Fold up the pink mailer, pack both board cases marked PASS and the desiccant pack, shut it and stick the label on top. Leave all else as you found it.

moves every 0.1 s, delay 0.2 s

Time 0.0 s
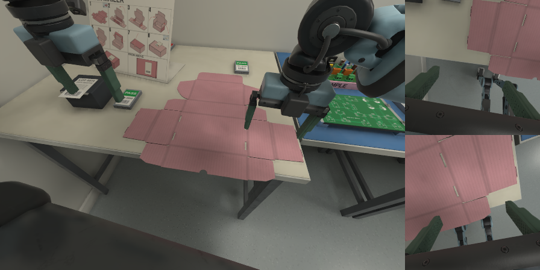C551 R542570310500600500597500475110e605526267 L441553322500600499597500475110e380496275

hold
R500498500 L500498500
R500492500e499502501 L500492500e502489497
R500485500e498499501 L500485499e503478495
R500479500501500500500e498492500 L500479499501500500500e504472494
R500475500e497487500 L500475500e504472494
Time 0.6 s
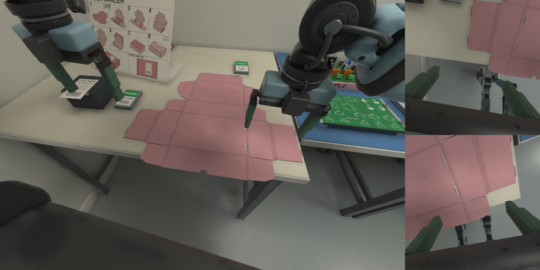C551 R542569311500600501597500475110e605529268 L441553322500600499597500475110e381494275

R500473500e496485500 L500473500e504473495
R500475500e496483499 L500475500e503474495
R500477500e497482499 L500477500e503475496
R500479500e497483498 L500479500e502476497
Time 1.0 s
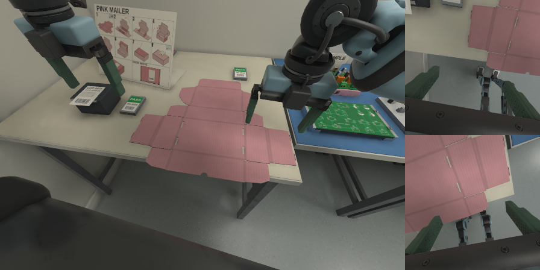C551 R543567314500600501597500475110e604532270 L442551325500600500597500475110e383492275

R500479500e497482498 L500480500e502476497
R500480500e498481497 L500480500e502476496
R500481500e498482497 L500480500501500500500e502477496
R500480500e497482497 L500480500e502477496
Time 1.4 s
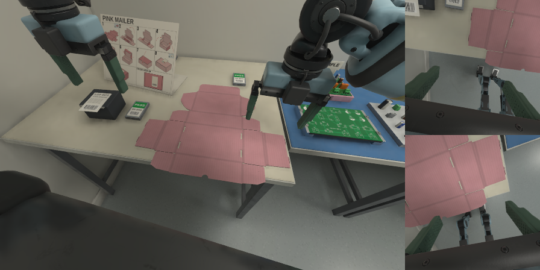C551 R544567317500600501597500475110e604534272 L442551328500600500597500475110e385491276

R500480500e497482496 L500480500e503476497
R500481499e497482496 L500481500e503475498
R500484500e496482495 L500483501499500500500e504475498
R500490500e496484494 L500489501e505477500
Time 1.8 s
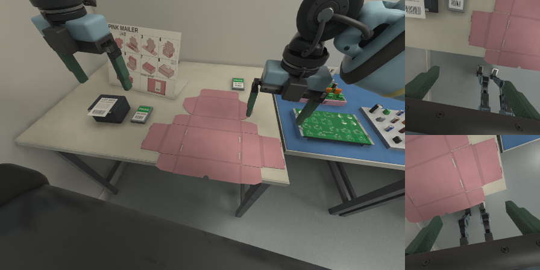C551 R545569321500600501597500475110e604536275 L444553332500600501597501475110e387491279

R500498500499500500500e497494497 L500498501499500500500e503487502
R500502501
hold
L500498500
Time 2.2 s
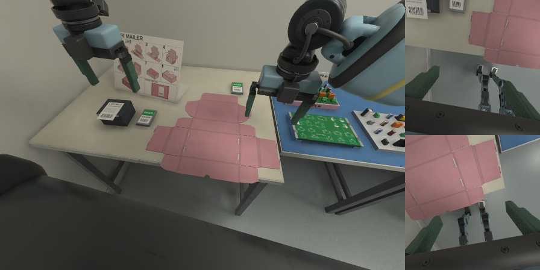C551 R546575325500600500597500475110e603540277 L445558336500600499597500475110e390492284

hold
hold
B504503506
R500499500 B513509518
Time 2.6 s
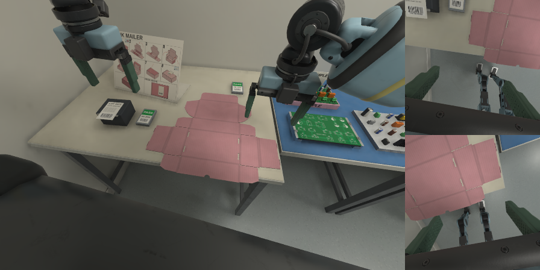C551 R546574325500600500597500475110e603540277 L445557336500600500597500475110e389492283

B521516530
B523518533
B517513524
hold
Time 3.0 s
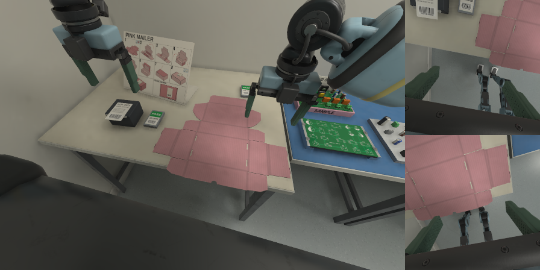C551 R546574324500600500597500475110e604540277 L445558336500600500597500475110e389491283

hold
hold
hold
hold
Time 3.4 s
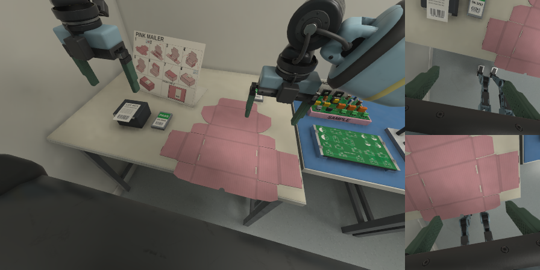C551 R546573325500600501597500475110e603540278 L444557336500600500597500475110e389492284

hold
hold
hold
hold
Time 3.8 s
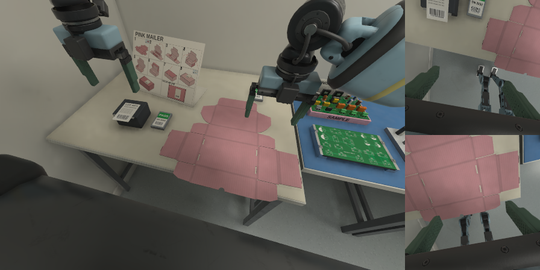C551 R546574325500600500597500475110e604540277 L445557336500600500597500475110e389492283

hold
R493506492496501503495e502500499 L498503496499499502490
R485513480491501508500e505503497 L496506490498496504500
R472520460483503515500e507517496 L492512480496493507500
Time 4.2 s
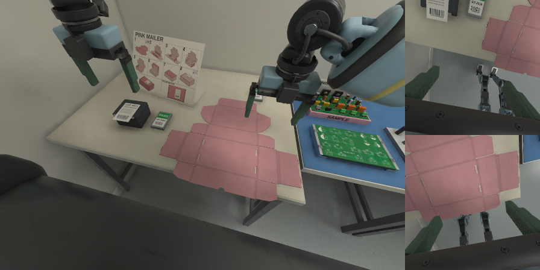C551 R545574323498600498597501474110e604539277 L444558335499600499597501476110e390491283

R460523441475506521500e508534494 L487516471495489510500e498499497
R455517426466509524500e509545491 L480519464494486512500e491505497
R455503418459511525500e510548486 L474519460493483512500e487506493
R461486421455513523500e509551482 L471517460493482509500
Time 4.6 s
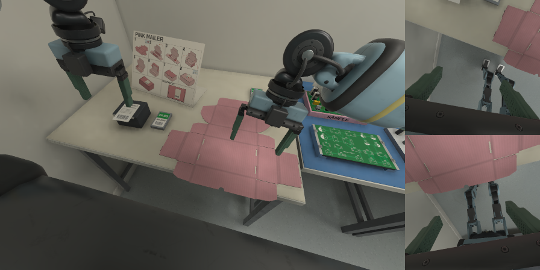C551 R529583300470589466591517463105e607552274 L438564324486599491599514491100e388492282

R468472431453515519500e509547479 L471515462494483506500
R476461446451516514500e510537477 L474513467496485501500
R481455461450516510500e511529477 L478513472498488496500
R486452479450517506500 L484514479500491491500
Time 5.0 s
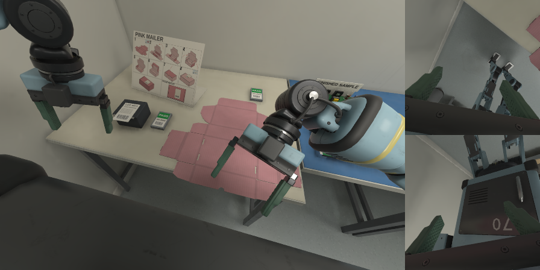C551 R515573270438539431576506435105e611570266 L426571308481596479596522514100e378497274

R489454495451517502500 L490514485501494488500e468536473
R492461508455515499500 L495513492503498486500e474533474
R495469517458514498500 L498512498505501485500e481525474
R496477521464512497500 L497510501506500486500e489508470
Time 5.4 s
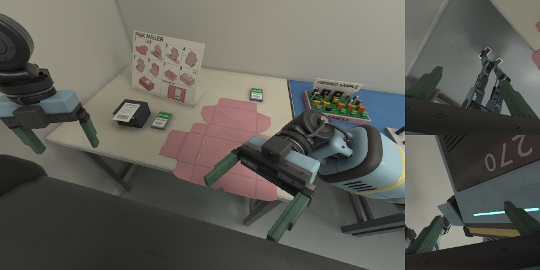C551 R510554266421488440559458431105e616577257 L421577301500598479597505523100e363512263

R497485520472510497500 L493507502507497487500e495495465
R498489521475509497500 L485503505511494487500e501481454
R499492526474510497500 L474501510516489487500e506474442
R500496534469512496500 L472499518521491489500e505486448
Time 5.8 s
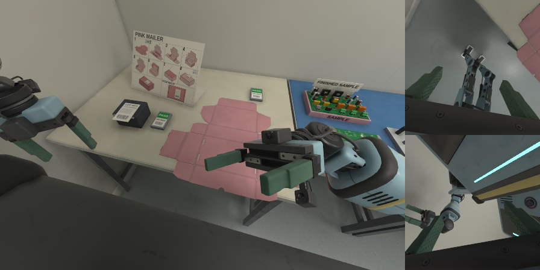C551 R509546275412469464546427449105e620578252 L418580302521597492595481526100e361511247

R503501544462516494500 L481496530526501494500
R508508554457520493500 L496499538526511497500
R515518561456522493500 L513508539524518496500
R522527562456525493500 L525514538522521494500
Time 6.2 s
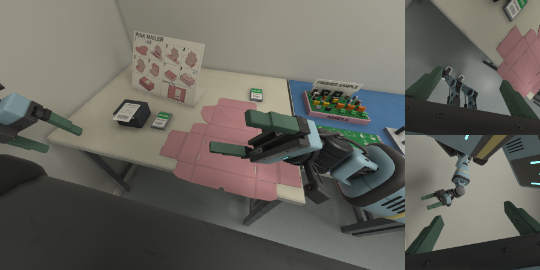C551 R510547294405468504531406488105e625575248 L411580314534591525591462515100e360511233

R531534559456527493500 L531514537522522494500
R541541554458530494500 L537513537523522495500
R550547548460532493500e512475490 L544512538524522495500
R557551539460533493500e510475492 L554512537524524496500
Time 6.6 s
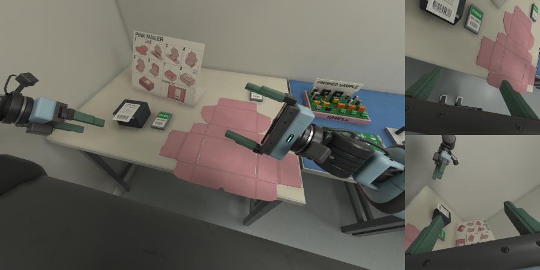C551 R523561319416496553529412538105e631565243 L424586330552576540585456472100e356525245

R562553527461534492500 L566512535524525497500
R562553514463533491500 L576511531523526498500
R558549500464531490500 L585510525521527499500
R551543489467527489500 L590510517518527502500e543556566
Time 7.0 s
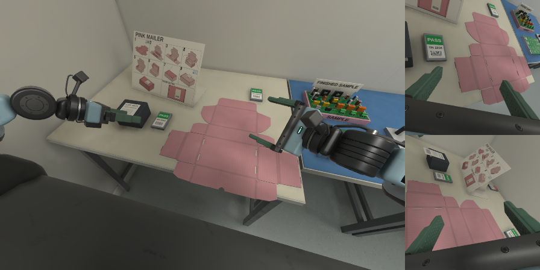C551 R549584332451543576547440564105e635556240 L451591345571558540564470429100e359547269

R540535482470522488500e497485510 L593511508514527506500e555546566
R526529476473516487500e493486518 L591513499510527512500e565534563
R509523472474509486500 L587519489505526518500e575521560
R491520469475501486500 L575526483501523526500e581505554
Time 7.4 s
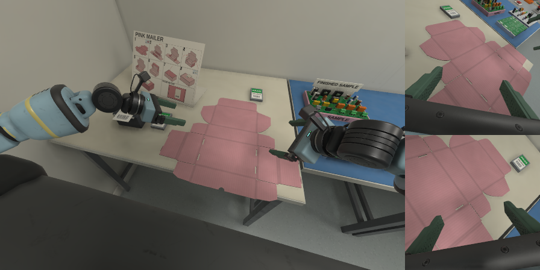C551 R567601322489583554562463569105e634549243 L495596349578560517525494403100e382567297

R470516467476491486500 L555529479497517536500e585488547
R455514465477483488500 L532528479495510543500e584476537
R449512465479479492500 L508518484496503545500e574470526
R454509469484480495500 L493508490499498540500
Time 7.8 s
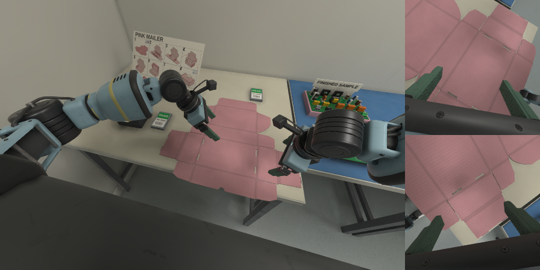C551 R556608310500597525548478585105e623546260 L515608341544590499505497400100e418564317

R467505478489485497500 L490500495501497528500
R481502487494491499500 L493497498501497516500
R492501495 L496498499500498507500
R498500499499499500500 L499500499500500502500
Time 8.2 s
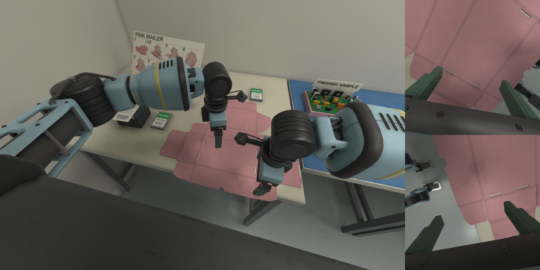C551 R541610300502600508526492596105e613547270 L512609339502600500509500400100e436555321

L500500500
hold
R500503501 L500502500500497500506
R499510502 L501506501500491500500
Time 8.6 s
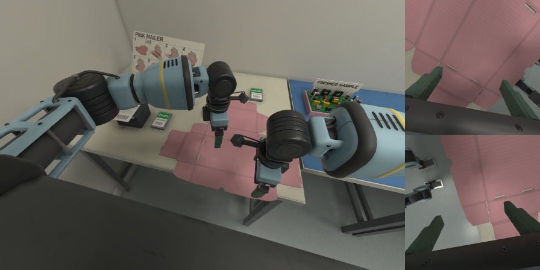C551 R541610299502600507525493597105e612547271 L512609339500600500509500400100e437555321

R498521504501500500500 L503513503500482500500
R496535506 L504521505499469500500
R495543508 L505528506499458500500e507515497
R496540507 L505531507500453500500e507516496
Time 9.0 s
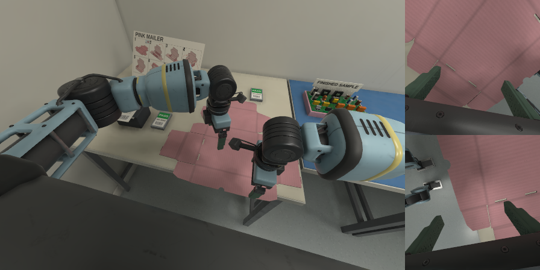C551 R540619301502600508525492596105e611552272 L513614340500600500536500407106e439558321

R497531506 L505531507501453500500e508518495
R498522503 L505530507500455499500e508518495
R499516500 L504526505500462499500
R500513501 L503520504500475500500
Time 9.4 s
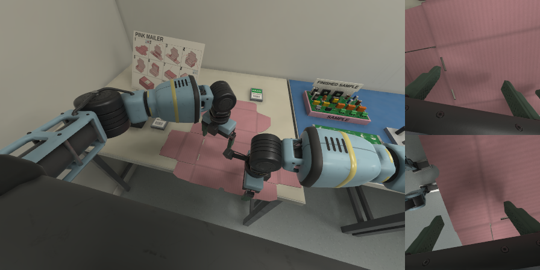C551 R538633304502600508525492596105e607560273 L515627343500600499588500452106e442566319

R500511500 L502515502500488500500
R501508500 L501513501500496500500
R501508500 L500513500500499500500
L500510501
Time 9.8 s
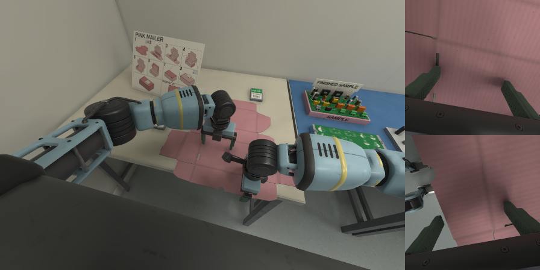C551 R538636304502599510525490596105e607562273 L516635344500600500597500475106e445570318

L500509501
hold
hold
R501503501 L499513501
R501499503 L499517501
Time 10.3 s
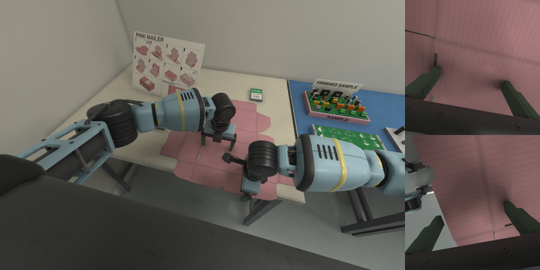C551 R539637305503599511525489596105e607562273 L516636345500600500597500475106e445571318

R503499509 L499518500
R505499516 L499518499500501499500
R504500515 L499518498500502499500
R503500513 L499518497499503500500
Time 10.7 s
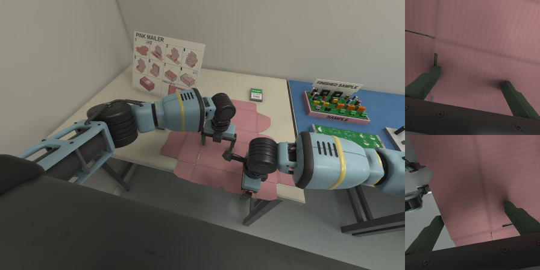C551 R539636307502600508525492596106e607562274 L516636345500600501597500475106e445571318

R503499512
R503498512
R502495510 L499519496
R501491509e500491502
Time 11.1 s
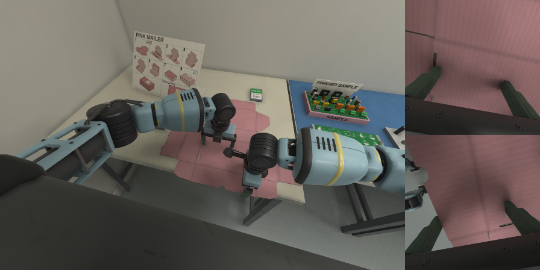C551 R540636308502600507524493597107e607562274 L516635345500600501597500474106e445571318

R501487510
R501484511
R502483513
R502483515
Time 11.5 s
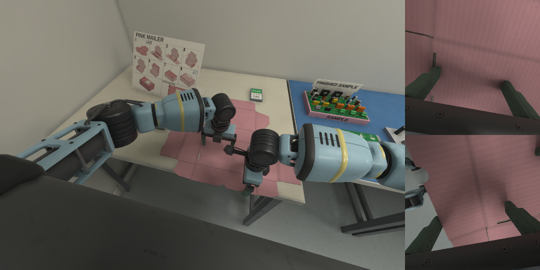C551 R540632309502600506524494597107e607559274 L516636345500600501597500474106e445571318

R503483518
R504483521
R504484522
R504486521503502500486
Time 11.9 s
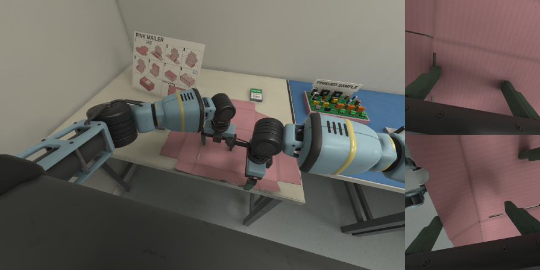C551 R541625313502600505524494597107e607555275 L516636345500600501597500474106e445571318

R504491519
R504496517503501500462
R505505516
R505511517501500500460
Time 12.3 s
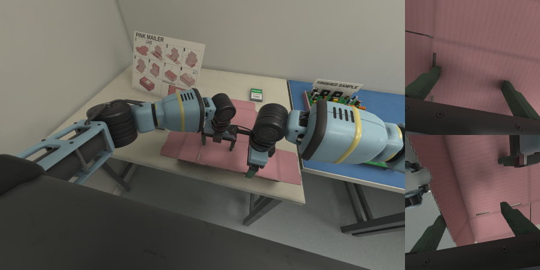C551 R542620319502600507525493597079e607553276 L517636345500600501597500474106e445571318

R505514518
R505513519501501499487
R505513516
R504512512
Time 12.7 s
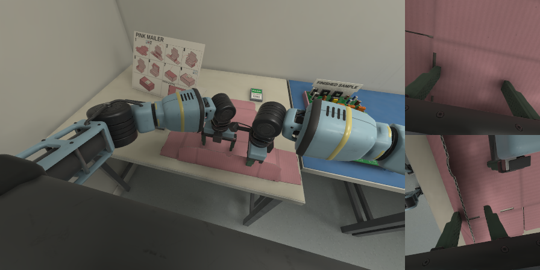C551 R544625325502600507525493596038e604555277 L516636345500600501597500474106e445571318

R503509507
hold
R501500498e503495499
R499492490
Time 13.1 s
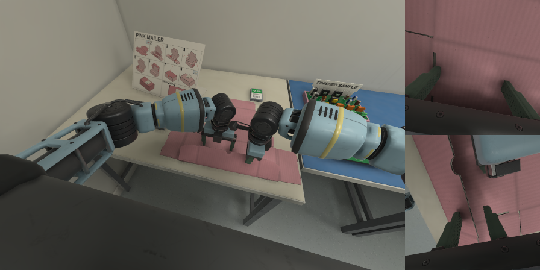C551 R544627327502600507525493596039e603557277 L517636345500600501597500474106e445571318

R496491480500500500500
R495494474499500500462
R496499474498500500500
R497502477497500501500
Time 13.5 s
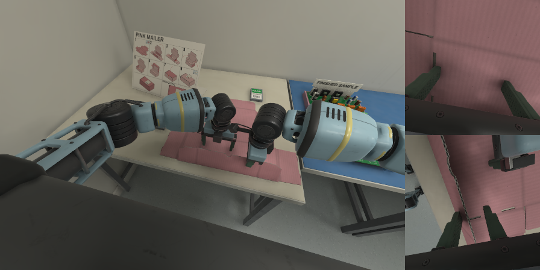C551 R543623319501600507525493596030e606554275 L516636345500600501597500474106e445571318

R498503485
R500503494499500500500
hold
hold
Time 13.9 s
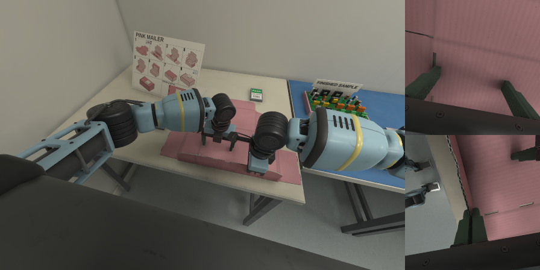C551 R542623312501600505524495597003e608555274 L517636345500600501597500474106e445571317

hold
L497510495499505500460
L495499495499507500460
L492478495499510500460
L490456496500513499468e483476508
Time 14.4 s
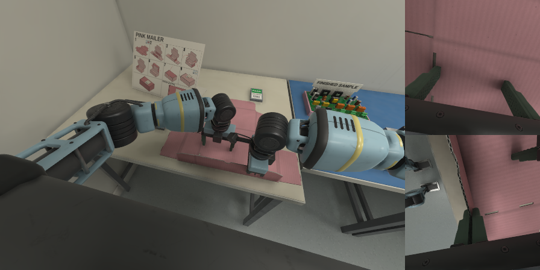C551 R541623311501600505524495597003e608555273 L515635343500600500595501470091e444571317

L487450492500518499500
L482459485499524501500
L475475477500532501500
L469490469501538501500
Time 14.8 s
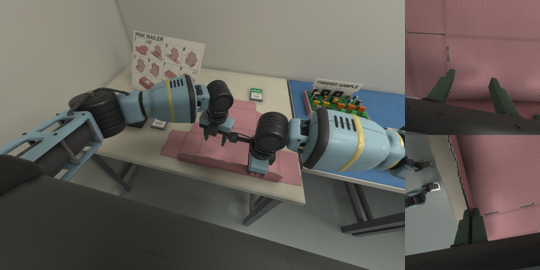C551 R541623312501600505525495597002e608555273 L511618340501600501587500451059e435561320

L465499464501542501500e460496495
L464501462500544501500e460495493
L463502462500545501500e461496491
L464505463501544501500e463498489
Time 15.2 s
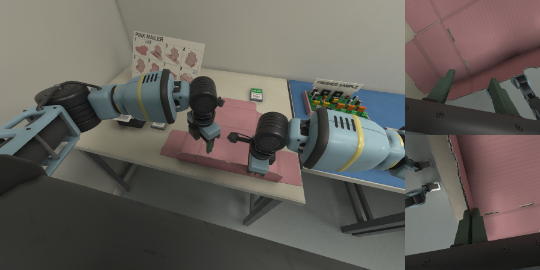C551 R542623312501600505525495597002e608555273 L495613325500600503538502408059e418559318

L469511468501537501500e469501489
L477518476500529501500
L486529487499517501500
L494535498500507500500
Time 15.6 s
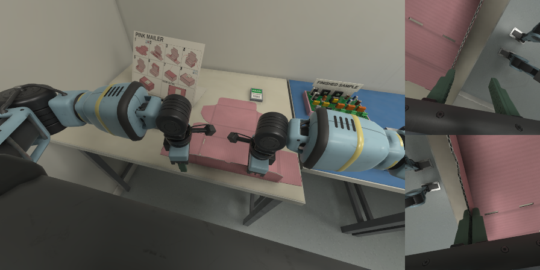C551 R542623312501600505525495597002e608555273 L483616312501600504488504401059e404559314

L497525510500502500500
L497511519
L500502523
L505500523
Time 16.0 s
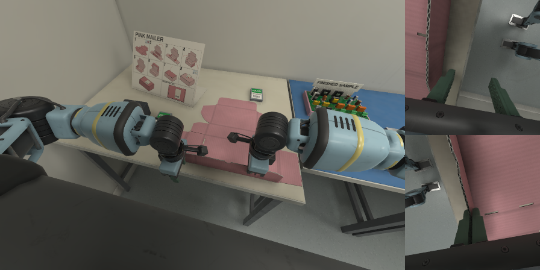C551 R542623311501600505525495597002e608555273 L480627313501600503476504403059e402563312

L511499522
L516500520
L521500516
L525500512e526498510
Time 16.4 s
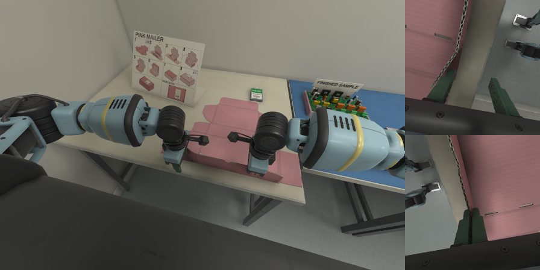C551 R542623312501600505527495596002e608555273 L483627322501600503477503403059e407563314

L529500504
L531500497500500500460
L526500492500500500460
L520500491500500500460
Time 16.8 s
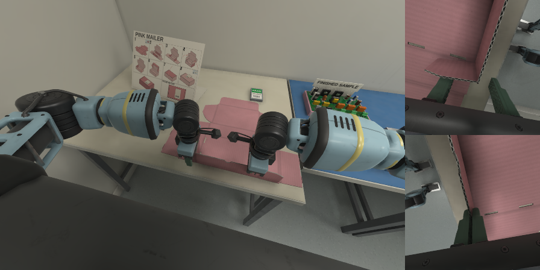C551 R542623312501600505526495596002e608555273 L494627326501600503477503403059e419563317

L515500491500500500462
L511501491
L506501494
L506501495
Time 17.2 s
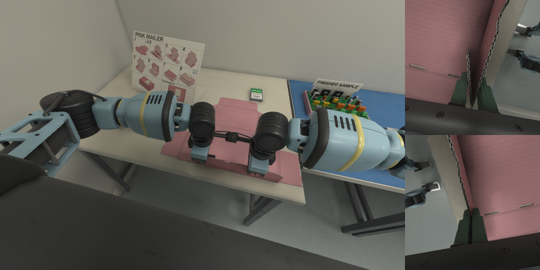C551 R542623311501600504526495597002e608555273 L502627322500600503477503403008e425564318

hold
L505501496
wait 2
R497500500500500500540
R499496499500500500540
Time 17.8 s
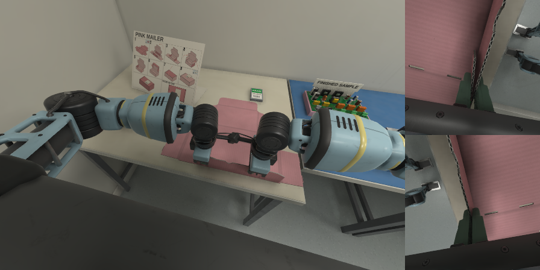C551 R543623311501600504525496597002e609555273 L502627322500600504478504403007e425564319

R506483496500500500540e507487496
R513473491500500500535e514481491
R519478481
R523491470
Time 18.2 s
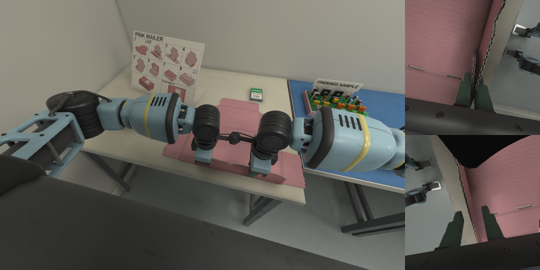C551 R545617309501600505525495597054e612550271 L503627321501600504477504403007e426564318

R525502464
R525512463499500500500
R518525473
R512534488
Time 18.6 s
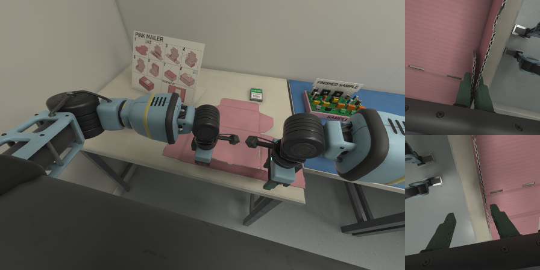C551 R554616297501600505525495597060e623550260 L503627321501600504477504403007e426564319

R510526504
R512512515e501500499
R510502521
R506500523
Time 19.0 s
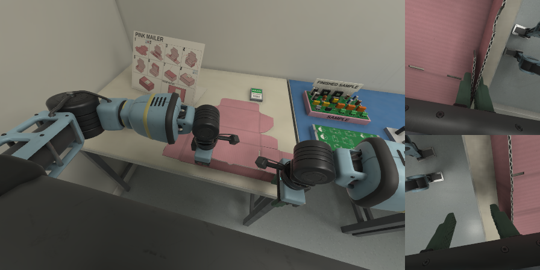C551 R560627295501600504525496597060e625554256 L503627321500600503477504403007e426564319

R501499524
R497499525
R489499524
R483500522
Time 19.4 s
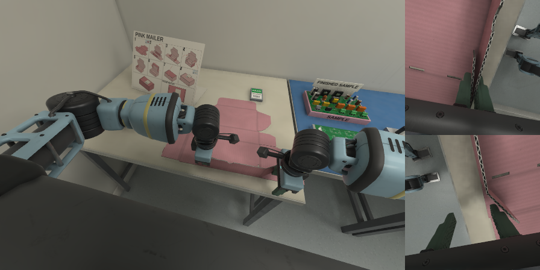C551 R562627303501600503525496597060e622554260 L503627321500600504479504402007e426564319

R476500517
R472500511500500500460
R473500506500500500460e481500517
R477500502501500500460
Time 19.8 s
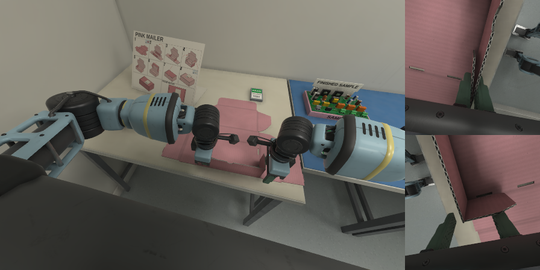C551 R553626312501600503525496597060e614555268 L503627321500600504478504403007e426564319

R482500499501500500460
R487500497500500500473
R492500499
R493500499
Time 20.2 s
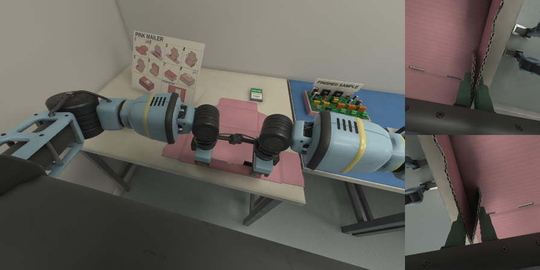C551 R544626312501600504525496597009e609555273 L503627321500600504478504402007e426564319

hold
R495500500500499501500
hold
hold
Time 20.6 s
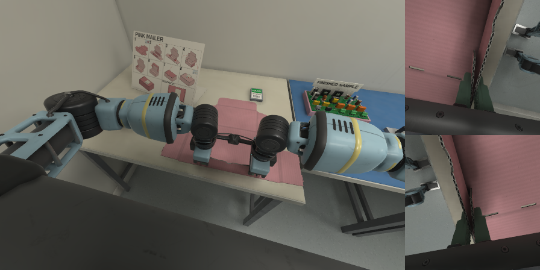C551 R544626312502600504526496597008e609556273 L502627321500600504478503403007e425564318

R498500502500499501540 L503501500500501499540
R502499503500498501540 L501501503500501499540
R511499503500498500540 L496500507500501500540
R518498503500499500530 L491499509500500500540
R527495498 L480495510500500499540
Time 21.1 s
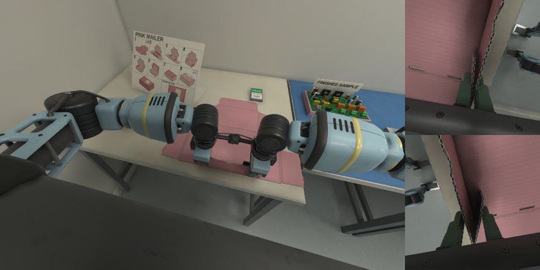C551 R545626313501600504524496597044e610555272 L502627322500600504476504403007e425564318

R533490494 L470489510500499499540
R530478494500502500500e522484481 L471477508500498500531
R524468498500506500460e516480486 L478469509499494500460
R520473508499518500460e509485492 L486473517499482500460
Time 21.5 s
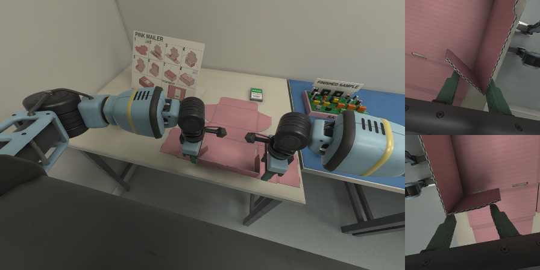C551 R558621311501600504525496597060e619552265 L491621326501600504478504403057e414561317

R519485518499531501460e502494499 L491485525499469500460
R520494528499541501460e497498503 L494493534499459500460e503495502
R522500533499548501500e493502507 L495500539498452500500e507498502
R522501535500551501500e491503509 L496501541499449499500e510501503
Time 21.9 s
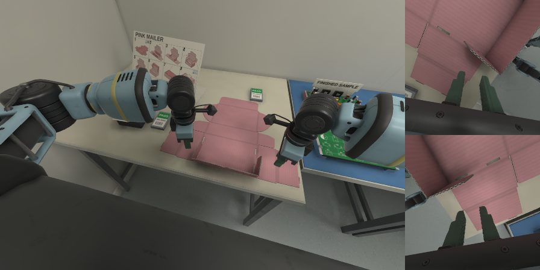C551 R566613318501600503562497578011e620548263 L487613337500600502520502402012e412557317

R523503534500551501500e490504510 L495503540499449499500e511503503
R522501533500550501500e488503511 L495502540499451499500e513502504
R520501531500546501500e487502512 L496501537499454499500e515501503
R515502523500534500500 L497502527500465500500e512502503
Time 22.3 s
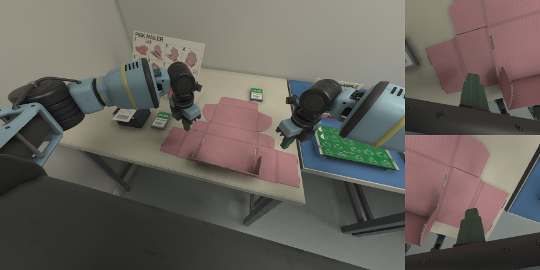C551 R576613333500600501599500513000e616549267 L485614354500600500582500443000e417557318

R510501515500522500500 L498501517500478500500e508501502
R505500506500511500500 L499501508500490500500
R501499502 L500499503
hold
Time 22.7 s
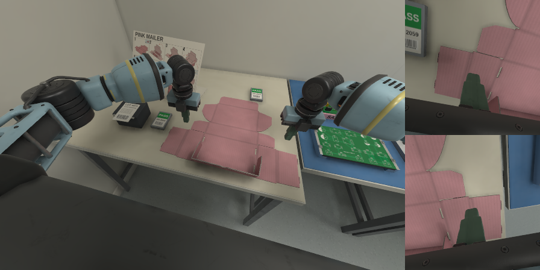C551 R581614340500600500597500476000e613550270 L484614363500600499597500476000e421558319

hold
R501506502500500500500 L500505504
R502513505500501500500 L500512508
R503525509500502500500 L500522515500502500500
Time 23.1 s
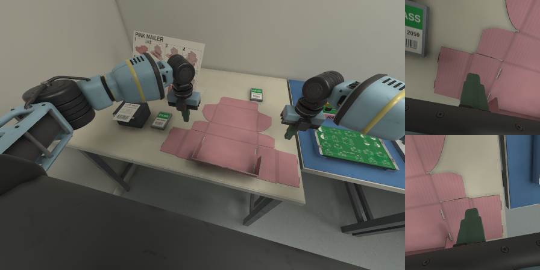C551 R581615341500600500597500476000e612550271 L484615364500600500597500476000e421558319

R504533513500502500500 L500530522501503500500
R504535513500502500500 L500534524501503500500
R503530511500502500500 L500531523501503500500
R502522506 L500524516
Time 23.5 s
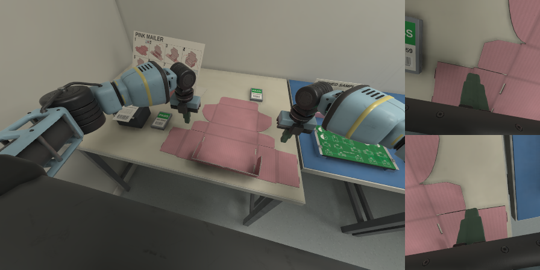C551 R582627345500600500596500473000e607557274 L484627372500600500596500473000e428563319

R501515502 L500518509
R501511501 L500514503
R500510500 L500512501
R500507500500501500500 L499508501
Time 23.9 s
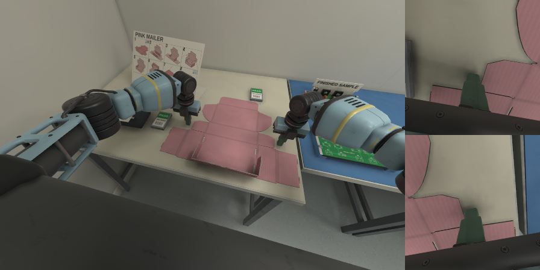C551 R583635347500600500596500472000e603562275 L484636377500600500596500472000e435567319

R500505500 L499508501
hold
hold
R499503500 L500505501
R497502501 L502502500
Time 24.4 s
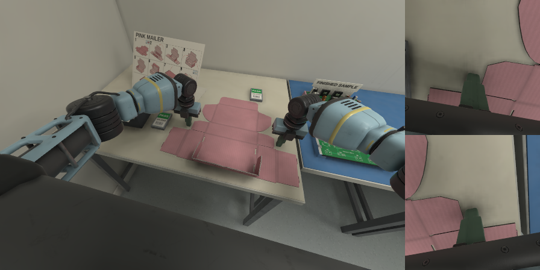C551 R583636348500600500596500471000e603562276 L484636377500600501596500472000e436567319

R493502502e496497503 L507501499
R489501504 L511501498
R489501504 L511501498500501500500
R494501502
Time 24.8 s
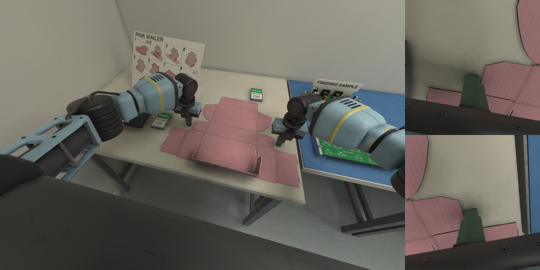C551 R581636348500600500596500471000e602561277 L486636376500600501596500472000e437567319

R494499502501499500500 L505499499501500499500
R494496502504499500500 L505496499503500498500
R494491502511500498500 L506491500510501496500e475495501
R493486502518500496500 L507486499517501493500e462494499
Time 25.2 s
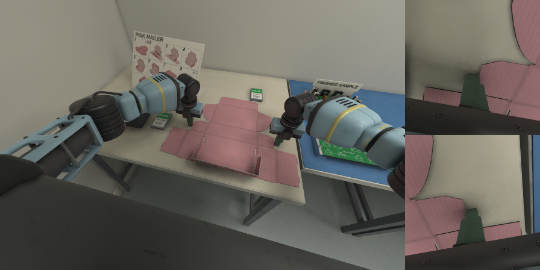C551 R581635348502600502596499471000e602561276 L486636376499600503596502472000e436567318

R489482502519499496500 L510482495518500492500
R484478504517499497500 L515478494516501493500
R479481505510499499500 L521481493509501495500
R475484506504499502500 L526484492
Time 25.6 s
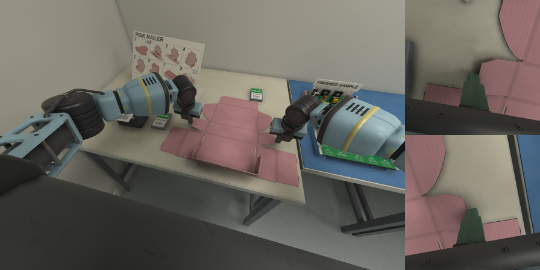C551 R579627349511595528595498470000e612556271 L489627376506595529596502472000e422564318

R470489508499499504500 L530489490497501498500
R472494508495500503500 L528494491494500500500
R477495508494500502500e478496515 L523495494494500501500
R477502507494500502500e476499515 L522502493494500501500
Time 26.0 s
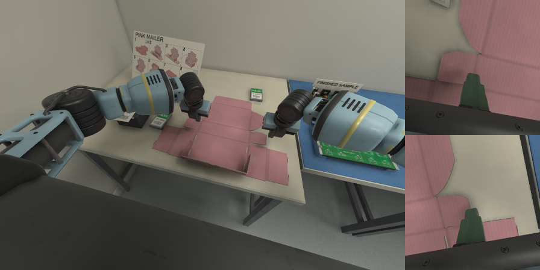C551 R569622351508596525596500471000e606555274 L498623372507596526596500471000e428562319

R480508506 L521508494496500501500
R482512505 L519512495
R484513505 L516513495
R485514504 L514514495
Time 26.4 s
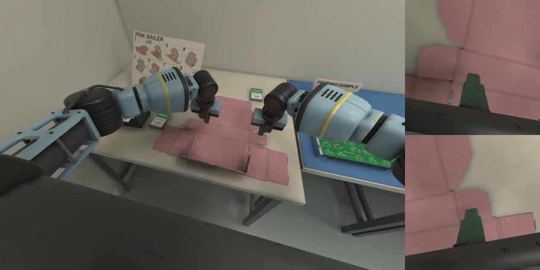C551 R560625354506598520596500471000e597556280 L508625370506598520596500471000e439564319

R489513503 L511513496e511503498
R492513502 L508513498
R495512502 L505511499
R497509501 L503510498
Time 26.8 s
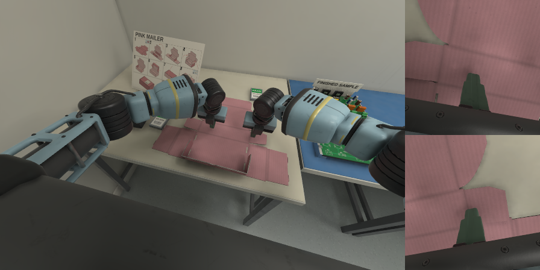C551 R555631356506598520596500471000e592559282 L513631369506598520596500471000e444566319

R499505500 L502505499
hold
R502495499 L497495501
R506486499 L494487502
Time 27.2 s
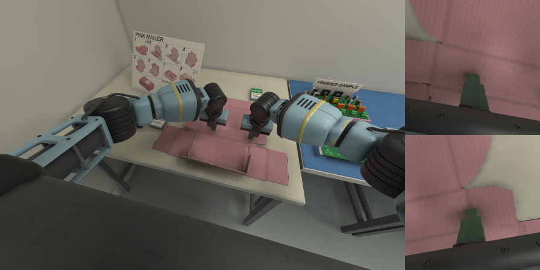C551 R554634356506598520596500471000e591561282 L514634368506598520596500471000e445567318

R511481497 L489481504
R516481495 L484481505500500500540
R519480493e520486493 L480480507
R519479492500500500540 L480478509
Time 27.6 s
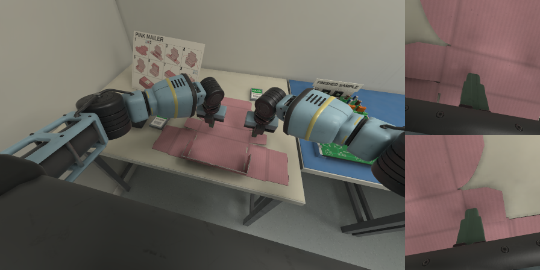C551 R558626355506598521596500471000e596557280 L509627370506598521596500471000e440564319

R515475490500500500540 L488474513
R507472488499500500540 L499470515
R490479486500500500540 L504478510e510485503
R471491485501500500540 L505491505
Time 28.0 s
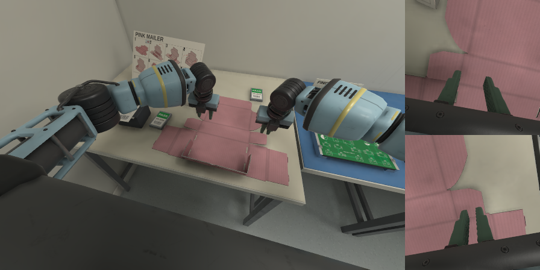C551 R564615350506598520596500471028e604551276 L504616375506598520596500471040e437559321

R457499483501500500540
R451502482501500499540e482499511
R459502486501500499529e483498510
R473501490501500500500e488499507 L500499500
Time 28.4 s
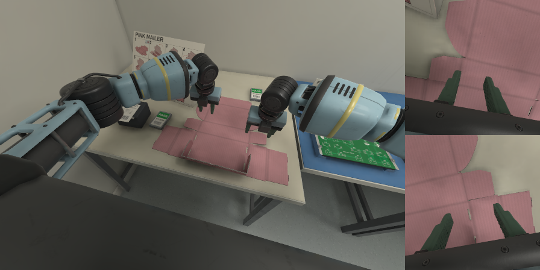C551 R548614343507597522596500471085e600550279 L505614376506598520596500471040e439557321

R487500495
hold
hold
hold
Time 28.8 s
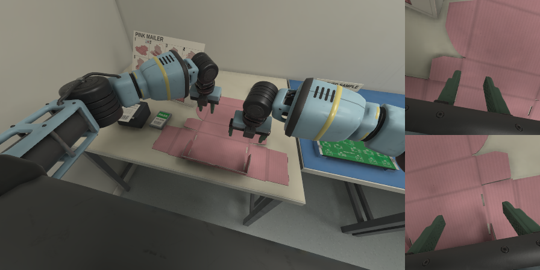C551 R541614340507597523596500471100e597549281 L505613376506598520596500471040e438557321

R509501502498500501460 L490501499498500501460
R521501503495500501460 L478501498495500502500
R539501505491500502460 L459502498492500502500
R553501508489500504460 L446504497489501503500
R556506509488500504460 L444511499489501503500
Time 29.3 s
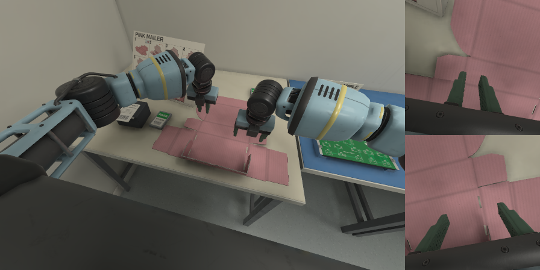C551 R547614341506598518596500471070e601550279 L499613375505599516596500471008e432557321

R550514510489500503460 L454519502491501503500e481504497
R536529511493501502466e495512502 L471532507494500502500e498509498
R521540511497500501500 L487540511
R510538509499500500500 L497538509499500501500
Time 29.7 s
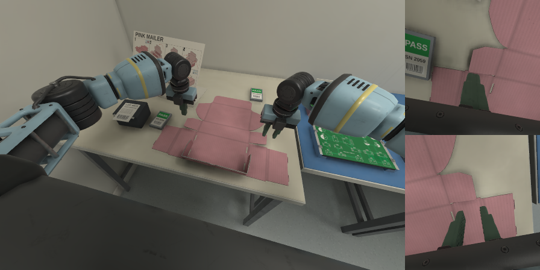C551 R571620346500600501595500470005e603554277 L476622376500600501595500470000e424559319

R505531507 L500529506
R502521504 L501519503
R500515501 L500514501
R500510500 L500510500
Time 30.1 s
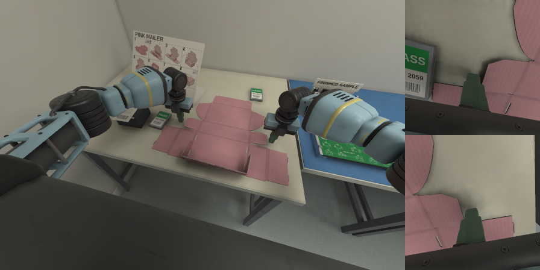C551 R574633349500600500595500470000e598561278 L475634379500600499595500470000e430565319

R500507500 L500506499
L500507499
R500508500
hold
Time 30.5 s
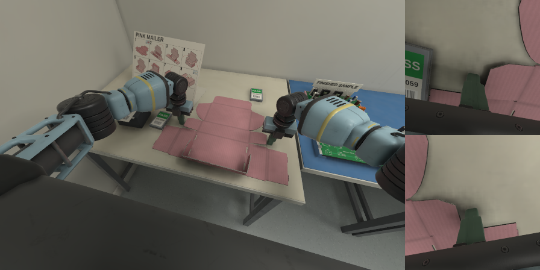C551 R574636350500600500595500470000e597562279 L475636380500600500595500470000e431566319

hold
R499505500 L501505499
R497502501 L503503499
R493502503 L507502497
R489502504 L512502496
R489502504 L511502497
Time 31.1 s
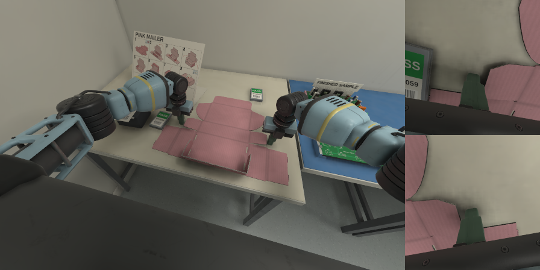C551 R573635350501600500595499470000e597562279 L476636379499600500595501470000e431566319

R493501502 L507502499500499499500
R495499501501500500500 L505499499501499499500
R496496501503499500500 L505496499503500498500
R496491502510499498500e517490493 L505492499510501496500
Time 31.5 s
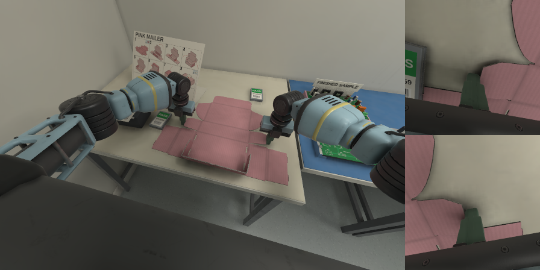C551 R571635350501600500595499470000e596562279 L478636379499600501596501471000e432566319

R495487502518500495500 L506487499517501494500
R491484501519500495500 L508483497519500494500e464493495
R488481502516500496500 L511481496516500494500
R483481504510500498500 L517480494509500496500
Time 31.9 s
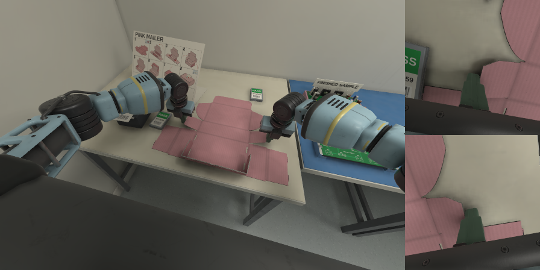C551 R570630351507598521595499470000e604558275 L479631378505598521596501471000e419565317

R480483506 L520483493
R477487507498499501500 L524487493498500500500
R476492507495500502500 L525492492495500501500
R476497507494500502500 L526498492493500501500
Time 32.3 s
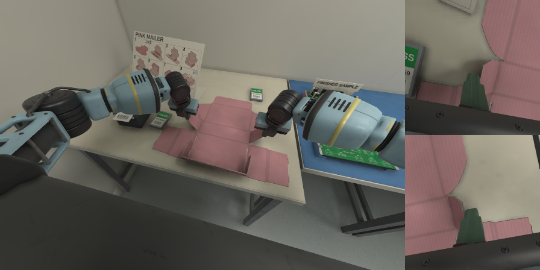C551 R563623353509596528596500470000e603555277 L487624376508596528596501471000e419562318

R477503507494500502500e474500513 L524503493494500501500
R478509506496500501500 L521508493496500501500
R481511506 L518512494
R484514505 L516514495
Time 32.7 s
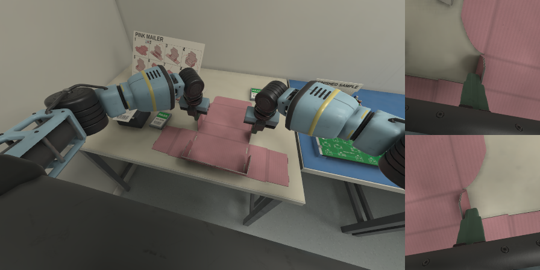C551 R553624356506598520595500470000e592555283 L497624373506598520596500471000e430563319

R486514505 L515514496
R489514504 L512514497
R492514503 L509514497
R495512501 L505512498e505502500
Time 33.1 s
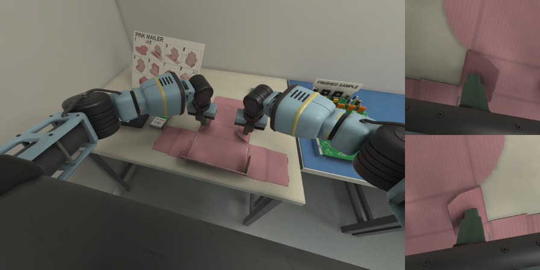C551 R546630358507598520595500470000e585559285 L504631371506598520596500471000e436566319

R497509501 L503509499
R498505500 L501505500
R499502500
R501496499 L498496501
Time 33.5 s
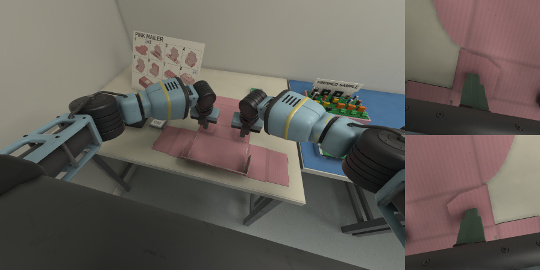C551 R545633359507598520595500470000e582561285 L505634370506598520596500471000e437567319

R505488498 L495488502
R511482497 L489482504
R517481495 L484481505500500500540
R520481493e522485494 L480479508
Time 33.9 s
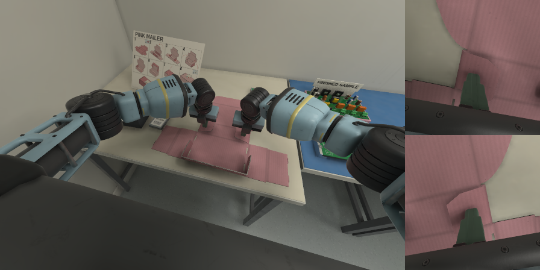C551 R547628358507598520595500470000e586559284 L502629371506598520596500471000e435565319

R520478492500500500540 L480477510
R515474490500500500540 L488474512
R507473487500500500540 L498472515
R489480486500500500540 L505479511
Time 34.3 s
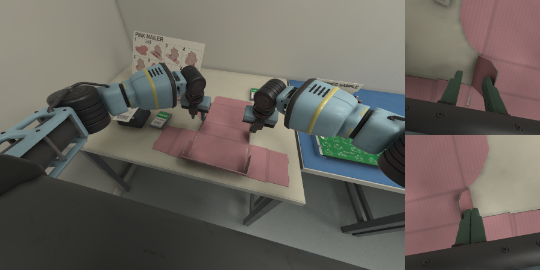C551 R555619354507598521595500470015e596552281 L495619375506598520596500471040e429560320

R471490486500500500540 L505490505
R456499484501500500540
R450501483502500499540e479498510
R459502486501500499528e480498509 L500500500
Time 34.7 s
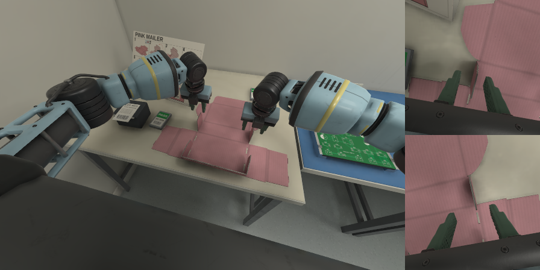C551 R544613348506597522596500470072e595550282 L496613378506598520596500471040e432557321

R474501491501500500500e486499506
R488501495
R496500498
hold
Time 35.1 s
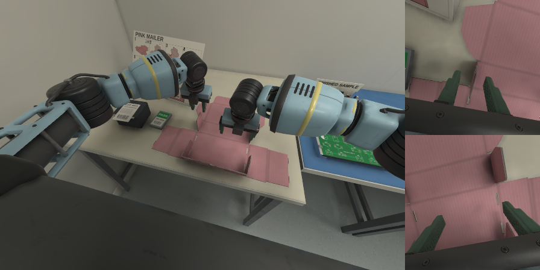C551 R532614343507597523596500470100e589549284 L497613378506598520596500471040e432557321

hold
R498506499 L500504500500500500488
R496514497 L501508500
R493526494 L502515500
R490534491500501500500 L502520500500501500500
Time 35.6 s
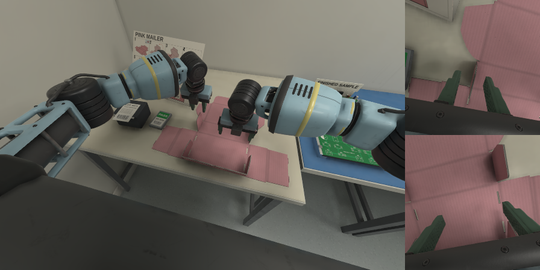C551 R531615343507597523596500470100e588551285 L497614378506598520596500471031e432558321

R489534491 L502520500
R492528493 L502515500e503504499
R495520496 L501509500
R498514498 L500503500500500500472
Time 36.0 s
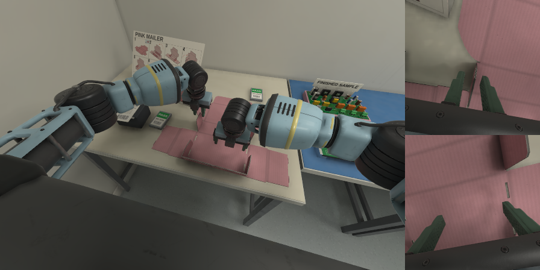C551 R527629339507597523595500469100e585559284 L498622378506598520595500470028e434561320

R500511500e497503500
R500510500
R500509500
R501510499 L499501501
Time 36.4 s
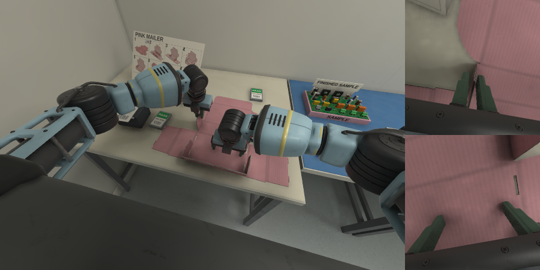C551 R526634339507597523595500470100e584561285 L498624378506598520595500470003e434562320

hold
hold
R501513499 L498500499501500500507
R501515499 L497498496
R501517499 L496494491502500500500
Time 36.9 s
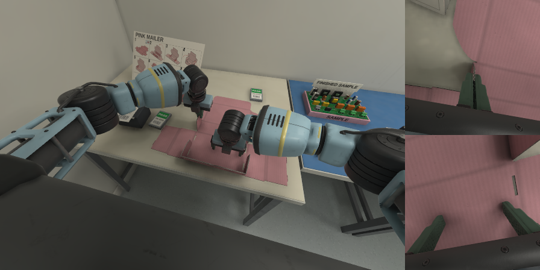C551 R526635339507597524595500470100e584561285 L498624379507598520595499470002e433562320

L495491485503500500500
L494491479503501499500
L493493476504501499507
L493497474504501499500
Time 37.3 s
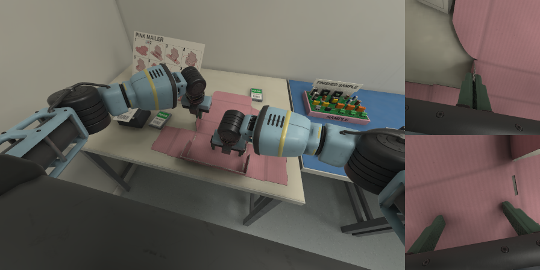C551 R526635339507597524596500470100e584561285 L496621374508596527596500471003e425562320

L493501474504501499500
L493506474504501499500e478502494
L493510475504501499500e480503494
L494514476504501499500
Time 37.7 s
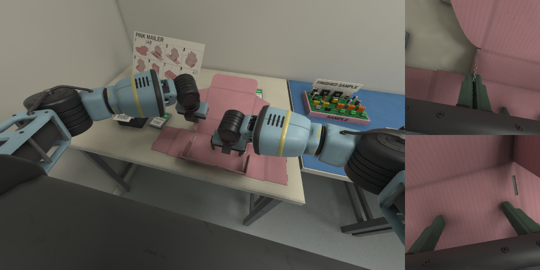C551 R526635339507597524596500470100e584561285 L493619363511592537596500471003e415562317

L494517479504501499500
L496517484503501499500
L497515489502501499500
L499512493
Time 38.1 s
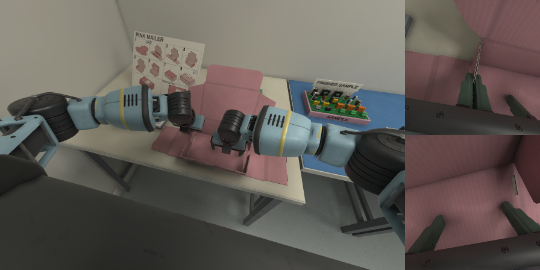C551 R526634339507597524596500470100e584561285 L491623355513589544596500471003e408565314

L500509497
L501507499
hold
hold
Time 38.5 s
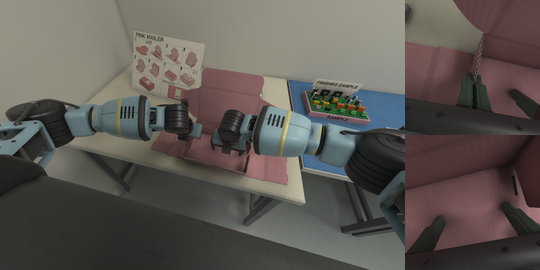C551 R526634339507597524596500470100e584561285 L490626353514588546596500471003e407567314

hold
L500503501499500500500
L500501501500500500500
hold
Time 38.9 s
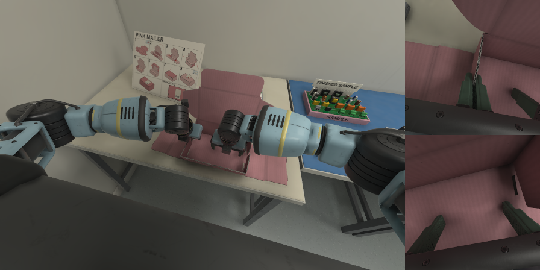C551 R526634339507597524596500470100e584561285 L490626353514588546596500471002e407567313

L499501500500499500500
L499503499
L498505497499500500500
L497507496
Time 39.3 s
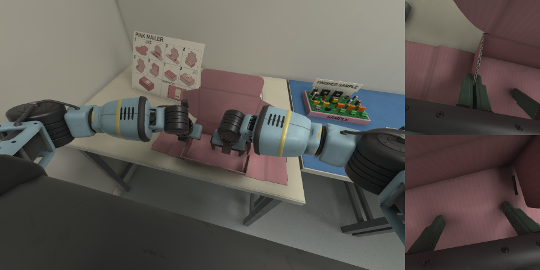C551 R526634339507597524596500470100e584561285 L490626352514587547596500472002e407567313

L497509496
L497509497
L497507499
L498506500
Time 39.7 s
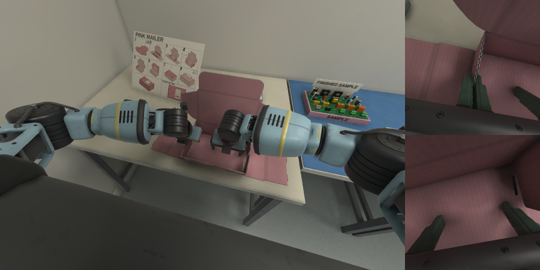C551 R526634339507597524596500470100e584561285 L489628351514587547596500471003e406568313

hold
L499504501498499501500
hold
hold
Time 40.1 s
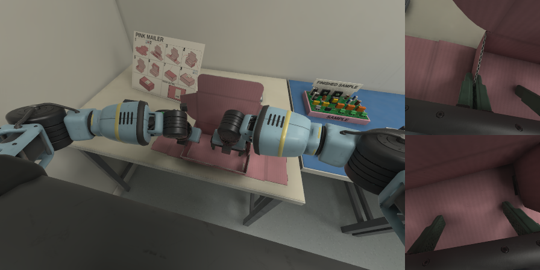C551 R526634339507597524596500470100e584561285 L489629351514588546596500471003e406568313

R502508498500501499460
R502497496502501499460
R502475494505501498460e510483500
R502452492508500497460e513469500
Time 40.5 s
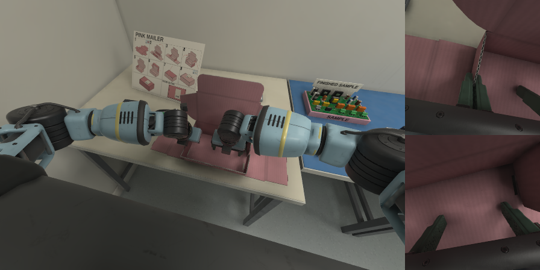C551 R526634337508596525595500470080e585561284 L489629350514588545596500471003e406568312

R507451488509499497500e518470497
R516465484509499497500e524478492 L499503501500500500500
R530483480511500496500e532488486
R538498478512500496500e536496481
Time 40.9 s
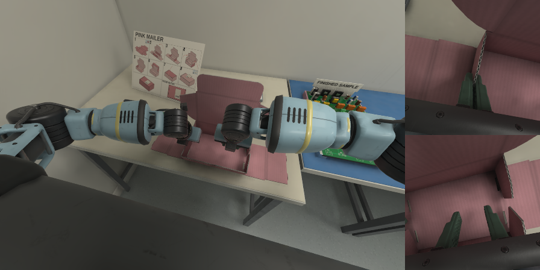C551 R531614332512591540596500471040e593549283 L489629350514588545596500471002e406568312

R532514485508500497500e527506484
R521524497505500498500e514512491
R512533507e503517497
R506535512e497519500
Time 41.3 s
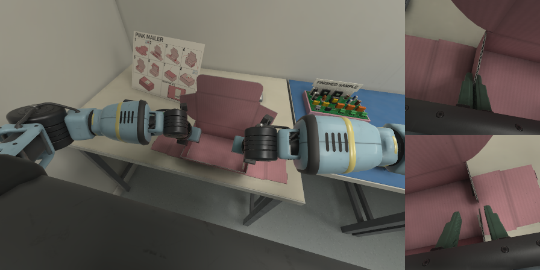C551 R542619327516585550596500471040e604551277 L489629351513588545596500472002e406568312

R504527513e494514501 L499502500
R503519512
R504514513
R504514513500500500460
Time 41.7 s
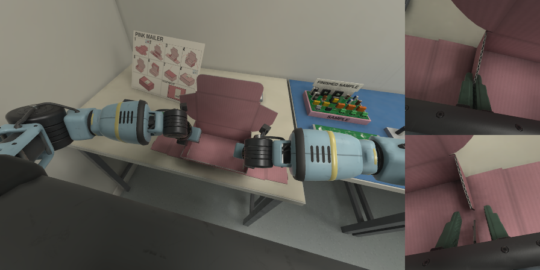C551 R545630332516585551596500471040e603556277 L488629350514588545596500471002e406568312

R503513508500500500500
R502512505
R502511503
hold
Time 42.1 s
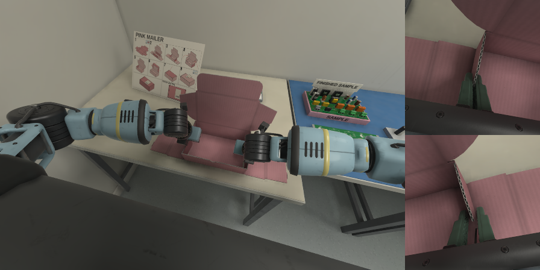C551 R545631336515585550596501471004e602558277 L489629351513588545596500472003e407568313

hold
L500502499499500500531
L499497498498500500500
L496481494495501502500
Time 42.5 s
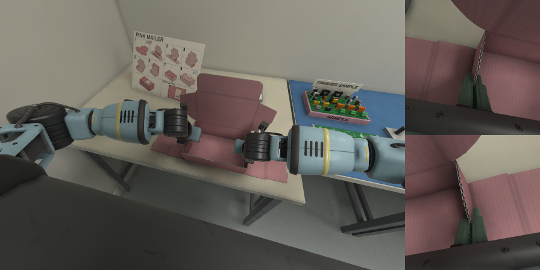C551 R545631336514586550596501471002e602558277 L489629351513588545596500472011e407568313

L492465491492501503500e493477504
L483464494488500503500e489474502
L472473501486500504500e484478498
L458486511484500505500e480484493
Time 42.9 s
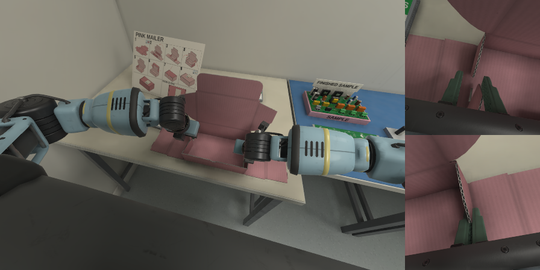C551 R545631336514586550596501472002e602557277 L484617347510593534596500472033e403561313

L447498519482500505466e480489491
L443512523483500505500
L444524522485500505500
L454535518490500503500
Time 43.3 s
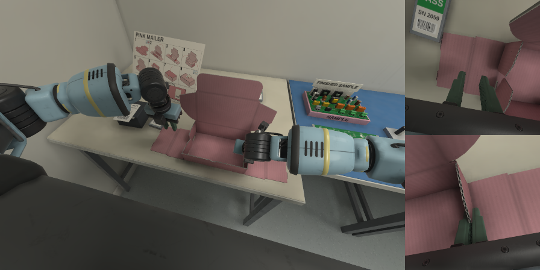C551 R545631336514586550596501472002e602558277 L463616354503599510596500471011e395556310

L466540513495500502500
L479536508
L489526505
L496519502
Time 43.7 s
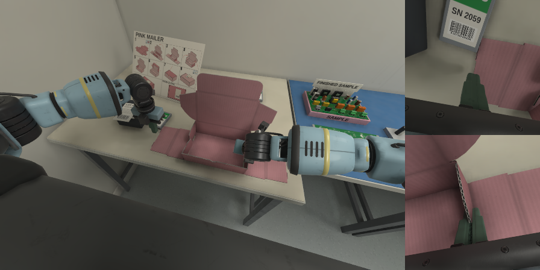C551 R545631336514586550596501472002e603557277 L447631359500600500596500472000e393561307

L500515501
L501511501e502501501
L501507502
hold
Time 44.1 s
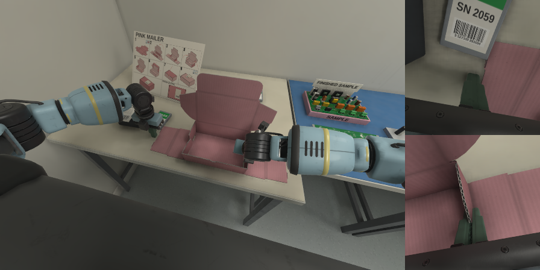C551 R545631337514586550596501472002e602558277 L446636360500600500596500471000e393563307

L501507501
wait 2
L502504501
L503502500
L506501498500499500500
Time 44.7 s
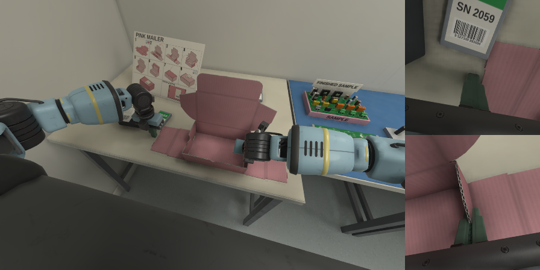C551 R545631337514586550596501471002e602558278 L446636360500600500596500472000e393563308

L508501496500498500500
L507501497
L504500499500499499500
L503498500501500499500
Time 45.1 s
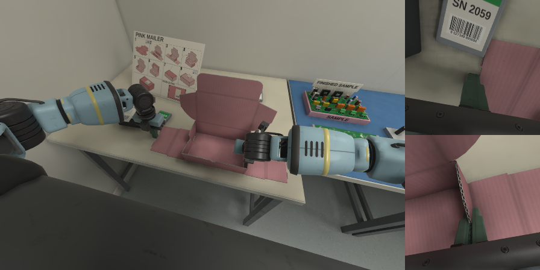C551 R545631336514586550596501472002e602557277 L448636358499600500596501474000e394563307

L503496500503500499500
L503493500507500497500
L504491500510501496500
L505490500511501496500
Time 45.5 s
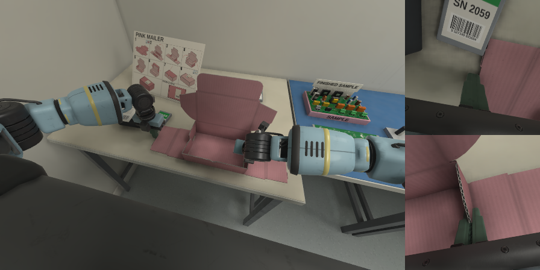C551 R545631336514586550596501472002e603557277 L448635358501600506597501474000e391562306

L506489500511500496500
L507488499508500496500
L508487498504500496500
L511487498500500495500
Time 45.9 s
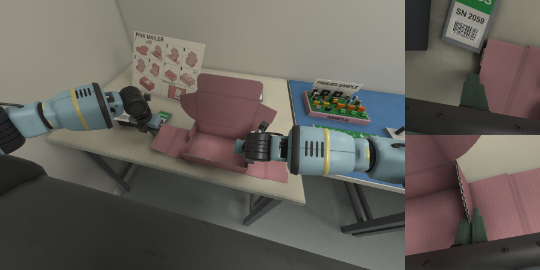C551 R545631336514586550596501472002e603557277 L449630358506598521597500474000e385561302

L515488498497501493500
L520489496492501490500
L523492495488501487500
L525498494484503483500
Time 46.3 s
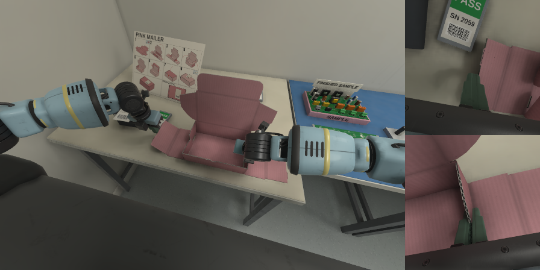C551 R546631336514586550596501472002e603558277 L453624357514597518596491474000e385559302

L525503494482504481500e508507505
L522498496484504480500e507507504
L521494496487503481534e506509502
L523494496491502484500e505509501
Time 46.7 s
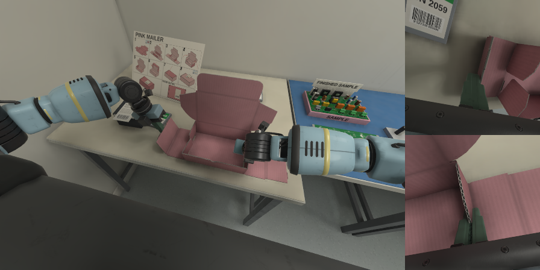C551 R545631336514586550596501471002e602557277 L462623354540592494588460476000e387562303

L524495495495501487540
L525496495497500491540
L526496494498500495540
L527496494499500498528
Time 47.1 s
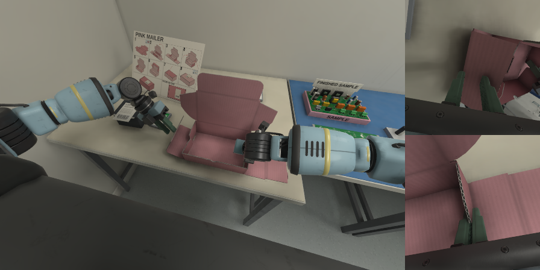C551 R545631336514586550596501471002e603557277 L472620352557581484578441479042e390565304

L526497494500500500517
L525498495
L523500495501500502500
L521500496501500505500
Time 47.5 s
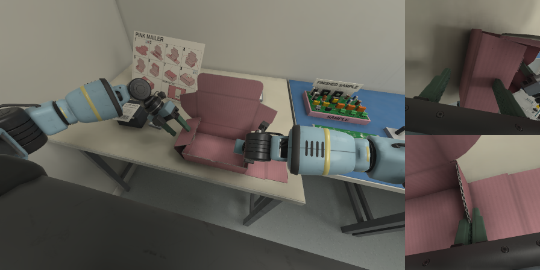C551 R545631336514586550596501471002e602557277 L483618349558580484577440479073e394566306

L519502496502500507488e515493510
L514506498504499510500
L509509501506498513483
L505513505510497513500
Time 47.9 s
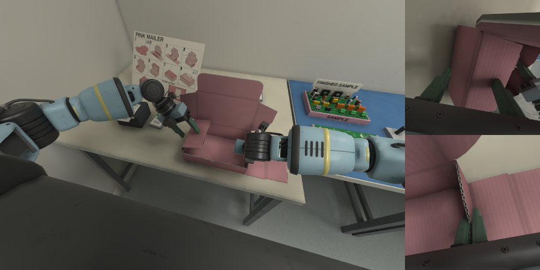C551 R545632337514586550596501471002e602558277 L491619347548587489584451477055e400565311

L503514508515495512500
L500517510519494511500
L499524511520494510490
L498530514520494510500
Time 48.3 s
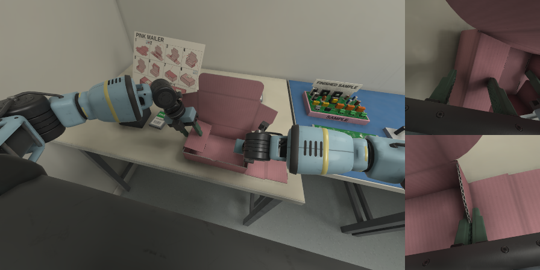C551 R546632337515586550596500470002e602558278 L492620349536593509591467474055e403562314

L493537516520494512487
R500503504499499500500 L500503504498500500500
L499504504489501499504
hold
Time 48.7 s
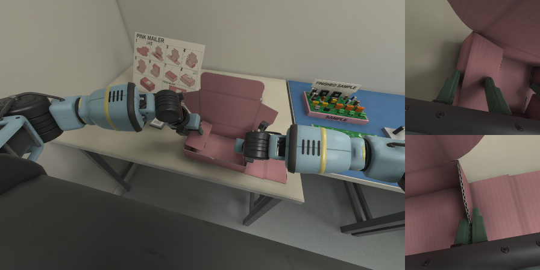C551 R546632338516586549595500469002e601558279 L493619351535590526592473472041e401562313

R500503500500500500500 L501506499501500503500
hold
R499503500
hold
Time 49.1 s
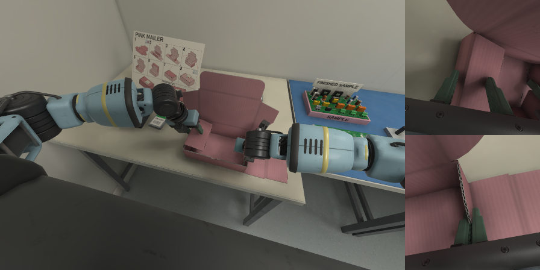C551 R546632337516586549595500470002e602557277 L493619350535591523592472472047e402561312

hold
hold
hold
hold
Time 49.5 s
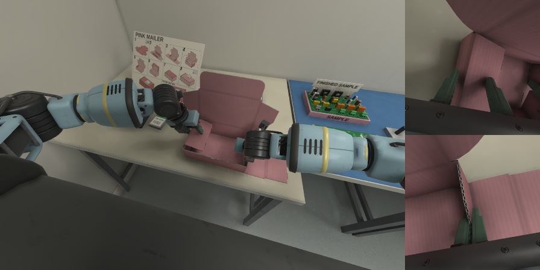C551 R546632337515586549595500470002e602558277 L493619351534591524592472472047e402561312

hold
hold
hold
hold
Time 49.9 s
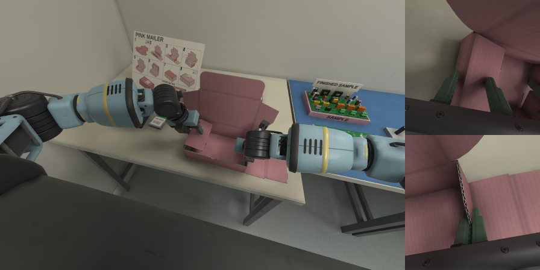C551 R546632337515586549595500470002e602558277 L493619351534591524592472472047e402561312

R499503500500500500507 L500504500496501498509
R499504501 L500503500493502494500
R499505502499500500500 L500502500490504490500
R500505503498501500500 L500500500489505488500
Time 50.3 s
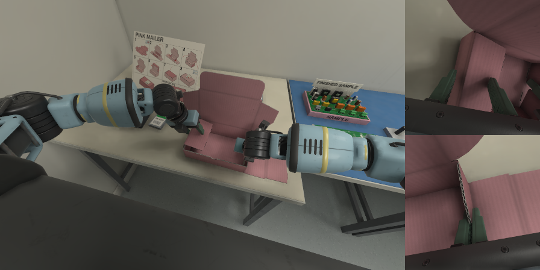C551 R546632337515586549595500470003e602558277 L494619350538590518590467473056e401562312

R501506503 L500500501492503490500
R501506502499501500500 L500500501496501494500
R501507502499501500500 L500501500498501498500
R502508503498500500500
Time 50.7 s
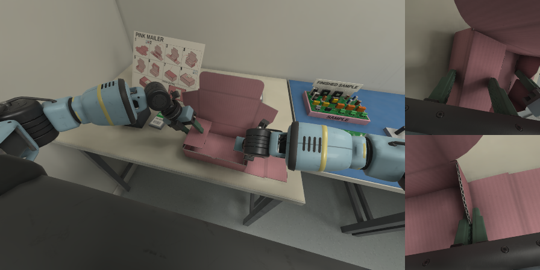C551 R546632338515587547595500469003e602558278 L494619350551586506583452473056e399564310

R502509505497500501500
R503510506
R503509505499501500500
R503509505499501500500 L501501501
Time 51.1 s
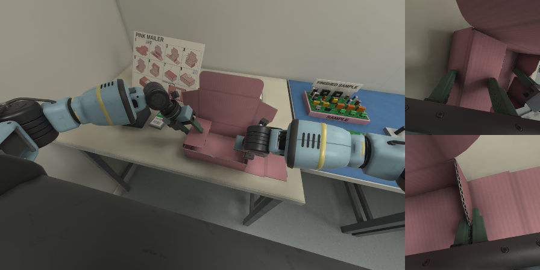C551 R546633339513589544595500470003e601558278 L494619350552585505583451473056e399564310

R503509505499501500500
R503509505499501500500
hold
hold
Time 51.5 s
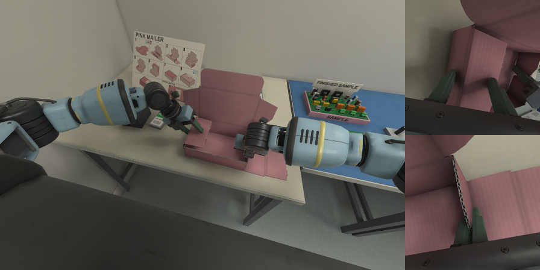C551 R546634340512590541595500470003e600558278 L494619350552586505583452473056e399564310

hold
R502505503501501499490 L499503501500499500500
R501504503 L497504501500498501500
L497505501500498502500
R500503503 L499504501501499503500
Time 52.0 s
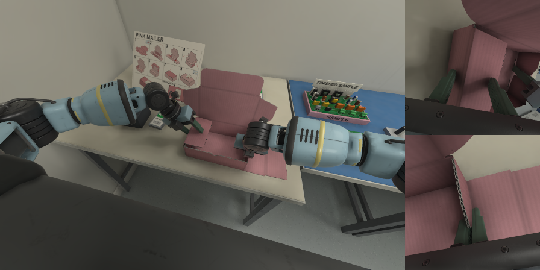C551 R546634341512590541595501470002e600558278 L493620350551586506584452474056e398565310

L501508501502500508500
L501511502504500512497
R501503501 L501511504506499511500e514494508
L501509506506498508500
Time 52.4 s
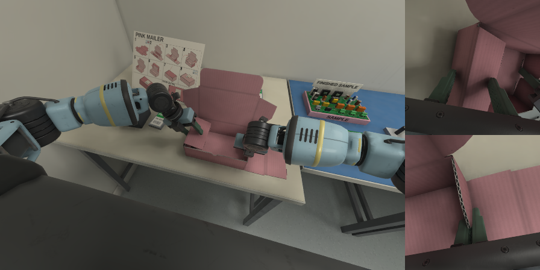C551 R546634341512590541595501470002e600558278 L493622350542590510589462474053e401564311

L500506504504499505500
hold
hold
hold
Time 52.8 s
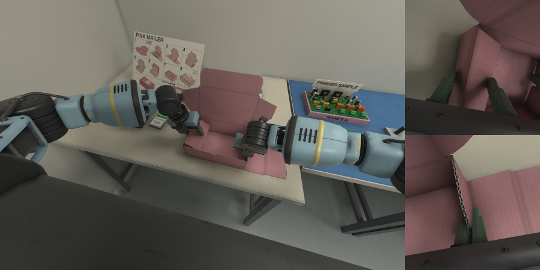C551 R546634341512590541595501470002e600559278 L493624352535592516591470473053e404563313

hold
L499507504504499503495
L499511508509498506490
L499514511512497507500
L500513512514497507497
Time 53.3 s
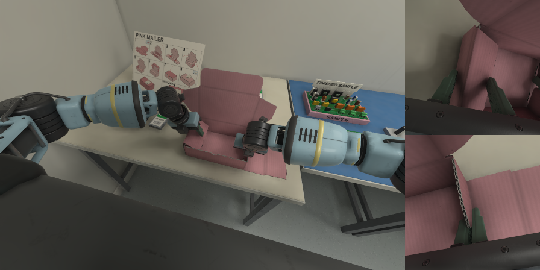C551 R546634341512590541595501470002e600559278 L493626353531593522593476472043e405563313

L499512511514498507500
L498510509513499508500
L497506506511499509500
L495503505509500510500
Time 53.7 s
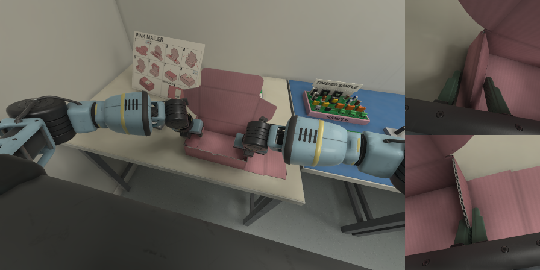C551 R546634341513590541595501470002e600559278 L493631358521589541595491471041e409566314

L494502504508500511500
L492501504508499511460
L492501504507500510500
L492500504506500509500e508496503
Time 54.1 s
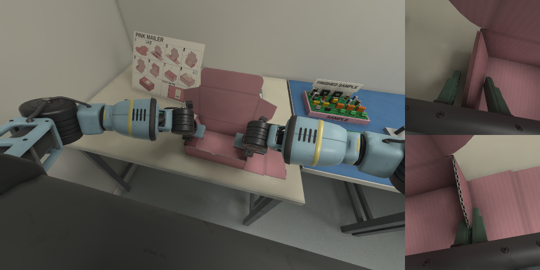C551 R546634341512590541595501470002e599559278 L492631358509585552595508471032e413566315

L495500502505500507500
hold
hold
hold
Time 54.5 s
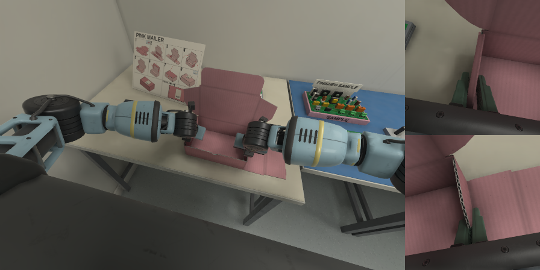C551 R546634342512590541595501470002e600559278 L490630359505583556594514470014e414565316

hold
L498505502503498506510
L498507502503498506503
L498510501
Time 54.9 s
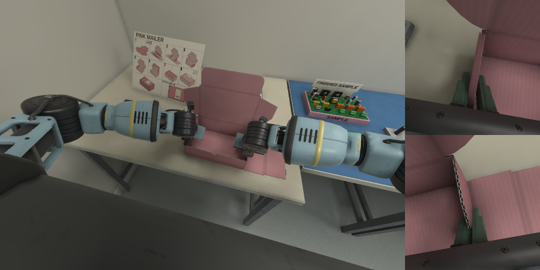C551 R546635341512590541595501470002e600559278 L490631360506583555594513470018e414565316

L500512500
L500514500502499503500
L500515500
L500515499501499502497
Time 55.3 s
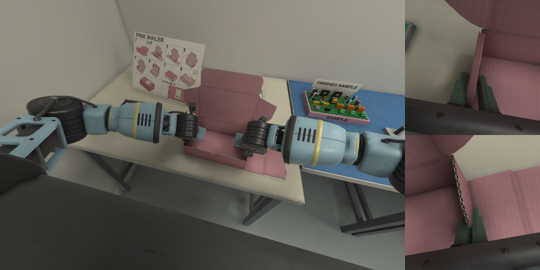C551 R546635342513590541595501469002e600559279 L490632360502582557594517471019e416566317

hold
hold
hold
hold
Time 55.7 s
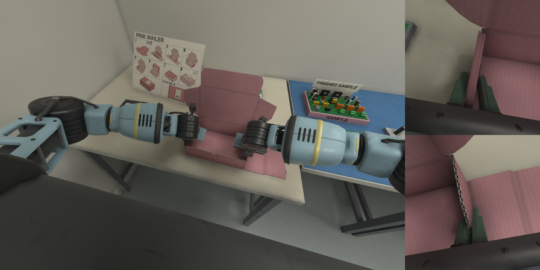C551 R546635342513590541595501469002e600559279 L490632360502582557594518472019e416566317

L501516500
L500518500501499501490
L500520500
L500520500
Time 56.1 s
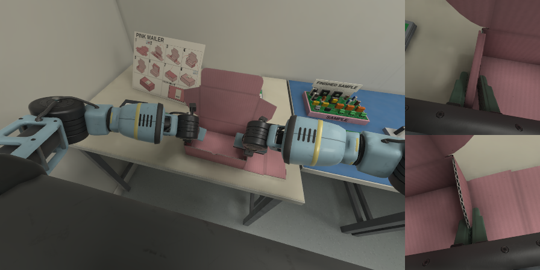C551 R547635342513590541595501469002e600559279 L490632360502582557594517472018e416567317

L500520500502500504491
L500520500502500504492
L500520500502499504492
L499520500502499505510
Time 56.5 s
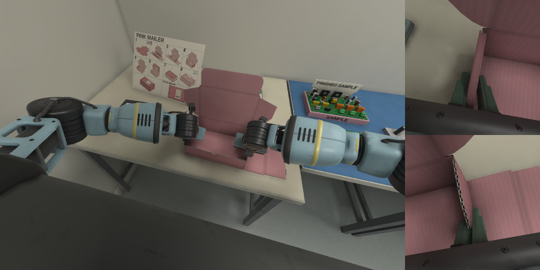C551 R547635342513590541595501469002e600559279 L490632360505583556595514471016e415567317

hold
L500518500
L501518500
hold
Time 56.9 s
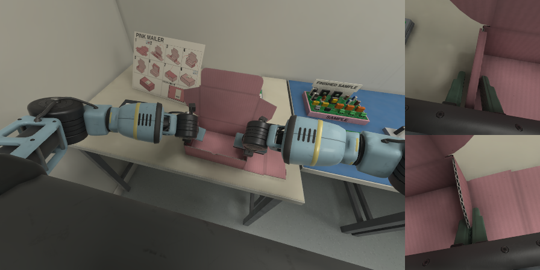C551 R546635342513590541595501469002e600559279 L490633360502583555594517471026e416567317

L502520501504499501491
L502522501504499501496
L500524501
hold
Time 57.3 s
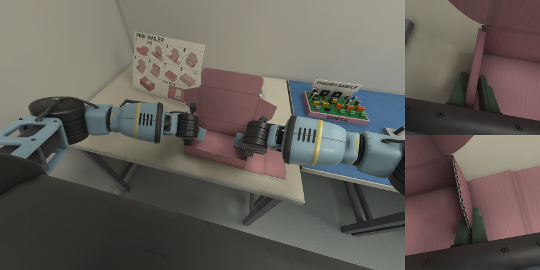C551 R547635342513590541595500469002e600559279 L490633360502583555594517470022e416567317

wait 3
L501523501
L500524501
L500525501
R501502502500500500500 L501502502500500500500
hold
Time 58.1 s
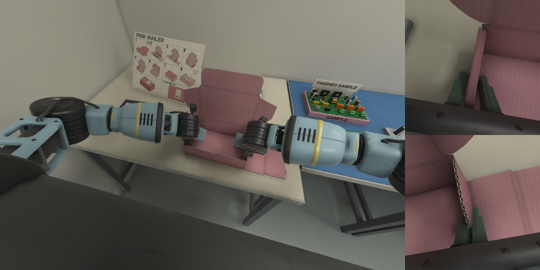C551 R547635342513590541595500469002e600559279 L490634360502584555594518470022e416567317

hold
hold
hold
R500500500499500500532 L500505502502499500500
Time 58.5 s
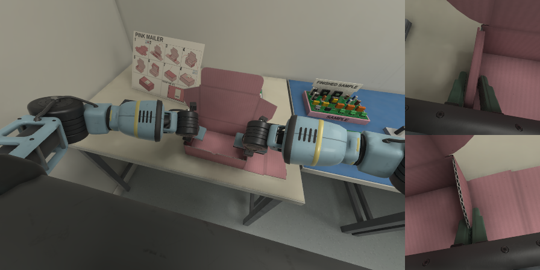C551 R546634341513590541595501469002e599559278 L490633360502585553594517469022e416566316

R500496499 L501506503503499499477
R499484495497500501500 L501507505504499499500
R498471491496500502500 L500508505504499499500
R498459489494500502500e509475498 L500509504
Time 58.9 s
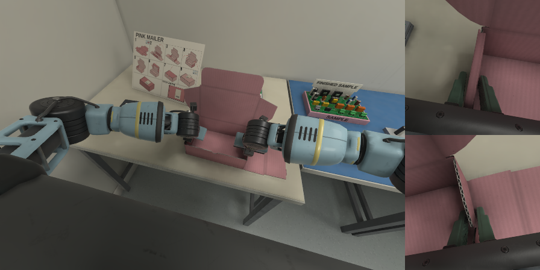C551 R546633341513591540595500469031e600557278 L491632361502583556594517470022e416567316

R502457487492500502500e510472497 L499510503
R513465488490500503500
R528480488487500504500 L496510502503499504500
R544493489485500505500
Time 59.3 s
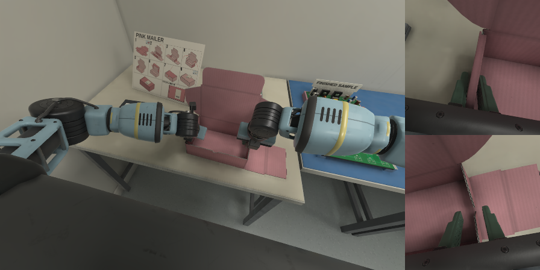C551 R547615336510595531595501469034e606547276 L492632362506582556595513470015e416567316

R556503489484500505466
R560516487484500505500e525506477
R557526487486500504500e520510480
R545536488490500503500e514515484
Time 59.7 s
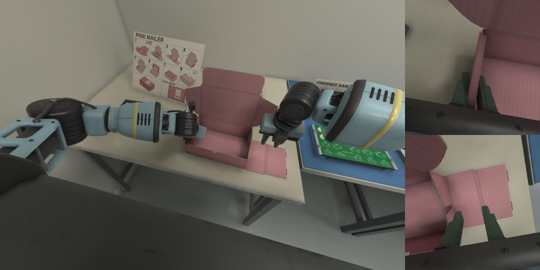C551 R567613330503599510595501469019e617547267 L492632361508582556594512469014e415567316

R532541490
R519534495498500500500
R510525497
R504518499
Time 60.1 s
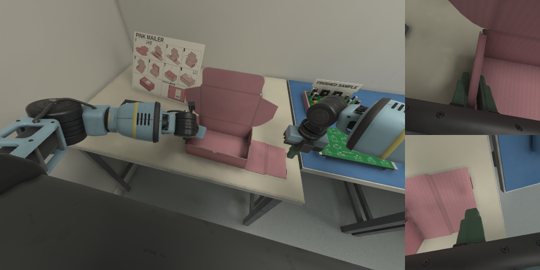C551 R585628325498600498595501469000e622554262 L492632361508582556595512470014e414567316

R501515500
R500511501
R500507501
hold
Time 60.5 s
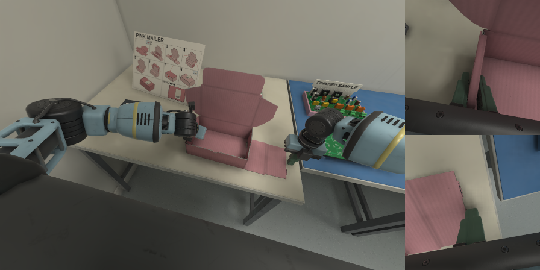C551 R586635325499600497595500469000e621557262 L492632362508583556595511470014e414567316

hold
hold
R500501501
hold
R500502502
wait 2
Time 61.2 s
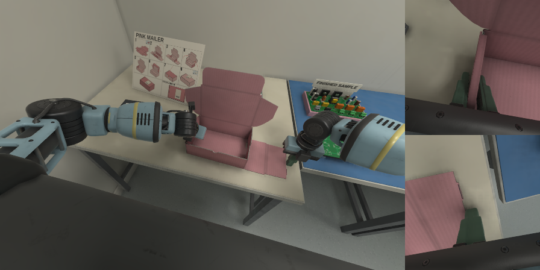C551 R586636325499600497595500469000e621557262 L492632362508583556595511470014e414567316

hold
R500498501
R499495502
R496496504
R494499505500501500500
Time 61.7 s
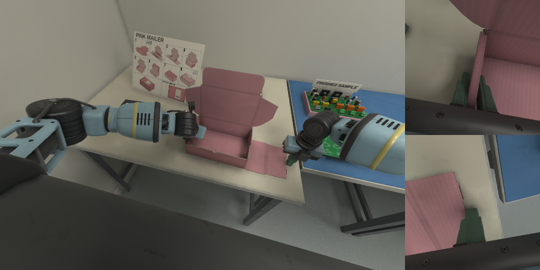C551 R586635325499600497595500469000e621557262 L492632362508583556595511470014e414567316

R496501504
R498500503
R500498502502500500500
R500495502504500499500
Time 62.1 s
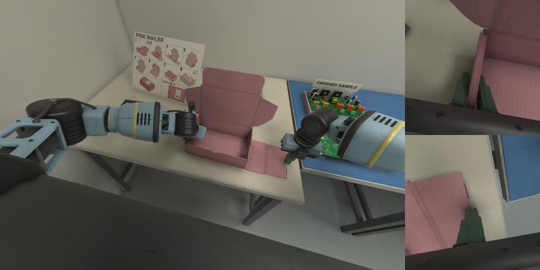C551 R584635326499600497595500468000e620557263 L492632362508583556595511470014e414567316

R500494501507500498500
R499493501510500497500e509491492
R499492501511500496500
R498490502511500496500
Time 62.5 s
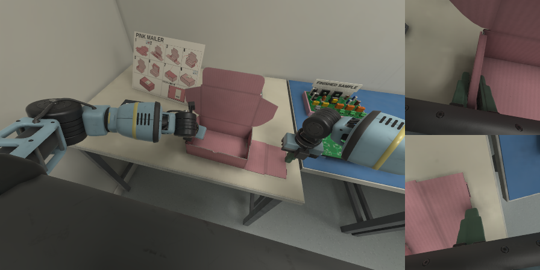C551 R584632326502600508595501468000e623555260 L492632362508583556595511470014e414567316

R497489503508500498500
R496488503505500500500
R494487504503500503500
R490488505501500507500
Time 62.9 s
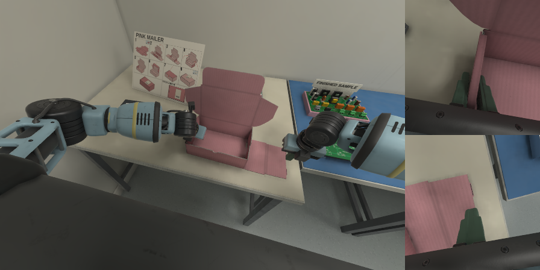C551 R583626327505598520595502468000e625552257 L492632361508583556595511470014e414567316

R485490507498500513500
R482493507496499517500
R481497507496498521500
R481499507496498524500
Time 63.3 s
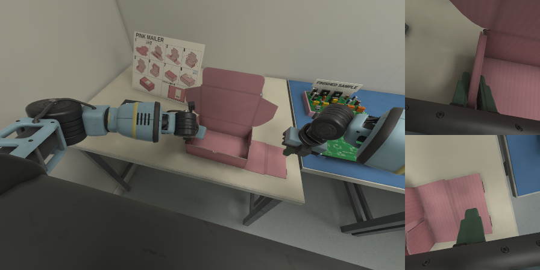C551 R575621329484597518593521469000e626553257 L492632361508583556595511470014e414567316

R482498507497497525500
R482495508500497523534
R480494508502499518500e498511499
R478494508502500513540e497507502
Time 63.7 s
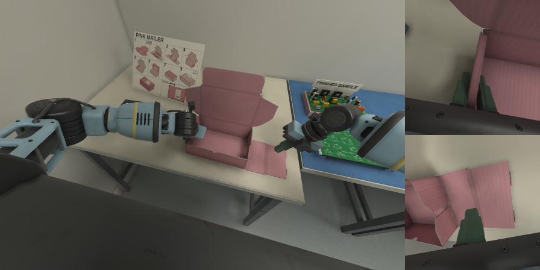C551 R568620332454588514583548472000e626559255 L492632361508583556595511470014e414567316

R476495509502500508540e494506506
R476497509501500505540e492504509
R476496510501500502529
R476497509500500500518
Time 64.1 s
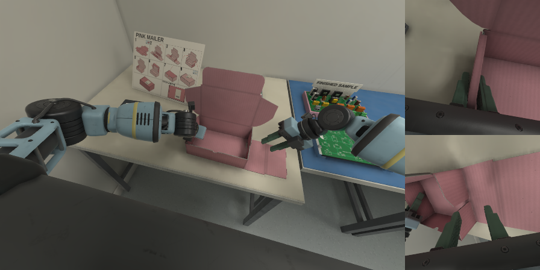C551 R558617335442580517575560473055e623562258 L492632361508583556595511470014e414567316

R476498509
R478499509499500498500
R480500508499500496500
R483500507498500494488
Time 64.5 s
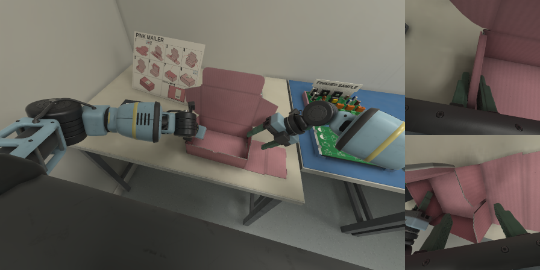C551 R548616339443581516576559473073e618562264 L492632361508583556595511470014e414567316

R488504505498500490500
R493508505499501486485
R498512506502503483500e486484515
R502513507506505481500
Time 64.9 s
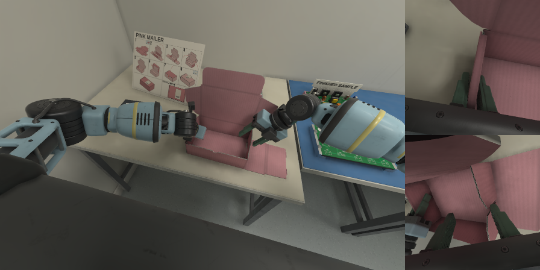C551 R542618341455588515584547472054e611558271 L492632361508583556595511470014e414567316

R504514508509505481500
R505515508512505481491
R507514508513505482500
R506513508513504484488
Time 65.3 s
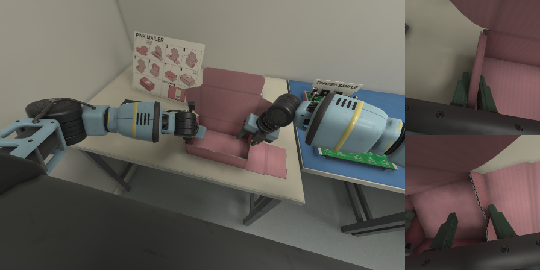C551 R544623344483594529592525469045e606552276 L492632361508583556595511470014e414567316

R507510507511502483500
R507508505508500482500
R507504503505500483500e482494510
R507502500502500484467
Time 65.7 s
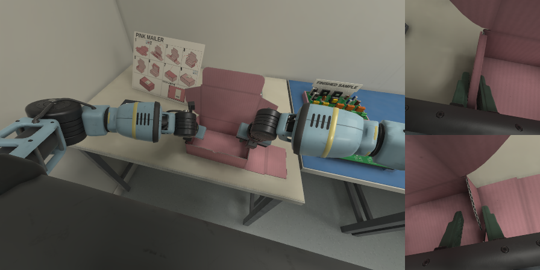C551 R546628346508589544595506469033e600552279 L492632361508583556595511470014e414567316

R507499500501499485500
R506500499500499487500
R504499501500500492500
R506500501500501494500 L495510503
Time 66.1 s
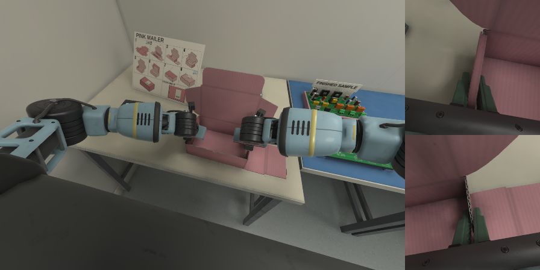C551 R548628346526585546595487470006e594550283 L492632362509582556595511470014e414567316

hold
hold
hold
R504499501500500494524 L496510502504499506500
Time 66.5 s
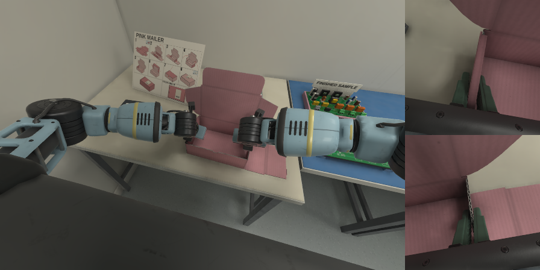C551 R549628346526585546595488470006e594550283 L492632362508583556595511470014e414567316

R504498500499500495500 L497510502503499504500
R502490498497501499500 L498510501502499502500
R498482496494502505500 L499511501502499502500
R499472493490502511500 L498511501503499503500
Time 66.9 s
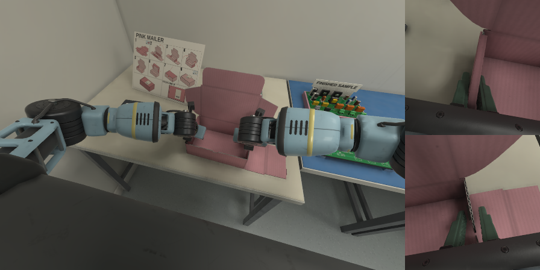C551 R549626345527585545594486470030e594549283 L492632362511583555595508469012e414568315

R503467490487502515500e522481489 L498511501
R515473487486502513500
R528484484485502510500
R543495480484501508500
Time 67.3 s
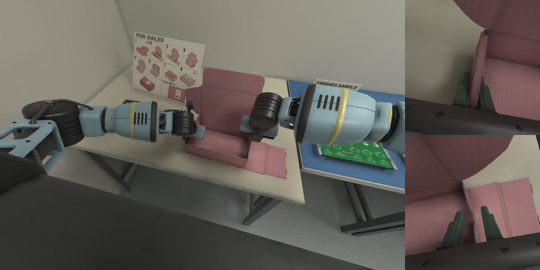C551 R552614341512595529595498468030e603542278 L492633362513583554595505469010e413568315

R554503477483501507470
R557516476484500506500e530507475
R553528478487500504500e523511478
R542536483492500502500e516516483
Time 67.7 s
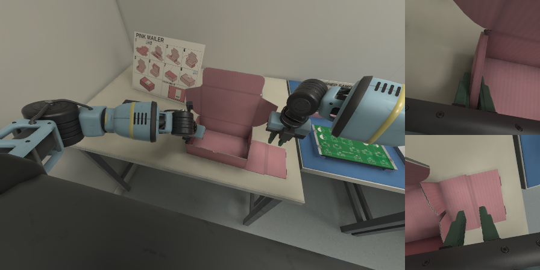C551 R572615331501600505595501468010e617544268 L492632361513583554595505469010e412568315

R529538489496500501500e509517489
R518534493
R509523497
R504516499500500500500
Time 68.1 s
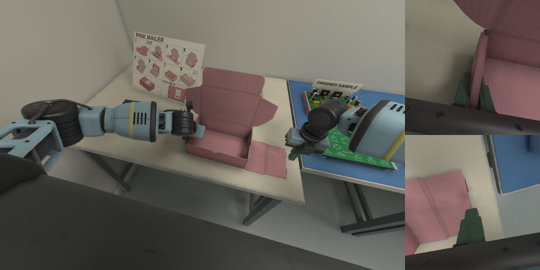C551 R586630325499600497595500468000e622551262 L492632361513583554595505469010e412568315

R501514500
R500510501
R500507501
hold
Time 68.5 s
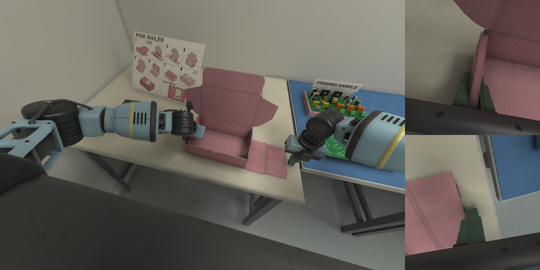C551 R587635324499600497595500468000e621554262 L492632361513583554595505469010e412568315

hold
hold
R501499502 L499513501
R500498502 L499516501
R497498503 L500517500
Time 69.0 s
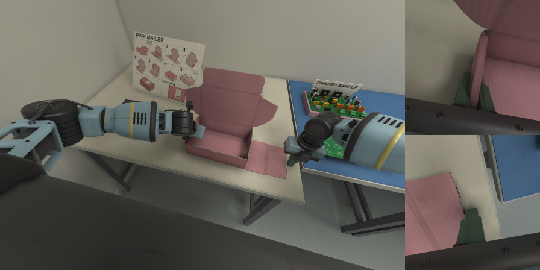C551 R587636324499600497595500468000e621554262 L492632361513583554595505469010e412568315

R495499505 L500518500
R493499506 L500519500
R493500506500499500500
R496500505
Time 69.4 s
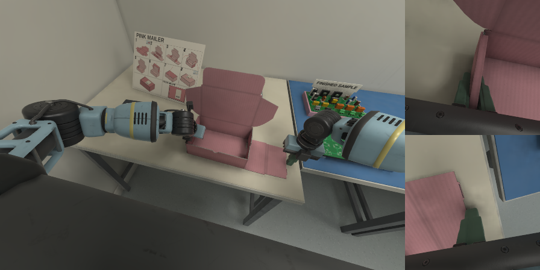C551 R586635326499600498595500467000e620554264 L493632362514583554595505469010e413568315

R499499503
R501497502501500500500
R501496502504500499500
R501494502507500498500
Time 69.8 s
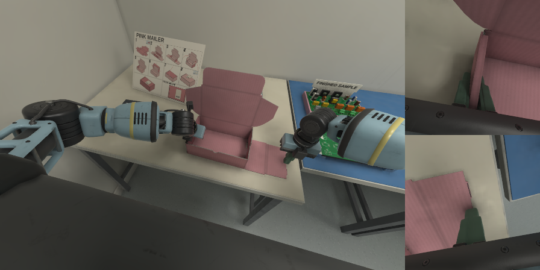C551 R584634326499600498595500468000e620554264 L493632362514583554595505469010e413568315

R500493502509500497500
R500492503510500496500e508490492
R500492503510500497500e508490492
R499490503508500498500
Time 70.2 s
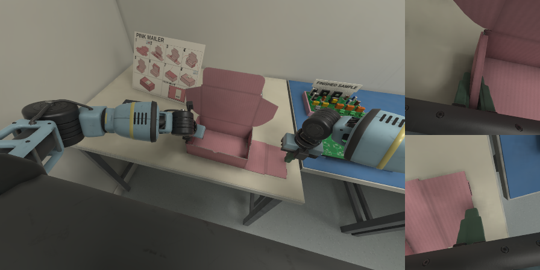C551 R583631327503600509595500468000e623551261 L493632362514583554595505469010e413568315

R498490503506500499500
R496488504504500502500
R495490504501500504500
R498494504500500504500
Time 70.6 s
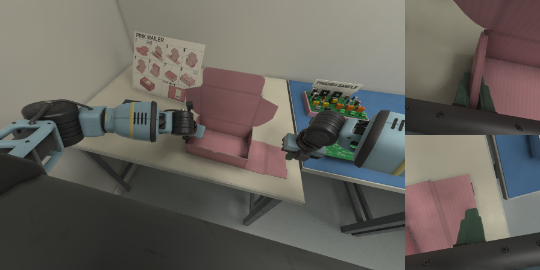C551 R582626327505598521595502468000e625548259 L493632362514583554595505469010e413568315

R500499503
hold
hold
hold
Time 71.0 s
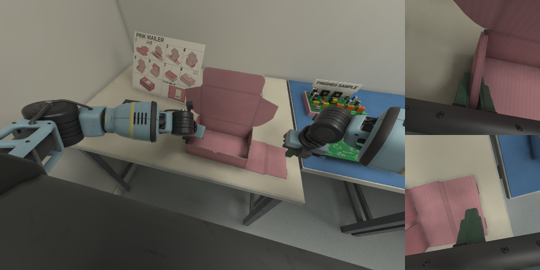C551 R581623328501598522595506468000e626548258 L493632362514583554595505469010e413568315

hold
R501502502
R502503502
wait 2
R501501502
hold
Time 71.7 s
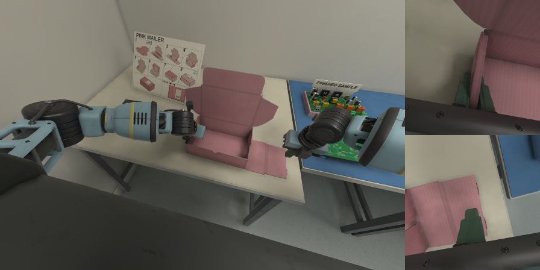C551 R581624328501598522595506468000e626548258 L493632362514583554595505469010e413568315

R503504501498500500500
R507509499494500500500
R512516496490500501500
R517522494486499501500
R516523494487499501500
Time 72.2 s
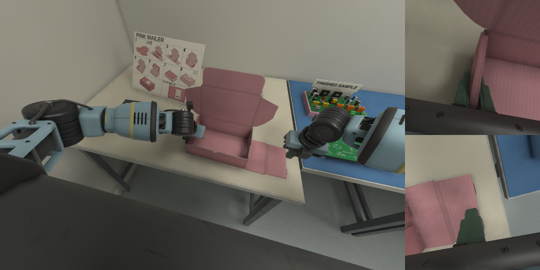C551 R585628326501599511595503468000e625549259 L493632362514583554595505469010e413568315

R510519497491500500500
R505515500496500500500
R503513501
R501511501
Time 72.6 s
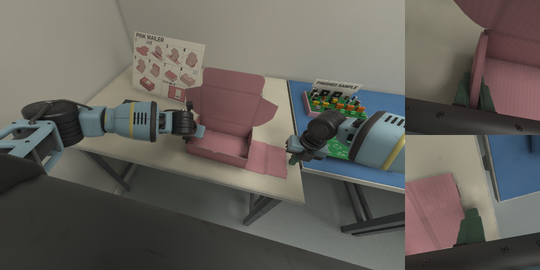C551 R588635325500600500595500469000e623553261 L493632362514583554595505469010e413568315

R501508502e498500503
R501508502
hold
hold
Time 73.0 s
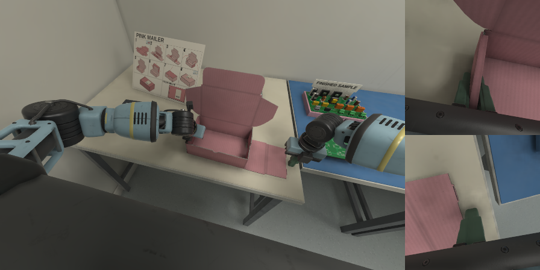C551 R589636325500600500595500469000e622553262 L493632362514583554595505469010e413568316

R500505502
R498503503
R494502504
R489502506
R492502505
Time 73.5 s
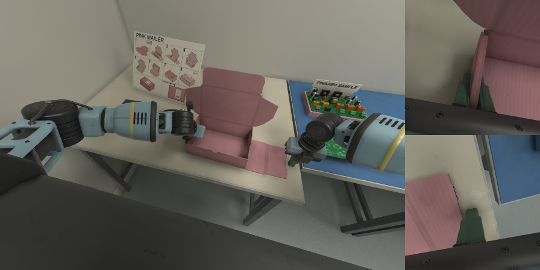C551 R587636325500600500595500469000e622553262 L492632362514583554595505469010e412568315

R496501504
R496499504501499501500
R496497504503499500500
R495494504506500499500
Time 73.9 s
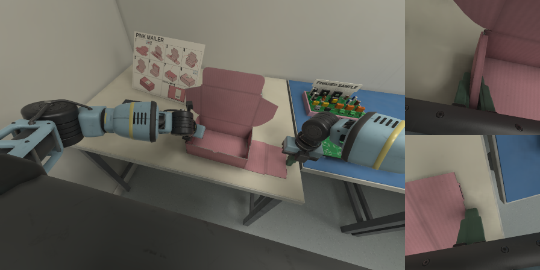C551 R586636325501600500595499469000e621553263 L492632362514583554595505469010e412568315

R495493504510500498500
R495491504512499498500
R494490504512499498500
R493489504510500499500
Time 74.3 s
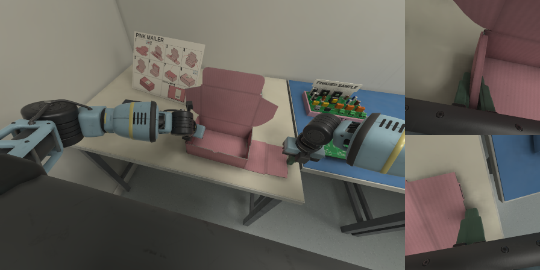C551 R586633325506599512595498469000e624551260 L492632362514583554595505469010e412568315

R492488505507500501500
R490487505505500504500
R489488506503500506500e502493497
R491493505
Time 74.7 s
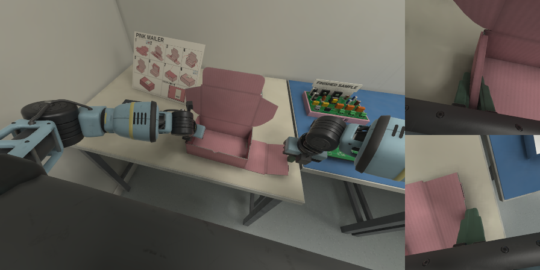C551 R584628326507597523595500469000e626549257 L492632362514583554595505469010e412568315

hold
hold
R489499505499499508500
R482495508498499515500
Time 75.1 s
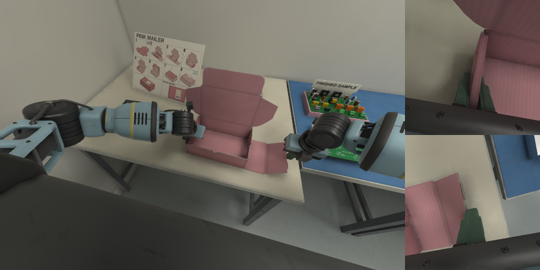C551 R583626327504597524595503469000e626548257 L493633362514583554595505469010e413568315

R477497509497498520500
R474503510496497524500
R479501509496497525500
R482498508498497524529
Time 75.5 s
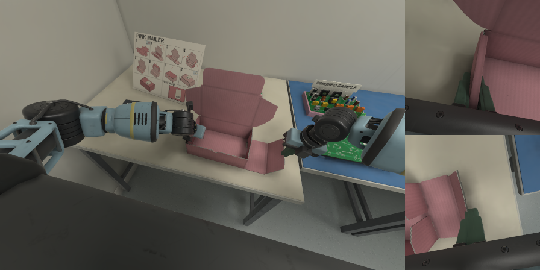C551 R575624329478596518592526471000e627551256 L493633362514583554595505469010e413568315

R482496509501498521500
R480495509502499517540
R479495510502499512530
R478496510502500508530e495504506
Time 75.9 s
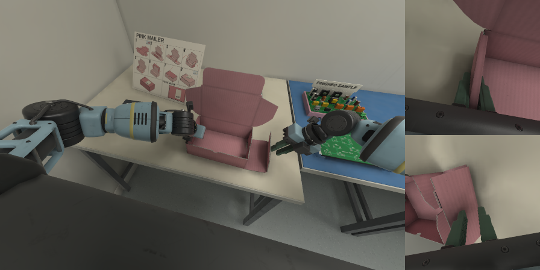C551 R567622332449585517580553474035e627558255 L493633362514583554595505469010e413568315

R477497510502501504500e493500510
R477498510501500502509e491499512
R477498510e489500514
R478500509 L499518501
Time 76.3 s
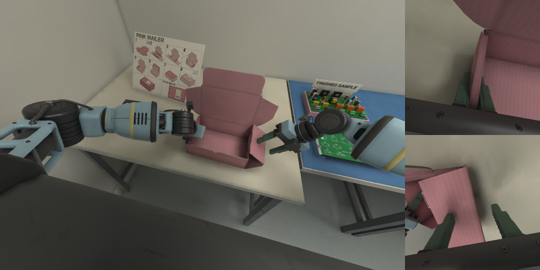C551 R556619335443580519576560476072e624559259 L493632362514583554595505469010e413568315

R479501509499500498500 L499516501
R480501509498500496493 L498515501
R483501508498500493500 L498513501
R488504506497501490490 L498512501
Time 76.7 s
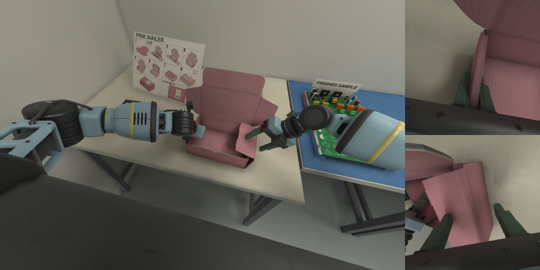C551 R547618338445581518577558475067e618558265 L493632362514583554595505469010e412568315

R493508505498502487500
R498512505501503485496
R501514507505504483500e486484513
R504515508508505482497
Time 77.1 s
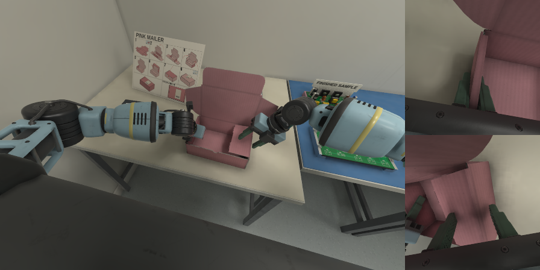C551 R543620340461590518586543472053e611553272 L493632361514583554595505469010e412568315

R506515508510505482500
R507515508512505483493
R507514509513504484500
R507514509512503484490 L497512501
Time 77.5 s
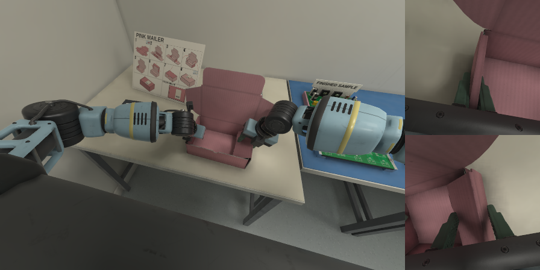C551 R545627343490593536593522470044e606548277 L493632362514583554595505469010e413568315

R507510507509502483500
R507507504506501482500e480498512
R508505501504501483500e481496511 Le510502503
R510503500501500485466e483496509
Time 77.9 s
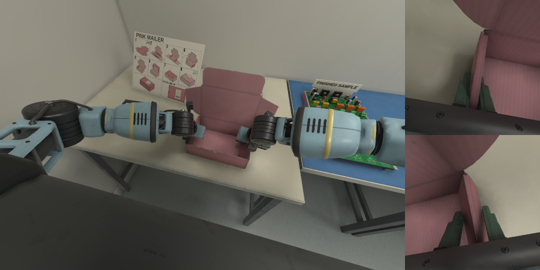C551 R547629345511588547595505470034e599548281 L493632361514583554595505469010e412568315

R510502500500500486500
R509501500500500487500
R503501501500501490500
R503501501
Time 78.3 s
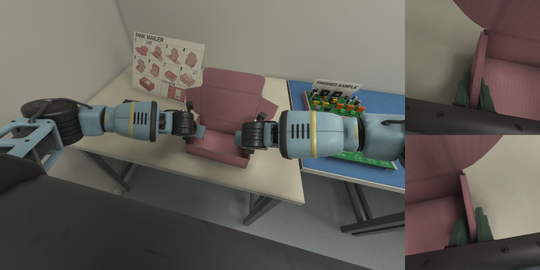C551 R549630345525584549595489471013e593547283 L492632361514583554595505469010e412567315

R503501501500502493500
hold
hold
R502503501500502493510
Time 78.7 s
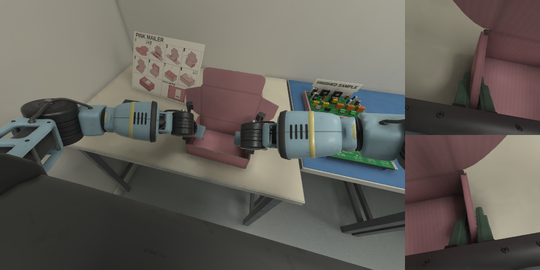C551 R550630345525583549595488471014e593547283 L493632361514583554595505469010e412567315

R502505501
R501509501
R500510501
R500511501
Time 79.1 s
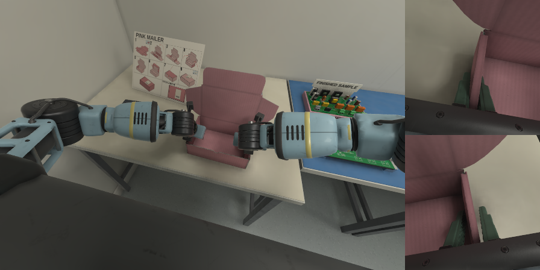C551 R550631345530582549594484470024e592547284 L493632361514583554595505469010e413567315

R500512501500501499491
R500511501
R500511501500500499500
hold
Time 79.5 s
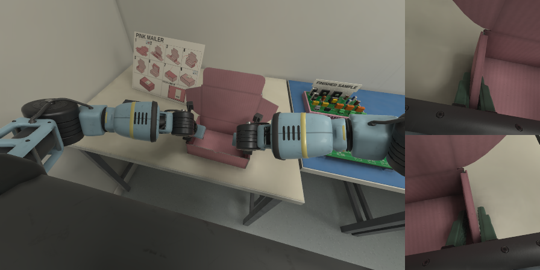C551 R550631345530582548594483469019e591548285 L493632362514583554595505469010e413567316

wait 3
R499514501
R499516501500500499490
R499518501
hold
R500518501500501496492
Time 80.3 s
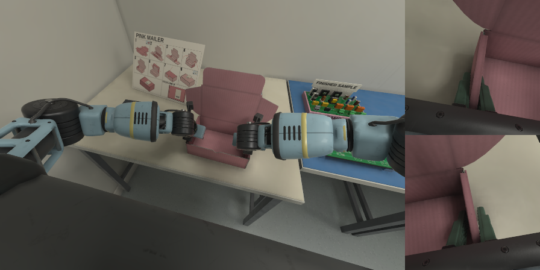C551 R550631346528583549594486470016e592548285 L493632362514583554595505469010e413567316

R500518501500501495492
R500518501500501495492
R500518501499501495510
hold
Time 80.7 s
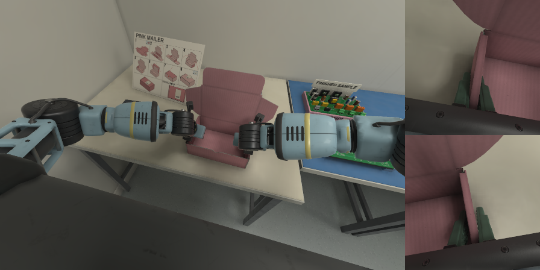C551 R550631346526583549595487471015e593549284 L493632362514583554595505469010e413567316

hold
R500514502
R500515502
R499517502502501497491
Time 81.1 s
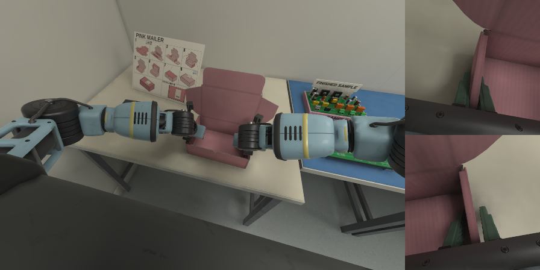C551 R550632345528583547594484471026e592549285 L493632362514583554595505469010e413567316

R499519502502501497496
R500520502
hold
hold
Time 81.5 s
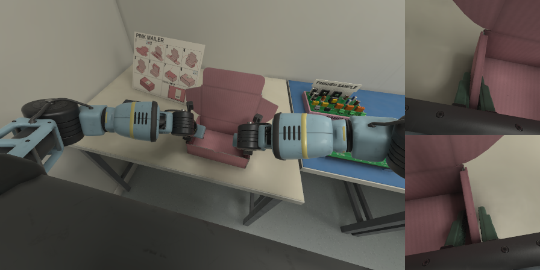C551 R550633345529584547594483471022e591549285 L493632362514583554595505469010e413567316

hold
hold
R500516503e491508503 L496512502503498508510
R501514503e492506503 L496512503503498510507
R501512503 L497511503502498511500
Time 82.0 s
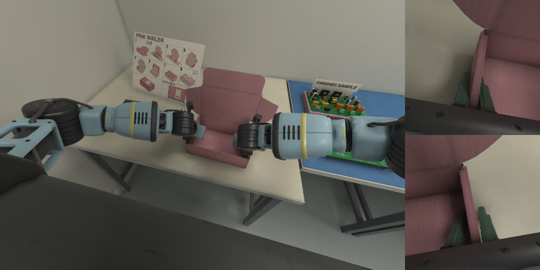C551 R550633345529584546594483471022e591549285 L493632362513583555595505469012e413567316

R501510503 L500510504502498509500
R501510503 L500512504502498507500
L500513505502498504483
L500516504
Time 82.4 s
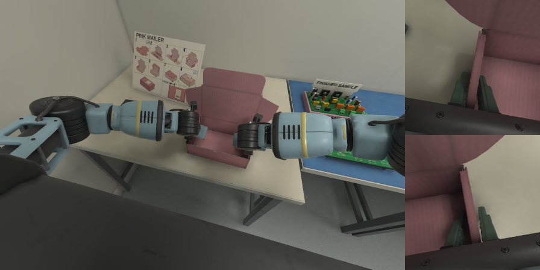C551 R550632345530583547594483471022e591548285 L492632362504584555594515470018e417566317

L500519504
L499519504
R501511502502501499500
L499519504
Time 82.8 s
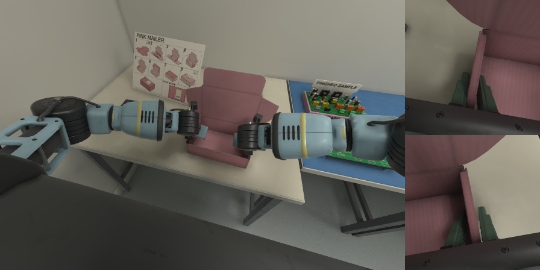C551 R551632345530583547594483471022e591548285 L493633362506584554594512470015e417567318

L499519504503499506510
hold
hold
hold
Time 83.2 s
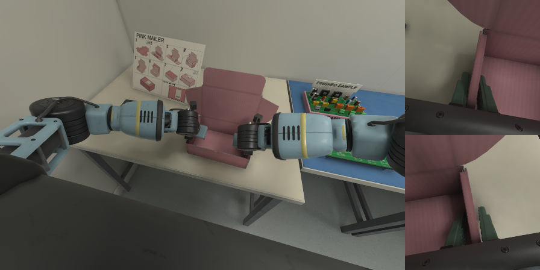C551 R551632345530583548594483471022e591548285 L492633362505584554594513469025e417567317

L501518504
L502520504503499502492
L502521504
L500523504503498501504
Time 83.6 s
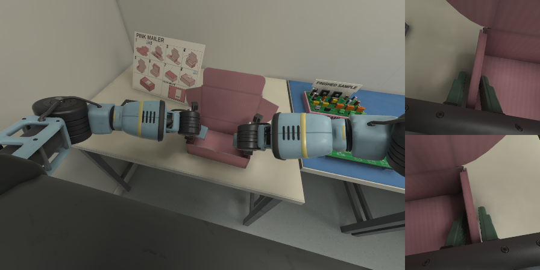C551 R551632345530583548594483471022e591548285 L493633362504584554594516469019e418567318

L500524504
hold
hold
hold
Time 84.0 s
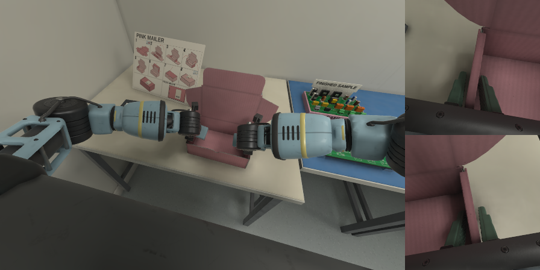C551 R551632346530583548594483471022e591548285 L492633362503584554594516469023e418567318

R501508502502501499514 L500516504504498501513
R501504502 L500509503505498500500
R501499501501500500500 L500502501506499499500
R500492500500500501500 L499493499504499499500
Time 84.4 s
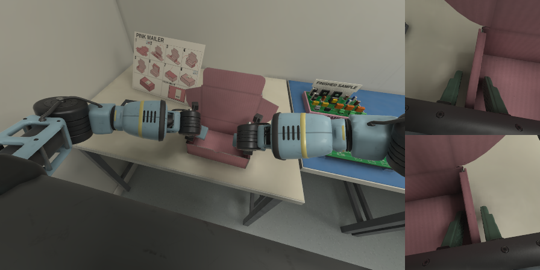C551 R550632345530583547594483470036e591548285 L492633361503584554594517469036e418567317

R499482496498501505500 L498482494498498497500
R497473490495501509500e516480492 L497472491493498495500e488482500
R496467484491501512500e520476489 L495466487488499495500
R495465483490501513500e522479487 L495464486485499495500
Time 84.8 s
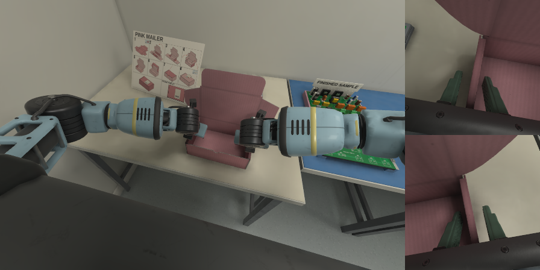C551 R550624342525586544595488470036e595543282 L491625359505586551595512471036e414563316

R496473487492501511500e518487489 L496473489487499496500
R498484492494501507500e509493494 L498484493491500497500
R499494496 L499495497
R499499499499500501500
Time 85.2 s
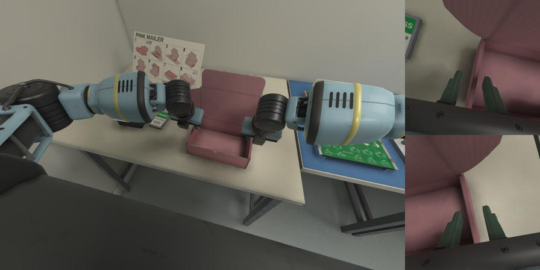C551 R548611336511594533595499469036e603536278 L489613354510593535595500470036e409556316

L500502500
hold
hold
hold
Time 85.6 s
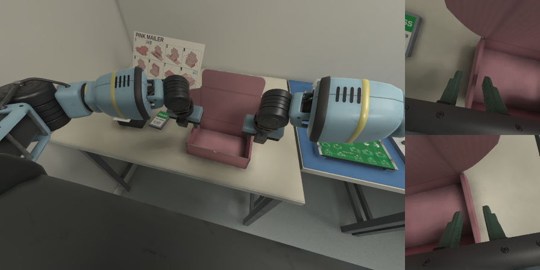C551 R548611336511594533595500470036e603535277 L489612354510593534596500470036e409556316

L500503500
R499502499 L500504500
hold
R500502499
hold
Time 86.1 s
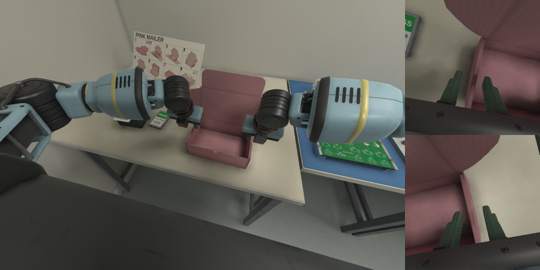C551 R548611336511594533595500470036e603536277 L489613354510593534596500470036e409556316

hold
L498494501
L494484504501499500540
L487470511503499499540
L478465517503499499540
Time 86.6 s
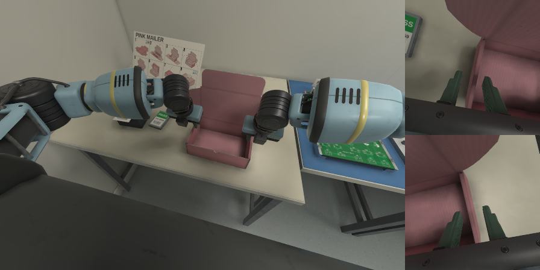C551 R548612336511594532595500470036e603536277 L487608355510593535596501471047e408555316

L464477524501498500540
L454497528498498501500
L450517527495498501500e477501488
L452530523493499502500
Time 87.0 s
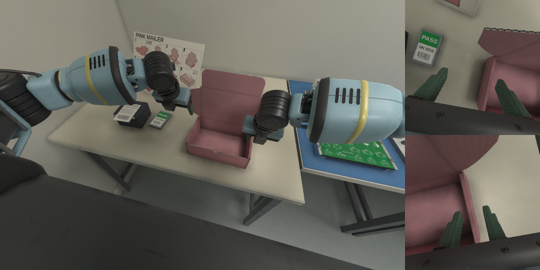C551 R548612336511594532595500470036e603536278 L474600365510593536596501473094e399551312

L456535519493499502500
L461534516494499501500
L471527511496499501500
L482517507497500501500
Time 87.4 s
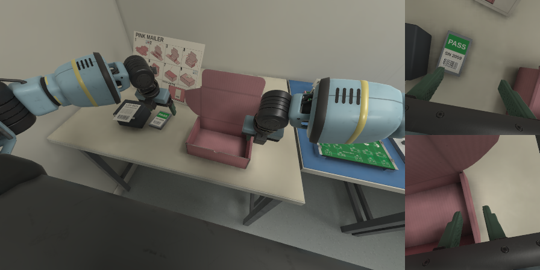C551 R548612336511594532595500470036e603536277 L455614373507596527597500475094e393554308

L492507503
hold
hold
hold
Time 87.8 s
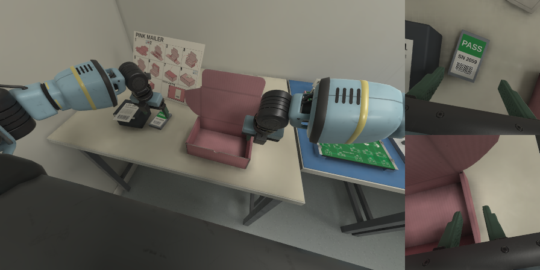C551 R548612336511594532595500470036e603536277 L450618375507597524597500474094e392556308

L500501500
hold
L501500500
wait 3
L499506503500501500496
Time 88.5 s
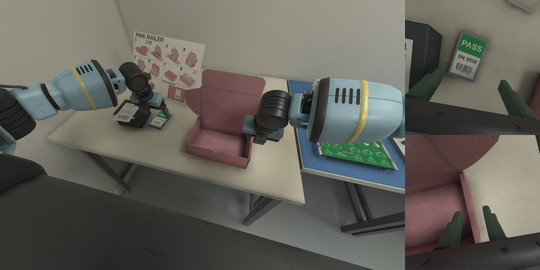C551 R548612336511594532595500470036e603536277 L450618375507597524597500475094e392556308

L498513507500502500500
L496522511500504500500
L495527514501506500500e509508504
L497526512501505500500
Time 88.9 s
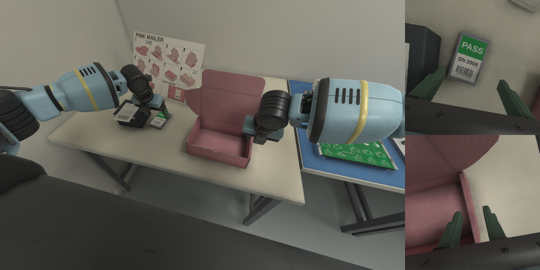C551 R548612336511594532595500470036e603536277 L449625379508597524595500470090e394558309

L499520510501503500500
L500517506
L500515504500500500474
L500510503
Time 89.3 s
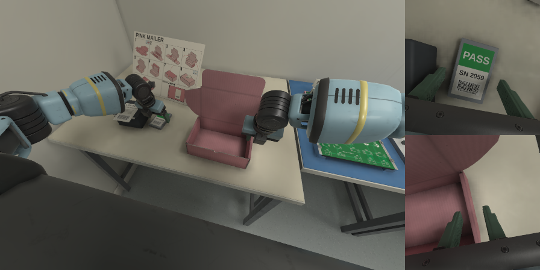C551 R548612336511594532595500470036e603536277 L448633382509597525594500466090e398562310

L501505501
hold
hold
hold
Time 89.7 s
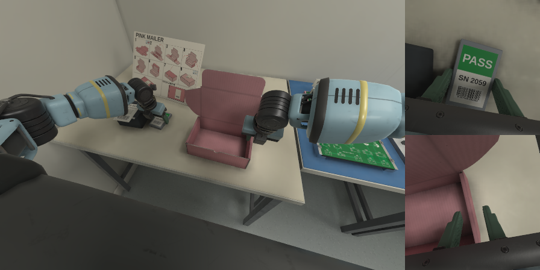C551 R548612336511594532595500470036e603536278 L449636383509597525594500467068e399563310

R505495494499500500500 L499491499
R512489487498500501500 L500479496
R523480476496500501500 L505464491
R533478467493499501500 L512457483499500501500
R542489465492498502500e537491465 L524460474498500501500e495481501
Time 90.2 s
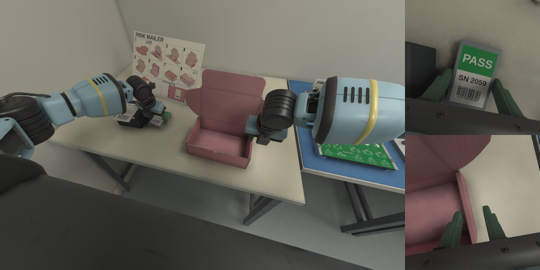C551 R552609332510595530595500470036e610533272 L449630382509597525594500466068e396559309

R545505468492497503500e536501464 L535468467
R537519477495497502500e526508472 L544473464497499501500
R524523487498498501500e516511482 L550475464497499501500
R512517494 L554480467497499500500
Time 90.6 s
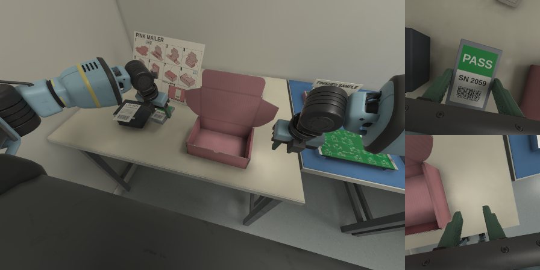C551 R569606318506598521596500473036e624532258 L460614370507597523594501467068e396553311

R504508497 L556488468
R501501499500500500500 L559491472499499500500
R500500500 L561496475500499500500e547500516
L562503478502499499500e550502513
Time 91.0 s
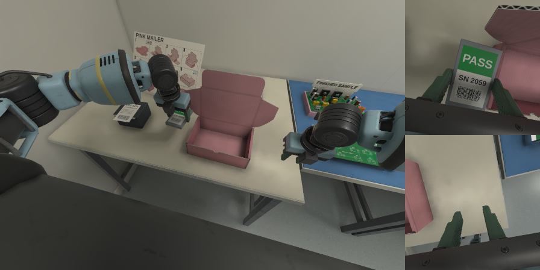C551 R574612316505598520597500474036e626535256 L484606356506598520595500468068e411552318

L560508480503499499500e550505509
L551515484503499499500e544509504
L538525489502500499500e534514500
L522535498e521518497
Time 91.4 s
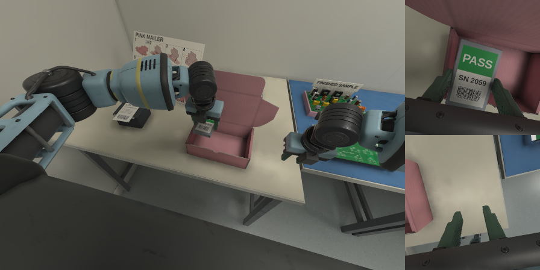C551 R574612316505598520597500474036e626535256 L510608346506597523595501470068e432553321

L510542505501500499500e512521496
L504542508
R500500500 L502537508
L501527505
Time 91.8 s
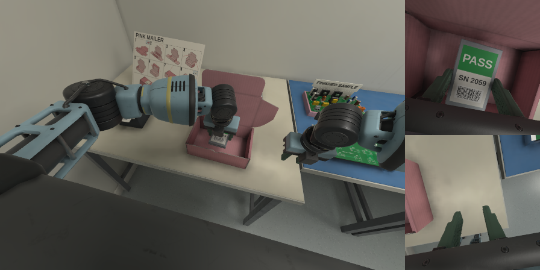C551 R574612316505598520597500474036e626535256 L519624346507597524596500470068e440562320

L500519502
L500512501
L500509500
L500505500
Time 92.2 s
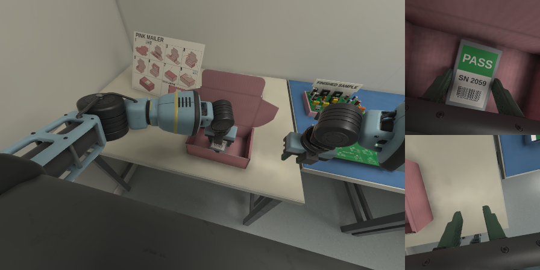C551 R574612316505598520597500474036e626535256 L519635348508597525595500470068e441567319

hold
hold
hold
hold
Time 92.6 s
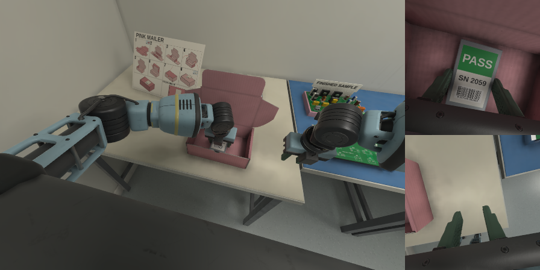C551 R574612316505598520597500474036e626535256 L519635348508596525595500470068e441567319

hold
R501499501
R501498501
hold
R500499501
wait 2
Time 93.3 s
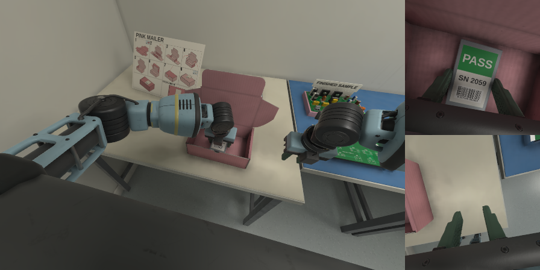C551 R574612316505598520597500474036e626535256 L519635348508596525595500470068e441567319

R509497500501498501500 L500505500499500500516
R519493498501495502500
R535487494503491504500 L500501500
R548481489504488505500 L499495499
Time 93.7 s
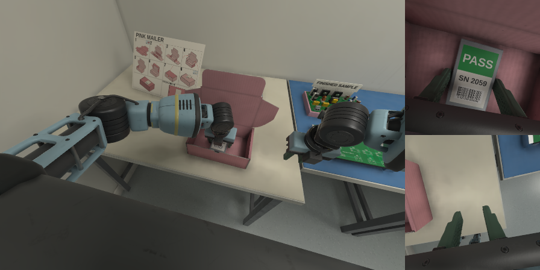C551 R578610315503598521597502478036e629535252 L519636348508597524595500470084e441568318

R556478484506486505500e527501436 L499479496
R557478481507486504500 L498462493e494479506
R558478481508486503500 L497452491e492474507
R559479482509487502500 L497450491e493475505
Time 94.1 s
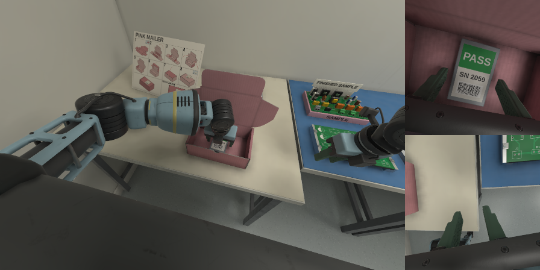C551 R600601309492595529600510497036e640536226 L519627346508597525595500470084e439563320

R561481484511487501500 L498460493499499500500e496480503
R562481487512487500500 L499475496
R563485490512488499500 L499490498
R563486495512489498500
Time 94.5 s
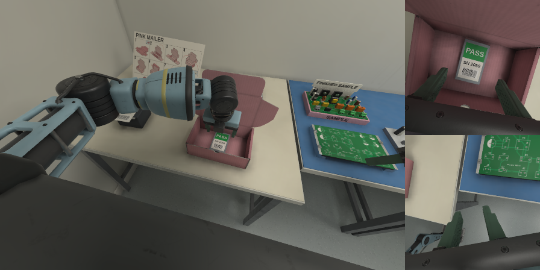C551 R630591302482588543597510520036e642541203 L518610343508597524596500471084e437555322

R562488499512489498500
R558489503511490498500
R544493504509493497500
R527496504506496498500
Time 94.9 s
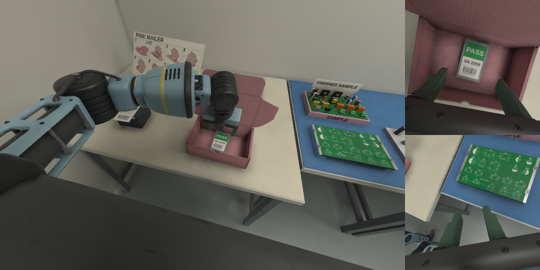C551 R654586301477581553594504534036e642542198 L518609343507597524596500471084e437554322

R512499503
hold
R500500500500500499500
R500500500
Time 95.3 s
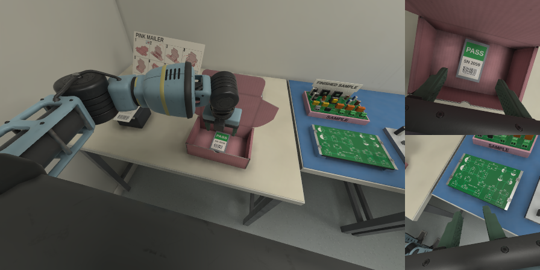C551 R661585302476579557592501538036e642542201 L518609343507597524596500471084e437554321

B500501501
B497505509
B491512523
B485519538
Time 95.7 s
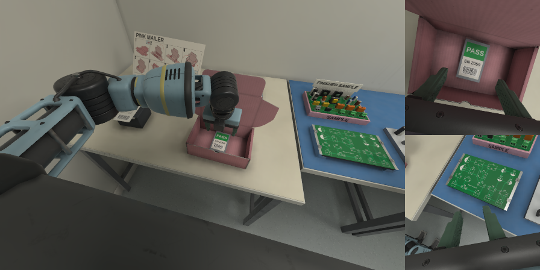C551 R661586302476579557592500538036e642542199 L517610343507597524596500471084e438554322

B481525548
B479529554
B479529554
B482525548
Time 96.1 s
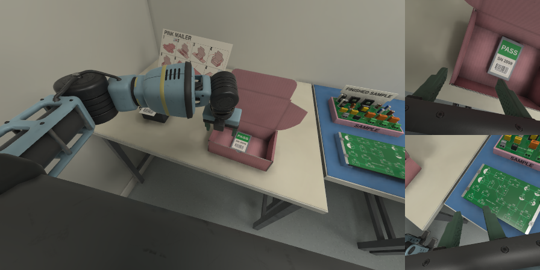C551 R661585302476579557592500538036e644542198 L518609343507597524596500471084e441554323

B486519537
B492511522
B499503509
B510499506
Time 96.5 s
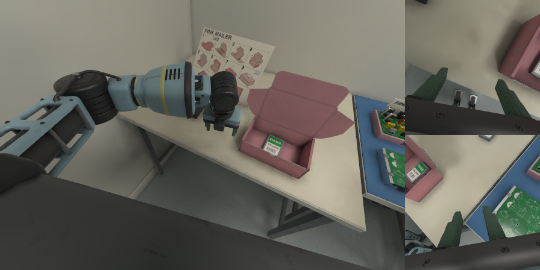C551 R661585302477579557593500538036e643542201 L518609343508597524596499471084e438554322

L502501501500500501500 B523497512
B536497520
B546498527
B555498533
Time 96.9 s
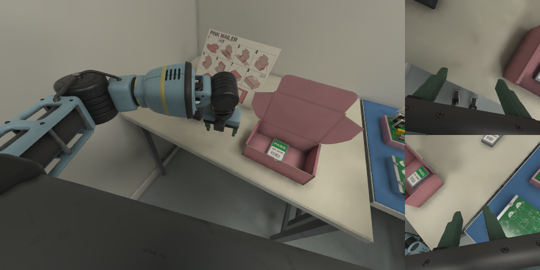C551 R661585302477579557593500538036e642542201 L518609344507597524596500471084e437554323

B560497536
B562497538
B562498537
B558498535
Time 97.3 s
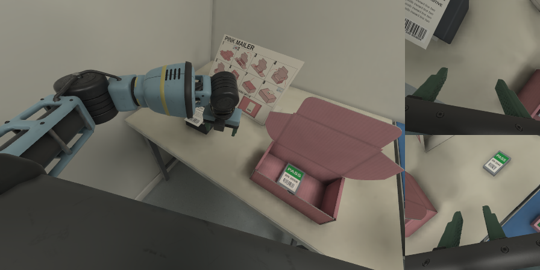C551 R661586302476579557592500538036e641542195 L517609343507597524596500471084e437554319

B552498531
R499499498 B543498527
B532498520
B520498512
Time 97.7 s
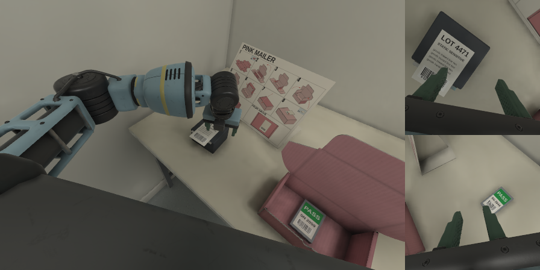C551 R661586302476579557592500538036e642542200 L517610343507597524596500471084e437554321

hold
hold
hold
hold
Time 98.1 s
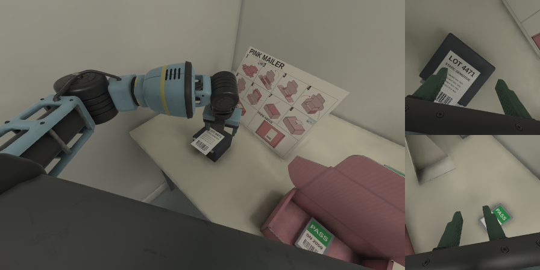C551 R661586302476579557592500538036e642542200 L517609343507597524596500471084e437554321

hold
L501501501
hold
hold
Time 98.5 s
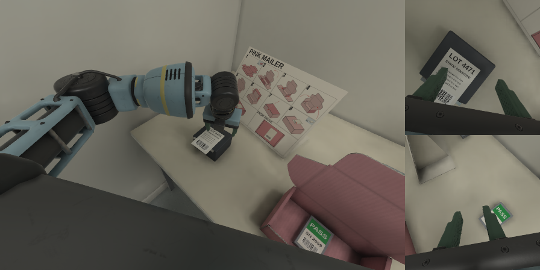C551 R661585302476579557592500538036e642542200 L518610343507597524596500471084e437554321

hold
hold
R498500500500500500540
R496499500500500500540
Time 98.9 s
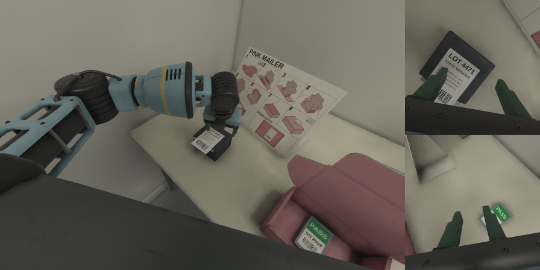C551 R661585302476579557592500538036e642542200 L518609343507597524596500471084e437554321

R497499500500500500540
R499500500500500500540
R500500500500500500533
hold
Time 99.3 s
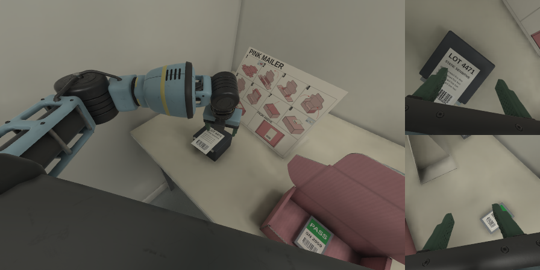C551 R660585302476579557592500538089e642542200 L518609343507597524596500471084e437554321

hold
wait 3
R500501499
hold
hold
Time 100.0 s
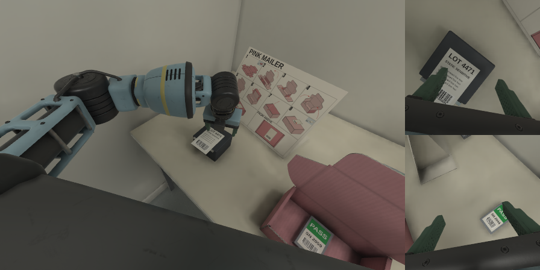C551 R660585302476579557592500538100e642542200 L518609343507597524596500471084e437554321

hold
R500498495497503501500
R500496489494508502494
R501497484489515504500
R503503482485523505500
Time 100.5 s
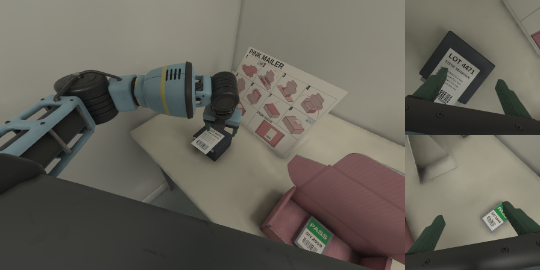C551 R660585300477580555594502535100e642542198 L518609343507597524596500471084e437554321

R507515488482529505500
R510528497481533504500
R512541507483535501500
R513549513486536498500
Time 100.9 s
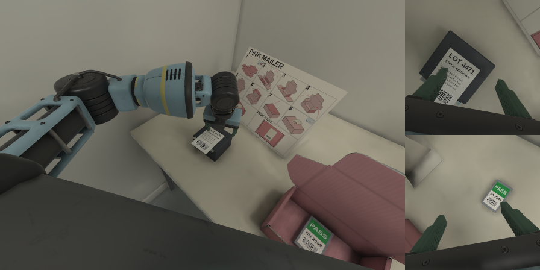C551 R662589295489590542599513497094e642542201 L518609343507597524596500471084e437554322

R513552514490534495500e500501536
R511549513493530494500e498503535
R507535509497522495500e498503527
R504522505499514497500e498502515
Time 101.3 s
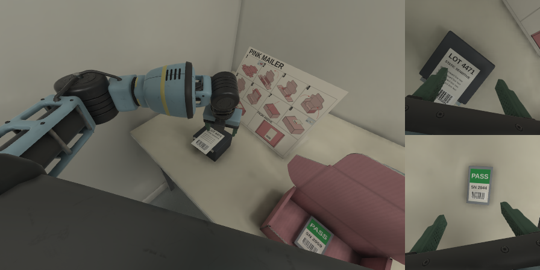C551 R667609299510597524585504447094e642542215 L518609343507597524596500471084e437554321

R502511501499507498500
hold
hold
hold
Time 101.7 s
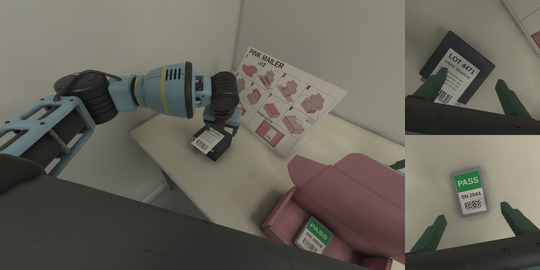C551 R669618302518597519574499432094e642543220 L518609343507597524596500471084e437554321

R502505503501500500496
R504512506501499500500
R507521508
R509527510500499500500
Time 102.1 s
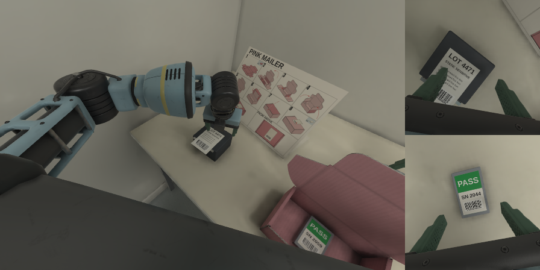C551 R670620303518596519574500432090e641544221 L518609343507597524596500471084e437554322

R508526509500499500500
R506520507
R504516505
R503514503500500500474
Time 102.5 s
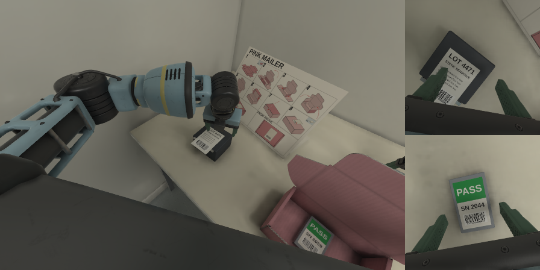C551 R673630306517597519575500433090e639548229 L518609343507597524596500471084e437554321

R502509502
hold
hold
R500500500
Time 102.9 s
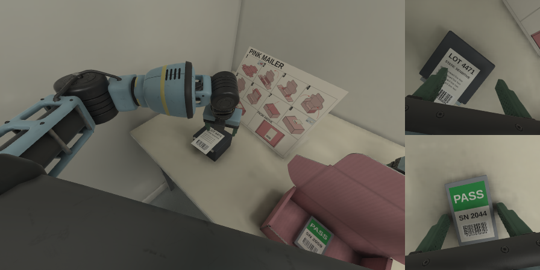C551 R674635308517597519575500433068e639551231 L518609343507597524596500471084e437554321

hold
hold
R498489499 L495492500501500500500
R496476498500499500500 L488481500
R489460497501497500500 L477464501503499499500
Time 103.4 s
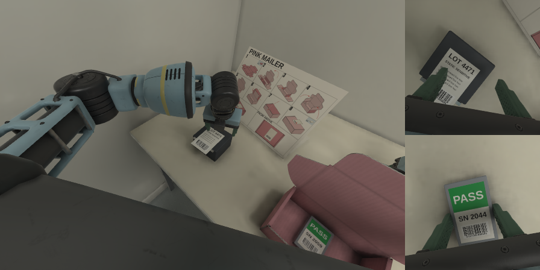C551 R674634307517597519575500434067e639550230 L517608343507597524596500471084e436554321

R480452495501496500500e506478475 L468452501504499499500
R468448497501492500500 L463444501505499499500
R458451498501489500500 L462442500505499498500
R453453499501487499500 L462443501504499498500e464471491
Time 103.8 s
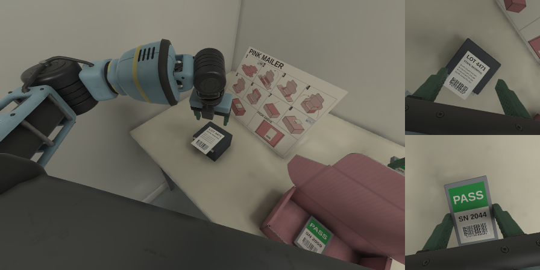C551 R665614307516596523579501439067e641542221 L505589344508595530596500472084e424545321

R451451500502486499500 L462441501504499499500
R450450499502486500500 L463442501505499499500
R450451499502487500500 L464445501505499499500
R451452499502487499500 L471456501503499500500
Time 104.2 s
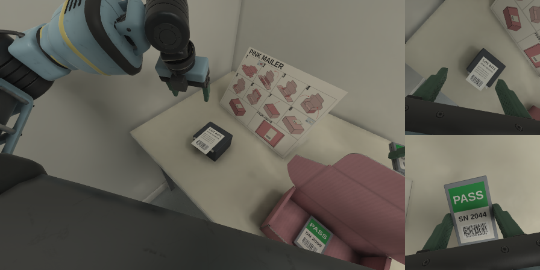C551 R645593306513595528590501456067e642538213 L488564344511592537596500473084e408533316

R454455499502488499500 L480469500502499500500
R466467500501491499500e499488505 L490484501
R478479501501494499500e499490506 L497494501
R489490501500497500500e499495503
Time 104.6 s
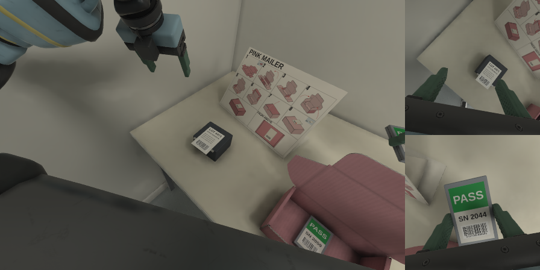C551 R626575305510594533596500472067e642534214 L479550344511591541597500474084e402528313

hold
hold
hold
B500500499
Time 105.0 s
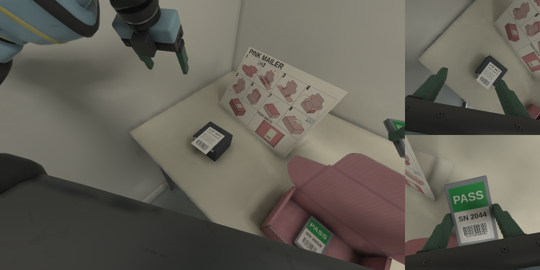C551 R623572305509594533597500474067e642533214 L479549344511591541597500474084e402528313

B500501493
B501502481
B502503466
B502503453
B503504443
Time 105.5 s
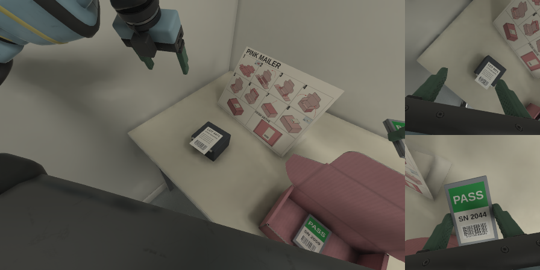C551 R623572305509594533597500474067e642533212 L479549344511591541597500474084e404528315

B503505435
B503506429
L499500500 B504506426
B504505426
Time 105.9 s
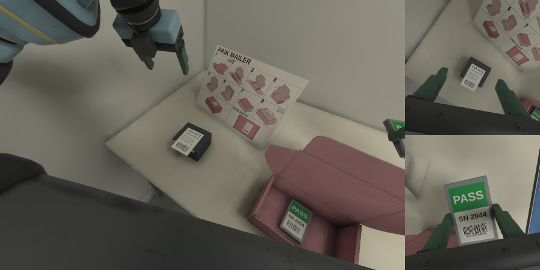C551 R623572305509594533597500474067e641533210 L479549344511591541597500474084e404528316

B504505430
B503505436
B502504444
B502503455
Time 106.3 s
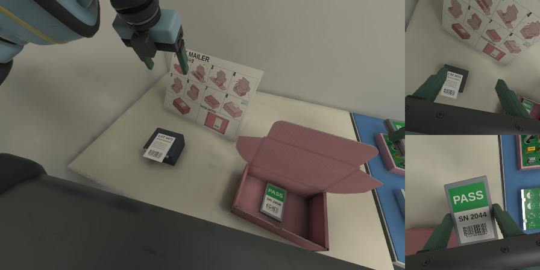C551 R623572305509594533597500474067e641533211 L479549344510591541597500474084e404528315

B502503467
B501502481
B500501492
B500504492
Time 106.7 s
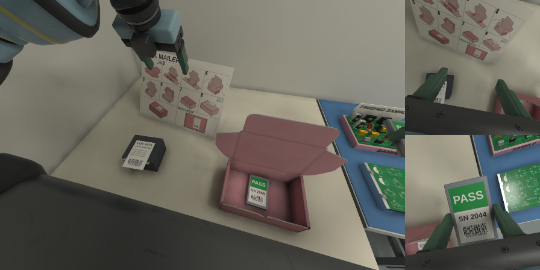C551 R623572305509594533597500474067e641533214 L479549344510591541597500474084e402528313

B500510482
B499517469
B499522458
B500527449
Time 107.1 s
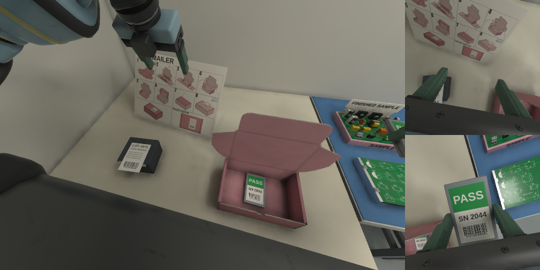C551 R623573305509594533597500474067e640533213 L479549344510591541597500474084e402528314

B500530442
B500533437
B500534434
B500535432
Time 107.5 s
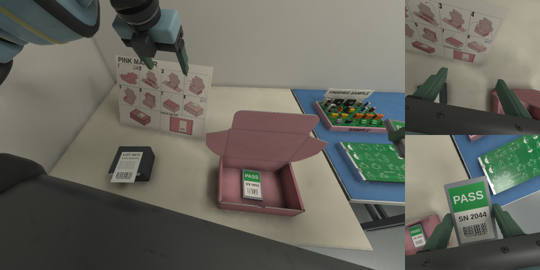C551 R623572305509594533597500474067e640533211 L479549344511591541597500474084e402528316

B500535433
B500534436
B500531441
B500527448
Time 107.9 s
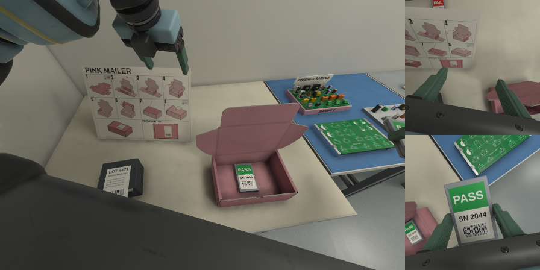C551 R623572305509594533597500474067e640533211 L479549344511591541597500474084e403528315

B500522456
B500517466
B500512477
B500506488
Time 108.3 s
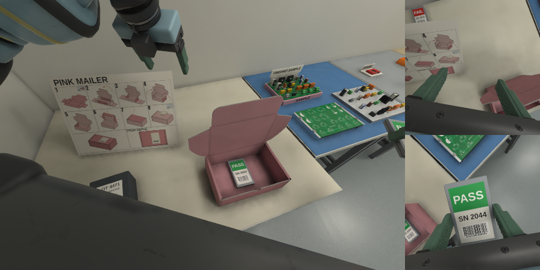C551 R623572305509594533597500474067e641533213 L479549344511591541597500474084e403528314

hold
hold
hold
hold
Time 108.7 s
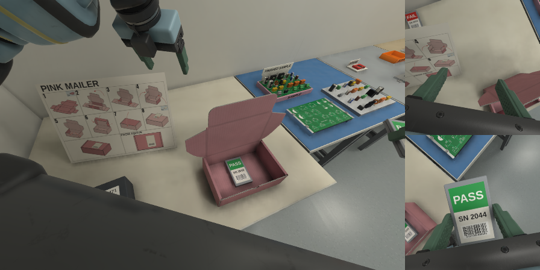C551 R623572305509594533597500474067e642533214 L479549344511591541597500474084e402528313

hold
hold
hold
R491504500500498500500
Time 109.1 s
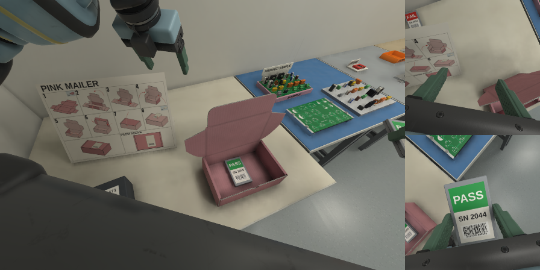C551 R623572305509594533597500474067e642533214 L479549344511591541597500474084e402528313

R480508501499496500500
R463514502498493500500
R449520503498490500500
R440524504498488500500e494496530
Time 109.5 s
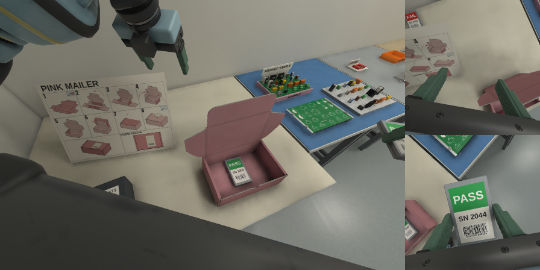C551 R617575305508594532598499478067e641532218 L479549344511591541597500474084e402528313

R437526504498488500500e491494536
R437526503498488500500e488495540
R437525503498487501500
R436525503498487501500
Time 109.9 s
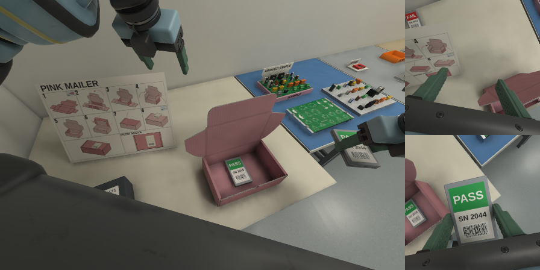C551 R591585307503595530600498495067e637530233 L479549344511591541597500474084e402528313

R436526503498488501500
R437526503498488501500e470504550
R437526503499487501500e466504548
R441527504500488500500
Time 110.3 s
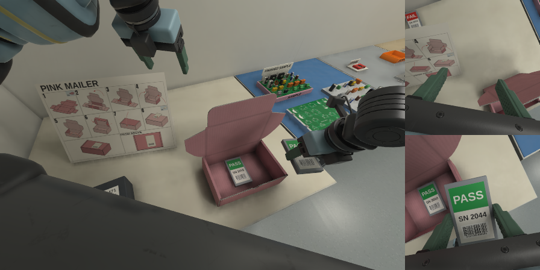C551 R563597308497596527599499514067e627532254 L479549344511591541597500474084e402528313

R448529505499490500500
R463535507499493501500
R478540509500496501500
R490541510e487524511
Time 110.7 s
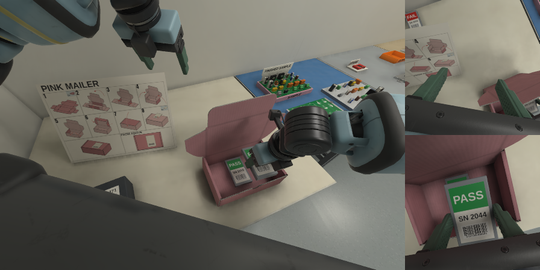C551 R539609310493597524595500530067e612539271 L479550344511591541597500474084e402528313

R496537509e490520507
R499529507
R500520504
R500512501
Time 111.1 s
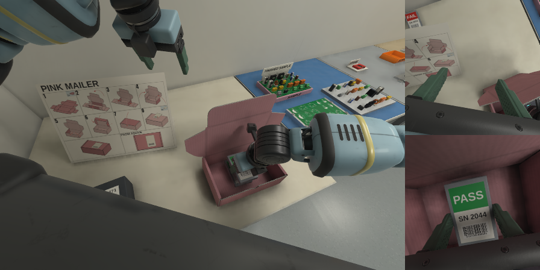C551 R535626314492597524595500532067e607548275 L479549344511591541597500474084e402528313

R500508500
R500504500
hold
hold
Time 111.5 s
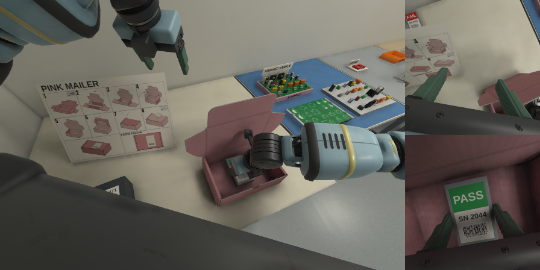C551 R535631315491597525595500532067e607551275 L479549344511591541597500474084e402528313

R500503500500500500517 L494498504501499500500
R500502499 L486494508501498500516
R500499499 L474489514503497499500
R501493499 L463484519504496499500
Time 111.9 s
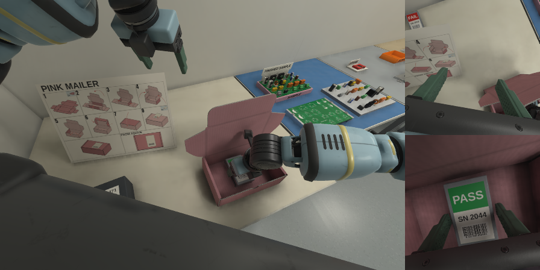C551 R535632315491597524595500532084e606551275 L476548346510590542597500476086e400528312

R502480496 L454481523505495499500
R503465493e508477496 L450481526505495499500
R503455491e509470494 L448481527505495499500
R503455490e509472493 L448481526506495499500
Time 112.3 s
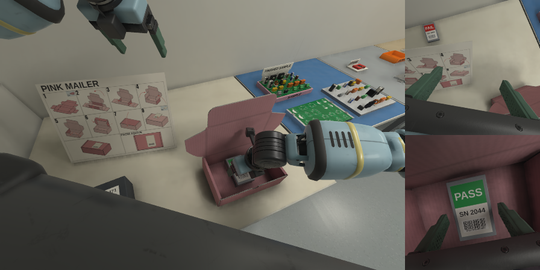C551 R536621313491596525595500532084e609546274 L455540357508587549599500483100e389529305

R502467492 L448482526506495499500e479500482
R502483495 L447485526505494500500e482502484
R501492499 L447485526505494500500e485500485
L446489526504495500500
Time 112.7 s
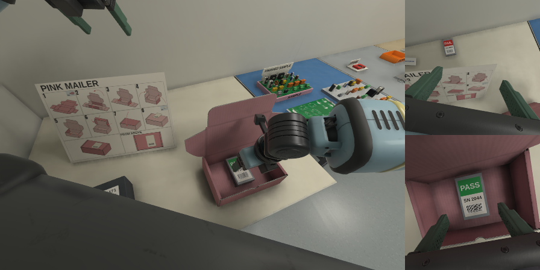C551 R536609310491596525595500533084e612537271 L435533367506583555599499490100e380529298

L445491525504496500500
L445496525503496500500
L444498523503496500500
L444504521502497501500
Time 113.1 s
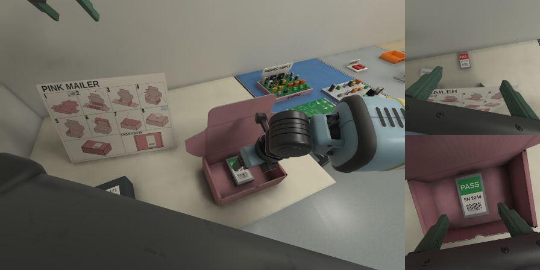C551 R537609310491597525595500532084e612537271 L411530379503580560600499496100e375531293

L445511519501498501500
L446517517500498501500
L448525514498499501500
L450531511497501501500e495503495
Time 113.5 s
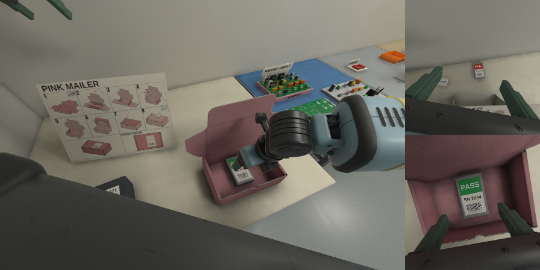C551 R537609310491597525595500533084e612537271 L387534387500579561600500500100e373533291

L454537508496502501500e496504495
L458540505496502501500e498508499
L465541503496503501500
L470540501496503501500
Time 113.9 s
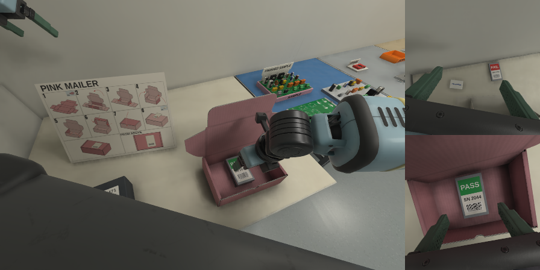C551 R537608310492597525595500533084e612537271 L365551391501583555600501496100e372535290

L479530500496502501500
L489518500
L496508500
hold
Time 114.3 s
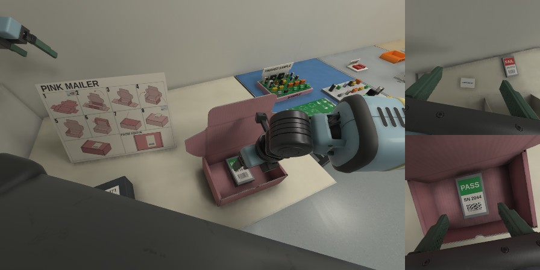C551 R537609310492597525595500532084e612537271 L357562391502585552600502494100e372538291

hold
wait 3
L500499500
hold
hold
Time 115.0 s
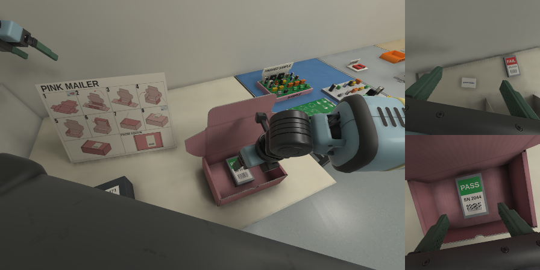C551 R537609310492597525595500533084e612537271 L357563391502585552600502494100e372539291

hold
L498505500499501500500
L495511500
L490521500498502500500
L485530499497504500500
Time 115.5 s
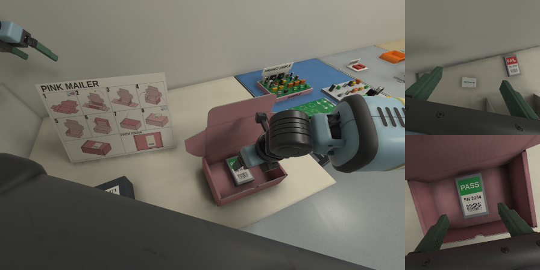C551 R537609310491597525595500533084e612537271 L356565391502586551600502493100e372539291

L484538498497505500500
L484543497498505499500
L487545497498505499500
L491546497499506498500
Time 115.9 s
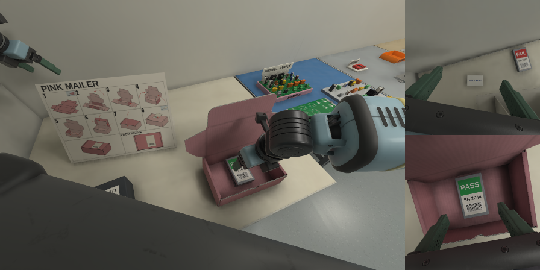C551 R537609310491597525595500533084e612537271 L349580390506588547599501486100e374543293

L498546497502507496500
L503546497504507495500
L510544498506507493500
L518541499509508491500
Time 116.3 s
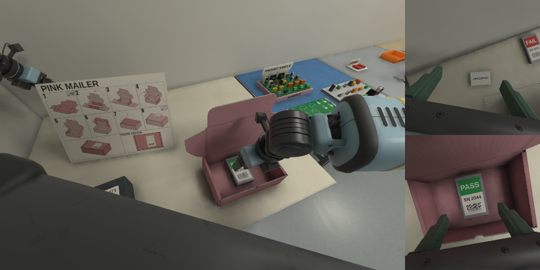C551 R537609310491597525595500533084e612537271 L348600389515586548597496476100e376551295

L521536499510507491500e492520486
L521529499510505491500e492516486
L517520499508503493500
L511511499505502496500
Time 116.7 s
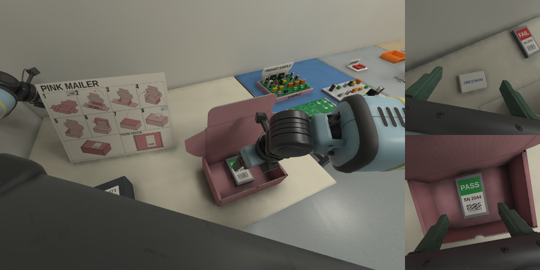C551 R537608309491597525595500533084e612537271 L356616388531576557593487466100e373560290

L505505500
hold
R500500500
hold
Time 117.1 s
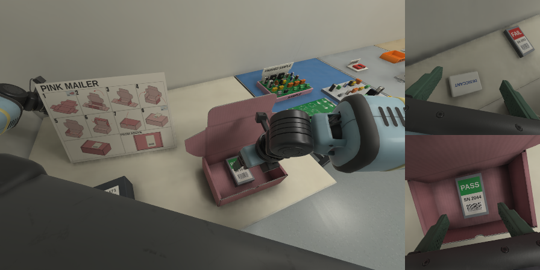C551 R537608309492597525595500533084e612536271 L359619388535572560592486463100e372562288

L500501500501500500508
L500504500502500501500
L500508500503500502500
L500515501506500503500
L500521501508500505500
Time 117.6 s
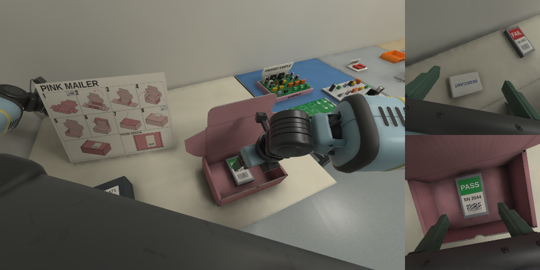C551 R537608309492597525595500533084e612536271 L359620388534571561592487463108e372563287

L500521500508500505500
L500518500507499503500
L500517500504498502500
L500515500502498501500
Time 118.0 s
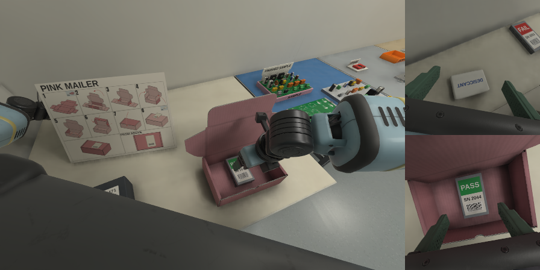C551 R537608309491597525595500533084e612536271 L359629389530566569593497462108e371568283

L500511501
L500509500501499501500
hold
hold
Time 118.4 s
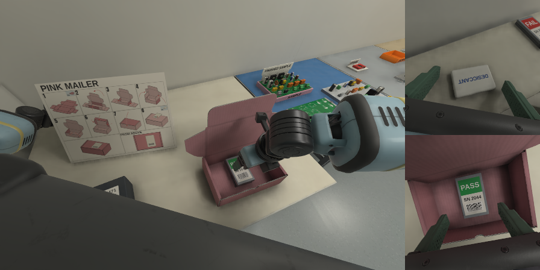C551 R537608309492597525595500533084e612536271 L359634389528564571593499464108e373572283

hold
L500501500500500500497
hold
hold
L499500500500500500497
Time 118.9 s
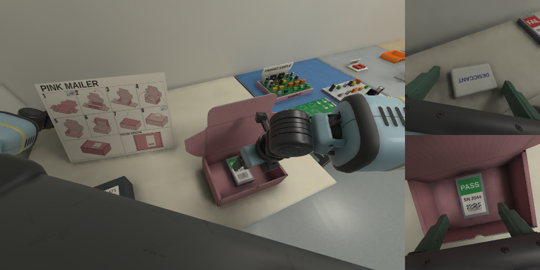C551 R537608309492597525595500532084e612536271 L359635389527564572594500465105e372572283

hold
L500500500500500500497
hold
L500500500500500500497
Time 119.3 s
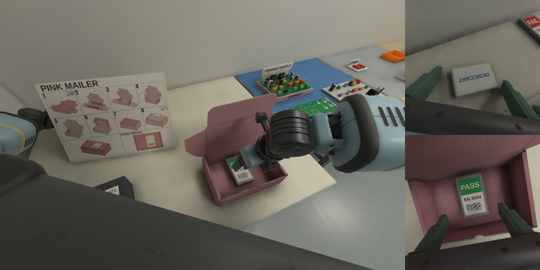C551 R537608309492597525595500533084e612536271 L359635389527564572594500465099e372572283

hold
L500500500500500500497
hold
L500500500500500501497
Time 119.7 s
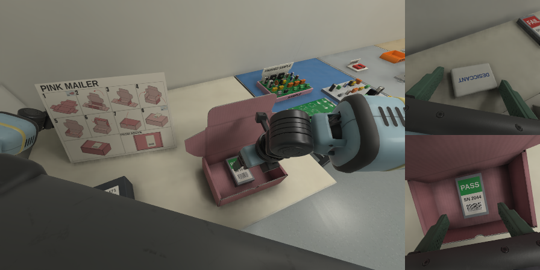C551 R537608309492597525595500533084e612536271 L359635389527564572594500465093e372572283

hold
L500500500500500500497
hold
L500501500500500500497
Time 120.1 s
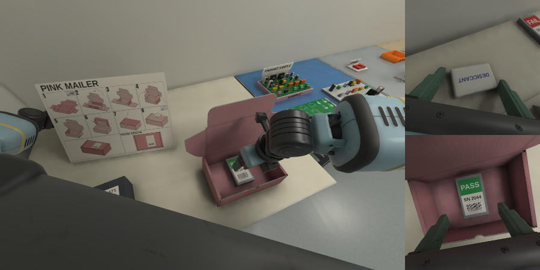C551 R537608309492597525595500533084e612536271 L359635389527564572594501465087e372572283

hold
L500500500500500500497
hold
L500500500500500500497
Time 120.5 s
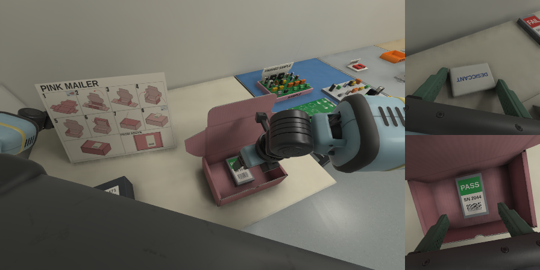C551 R537608309491597525595500533084e612536271 L359635389527564572594500465081e372572283

hold
L500500500500500500497
hold
L500500501500500500497
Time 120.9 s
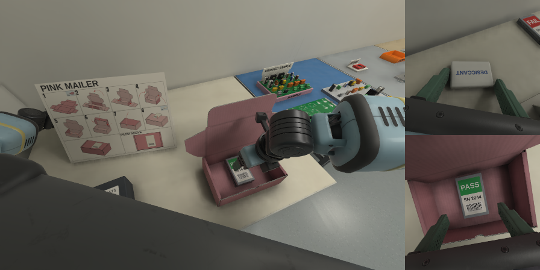C551 R537608309492597525595500533084e612536271 L359635389527564572594500465075e372572283

hold
L500500500500500500497
hold
hold
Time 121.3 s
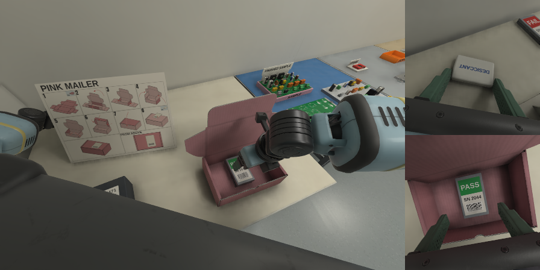C551 R537608309492597525595500533084e612536271 L359635389527564572594500465071e372572283

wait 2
L500496500499501499500
L500490500498501499500
L500480500496501498500
L500475500495502497500
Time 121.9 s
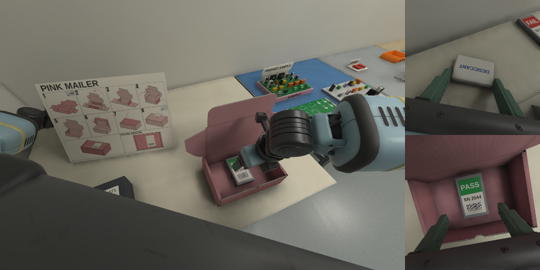C551 R537608309492597525595500533084e612536271 L359633389528565571593499464071e372571283

L499478500496502497500
L500486500497502498500
L500493500
hold
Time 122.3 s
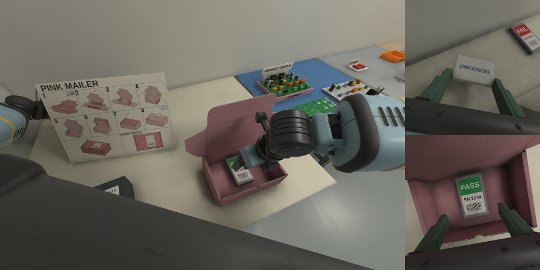C551 R537608309492597525595500533084e612536271 L359624389532568566592493462071e371566285

hold
hold
R502491502500496501500 L496495500498499501500
R504480503500492503500 L491489500496498503500
R509467506500486506500 L484479500492496505500
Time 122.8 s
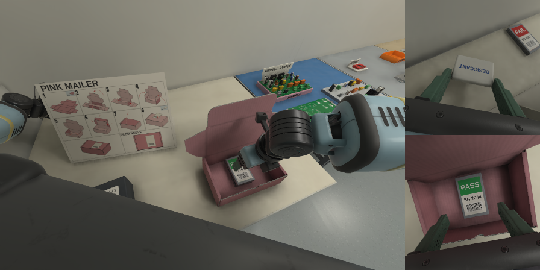C551 R537608309491597524594500533084e613536271 L359624389532568565592493462071e371565285

R514459508501481509500 L478470500487494507500
R518457511503478510500 L477458501486492508500
R522461512504478510500 L481451501486491507500
R526468513506478511500 L488447501489491506500e507468513
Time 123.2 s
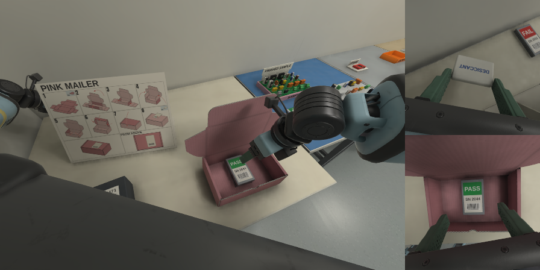C551 R541593312476595522584509554084e622533261 L351613389522580556595496469071e373557290

R529475513507479511500 L498445502493491504500e502471505
R533482512509480510500 L506443502497492502500
R536488510510480510500 L513445503500493501500
R539494509511481510500 L517446503503494500500
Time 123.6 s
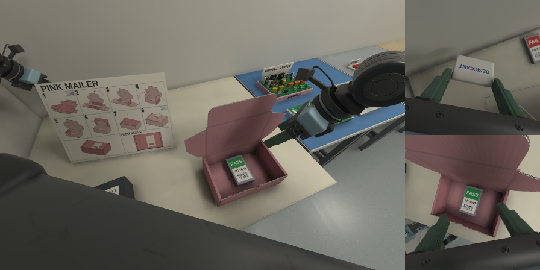C551 R553580318455587519560514579084e631537249 L347590389508588547598500482071e374545293

R541499508512483509500e511515479 L521447503504494499500
R540505506511485508500e508513483 L526448502504495499500
R534507504510487507500e505512488 L529450501505495500500
R522506502507492504500 L532453500505496500500
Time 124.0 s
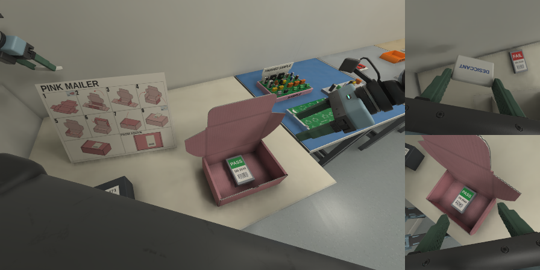C551 R570578322438576518536507593084e636544241 L355566391504586551600500492071e372539291

R511503501504496502500 L535455498505497499500
L538458496505497499500
L541461494505497499500
L545466492504499500500
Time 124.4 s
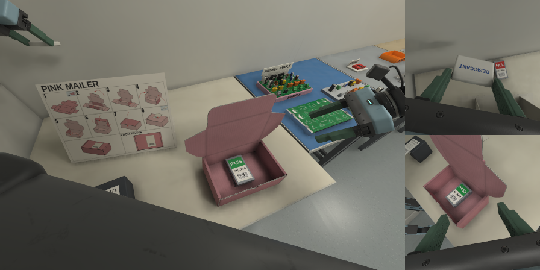C551 R579580323431571518525500597084e636547239 L370546390501582557600500498071e371536290

L548472489503500500500e502490502
L551479487
L552485484501501499500
L554491481500503499500
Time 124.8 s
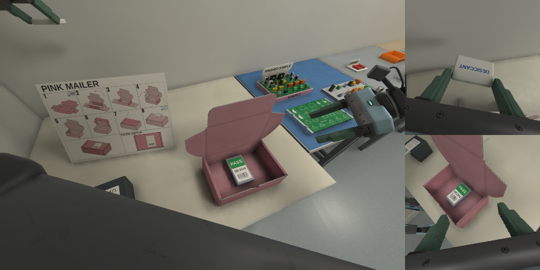C551 R578580323432571518525500597084e636547238 L389532385499579562600501500071e373532290

R500500500 L554498479498503500500
L554502478497504500500
L553506478496504499500
L552510477496505500500e510496510
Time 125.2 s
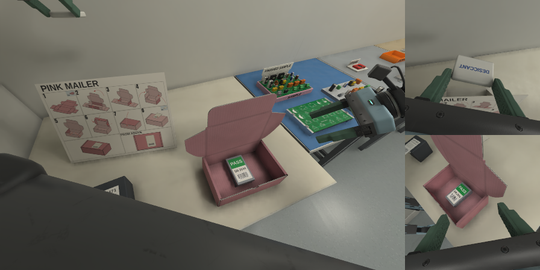C551 R578579323432571518525500597084e636546238 L416529376502579561600500496071e376531294

L551512476496505500500e511494510
L552513475495505500500
L551515475495505500500
L550517476495505500500
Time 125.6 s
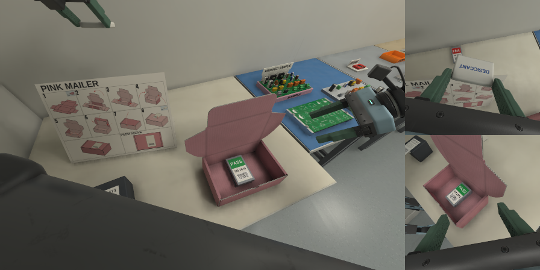C551 R578580323432571518525500597084e636546239 L435533366505582556600500491071e381530299

L549518476495505501500
L550518475494506501500e523497517
L549519475494506501500e526496517
L546518476495505501500
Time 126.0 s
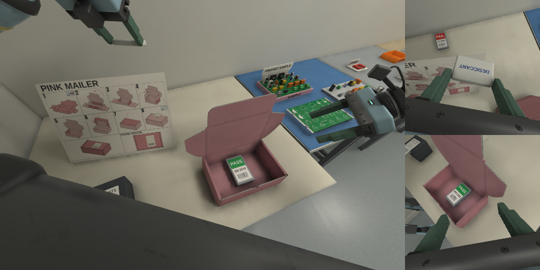C551 R578579323432571518525500597084e636546238 L457541356508586550599500483071e390529306

L541517479496504501500
L529511484497504500500
L518507490497503500500
L508503496
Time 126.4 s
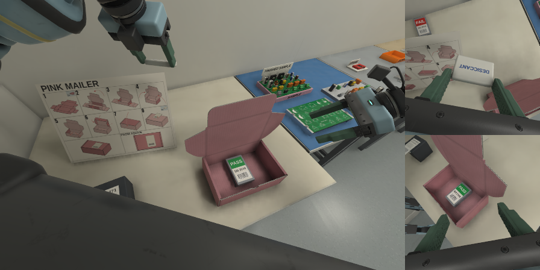C551 R578580323432571518525500597084e636546239 L477549345510590543597501475071e401529312

L502501499
hold
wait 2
B499498503
B497494507
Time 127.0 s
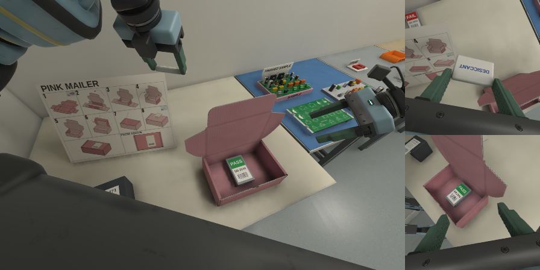C551 R579580323432571518525500597084e636546239 L479550344511591541597500474071e402529313

B495489512
B493485516
B491481521
B489478525
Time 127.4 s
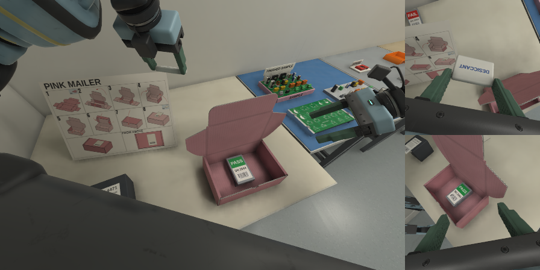C551 R579580323432571518525500597084e637546239 L479550344511591541597500474071e403529312

B487475529
B486472533
B485468536
B484466538
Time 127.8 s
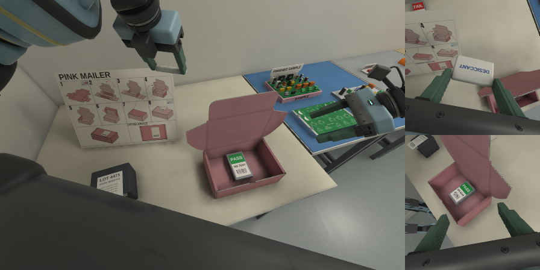C551 R579580323432571518525500597084e638546239 L479550344511591541597500474071e403529311

B483464540
B482463542
B482462544
B482461544
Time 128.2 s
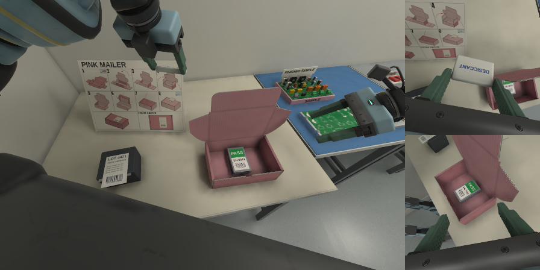C551 R579580323432571518525500597084e638546239 L479550344511591541597500474071e402529310

B482461543
B482462543
B483463542
B483465540
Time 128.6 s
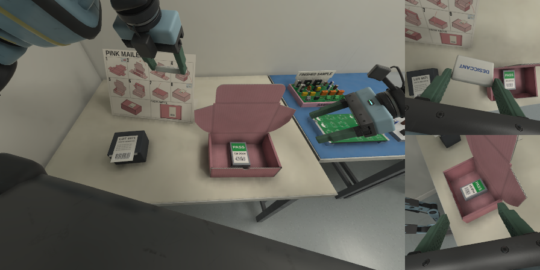C551 R578580323432571518525500597084e637546239 L479549344511591541597500474071e402529310

B484467538
B485469536
B487472532
B488475528
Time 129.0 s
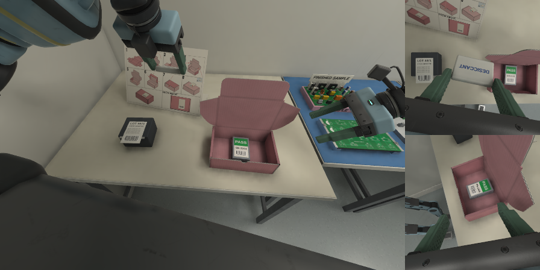C551 R578580323432571518525500597084e636546239 L479549344511591541597500474071e402529313

B489478525
B491482521
B493486516
B495490511
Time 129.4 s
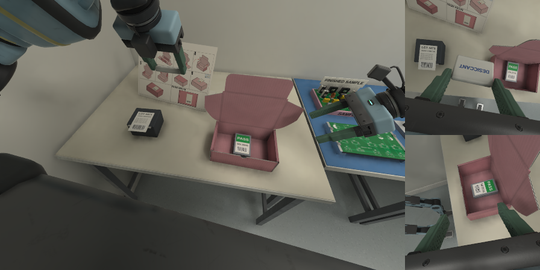C551 R578580323432571518525500597084e637546239 L479549344511591541597500474071e402529312

B497495506
hold
hold
hold
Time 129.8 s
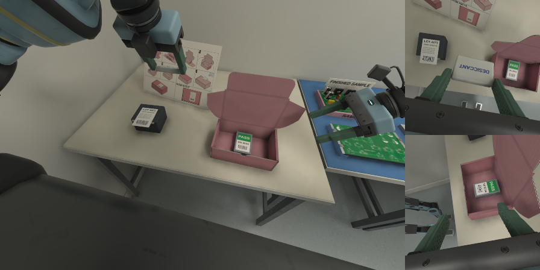C551 R578580323432571518525500597084e636546239 L479549344511591541597500474071e402529313

hold
hold
L505504500
L511510500501501500500
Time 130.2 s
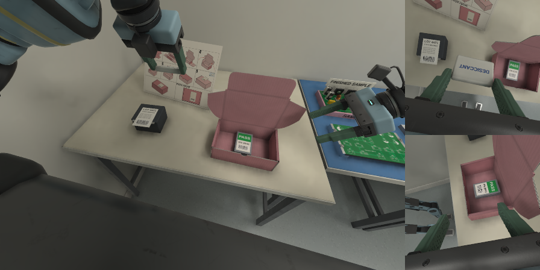C551 R578580323432571518525500597084e636546239 L479550344511591541597500474071e402529313

L522520499502502499500
L532528499503503499500
L540535499503504499500
L543537499504504498500
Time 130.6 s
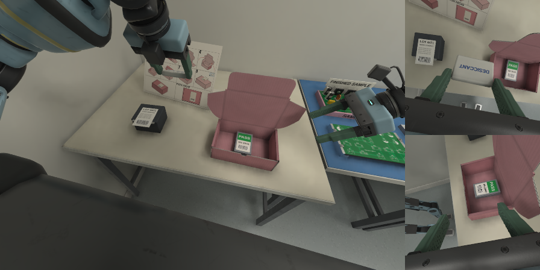C551 R579580323432571518525500597084e636546239 L486556344512590543596500473071e408533316

L544539499504504498500
L544539498504505498500e532516508
L544539498504505499500
L544538499504504499500
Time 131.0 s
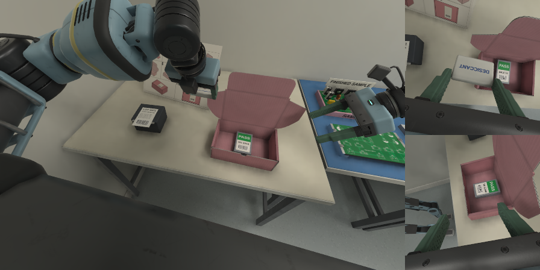C551 R579580323432571518525500597084e636546239 L505572344517587546594500467071e422540321

L544539499503504498500
L544538499504504498500
L542538498504504498500e535519499
L540537499504504498500
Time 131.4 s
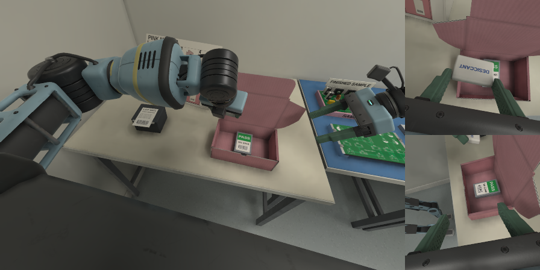C551 R579580323432571518525500597084e636546239 L524589343521584550592500461071e437550322

L533536502504503498500
L525536504505503498500
L516538506505502497500
L508538508506500497500e506521494
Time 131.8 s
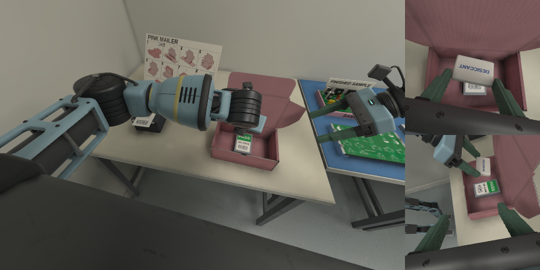C551 R578579323432571518525500597084e636546238 L540605343526581553590500456071e449559320

L503532509505500497500e503516495
L502525507504500498500
L501518503503500499500
L500513501502500499500
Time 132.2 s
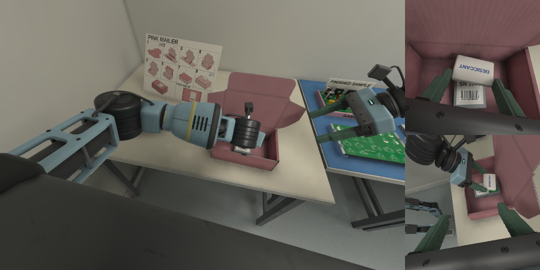C551 R579580323432571518525500597084e636546239 L544622346530575559589500455071e452567318

L500509500
L499507500
L500503500
hold
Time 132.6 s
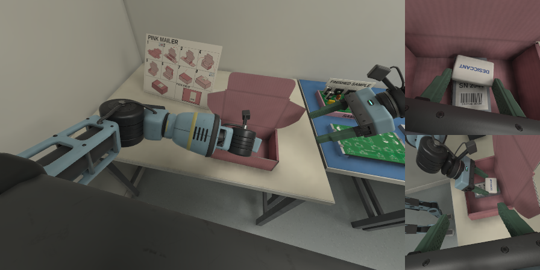C551 R579580323432571518525500597084e636546239 L544626347530573561589500455071e452570317

L500501500500500500500
hold
R501499501 L500501500500500500517
R506496505
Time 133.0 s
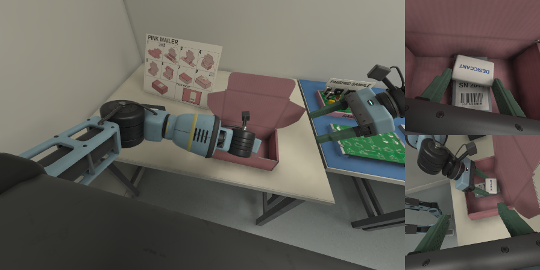C551 R579580323432571518525500597084e636546239 L544626347530573561589500455071e452570317

R513492512501500500462
R520486527503500499500
R523484540503500499500 L500498500
R514495549501500500500 L499490500498500501500
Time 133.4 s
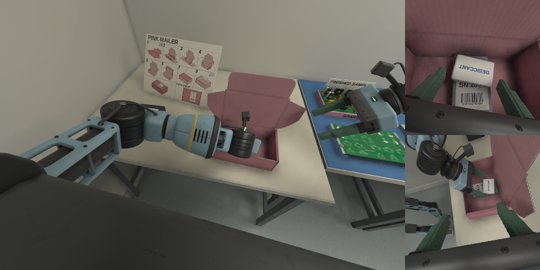C551 R584576329432571519525498597060e635546243 L544626347530573561589500455088e452570317

R501511551498500500500e467499550 L498482499496500502500
R494521541 L498470497494500503500e499478507
R495525527499500500500 L496460495492501504497e498472508
R497531513499501500500 L489459493493503503500e488474508
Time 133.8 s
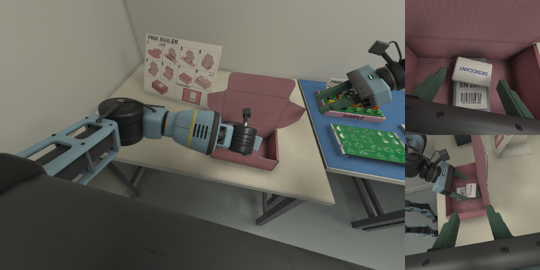C551 R587577347432571518525499597046e622545261 L543621346529576558589500455088e451565318

R496536505 L479467491496507502500e473480507
R496534502 L465473492500514500500e451484506
R496527501 L453475493503520498500e431486501
R497517500 L450475496505526497500e422486494
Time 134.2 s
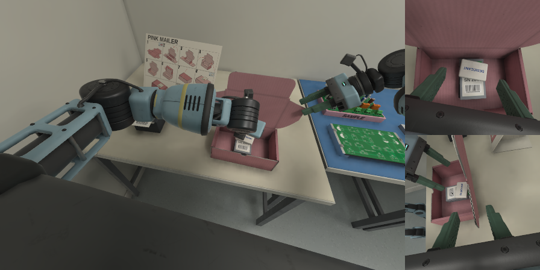C551 R585591352431571518525500597046e618552265 L536605343530581550585500448088e439555321

R499506500 L455472501507530497497e424483487
L466475507506529498500e440484485
R501501500 L478478512504526498497e459485487
L487483515503523499500
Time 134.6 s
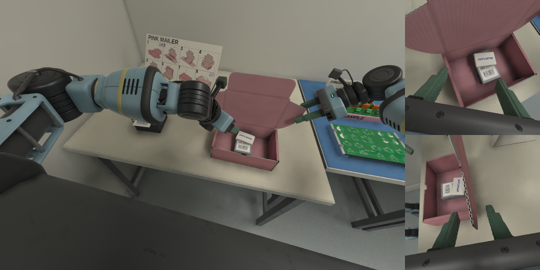C551 R584597352432571518525500597046e618554266 L515592343553576538554503416082e409549317

L491486517503520500497
L494487519502519500500
L496489520500518500497
L498490522499518500500
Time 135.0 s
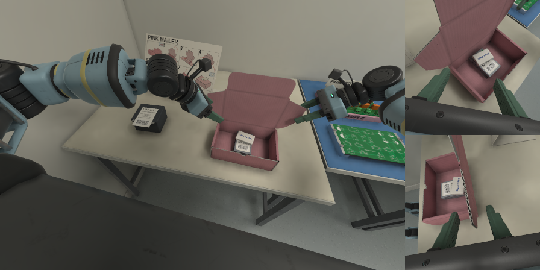C551 R584597352432571518526500597046e618554265 L511586348563574524529506405076e402545315

L499492524499519500497
L499494527499519499500
L499495529498519498497
L498498528497518498500
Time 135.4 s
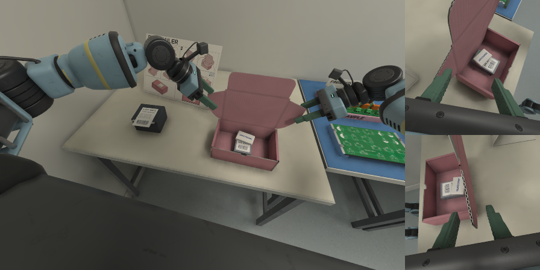C551 R584597352432571518526500597046e618554265 L510582359567574504502504400070e408547317

L498501526497515498497
L499510517498510498500
L501520509500505499497
L502529503e506511500
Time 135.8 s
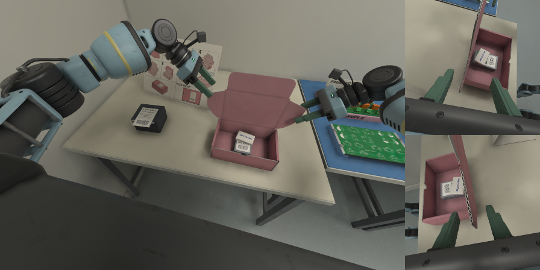C551 R584597352432571518526500597046e618554265 L509581370569571484477500403064e423550321

L503534500500500500497e503513499
L503529500
R500500500 L502520500500499500497
L501508501501499500500
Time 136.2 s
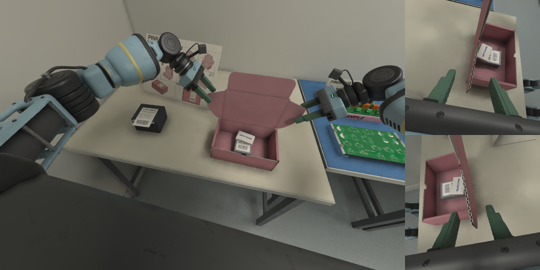C551 R584597352432571518526500597046e618554265 L511594371568570482474500403058e425556321

L500503500501500500497
L500500500500500500500
L500500500500500500497
R500500500500499500460 L500500500500500500460
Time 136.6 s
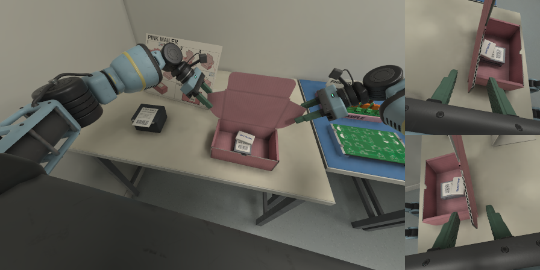C551 R584596352432571518526500597046e618554265 L511597371569570483475501403052e425557320

R499500501500499500460 L501500500499500501460
R498500501499500500460 L501499501499501501465
R498500501 L502498501
hold
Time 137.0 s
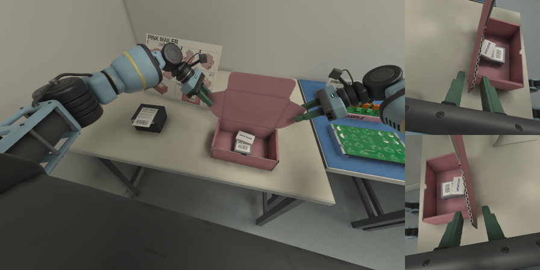C551 R584597352431571517525500597019e617554266 L511597371568571482475499403013e427557320

L501499499500499500500
R499500499500502500500 L501499499500498500500
R498500497500507500500 L500500497500493500500
R498500495501514500500 L500500495501486500500
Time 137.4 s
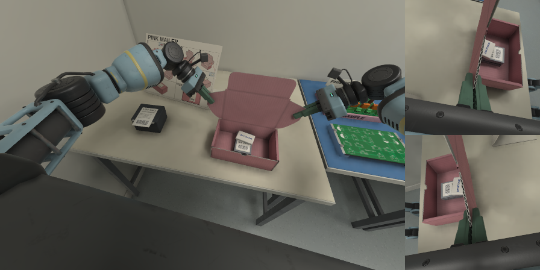C551 R584597352432571518525501597002e618554265 L511597371568571482475499403002e426557320

R496500492501521499500 L500500492502479500500
R495501490501525499500 L500500489502475499500e463488492
R494501491501525500500 L501499489502475499500e470479493
R494501492501523500500e515483478 L502499491502477499500
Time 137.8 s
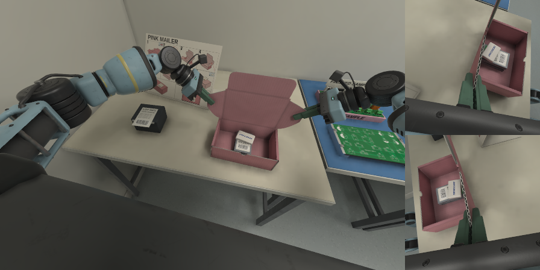C551 R583597350439571535548499587002e628553252 L511597369570571500499501400002e412555318

R494501494501521500500e510480485 L502500492501479499500
R494501494500520500500 L502500492501480499500e493494498
R493501495500519500500 L503500492501481499500e496506498
R493502495500518500500e502497496 L504501493501482499500e501516499
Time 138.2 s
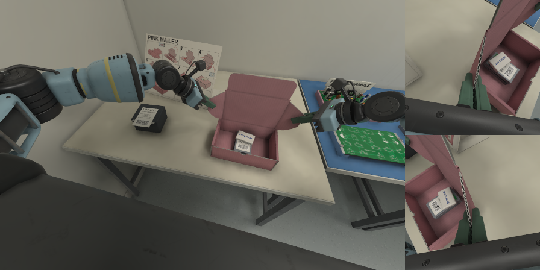C551 R581597347454569556575497566002e634546245 L511598365567570525533503406002e406548316

R493502496501518500500e501509498 L504500494501482499500e505521499
R492503496501520500500e499518500 L506501494501480499500e510527500
R491502497501523500500e496526505 L507501494501476499500e517529501
R490502498501525501500e491530511 L507501494501474498500
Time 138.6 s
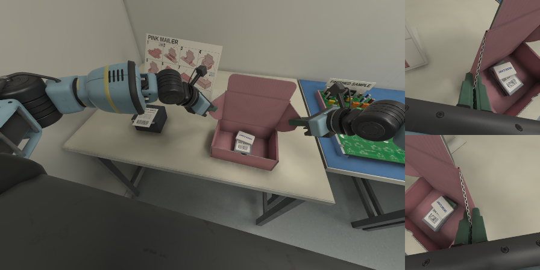C551 R578597345472568568591497541002e634549243 L513598361558568545559503419002e408557316

R489503499502528501500 L509502494501471498500
R488503500503531501500 L510502494502469497500
R489503500504530502500 L510502494503471497500
R490504499506525501500 L508503494505476496500
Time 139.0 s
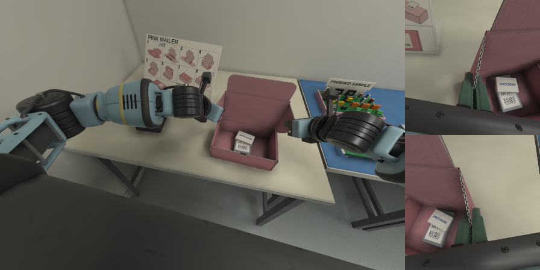C551 R574597343501565576600498501002e628560251 L516598358536565566587502451002e421566318

R492507495512516499500 L504506492510483495500e524514498
R494510491517509497500 L500509489516490494500e511516495
R496514488521504496500e496524492 L498512487521496494500e502520492
R497516488523501495500e497525489 L497514487523499494500e499522490
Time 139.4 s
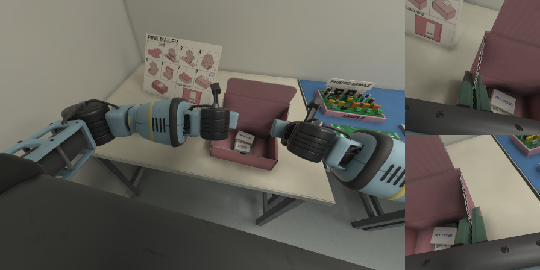C551 R570599341525553581595501469002e621569256 L518600355517554583598498481002e432573316

R497517489523500494500e495527488 L497516489523500495500e500522490
R498516490520500494500e493525490 L497515491521500495500e502520490
R498513493515500496500e494518494 L498512494515500497500e503514493
R499509496509500498500 L499507496510500498500
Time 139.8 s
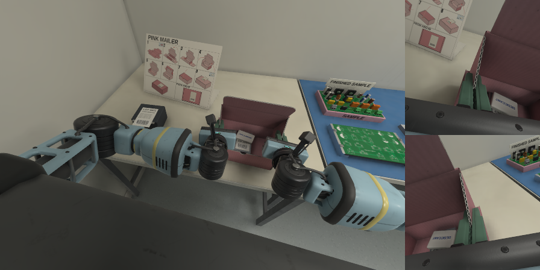C551 R568605336530521593595505468002e620580252 L517606349519522596598495481002e432582313

R499505498504500499500
L500501500
hold
hold
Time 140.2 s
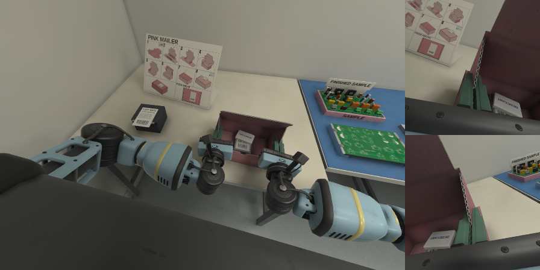C551 R568608335531509595595506469002e618583251 L517608348520509598598494481002e433585311

R500502498498499500514
R499504493494499501500
R496508481483498503500
R495509471475496503500
R498507473476495501500e514482493
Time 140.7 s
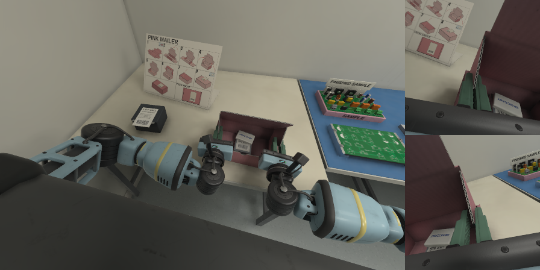C551 R567609332530516594595504469016e620581249 L517608348521510597598494480002e432585311

R506504483481495498500e514479495
R519500491480491492500
R531497493476487487540
R534489493473484485540
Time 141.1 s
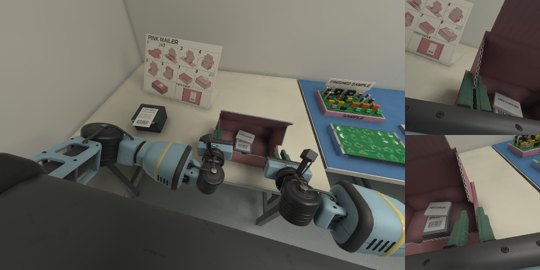C551 R570611322522549585598491480016e628572245 L517608348520510597598495480002e433584311

R530485493471483486540
R517476498473483491533
R503469502475484496500
R495463504475484498500
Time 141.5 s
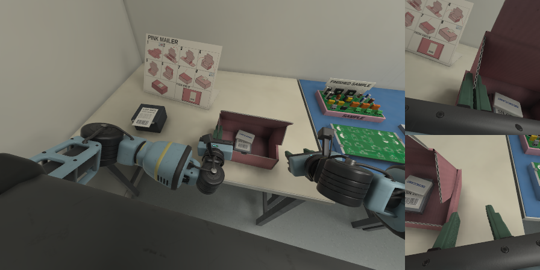C551 R581606320516573567595471508060e635554240 L517608348520510597598495480002e432584311

R490457505474483499500
R486452506473482499500
R484450507472481500500
R482450508472479500500
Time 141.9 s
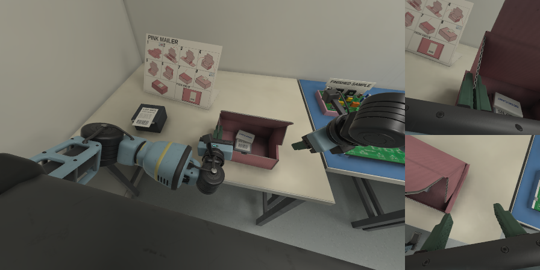C551 R579588322505592539588477542072e631540250 L517608348520510597598495480002e433584311

R476463514477477500500
R469481523483475500500
R463501532490473500500
R460513537495473501500e450501537
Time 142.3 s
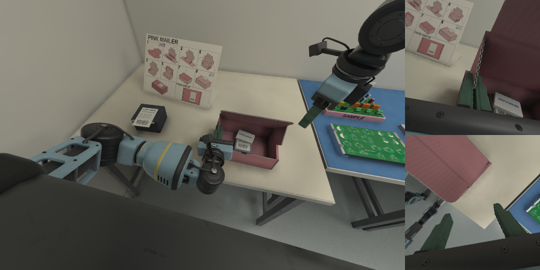C551 R570570327499600503569498573072e614531268 L517608348520510597598495480002e433584311

R462517534497475501500
R466516526499479501500
R475517506501486501500
R485517489502493500500
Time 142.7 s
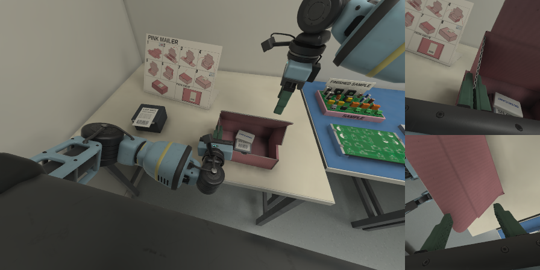C551 R553574341499600493536507593072e594533282 L517609348520510597598495480002e433585311

R492522481503498500500
R494528481503500500500
R497534488503501499500
R499535496503501499500e508514497 L501499500500500500500
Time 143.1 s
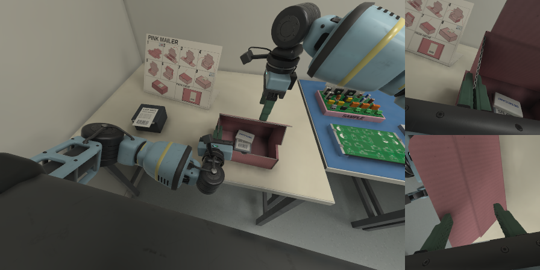C551 R546582337499600496526504596072e597538281 L516609348520509598598495481002e433585311

R502532504503500499500
R503527510503500499500
R503519511e497514501
R503512508503501499483
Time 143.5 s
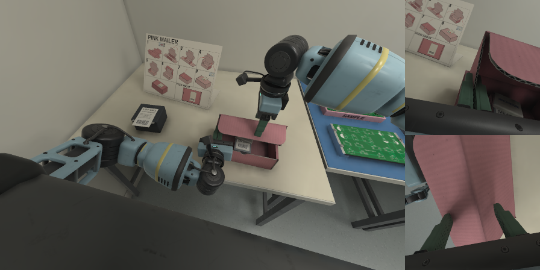C551 R546595336500600500526500597072e599542280 L516609348520509598598495481002e433585311

R502505503505501499500
R500500498506500499500
hold
hold
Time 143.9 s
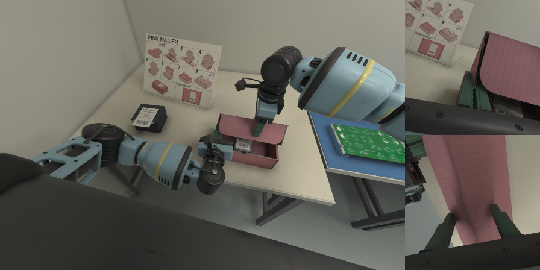C551 R547598338501600506527494596056e600545280 L517608348520509598598494480002e433585311

hold
hold
hold
L499500499499500501514
L498501496496501503500
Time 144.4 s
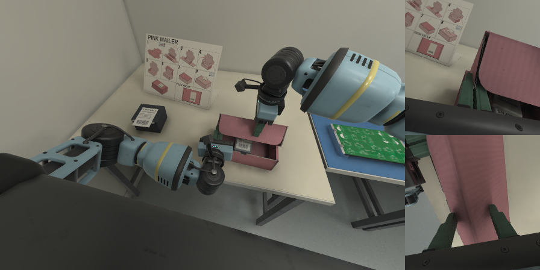C551 R546598338502600507526493596056e600545280 L517609348520509597598494480002e433585311

L493505485487504506500
L489510475478507509500e480491503
R501501500 L487509478479506509500e481489503
L485506487483504507500e482489502
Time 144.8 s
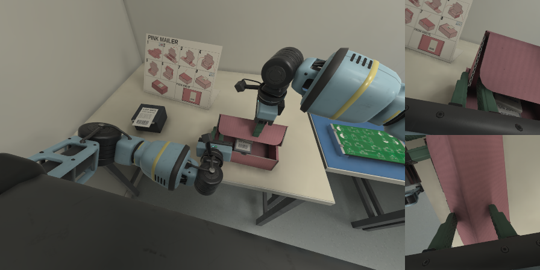C551 R546598338502600507526493596056e600545280 L514610343523524594597498477016e427583312

L475503497483502505500e472486501
R501502500502501499500 L462501505481500505500e460480499
R500506498507501497500 L453500509479500506500e453474496
R500510496513500496497 L452500508479500507500e453472493
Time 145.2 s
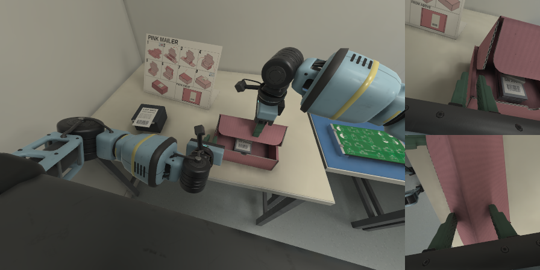C551 R546598338501600507526493596056e600545280 L505612339524551582596500472016e415576312

R500514495517500495500 L463500504484500505500e466479493
R500514496519500495494 L478499503490500503500
R500515496518500495500 L490501502495500501500
R500514496517500495497
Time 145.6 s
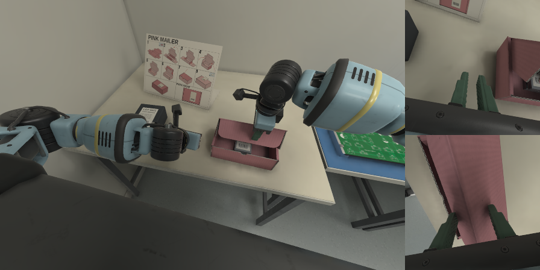C551 R546602336508596527526472593050e606546277 L488612341519573566596500472016e400567310

R499515496515500496500 L500501500
R498514495511500497500
R498512494
R498510494498500501505
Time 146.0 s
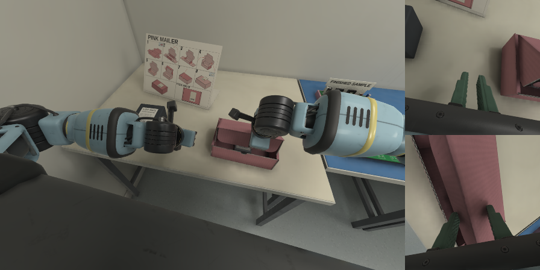C551 R545607334514586549523449583048e607550275 L486612342519574564596500472016e399566309

R498507492489500503500
R498505491482500505511
R497506490480500506500e497497502
R497508490480500506512
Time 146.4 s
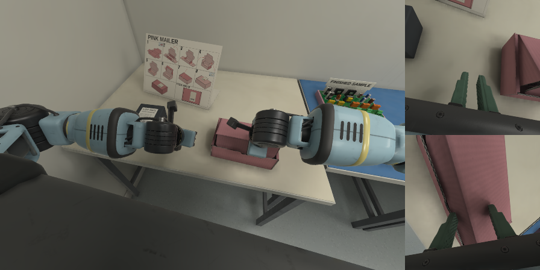C551 R545611330511592539525460588063e607551275 L486612342519574564596500472016e399567309

R497510490483500505500
R498512492486500504506
R499514494490500502500
R500514497493500501500
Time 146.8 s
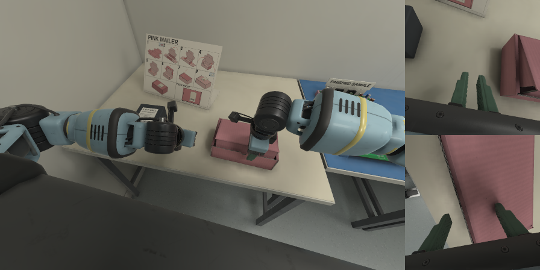C551 R543614327504598517526482595081e605552276 L486612342519574564596500472016e399567309

R500511498496500501500
R500508499
hold
hold
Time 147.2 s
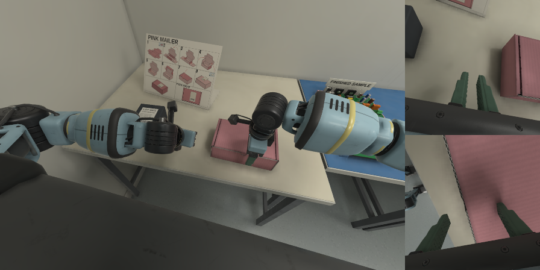C551 R543619326502600509527491596082e604555276 L486612342519574564596500472016e399567309

hold
hold
R500491500 L492500502503504503516
R500479500 L481499505508510506500
R500468501 L467498508515518510500
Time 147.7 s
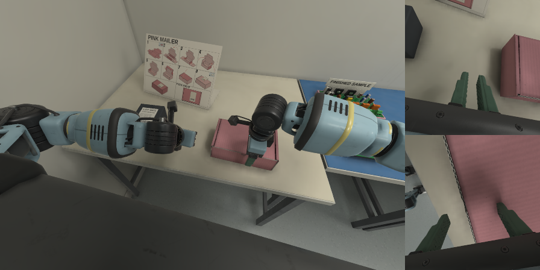C551 R543618326502600509527491596082e604554276 L485612342519574565595502469024e397566308

R499468500 L456498510521524515500
R499479500e500486501 L450497512525526519500
R500492500 L449496512527527522500
L450496511527526524500
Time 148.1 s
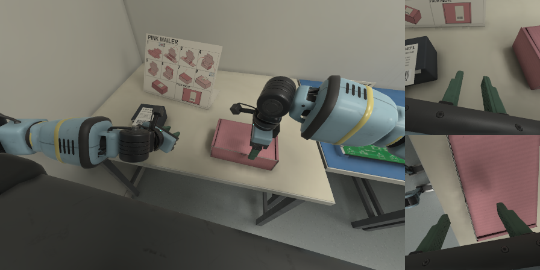C551 R543606326502600509527491596082e605548277 L468611347528558576578533446032e378561295

L450497511526524526500
L450497510526523527500
L450498509525521527500
L455499507521518524500
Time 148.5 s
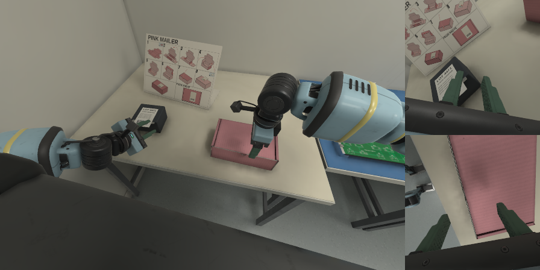C551 R543606326502600509527491596082e605548277 L446609352540539583535577447032e362553275

L463499505517514521500
L474500503512509515500
L485500502507505508500
L494500501504502503500
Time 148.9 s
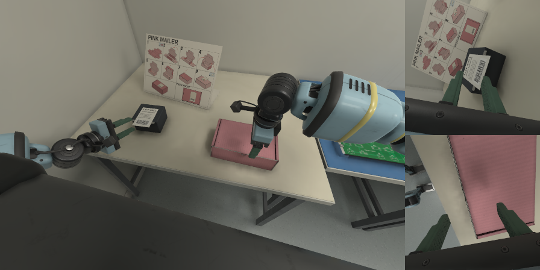C551 R543606326502600509527491596082e605548277 L428609354548530583496594467032e358548265

hold
L500500500500500500500
hold
hold
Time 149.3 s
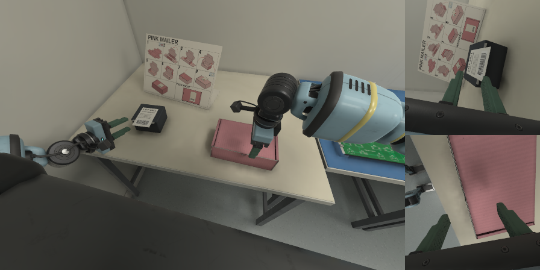C551 R543606326502600509527491596082e605548277 L427609354548530583495595469032e358548264

L505505501
L510510502
L514516502
L516518503
L513514507
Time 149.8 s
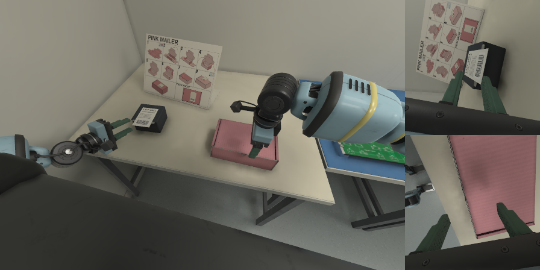C551 R543606326502600509527491596082e605548277 L430612354548529583495595469032e359550268

L507508511
L504503514e506502513
L502501515e506502512
L502500512
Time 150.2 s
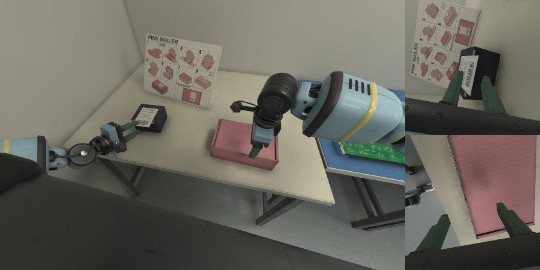C551 R543606326502600509527491596082e605548277 L435618358548530583495595469032e362554274

L501502505
hold
hold
L500500500500500499468
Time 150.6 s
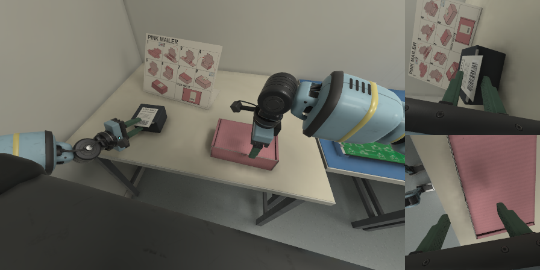C551 R543606326502600509527491596082e605548277 L435618362548530583495595469032e363554276

hold
hold
hold
hold
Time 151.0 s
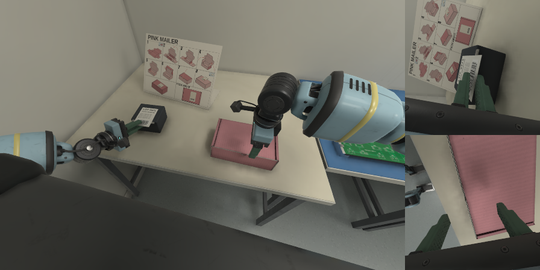C551 R543606326502600509527491596082e605548277 L435617362548529583496595470001e363554276

L500502500499500501500
L500499500
L500492501
L500483503
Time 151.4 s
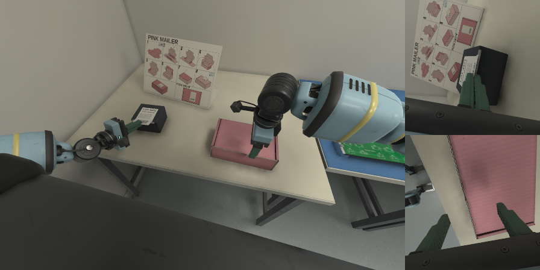C551 R543606326502600508527491596082e605548277 L435616362548529583495595470000e363554276

L500475504
L500473504
L501473505
L501474505
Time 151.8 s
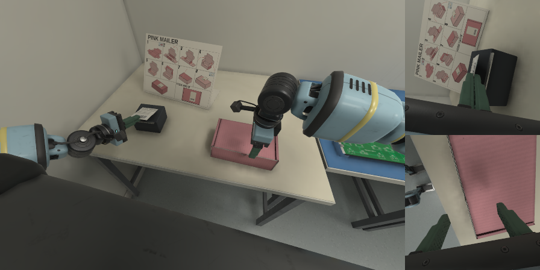C551 R543606326502600509527491596082e605548277 L436607363548529583495595469000e361551273

L501481503
L500488502
L500494501
hold
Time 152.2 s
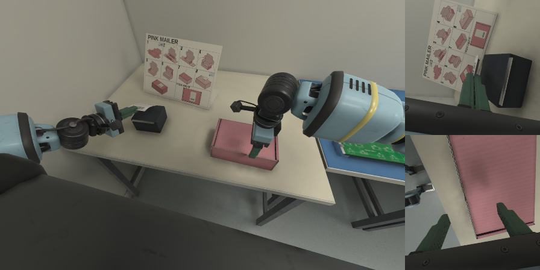C551 R543606326502600509527491596082e605548277 L436599365548529583495595469000e360549271

hold
R505494497499500500500 L508498499501500499500
R513487495498500500460 L519495498502500499500
R525476493497500500460 L535491496503501499500
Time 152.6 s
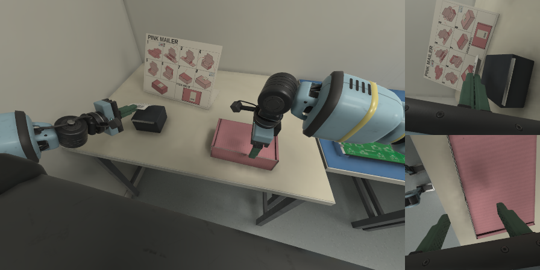C551 R544605325502600508527492596082e606547276 L437598365548529583495595470000e361549271

R536470494495500500460 L548488495504501498500
R543477508495500501460 L557486494504501498500e520507535
R544490524496500501470 L561486494505501498500e526507540
R536505531498499501500 L563487494505502498500e532509542
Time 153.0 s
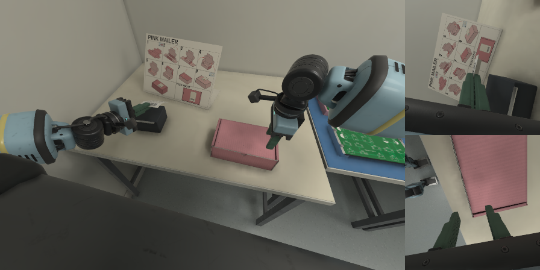C551 R558594325502600502527497596030e613543271 L456593363550523584497597475000e366552282

R525514529501499500500 L563490492504502498500e537511542
R515515518 L562493490503502499500
R507507508502500500500 L562493489502502499500
L562496488e551509536
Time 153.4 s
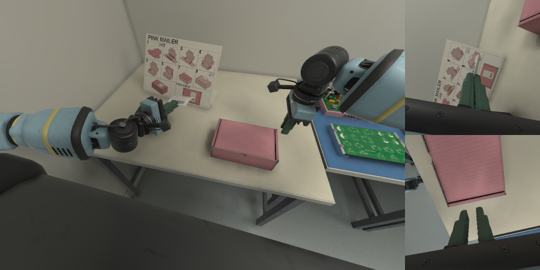C551 R570598336501600501526499597014e613544271 L483589359553517583499598481000e382556300

R500501501 L562499485499502500500
L561501483498502501500
R500501500 L560503480497502502500e558509522
L559505477496502502500e560507517
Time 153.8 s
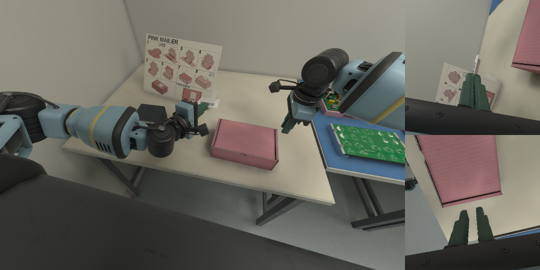C551 R571599337501600502526497597014e613545271 L510588353555518582498598480000e405561314

L558507474496502502500e560507512
L554508473495502502500e557508506
L547508474495502502500e551508502
L534505480496501502500
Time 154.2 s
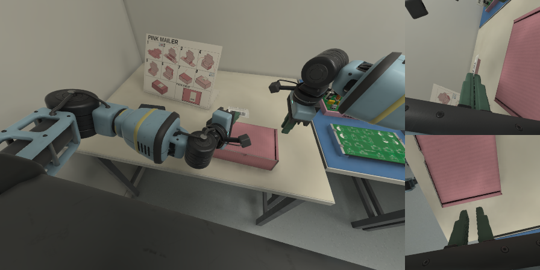C551 R571599337501600502526497597014e613545271 L535591343556525579494596474000e431565319

L521504486
L510501494
hold
hold
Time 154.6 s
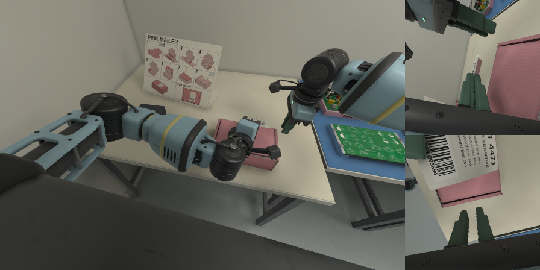C551 R571598337501600503526497597014e613545271 L546592336556528578492595471000e443567319

hold
hold
L500506499
L499514499499500500500
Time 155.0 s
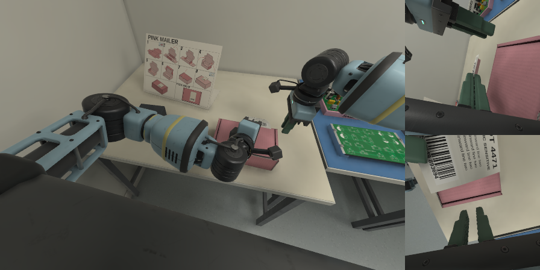C551 R571598337501600503526497597014e613545271 L546592336557528577492595471000e443567319

L499521499
L499523499
R499500500 L500519499500501500500e500507497
R497501501 L500514499
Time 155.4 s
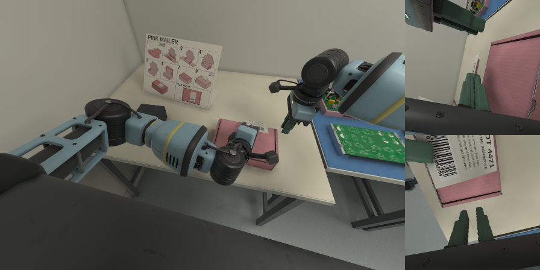C551 R571599337501600503526497597014e613545271 L546600336556529577492595470000e443571317

R488504504 L499513496
R479509506 L497517492
R468512509 L497517493
R462515511e472505519 L498517494
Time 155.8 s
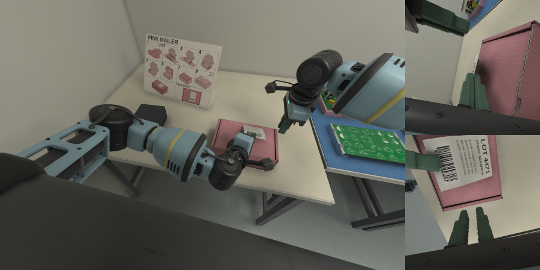C551 R566600338500600502526497597014e609546274 L545607334557529577492595470000e442575316

R463516511 L499516496
R470515510 L500514498
R481518505 L500509499
R491520502 L500504500
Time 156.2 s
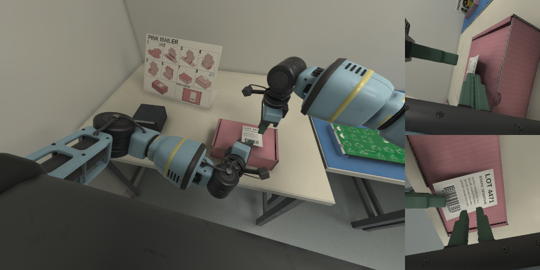C551 R551607343501600502526498597014e598549281 L545614332557529577492595470000e443579314

R498521501
R500520500
R500516500500500500500
R500510500
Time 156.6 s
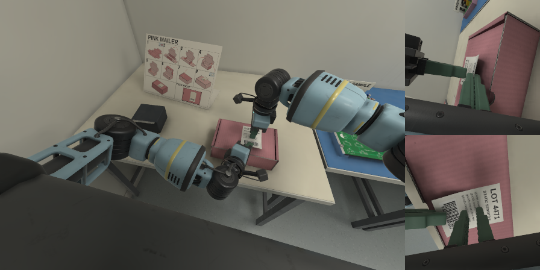C551 R548616343501600502526498597014e595554282 L545615332557529577492595470000e442580314

hold
R500506500 L501496500501500500500
hold
hold
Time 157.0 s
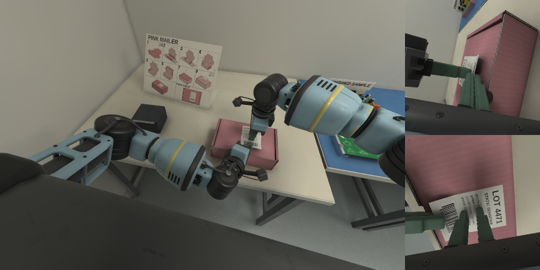C551 R548617344500600502526498597015e595555282 L545616332557531576491595469000e442580314

L501494500502500499513
L500493499
L499493495e502496502
L497499489
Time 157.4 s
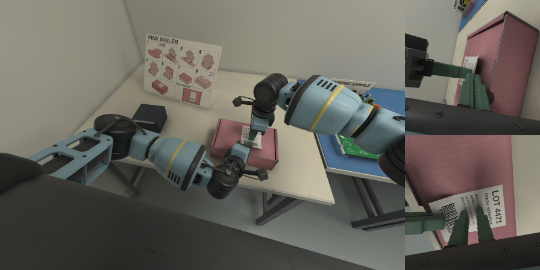C551 R548618343501600502526498597015e595555282 L545614333557529577492595470013e443579314

L495499481
R502503501 L493499473
R503502502 L492498470
R502499501500501499538 L490499475
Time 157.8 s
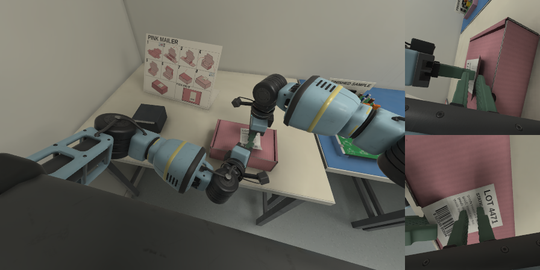C551 R548618343500600502526498597014e595555282 L543613326557528577492595470013e443580314

R502496501 L485496486e492499501
R501493501500500500500 L476492497e481491505
R500495500 L464486506e465485506
R500501499 L454482511500500500540e451481505
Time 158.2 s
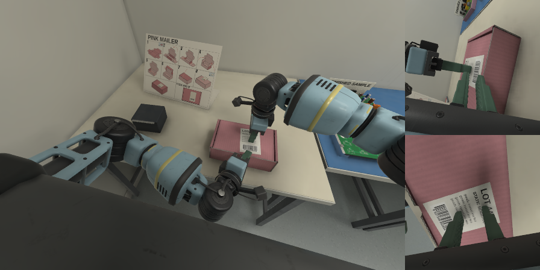C551 R548616343501600502526498596047e595554282 L536610319557529577492595470013e439580314

R500506500 L449479514500500500540e444477502
R500507500 L448479515500500501540e441475497
L450479514500500500536e441473492
L454481512
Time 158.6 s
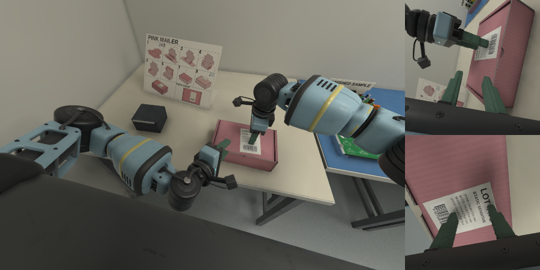C551 R548618344501600502526498596052e595555282 L515602325557529577491595470049e415570315

R500497500 L467486509
R500493500500500500538 L481491506
L492496503
hold
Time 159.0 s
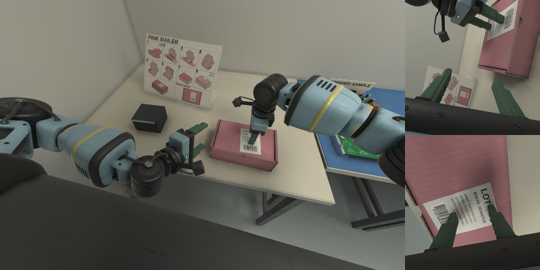C551 R548616344501600502526498596066e595554282 L500595329557529577492595470070e397562310

hold
hold
hold
R500501500
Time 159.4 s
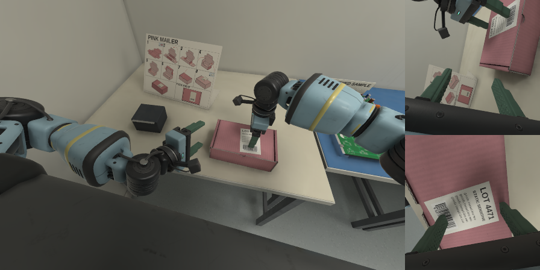C551 R548616343501600502526498596090e595554282 L500595329557529577492595470070e396562309

R500504500
R500507500
R500506500
R500501500e500497501
R500491500e501492501
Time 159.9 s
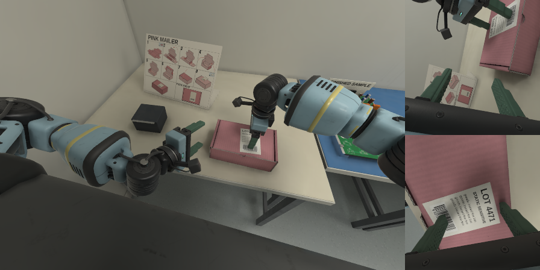C551 R548618344501600502526498596090e595555282 L500595329557529577492595470070e397562309

R500480500e503488500
R503468497
R508464491
R520469481 L500500500
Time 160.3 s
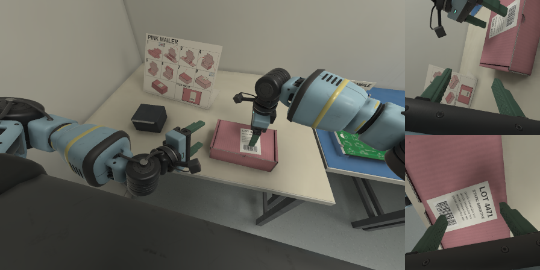C551 R549610343501600502526498597090e596550281 L500595328557529577492595470070e397562309

R530479469
R538484460e545491468
R542485456e546490462
R542486457
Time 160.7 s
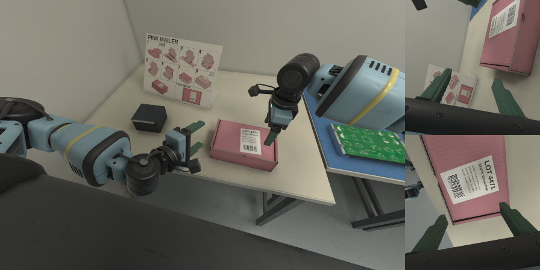C551 R560599331501600503526497596090e611545272 L500595329557529577492595470070e396562309

R538488459
R528491469
R518495481
R509497492
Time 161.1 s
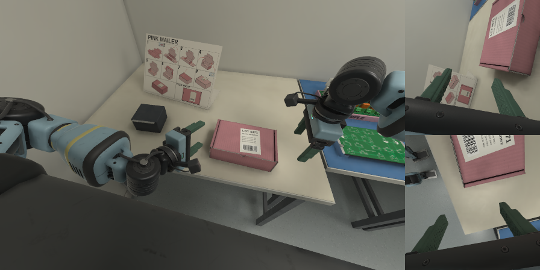C551 R576594314501600503526497596090e627543255 L500595329557529577492595470070e396562309

R503499497
hold
hold
hold
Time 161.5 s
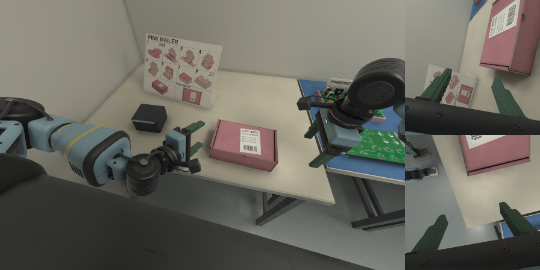C551 R578593312501600502526497597090e629542253 L500595329557529577492595470070e396562309

hold
hold
hold
hold
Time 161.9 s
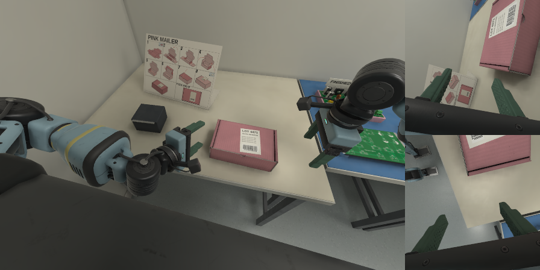C551 R578593312501600502526498597090e629543253 L500595329557529577492595470070e396562309

hold
hold
hold
hold
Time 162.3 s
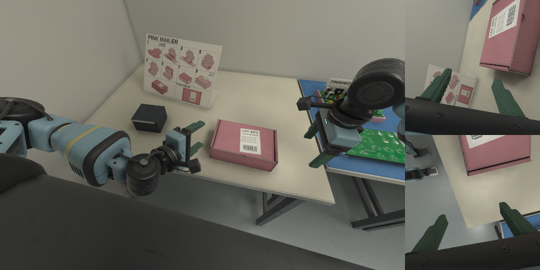C551 R578593312501600502526498597090e629543253 L500595329557529577492595470070e396562309

done
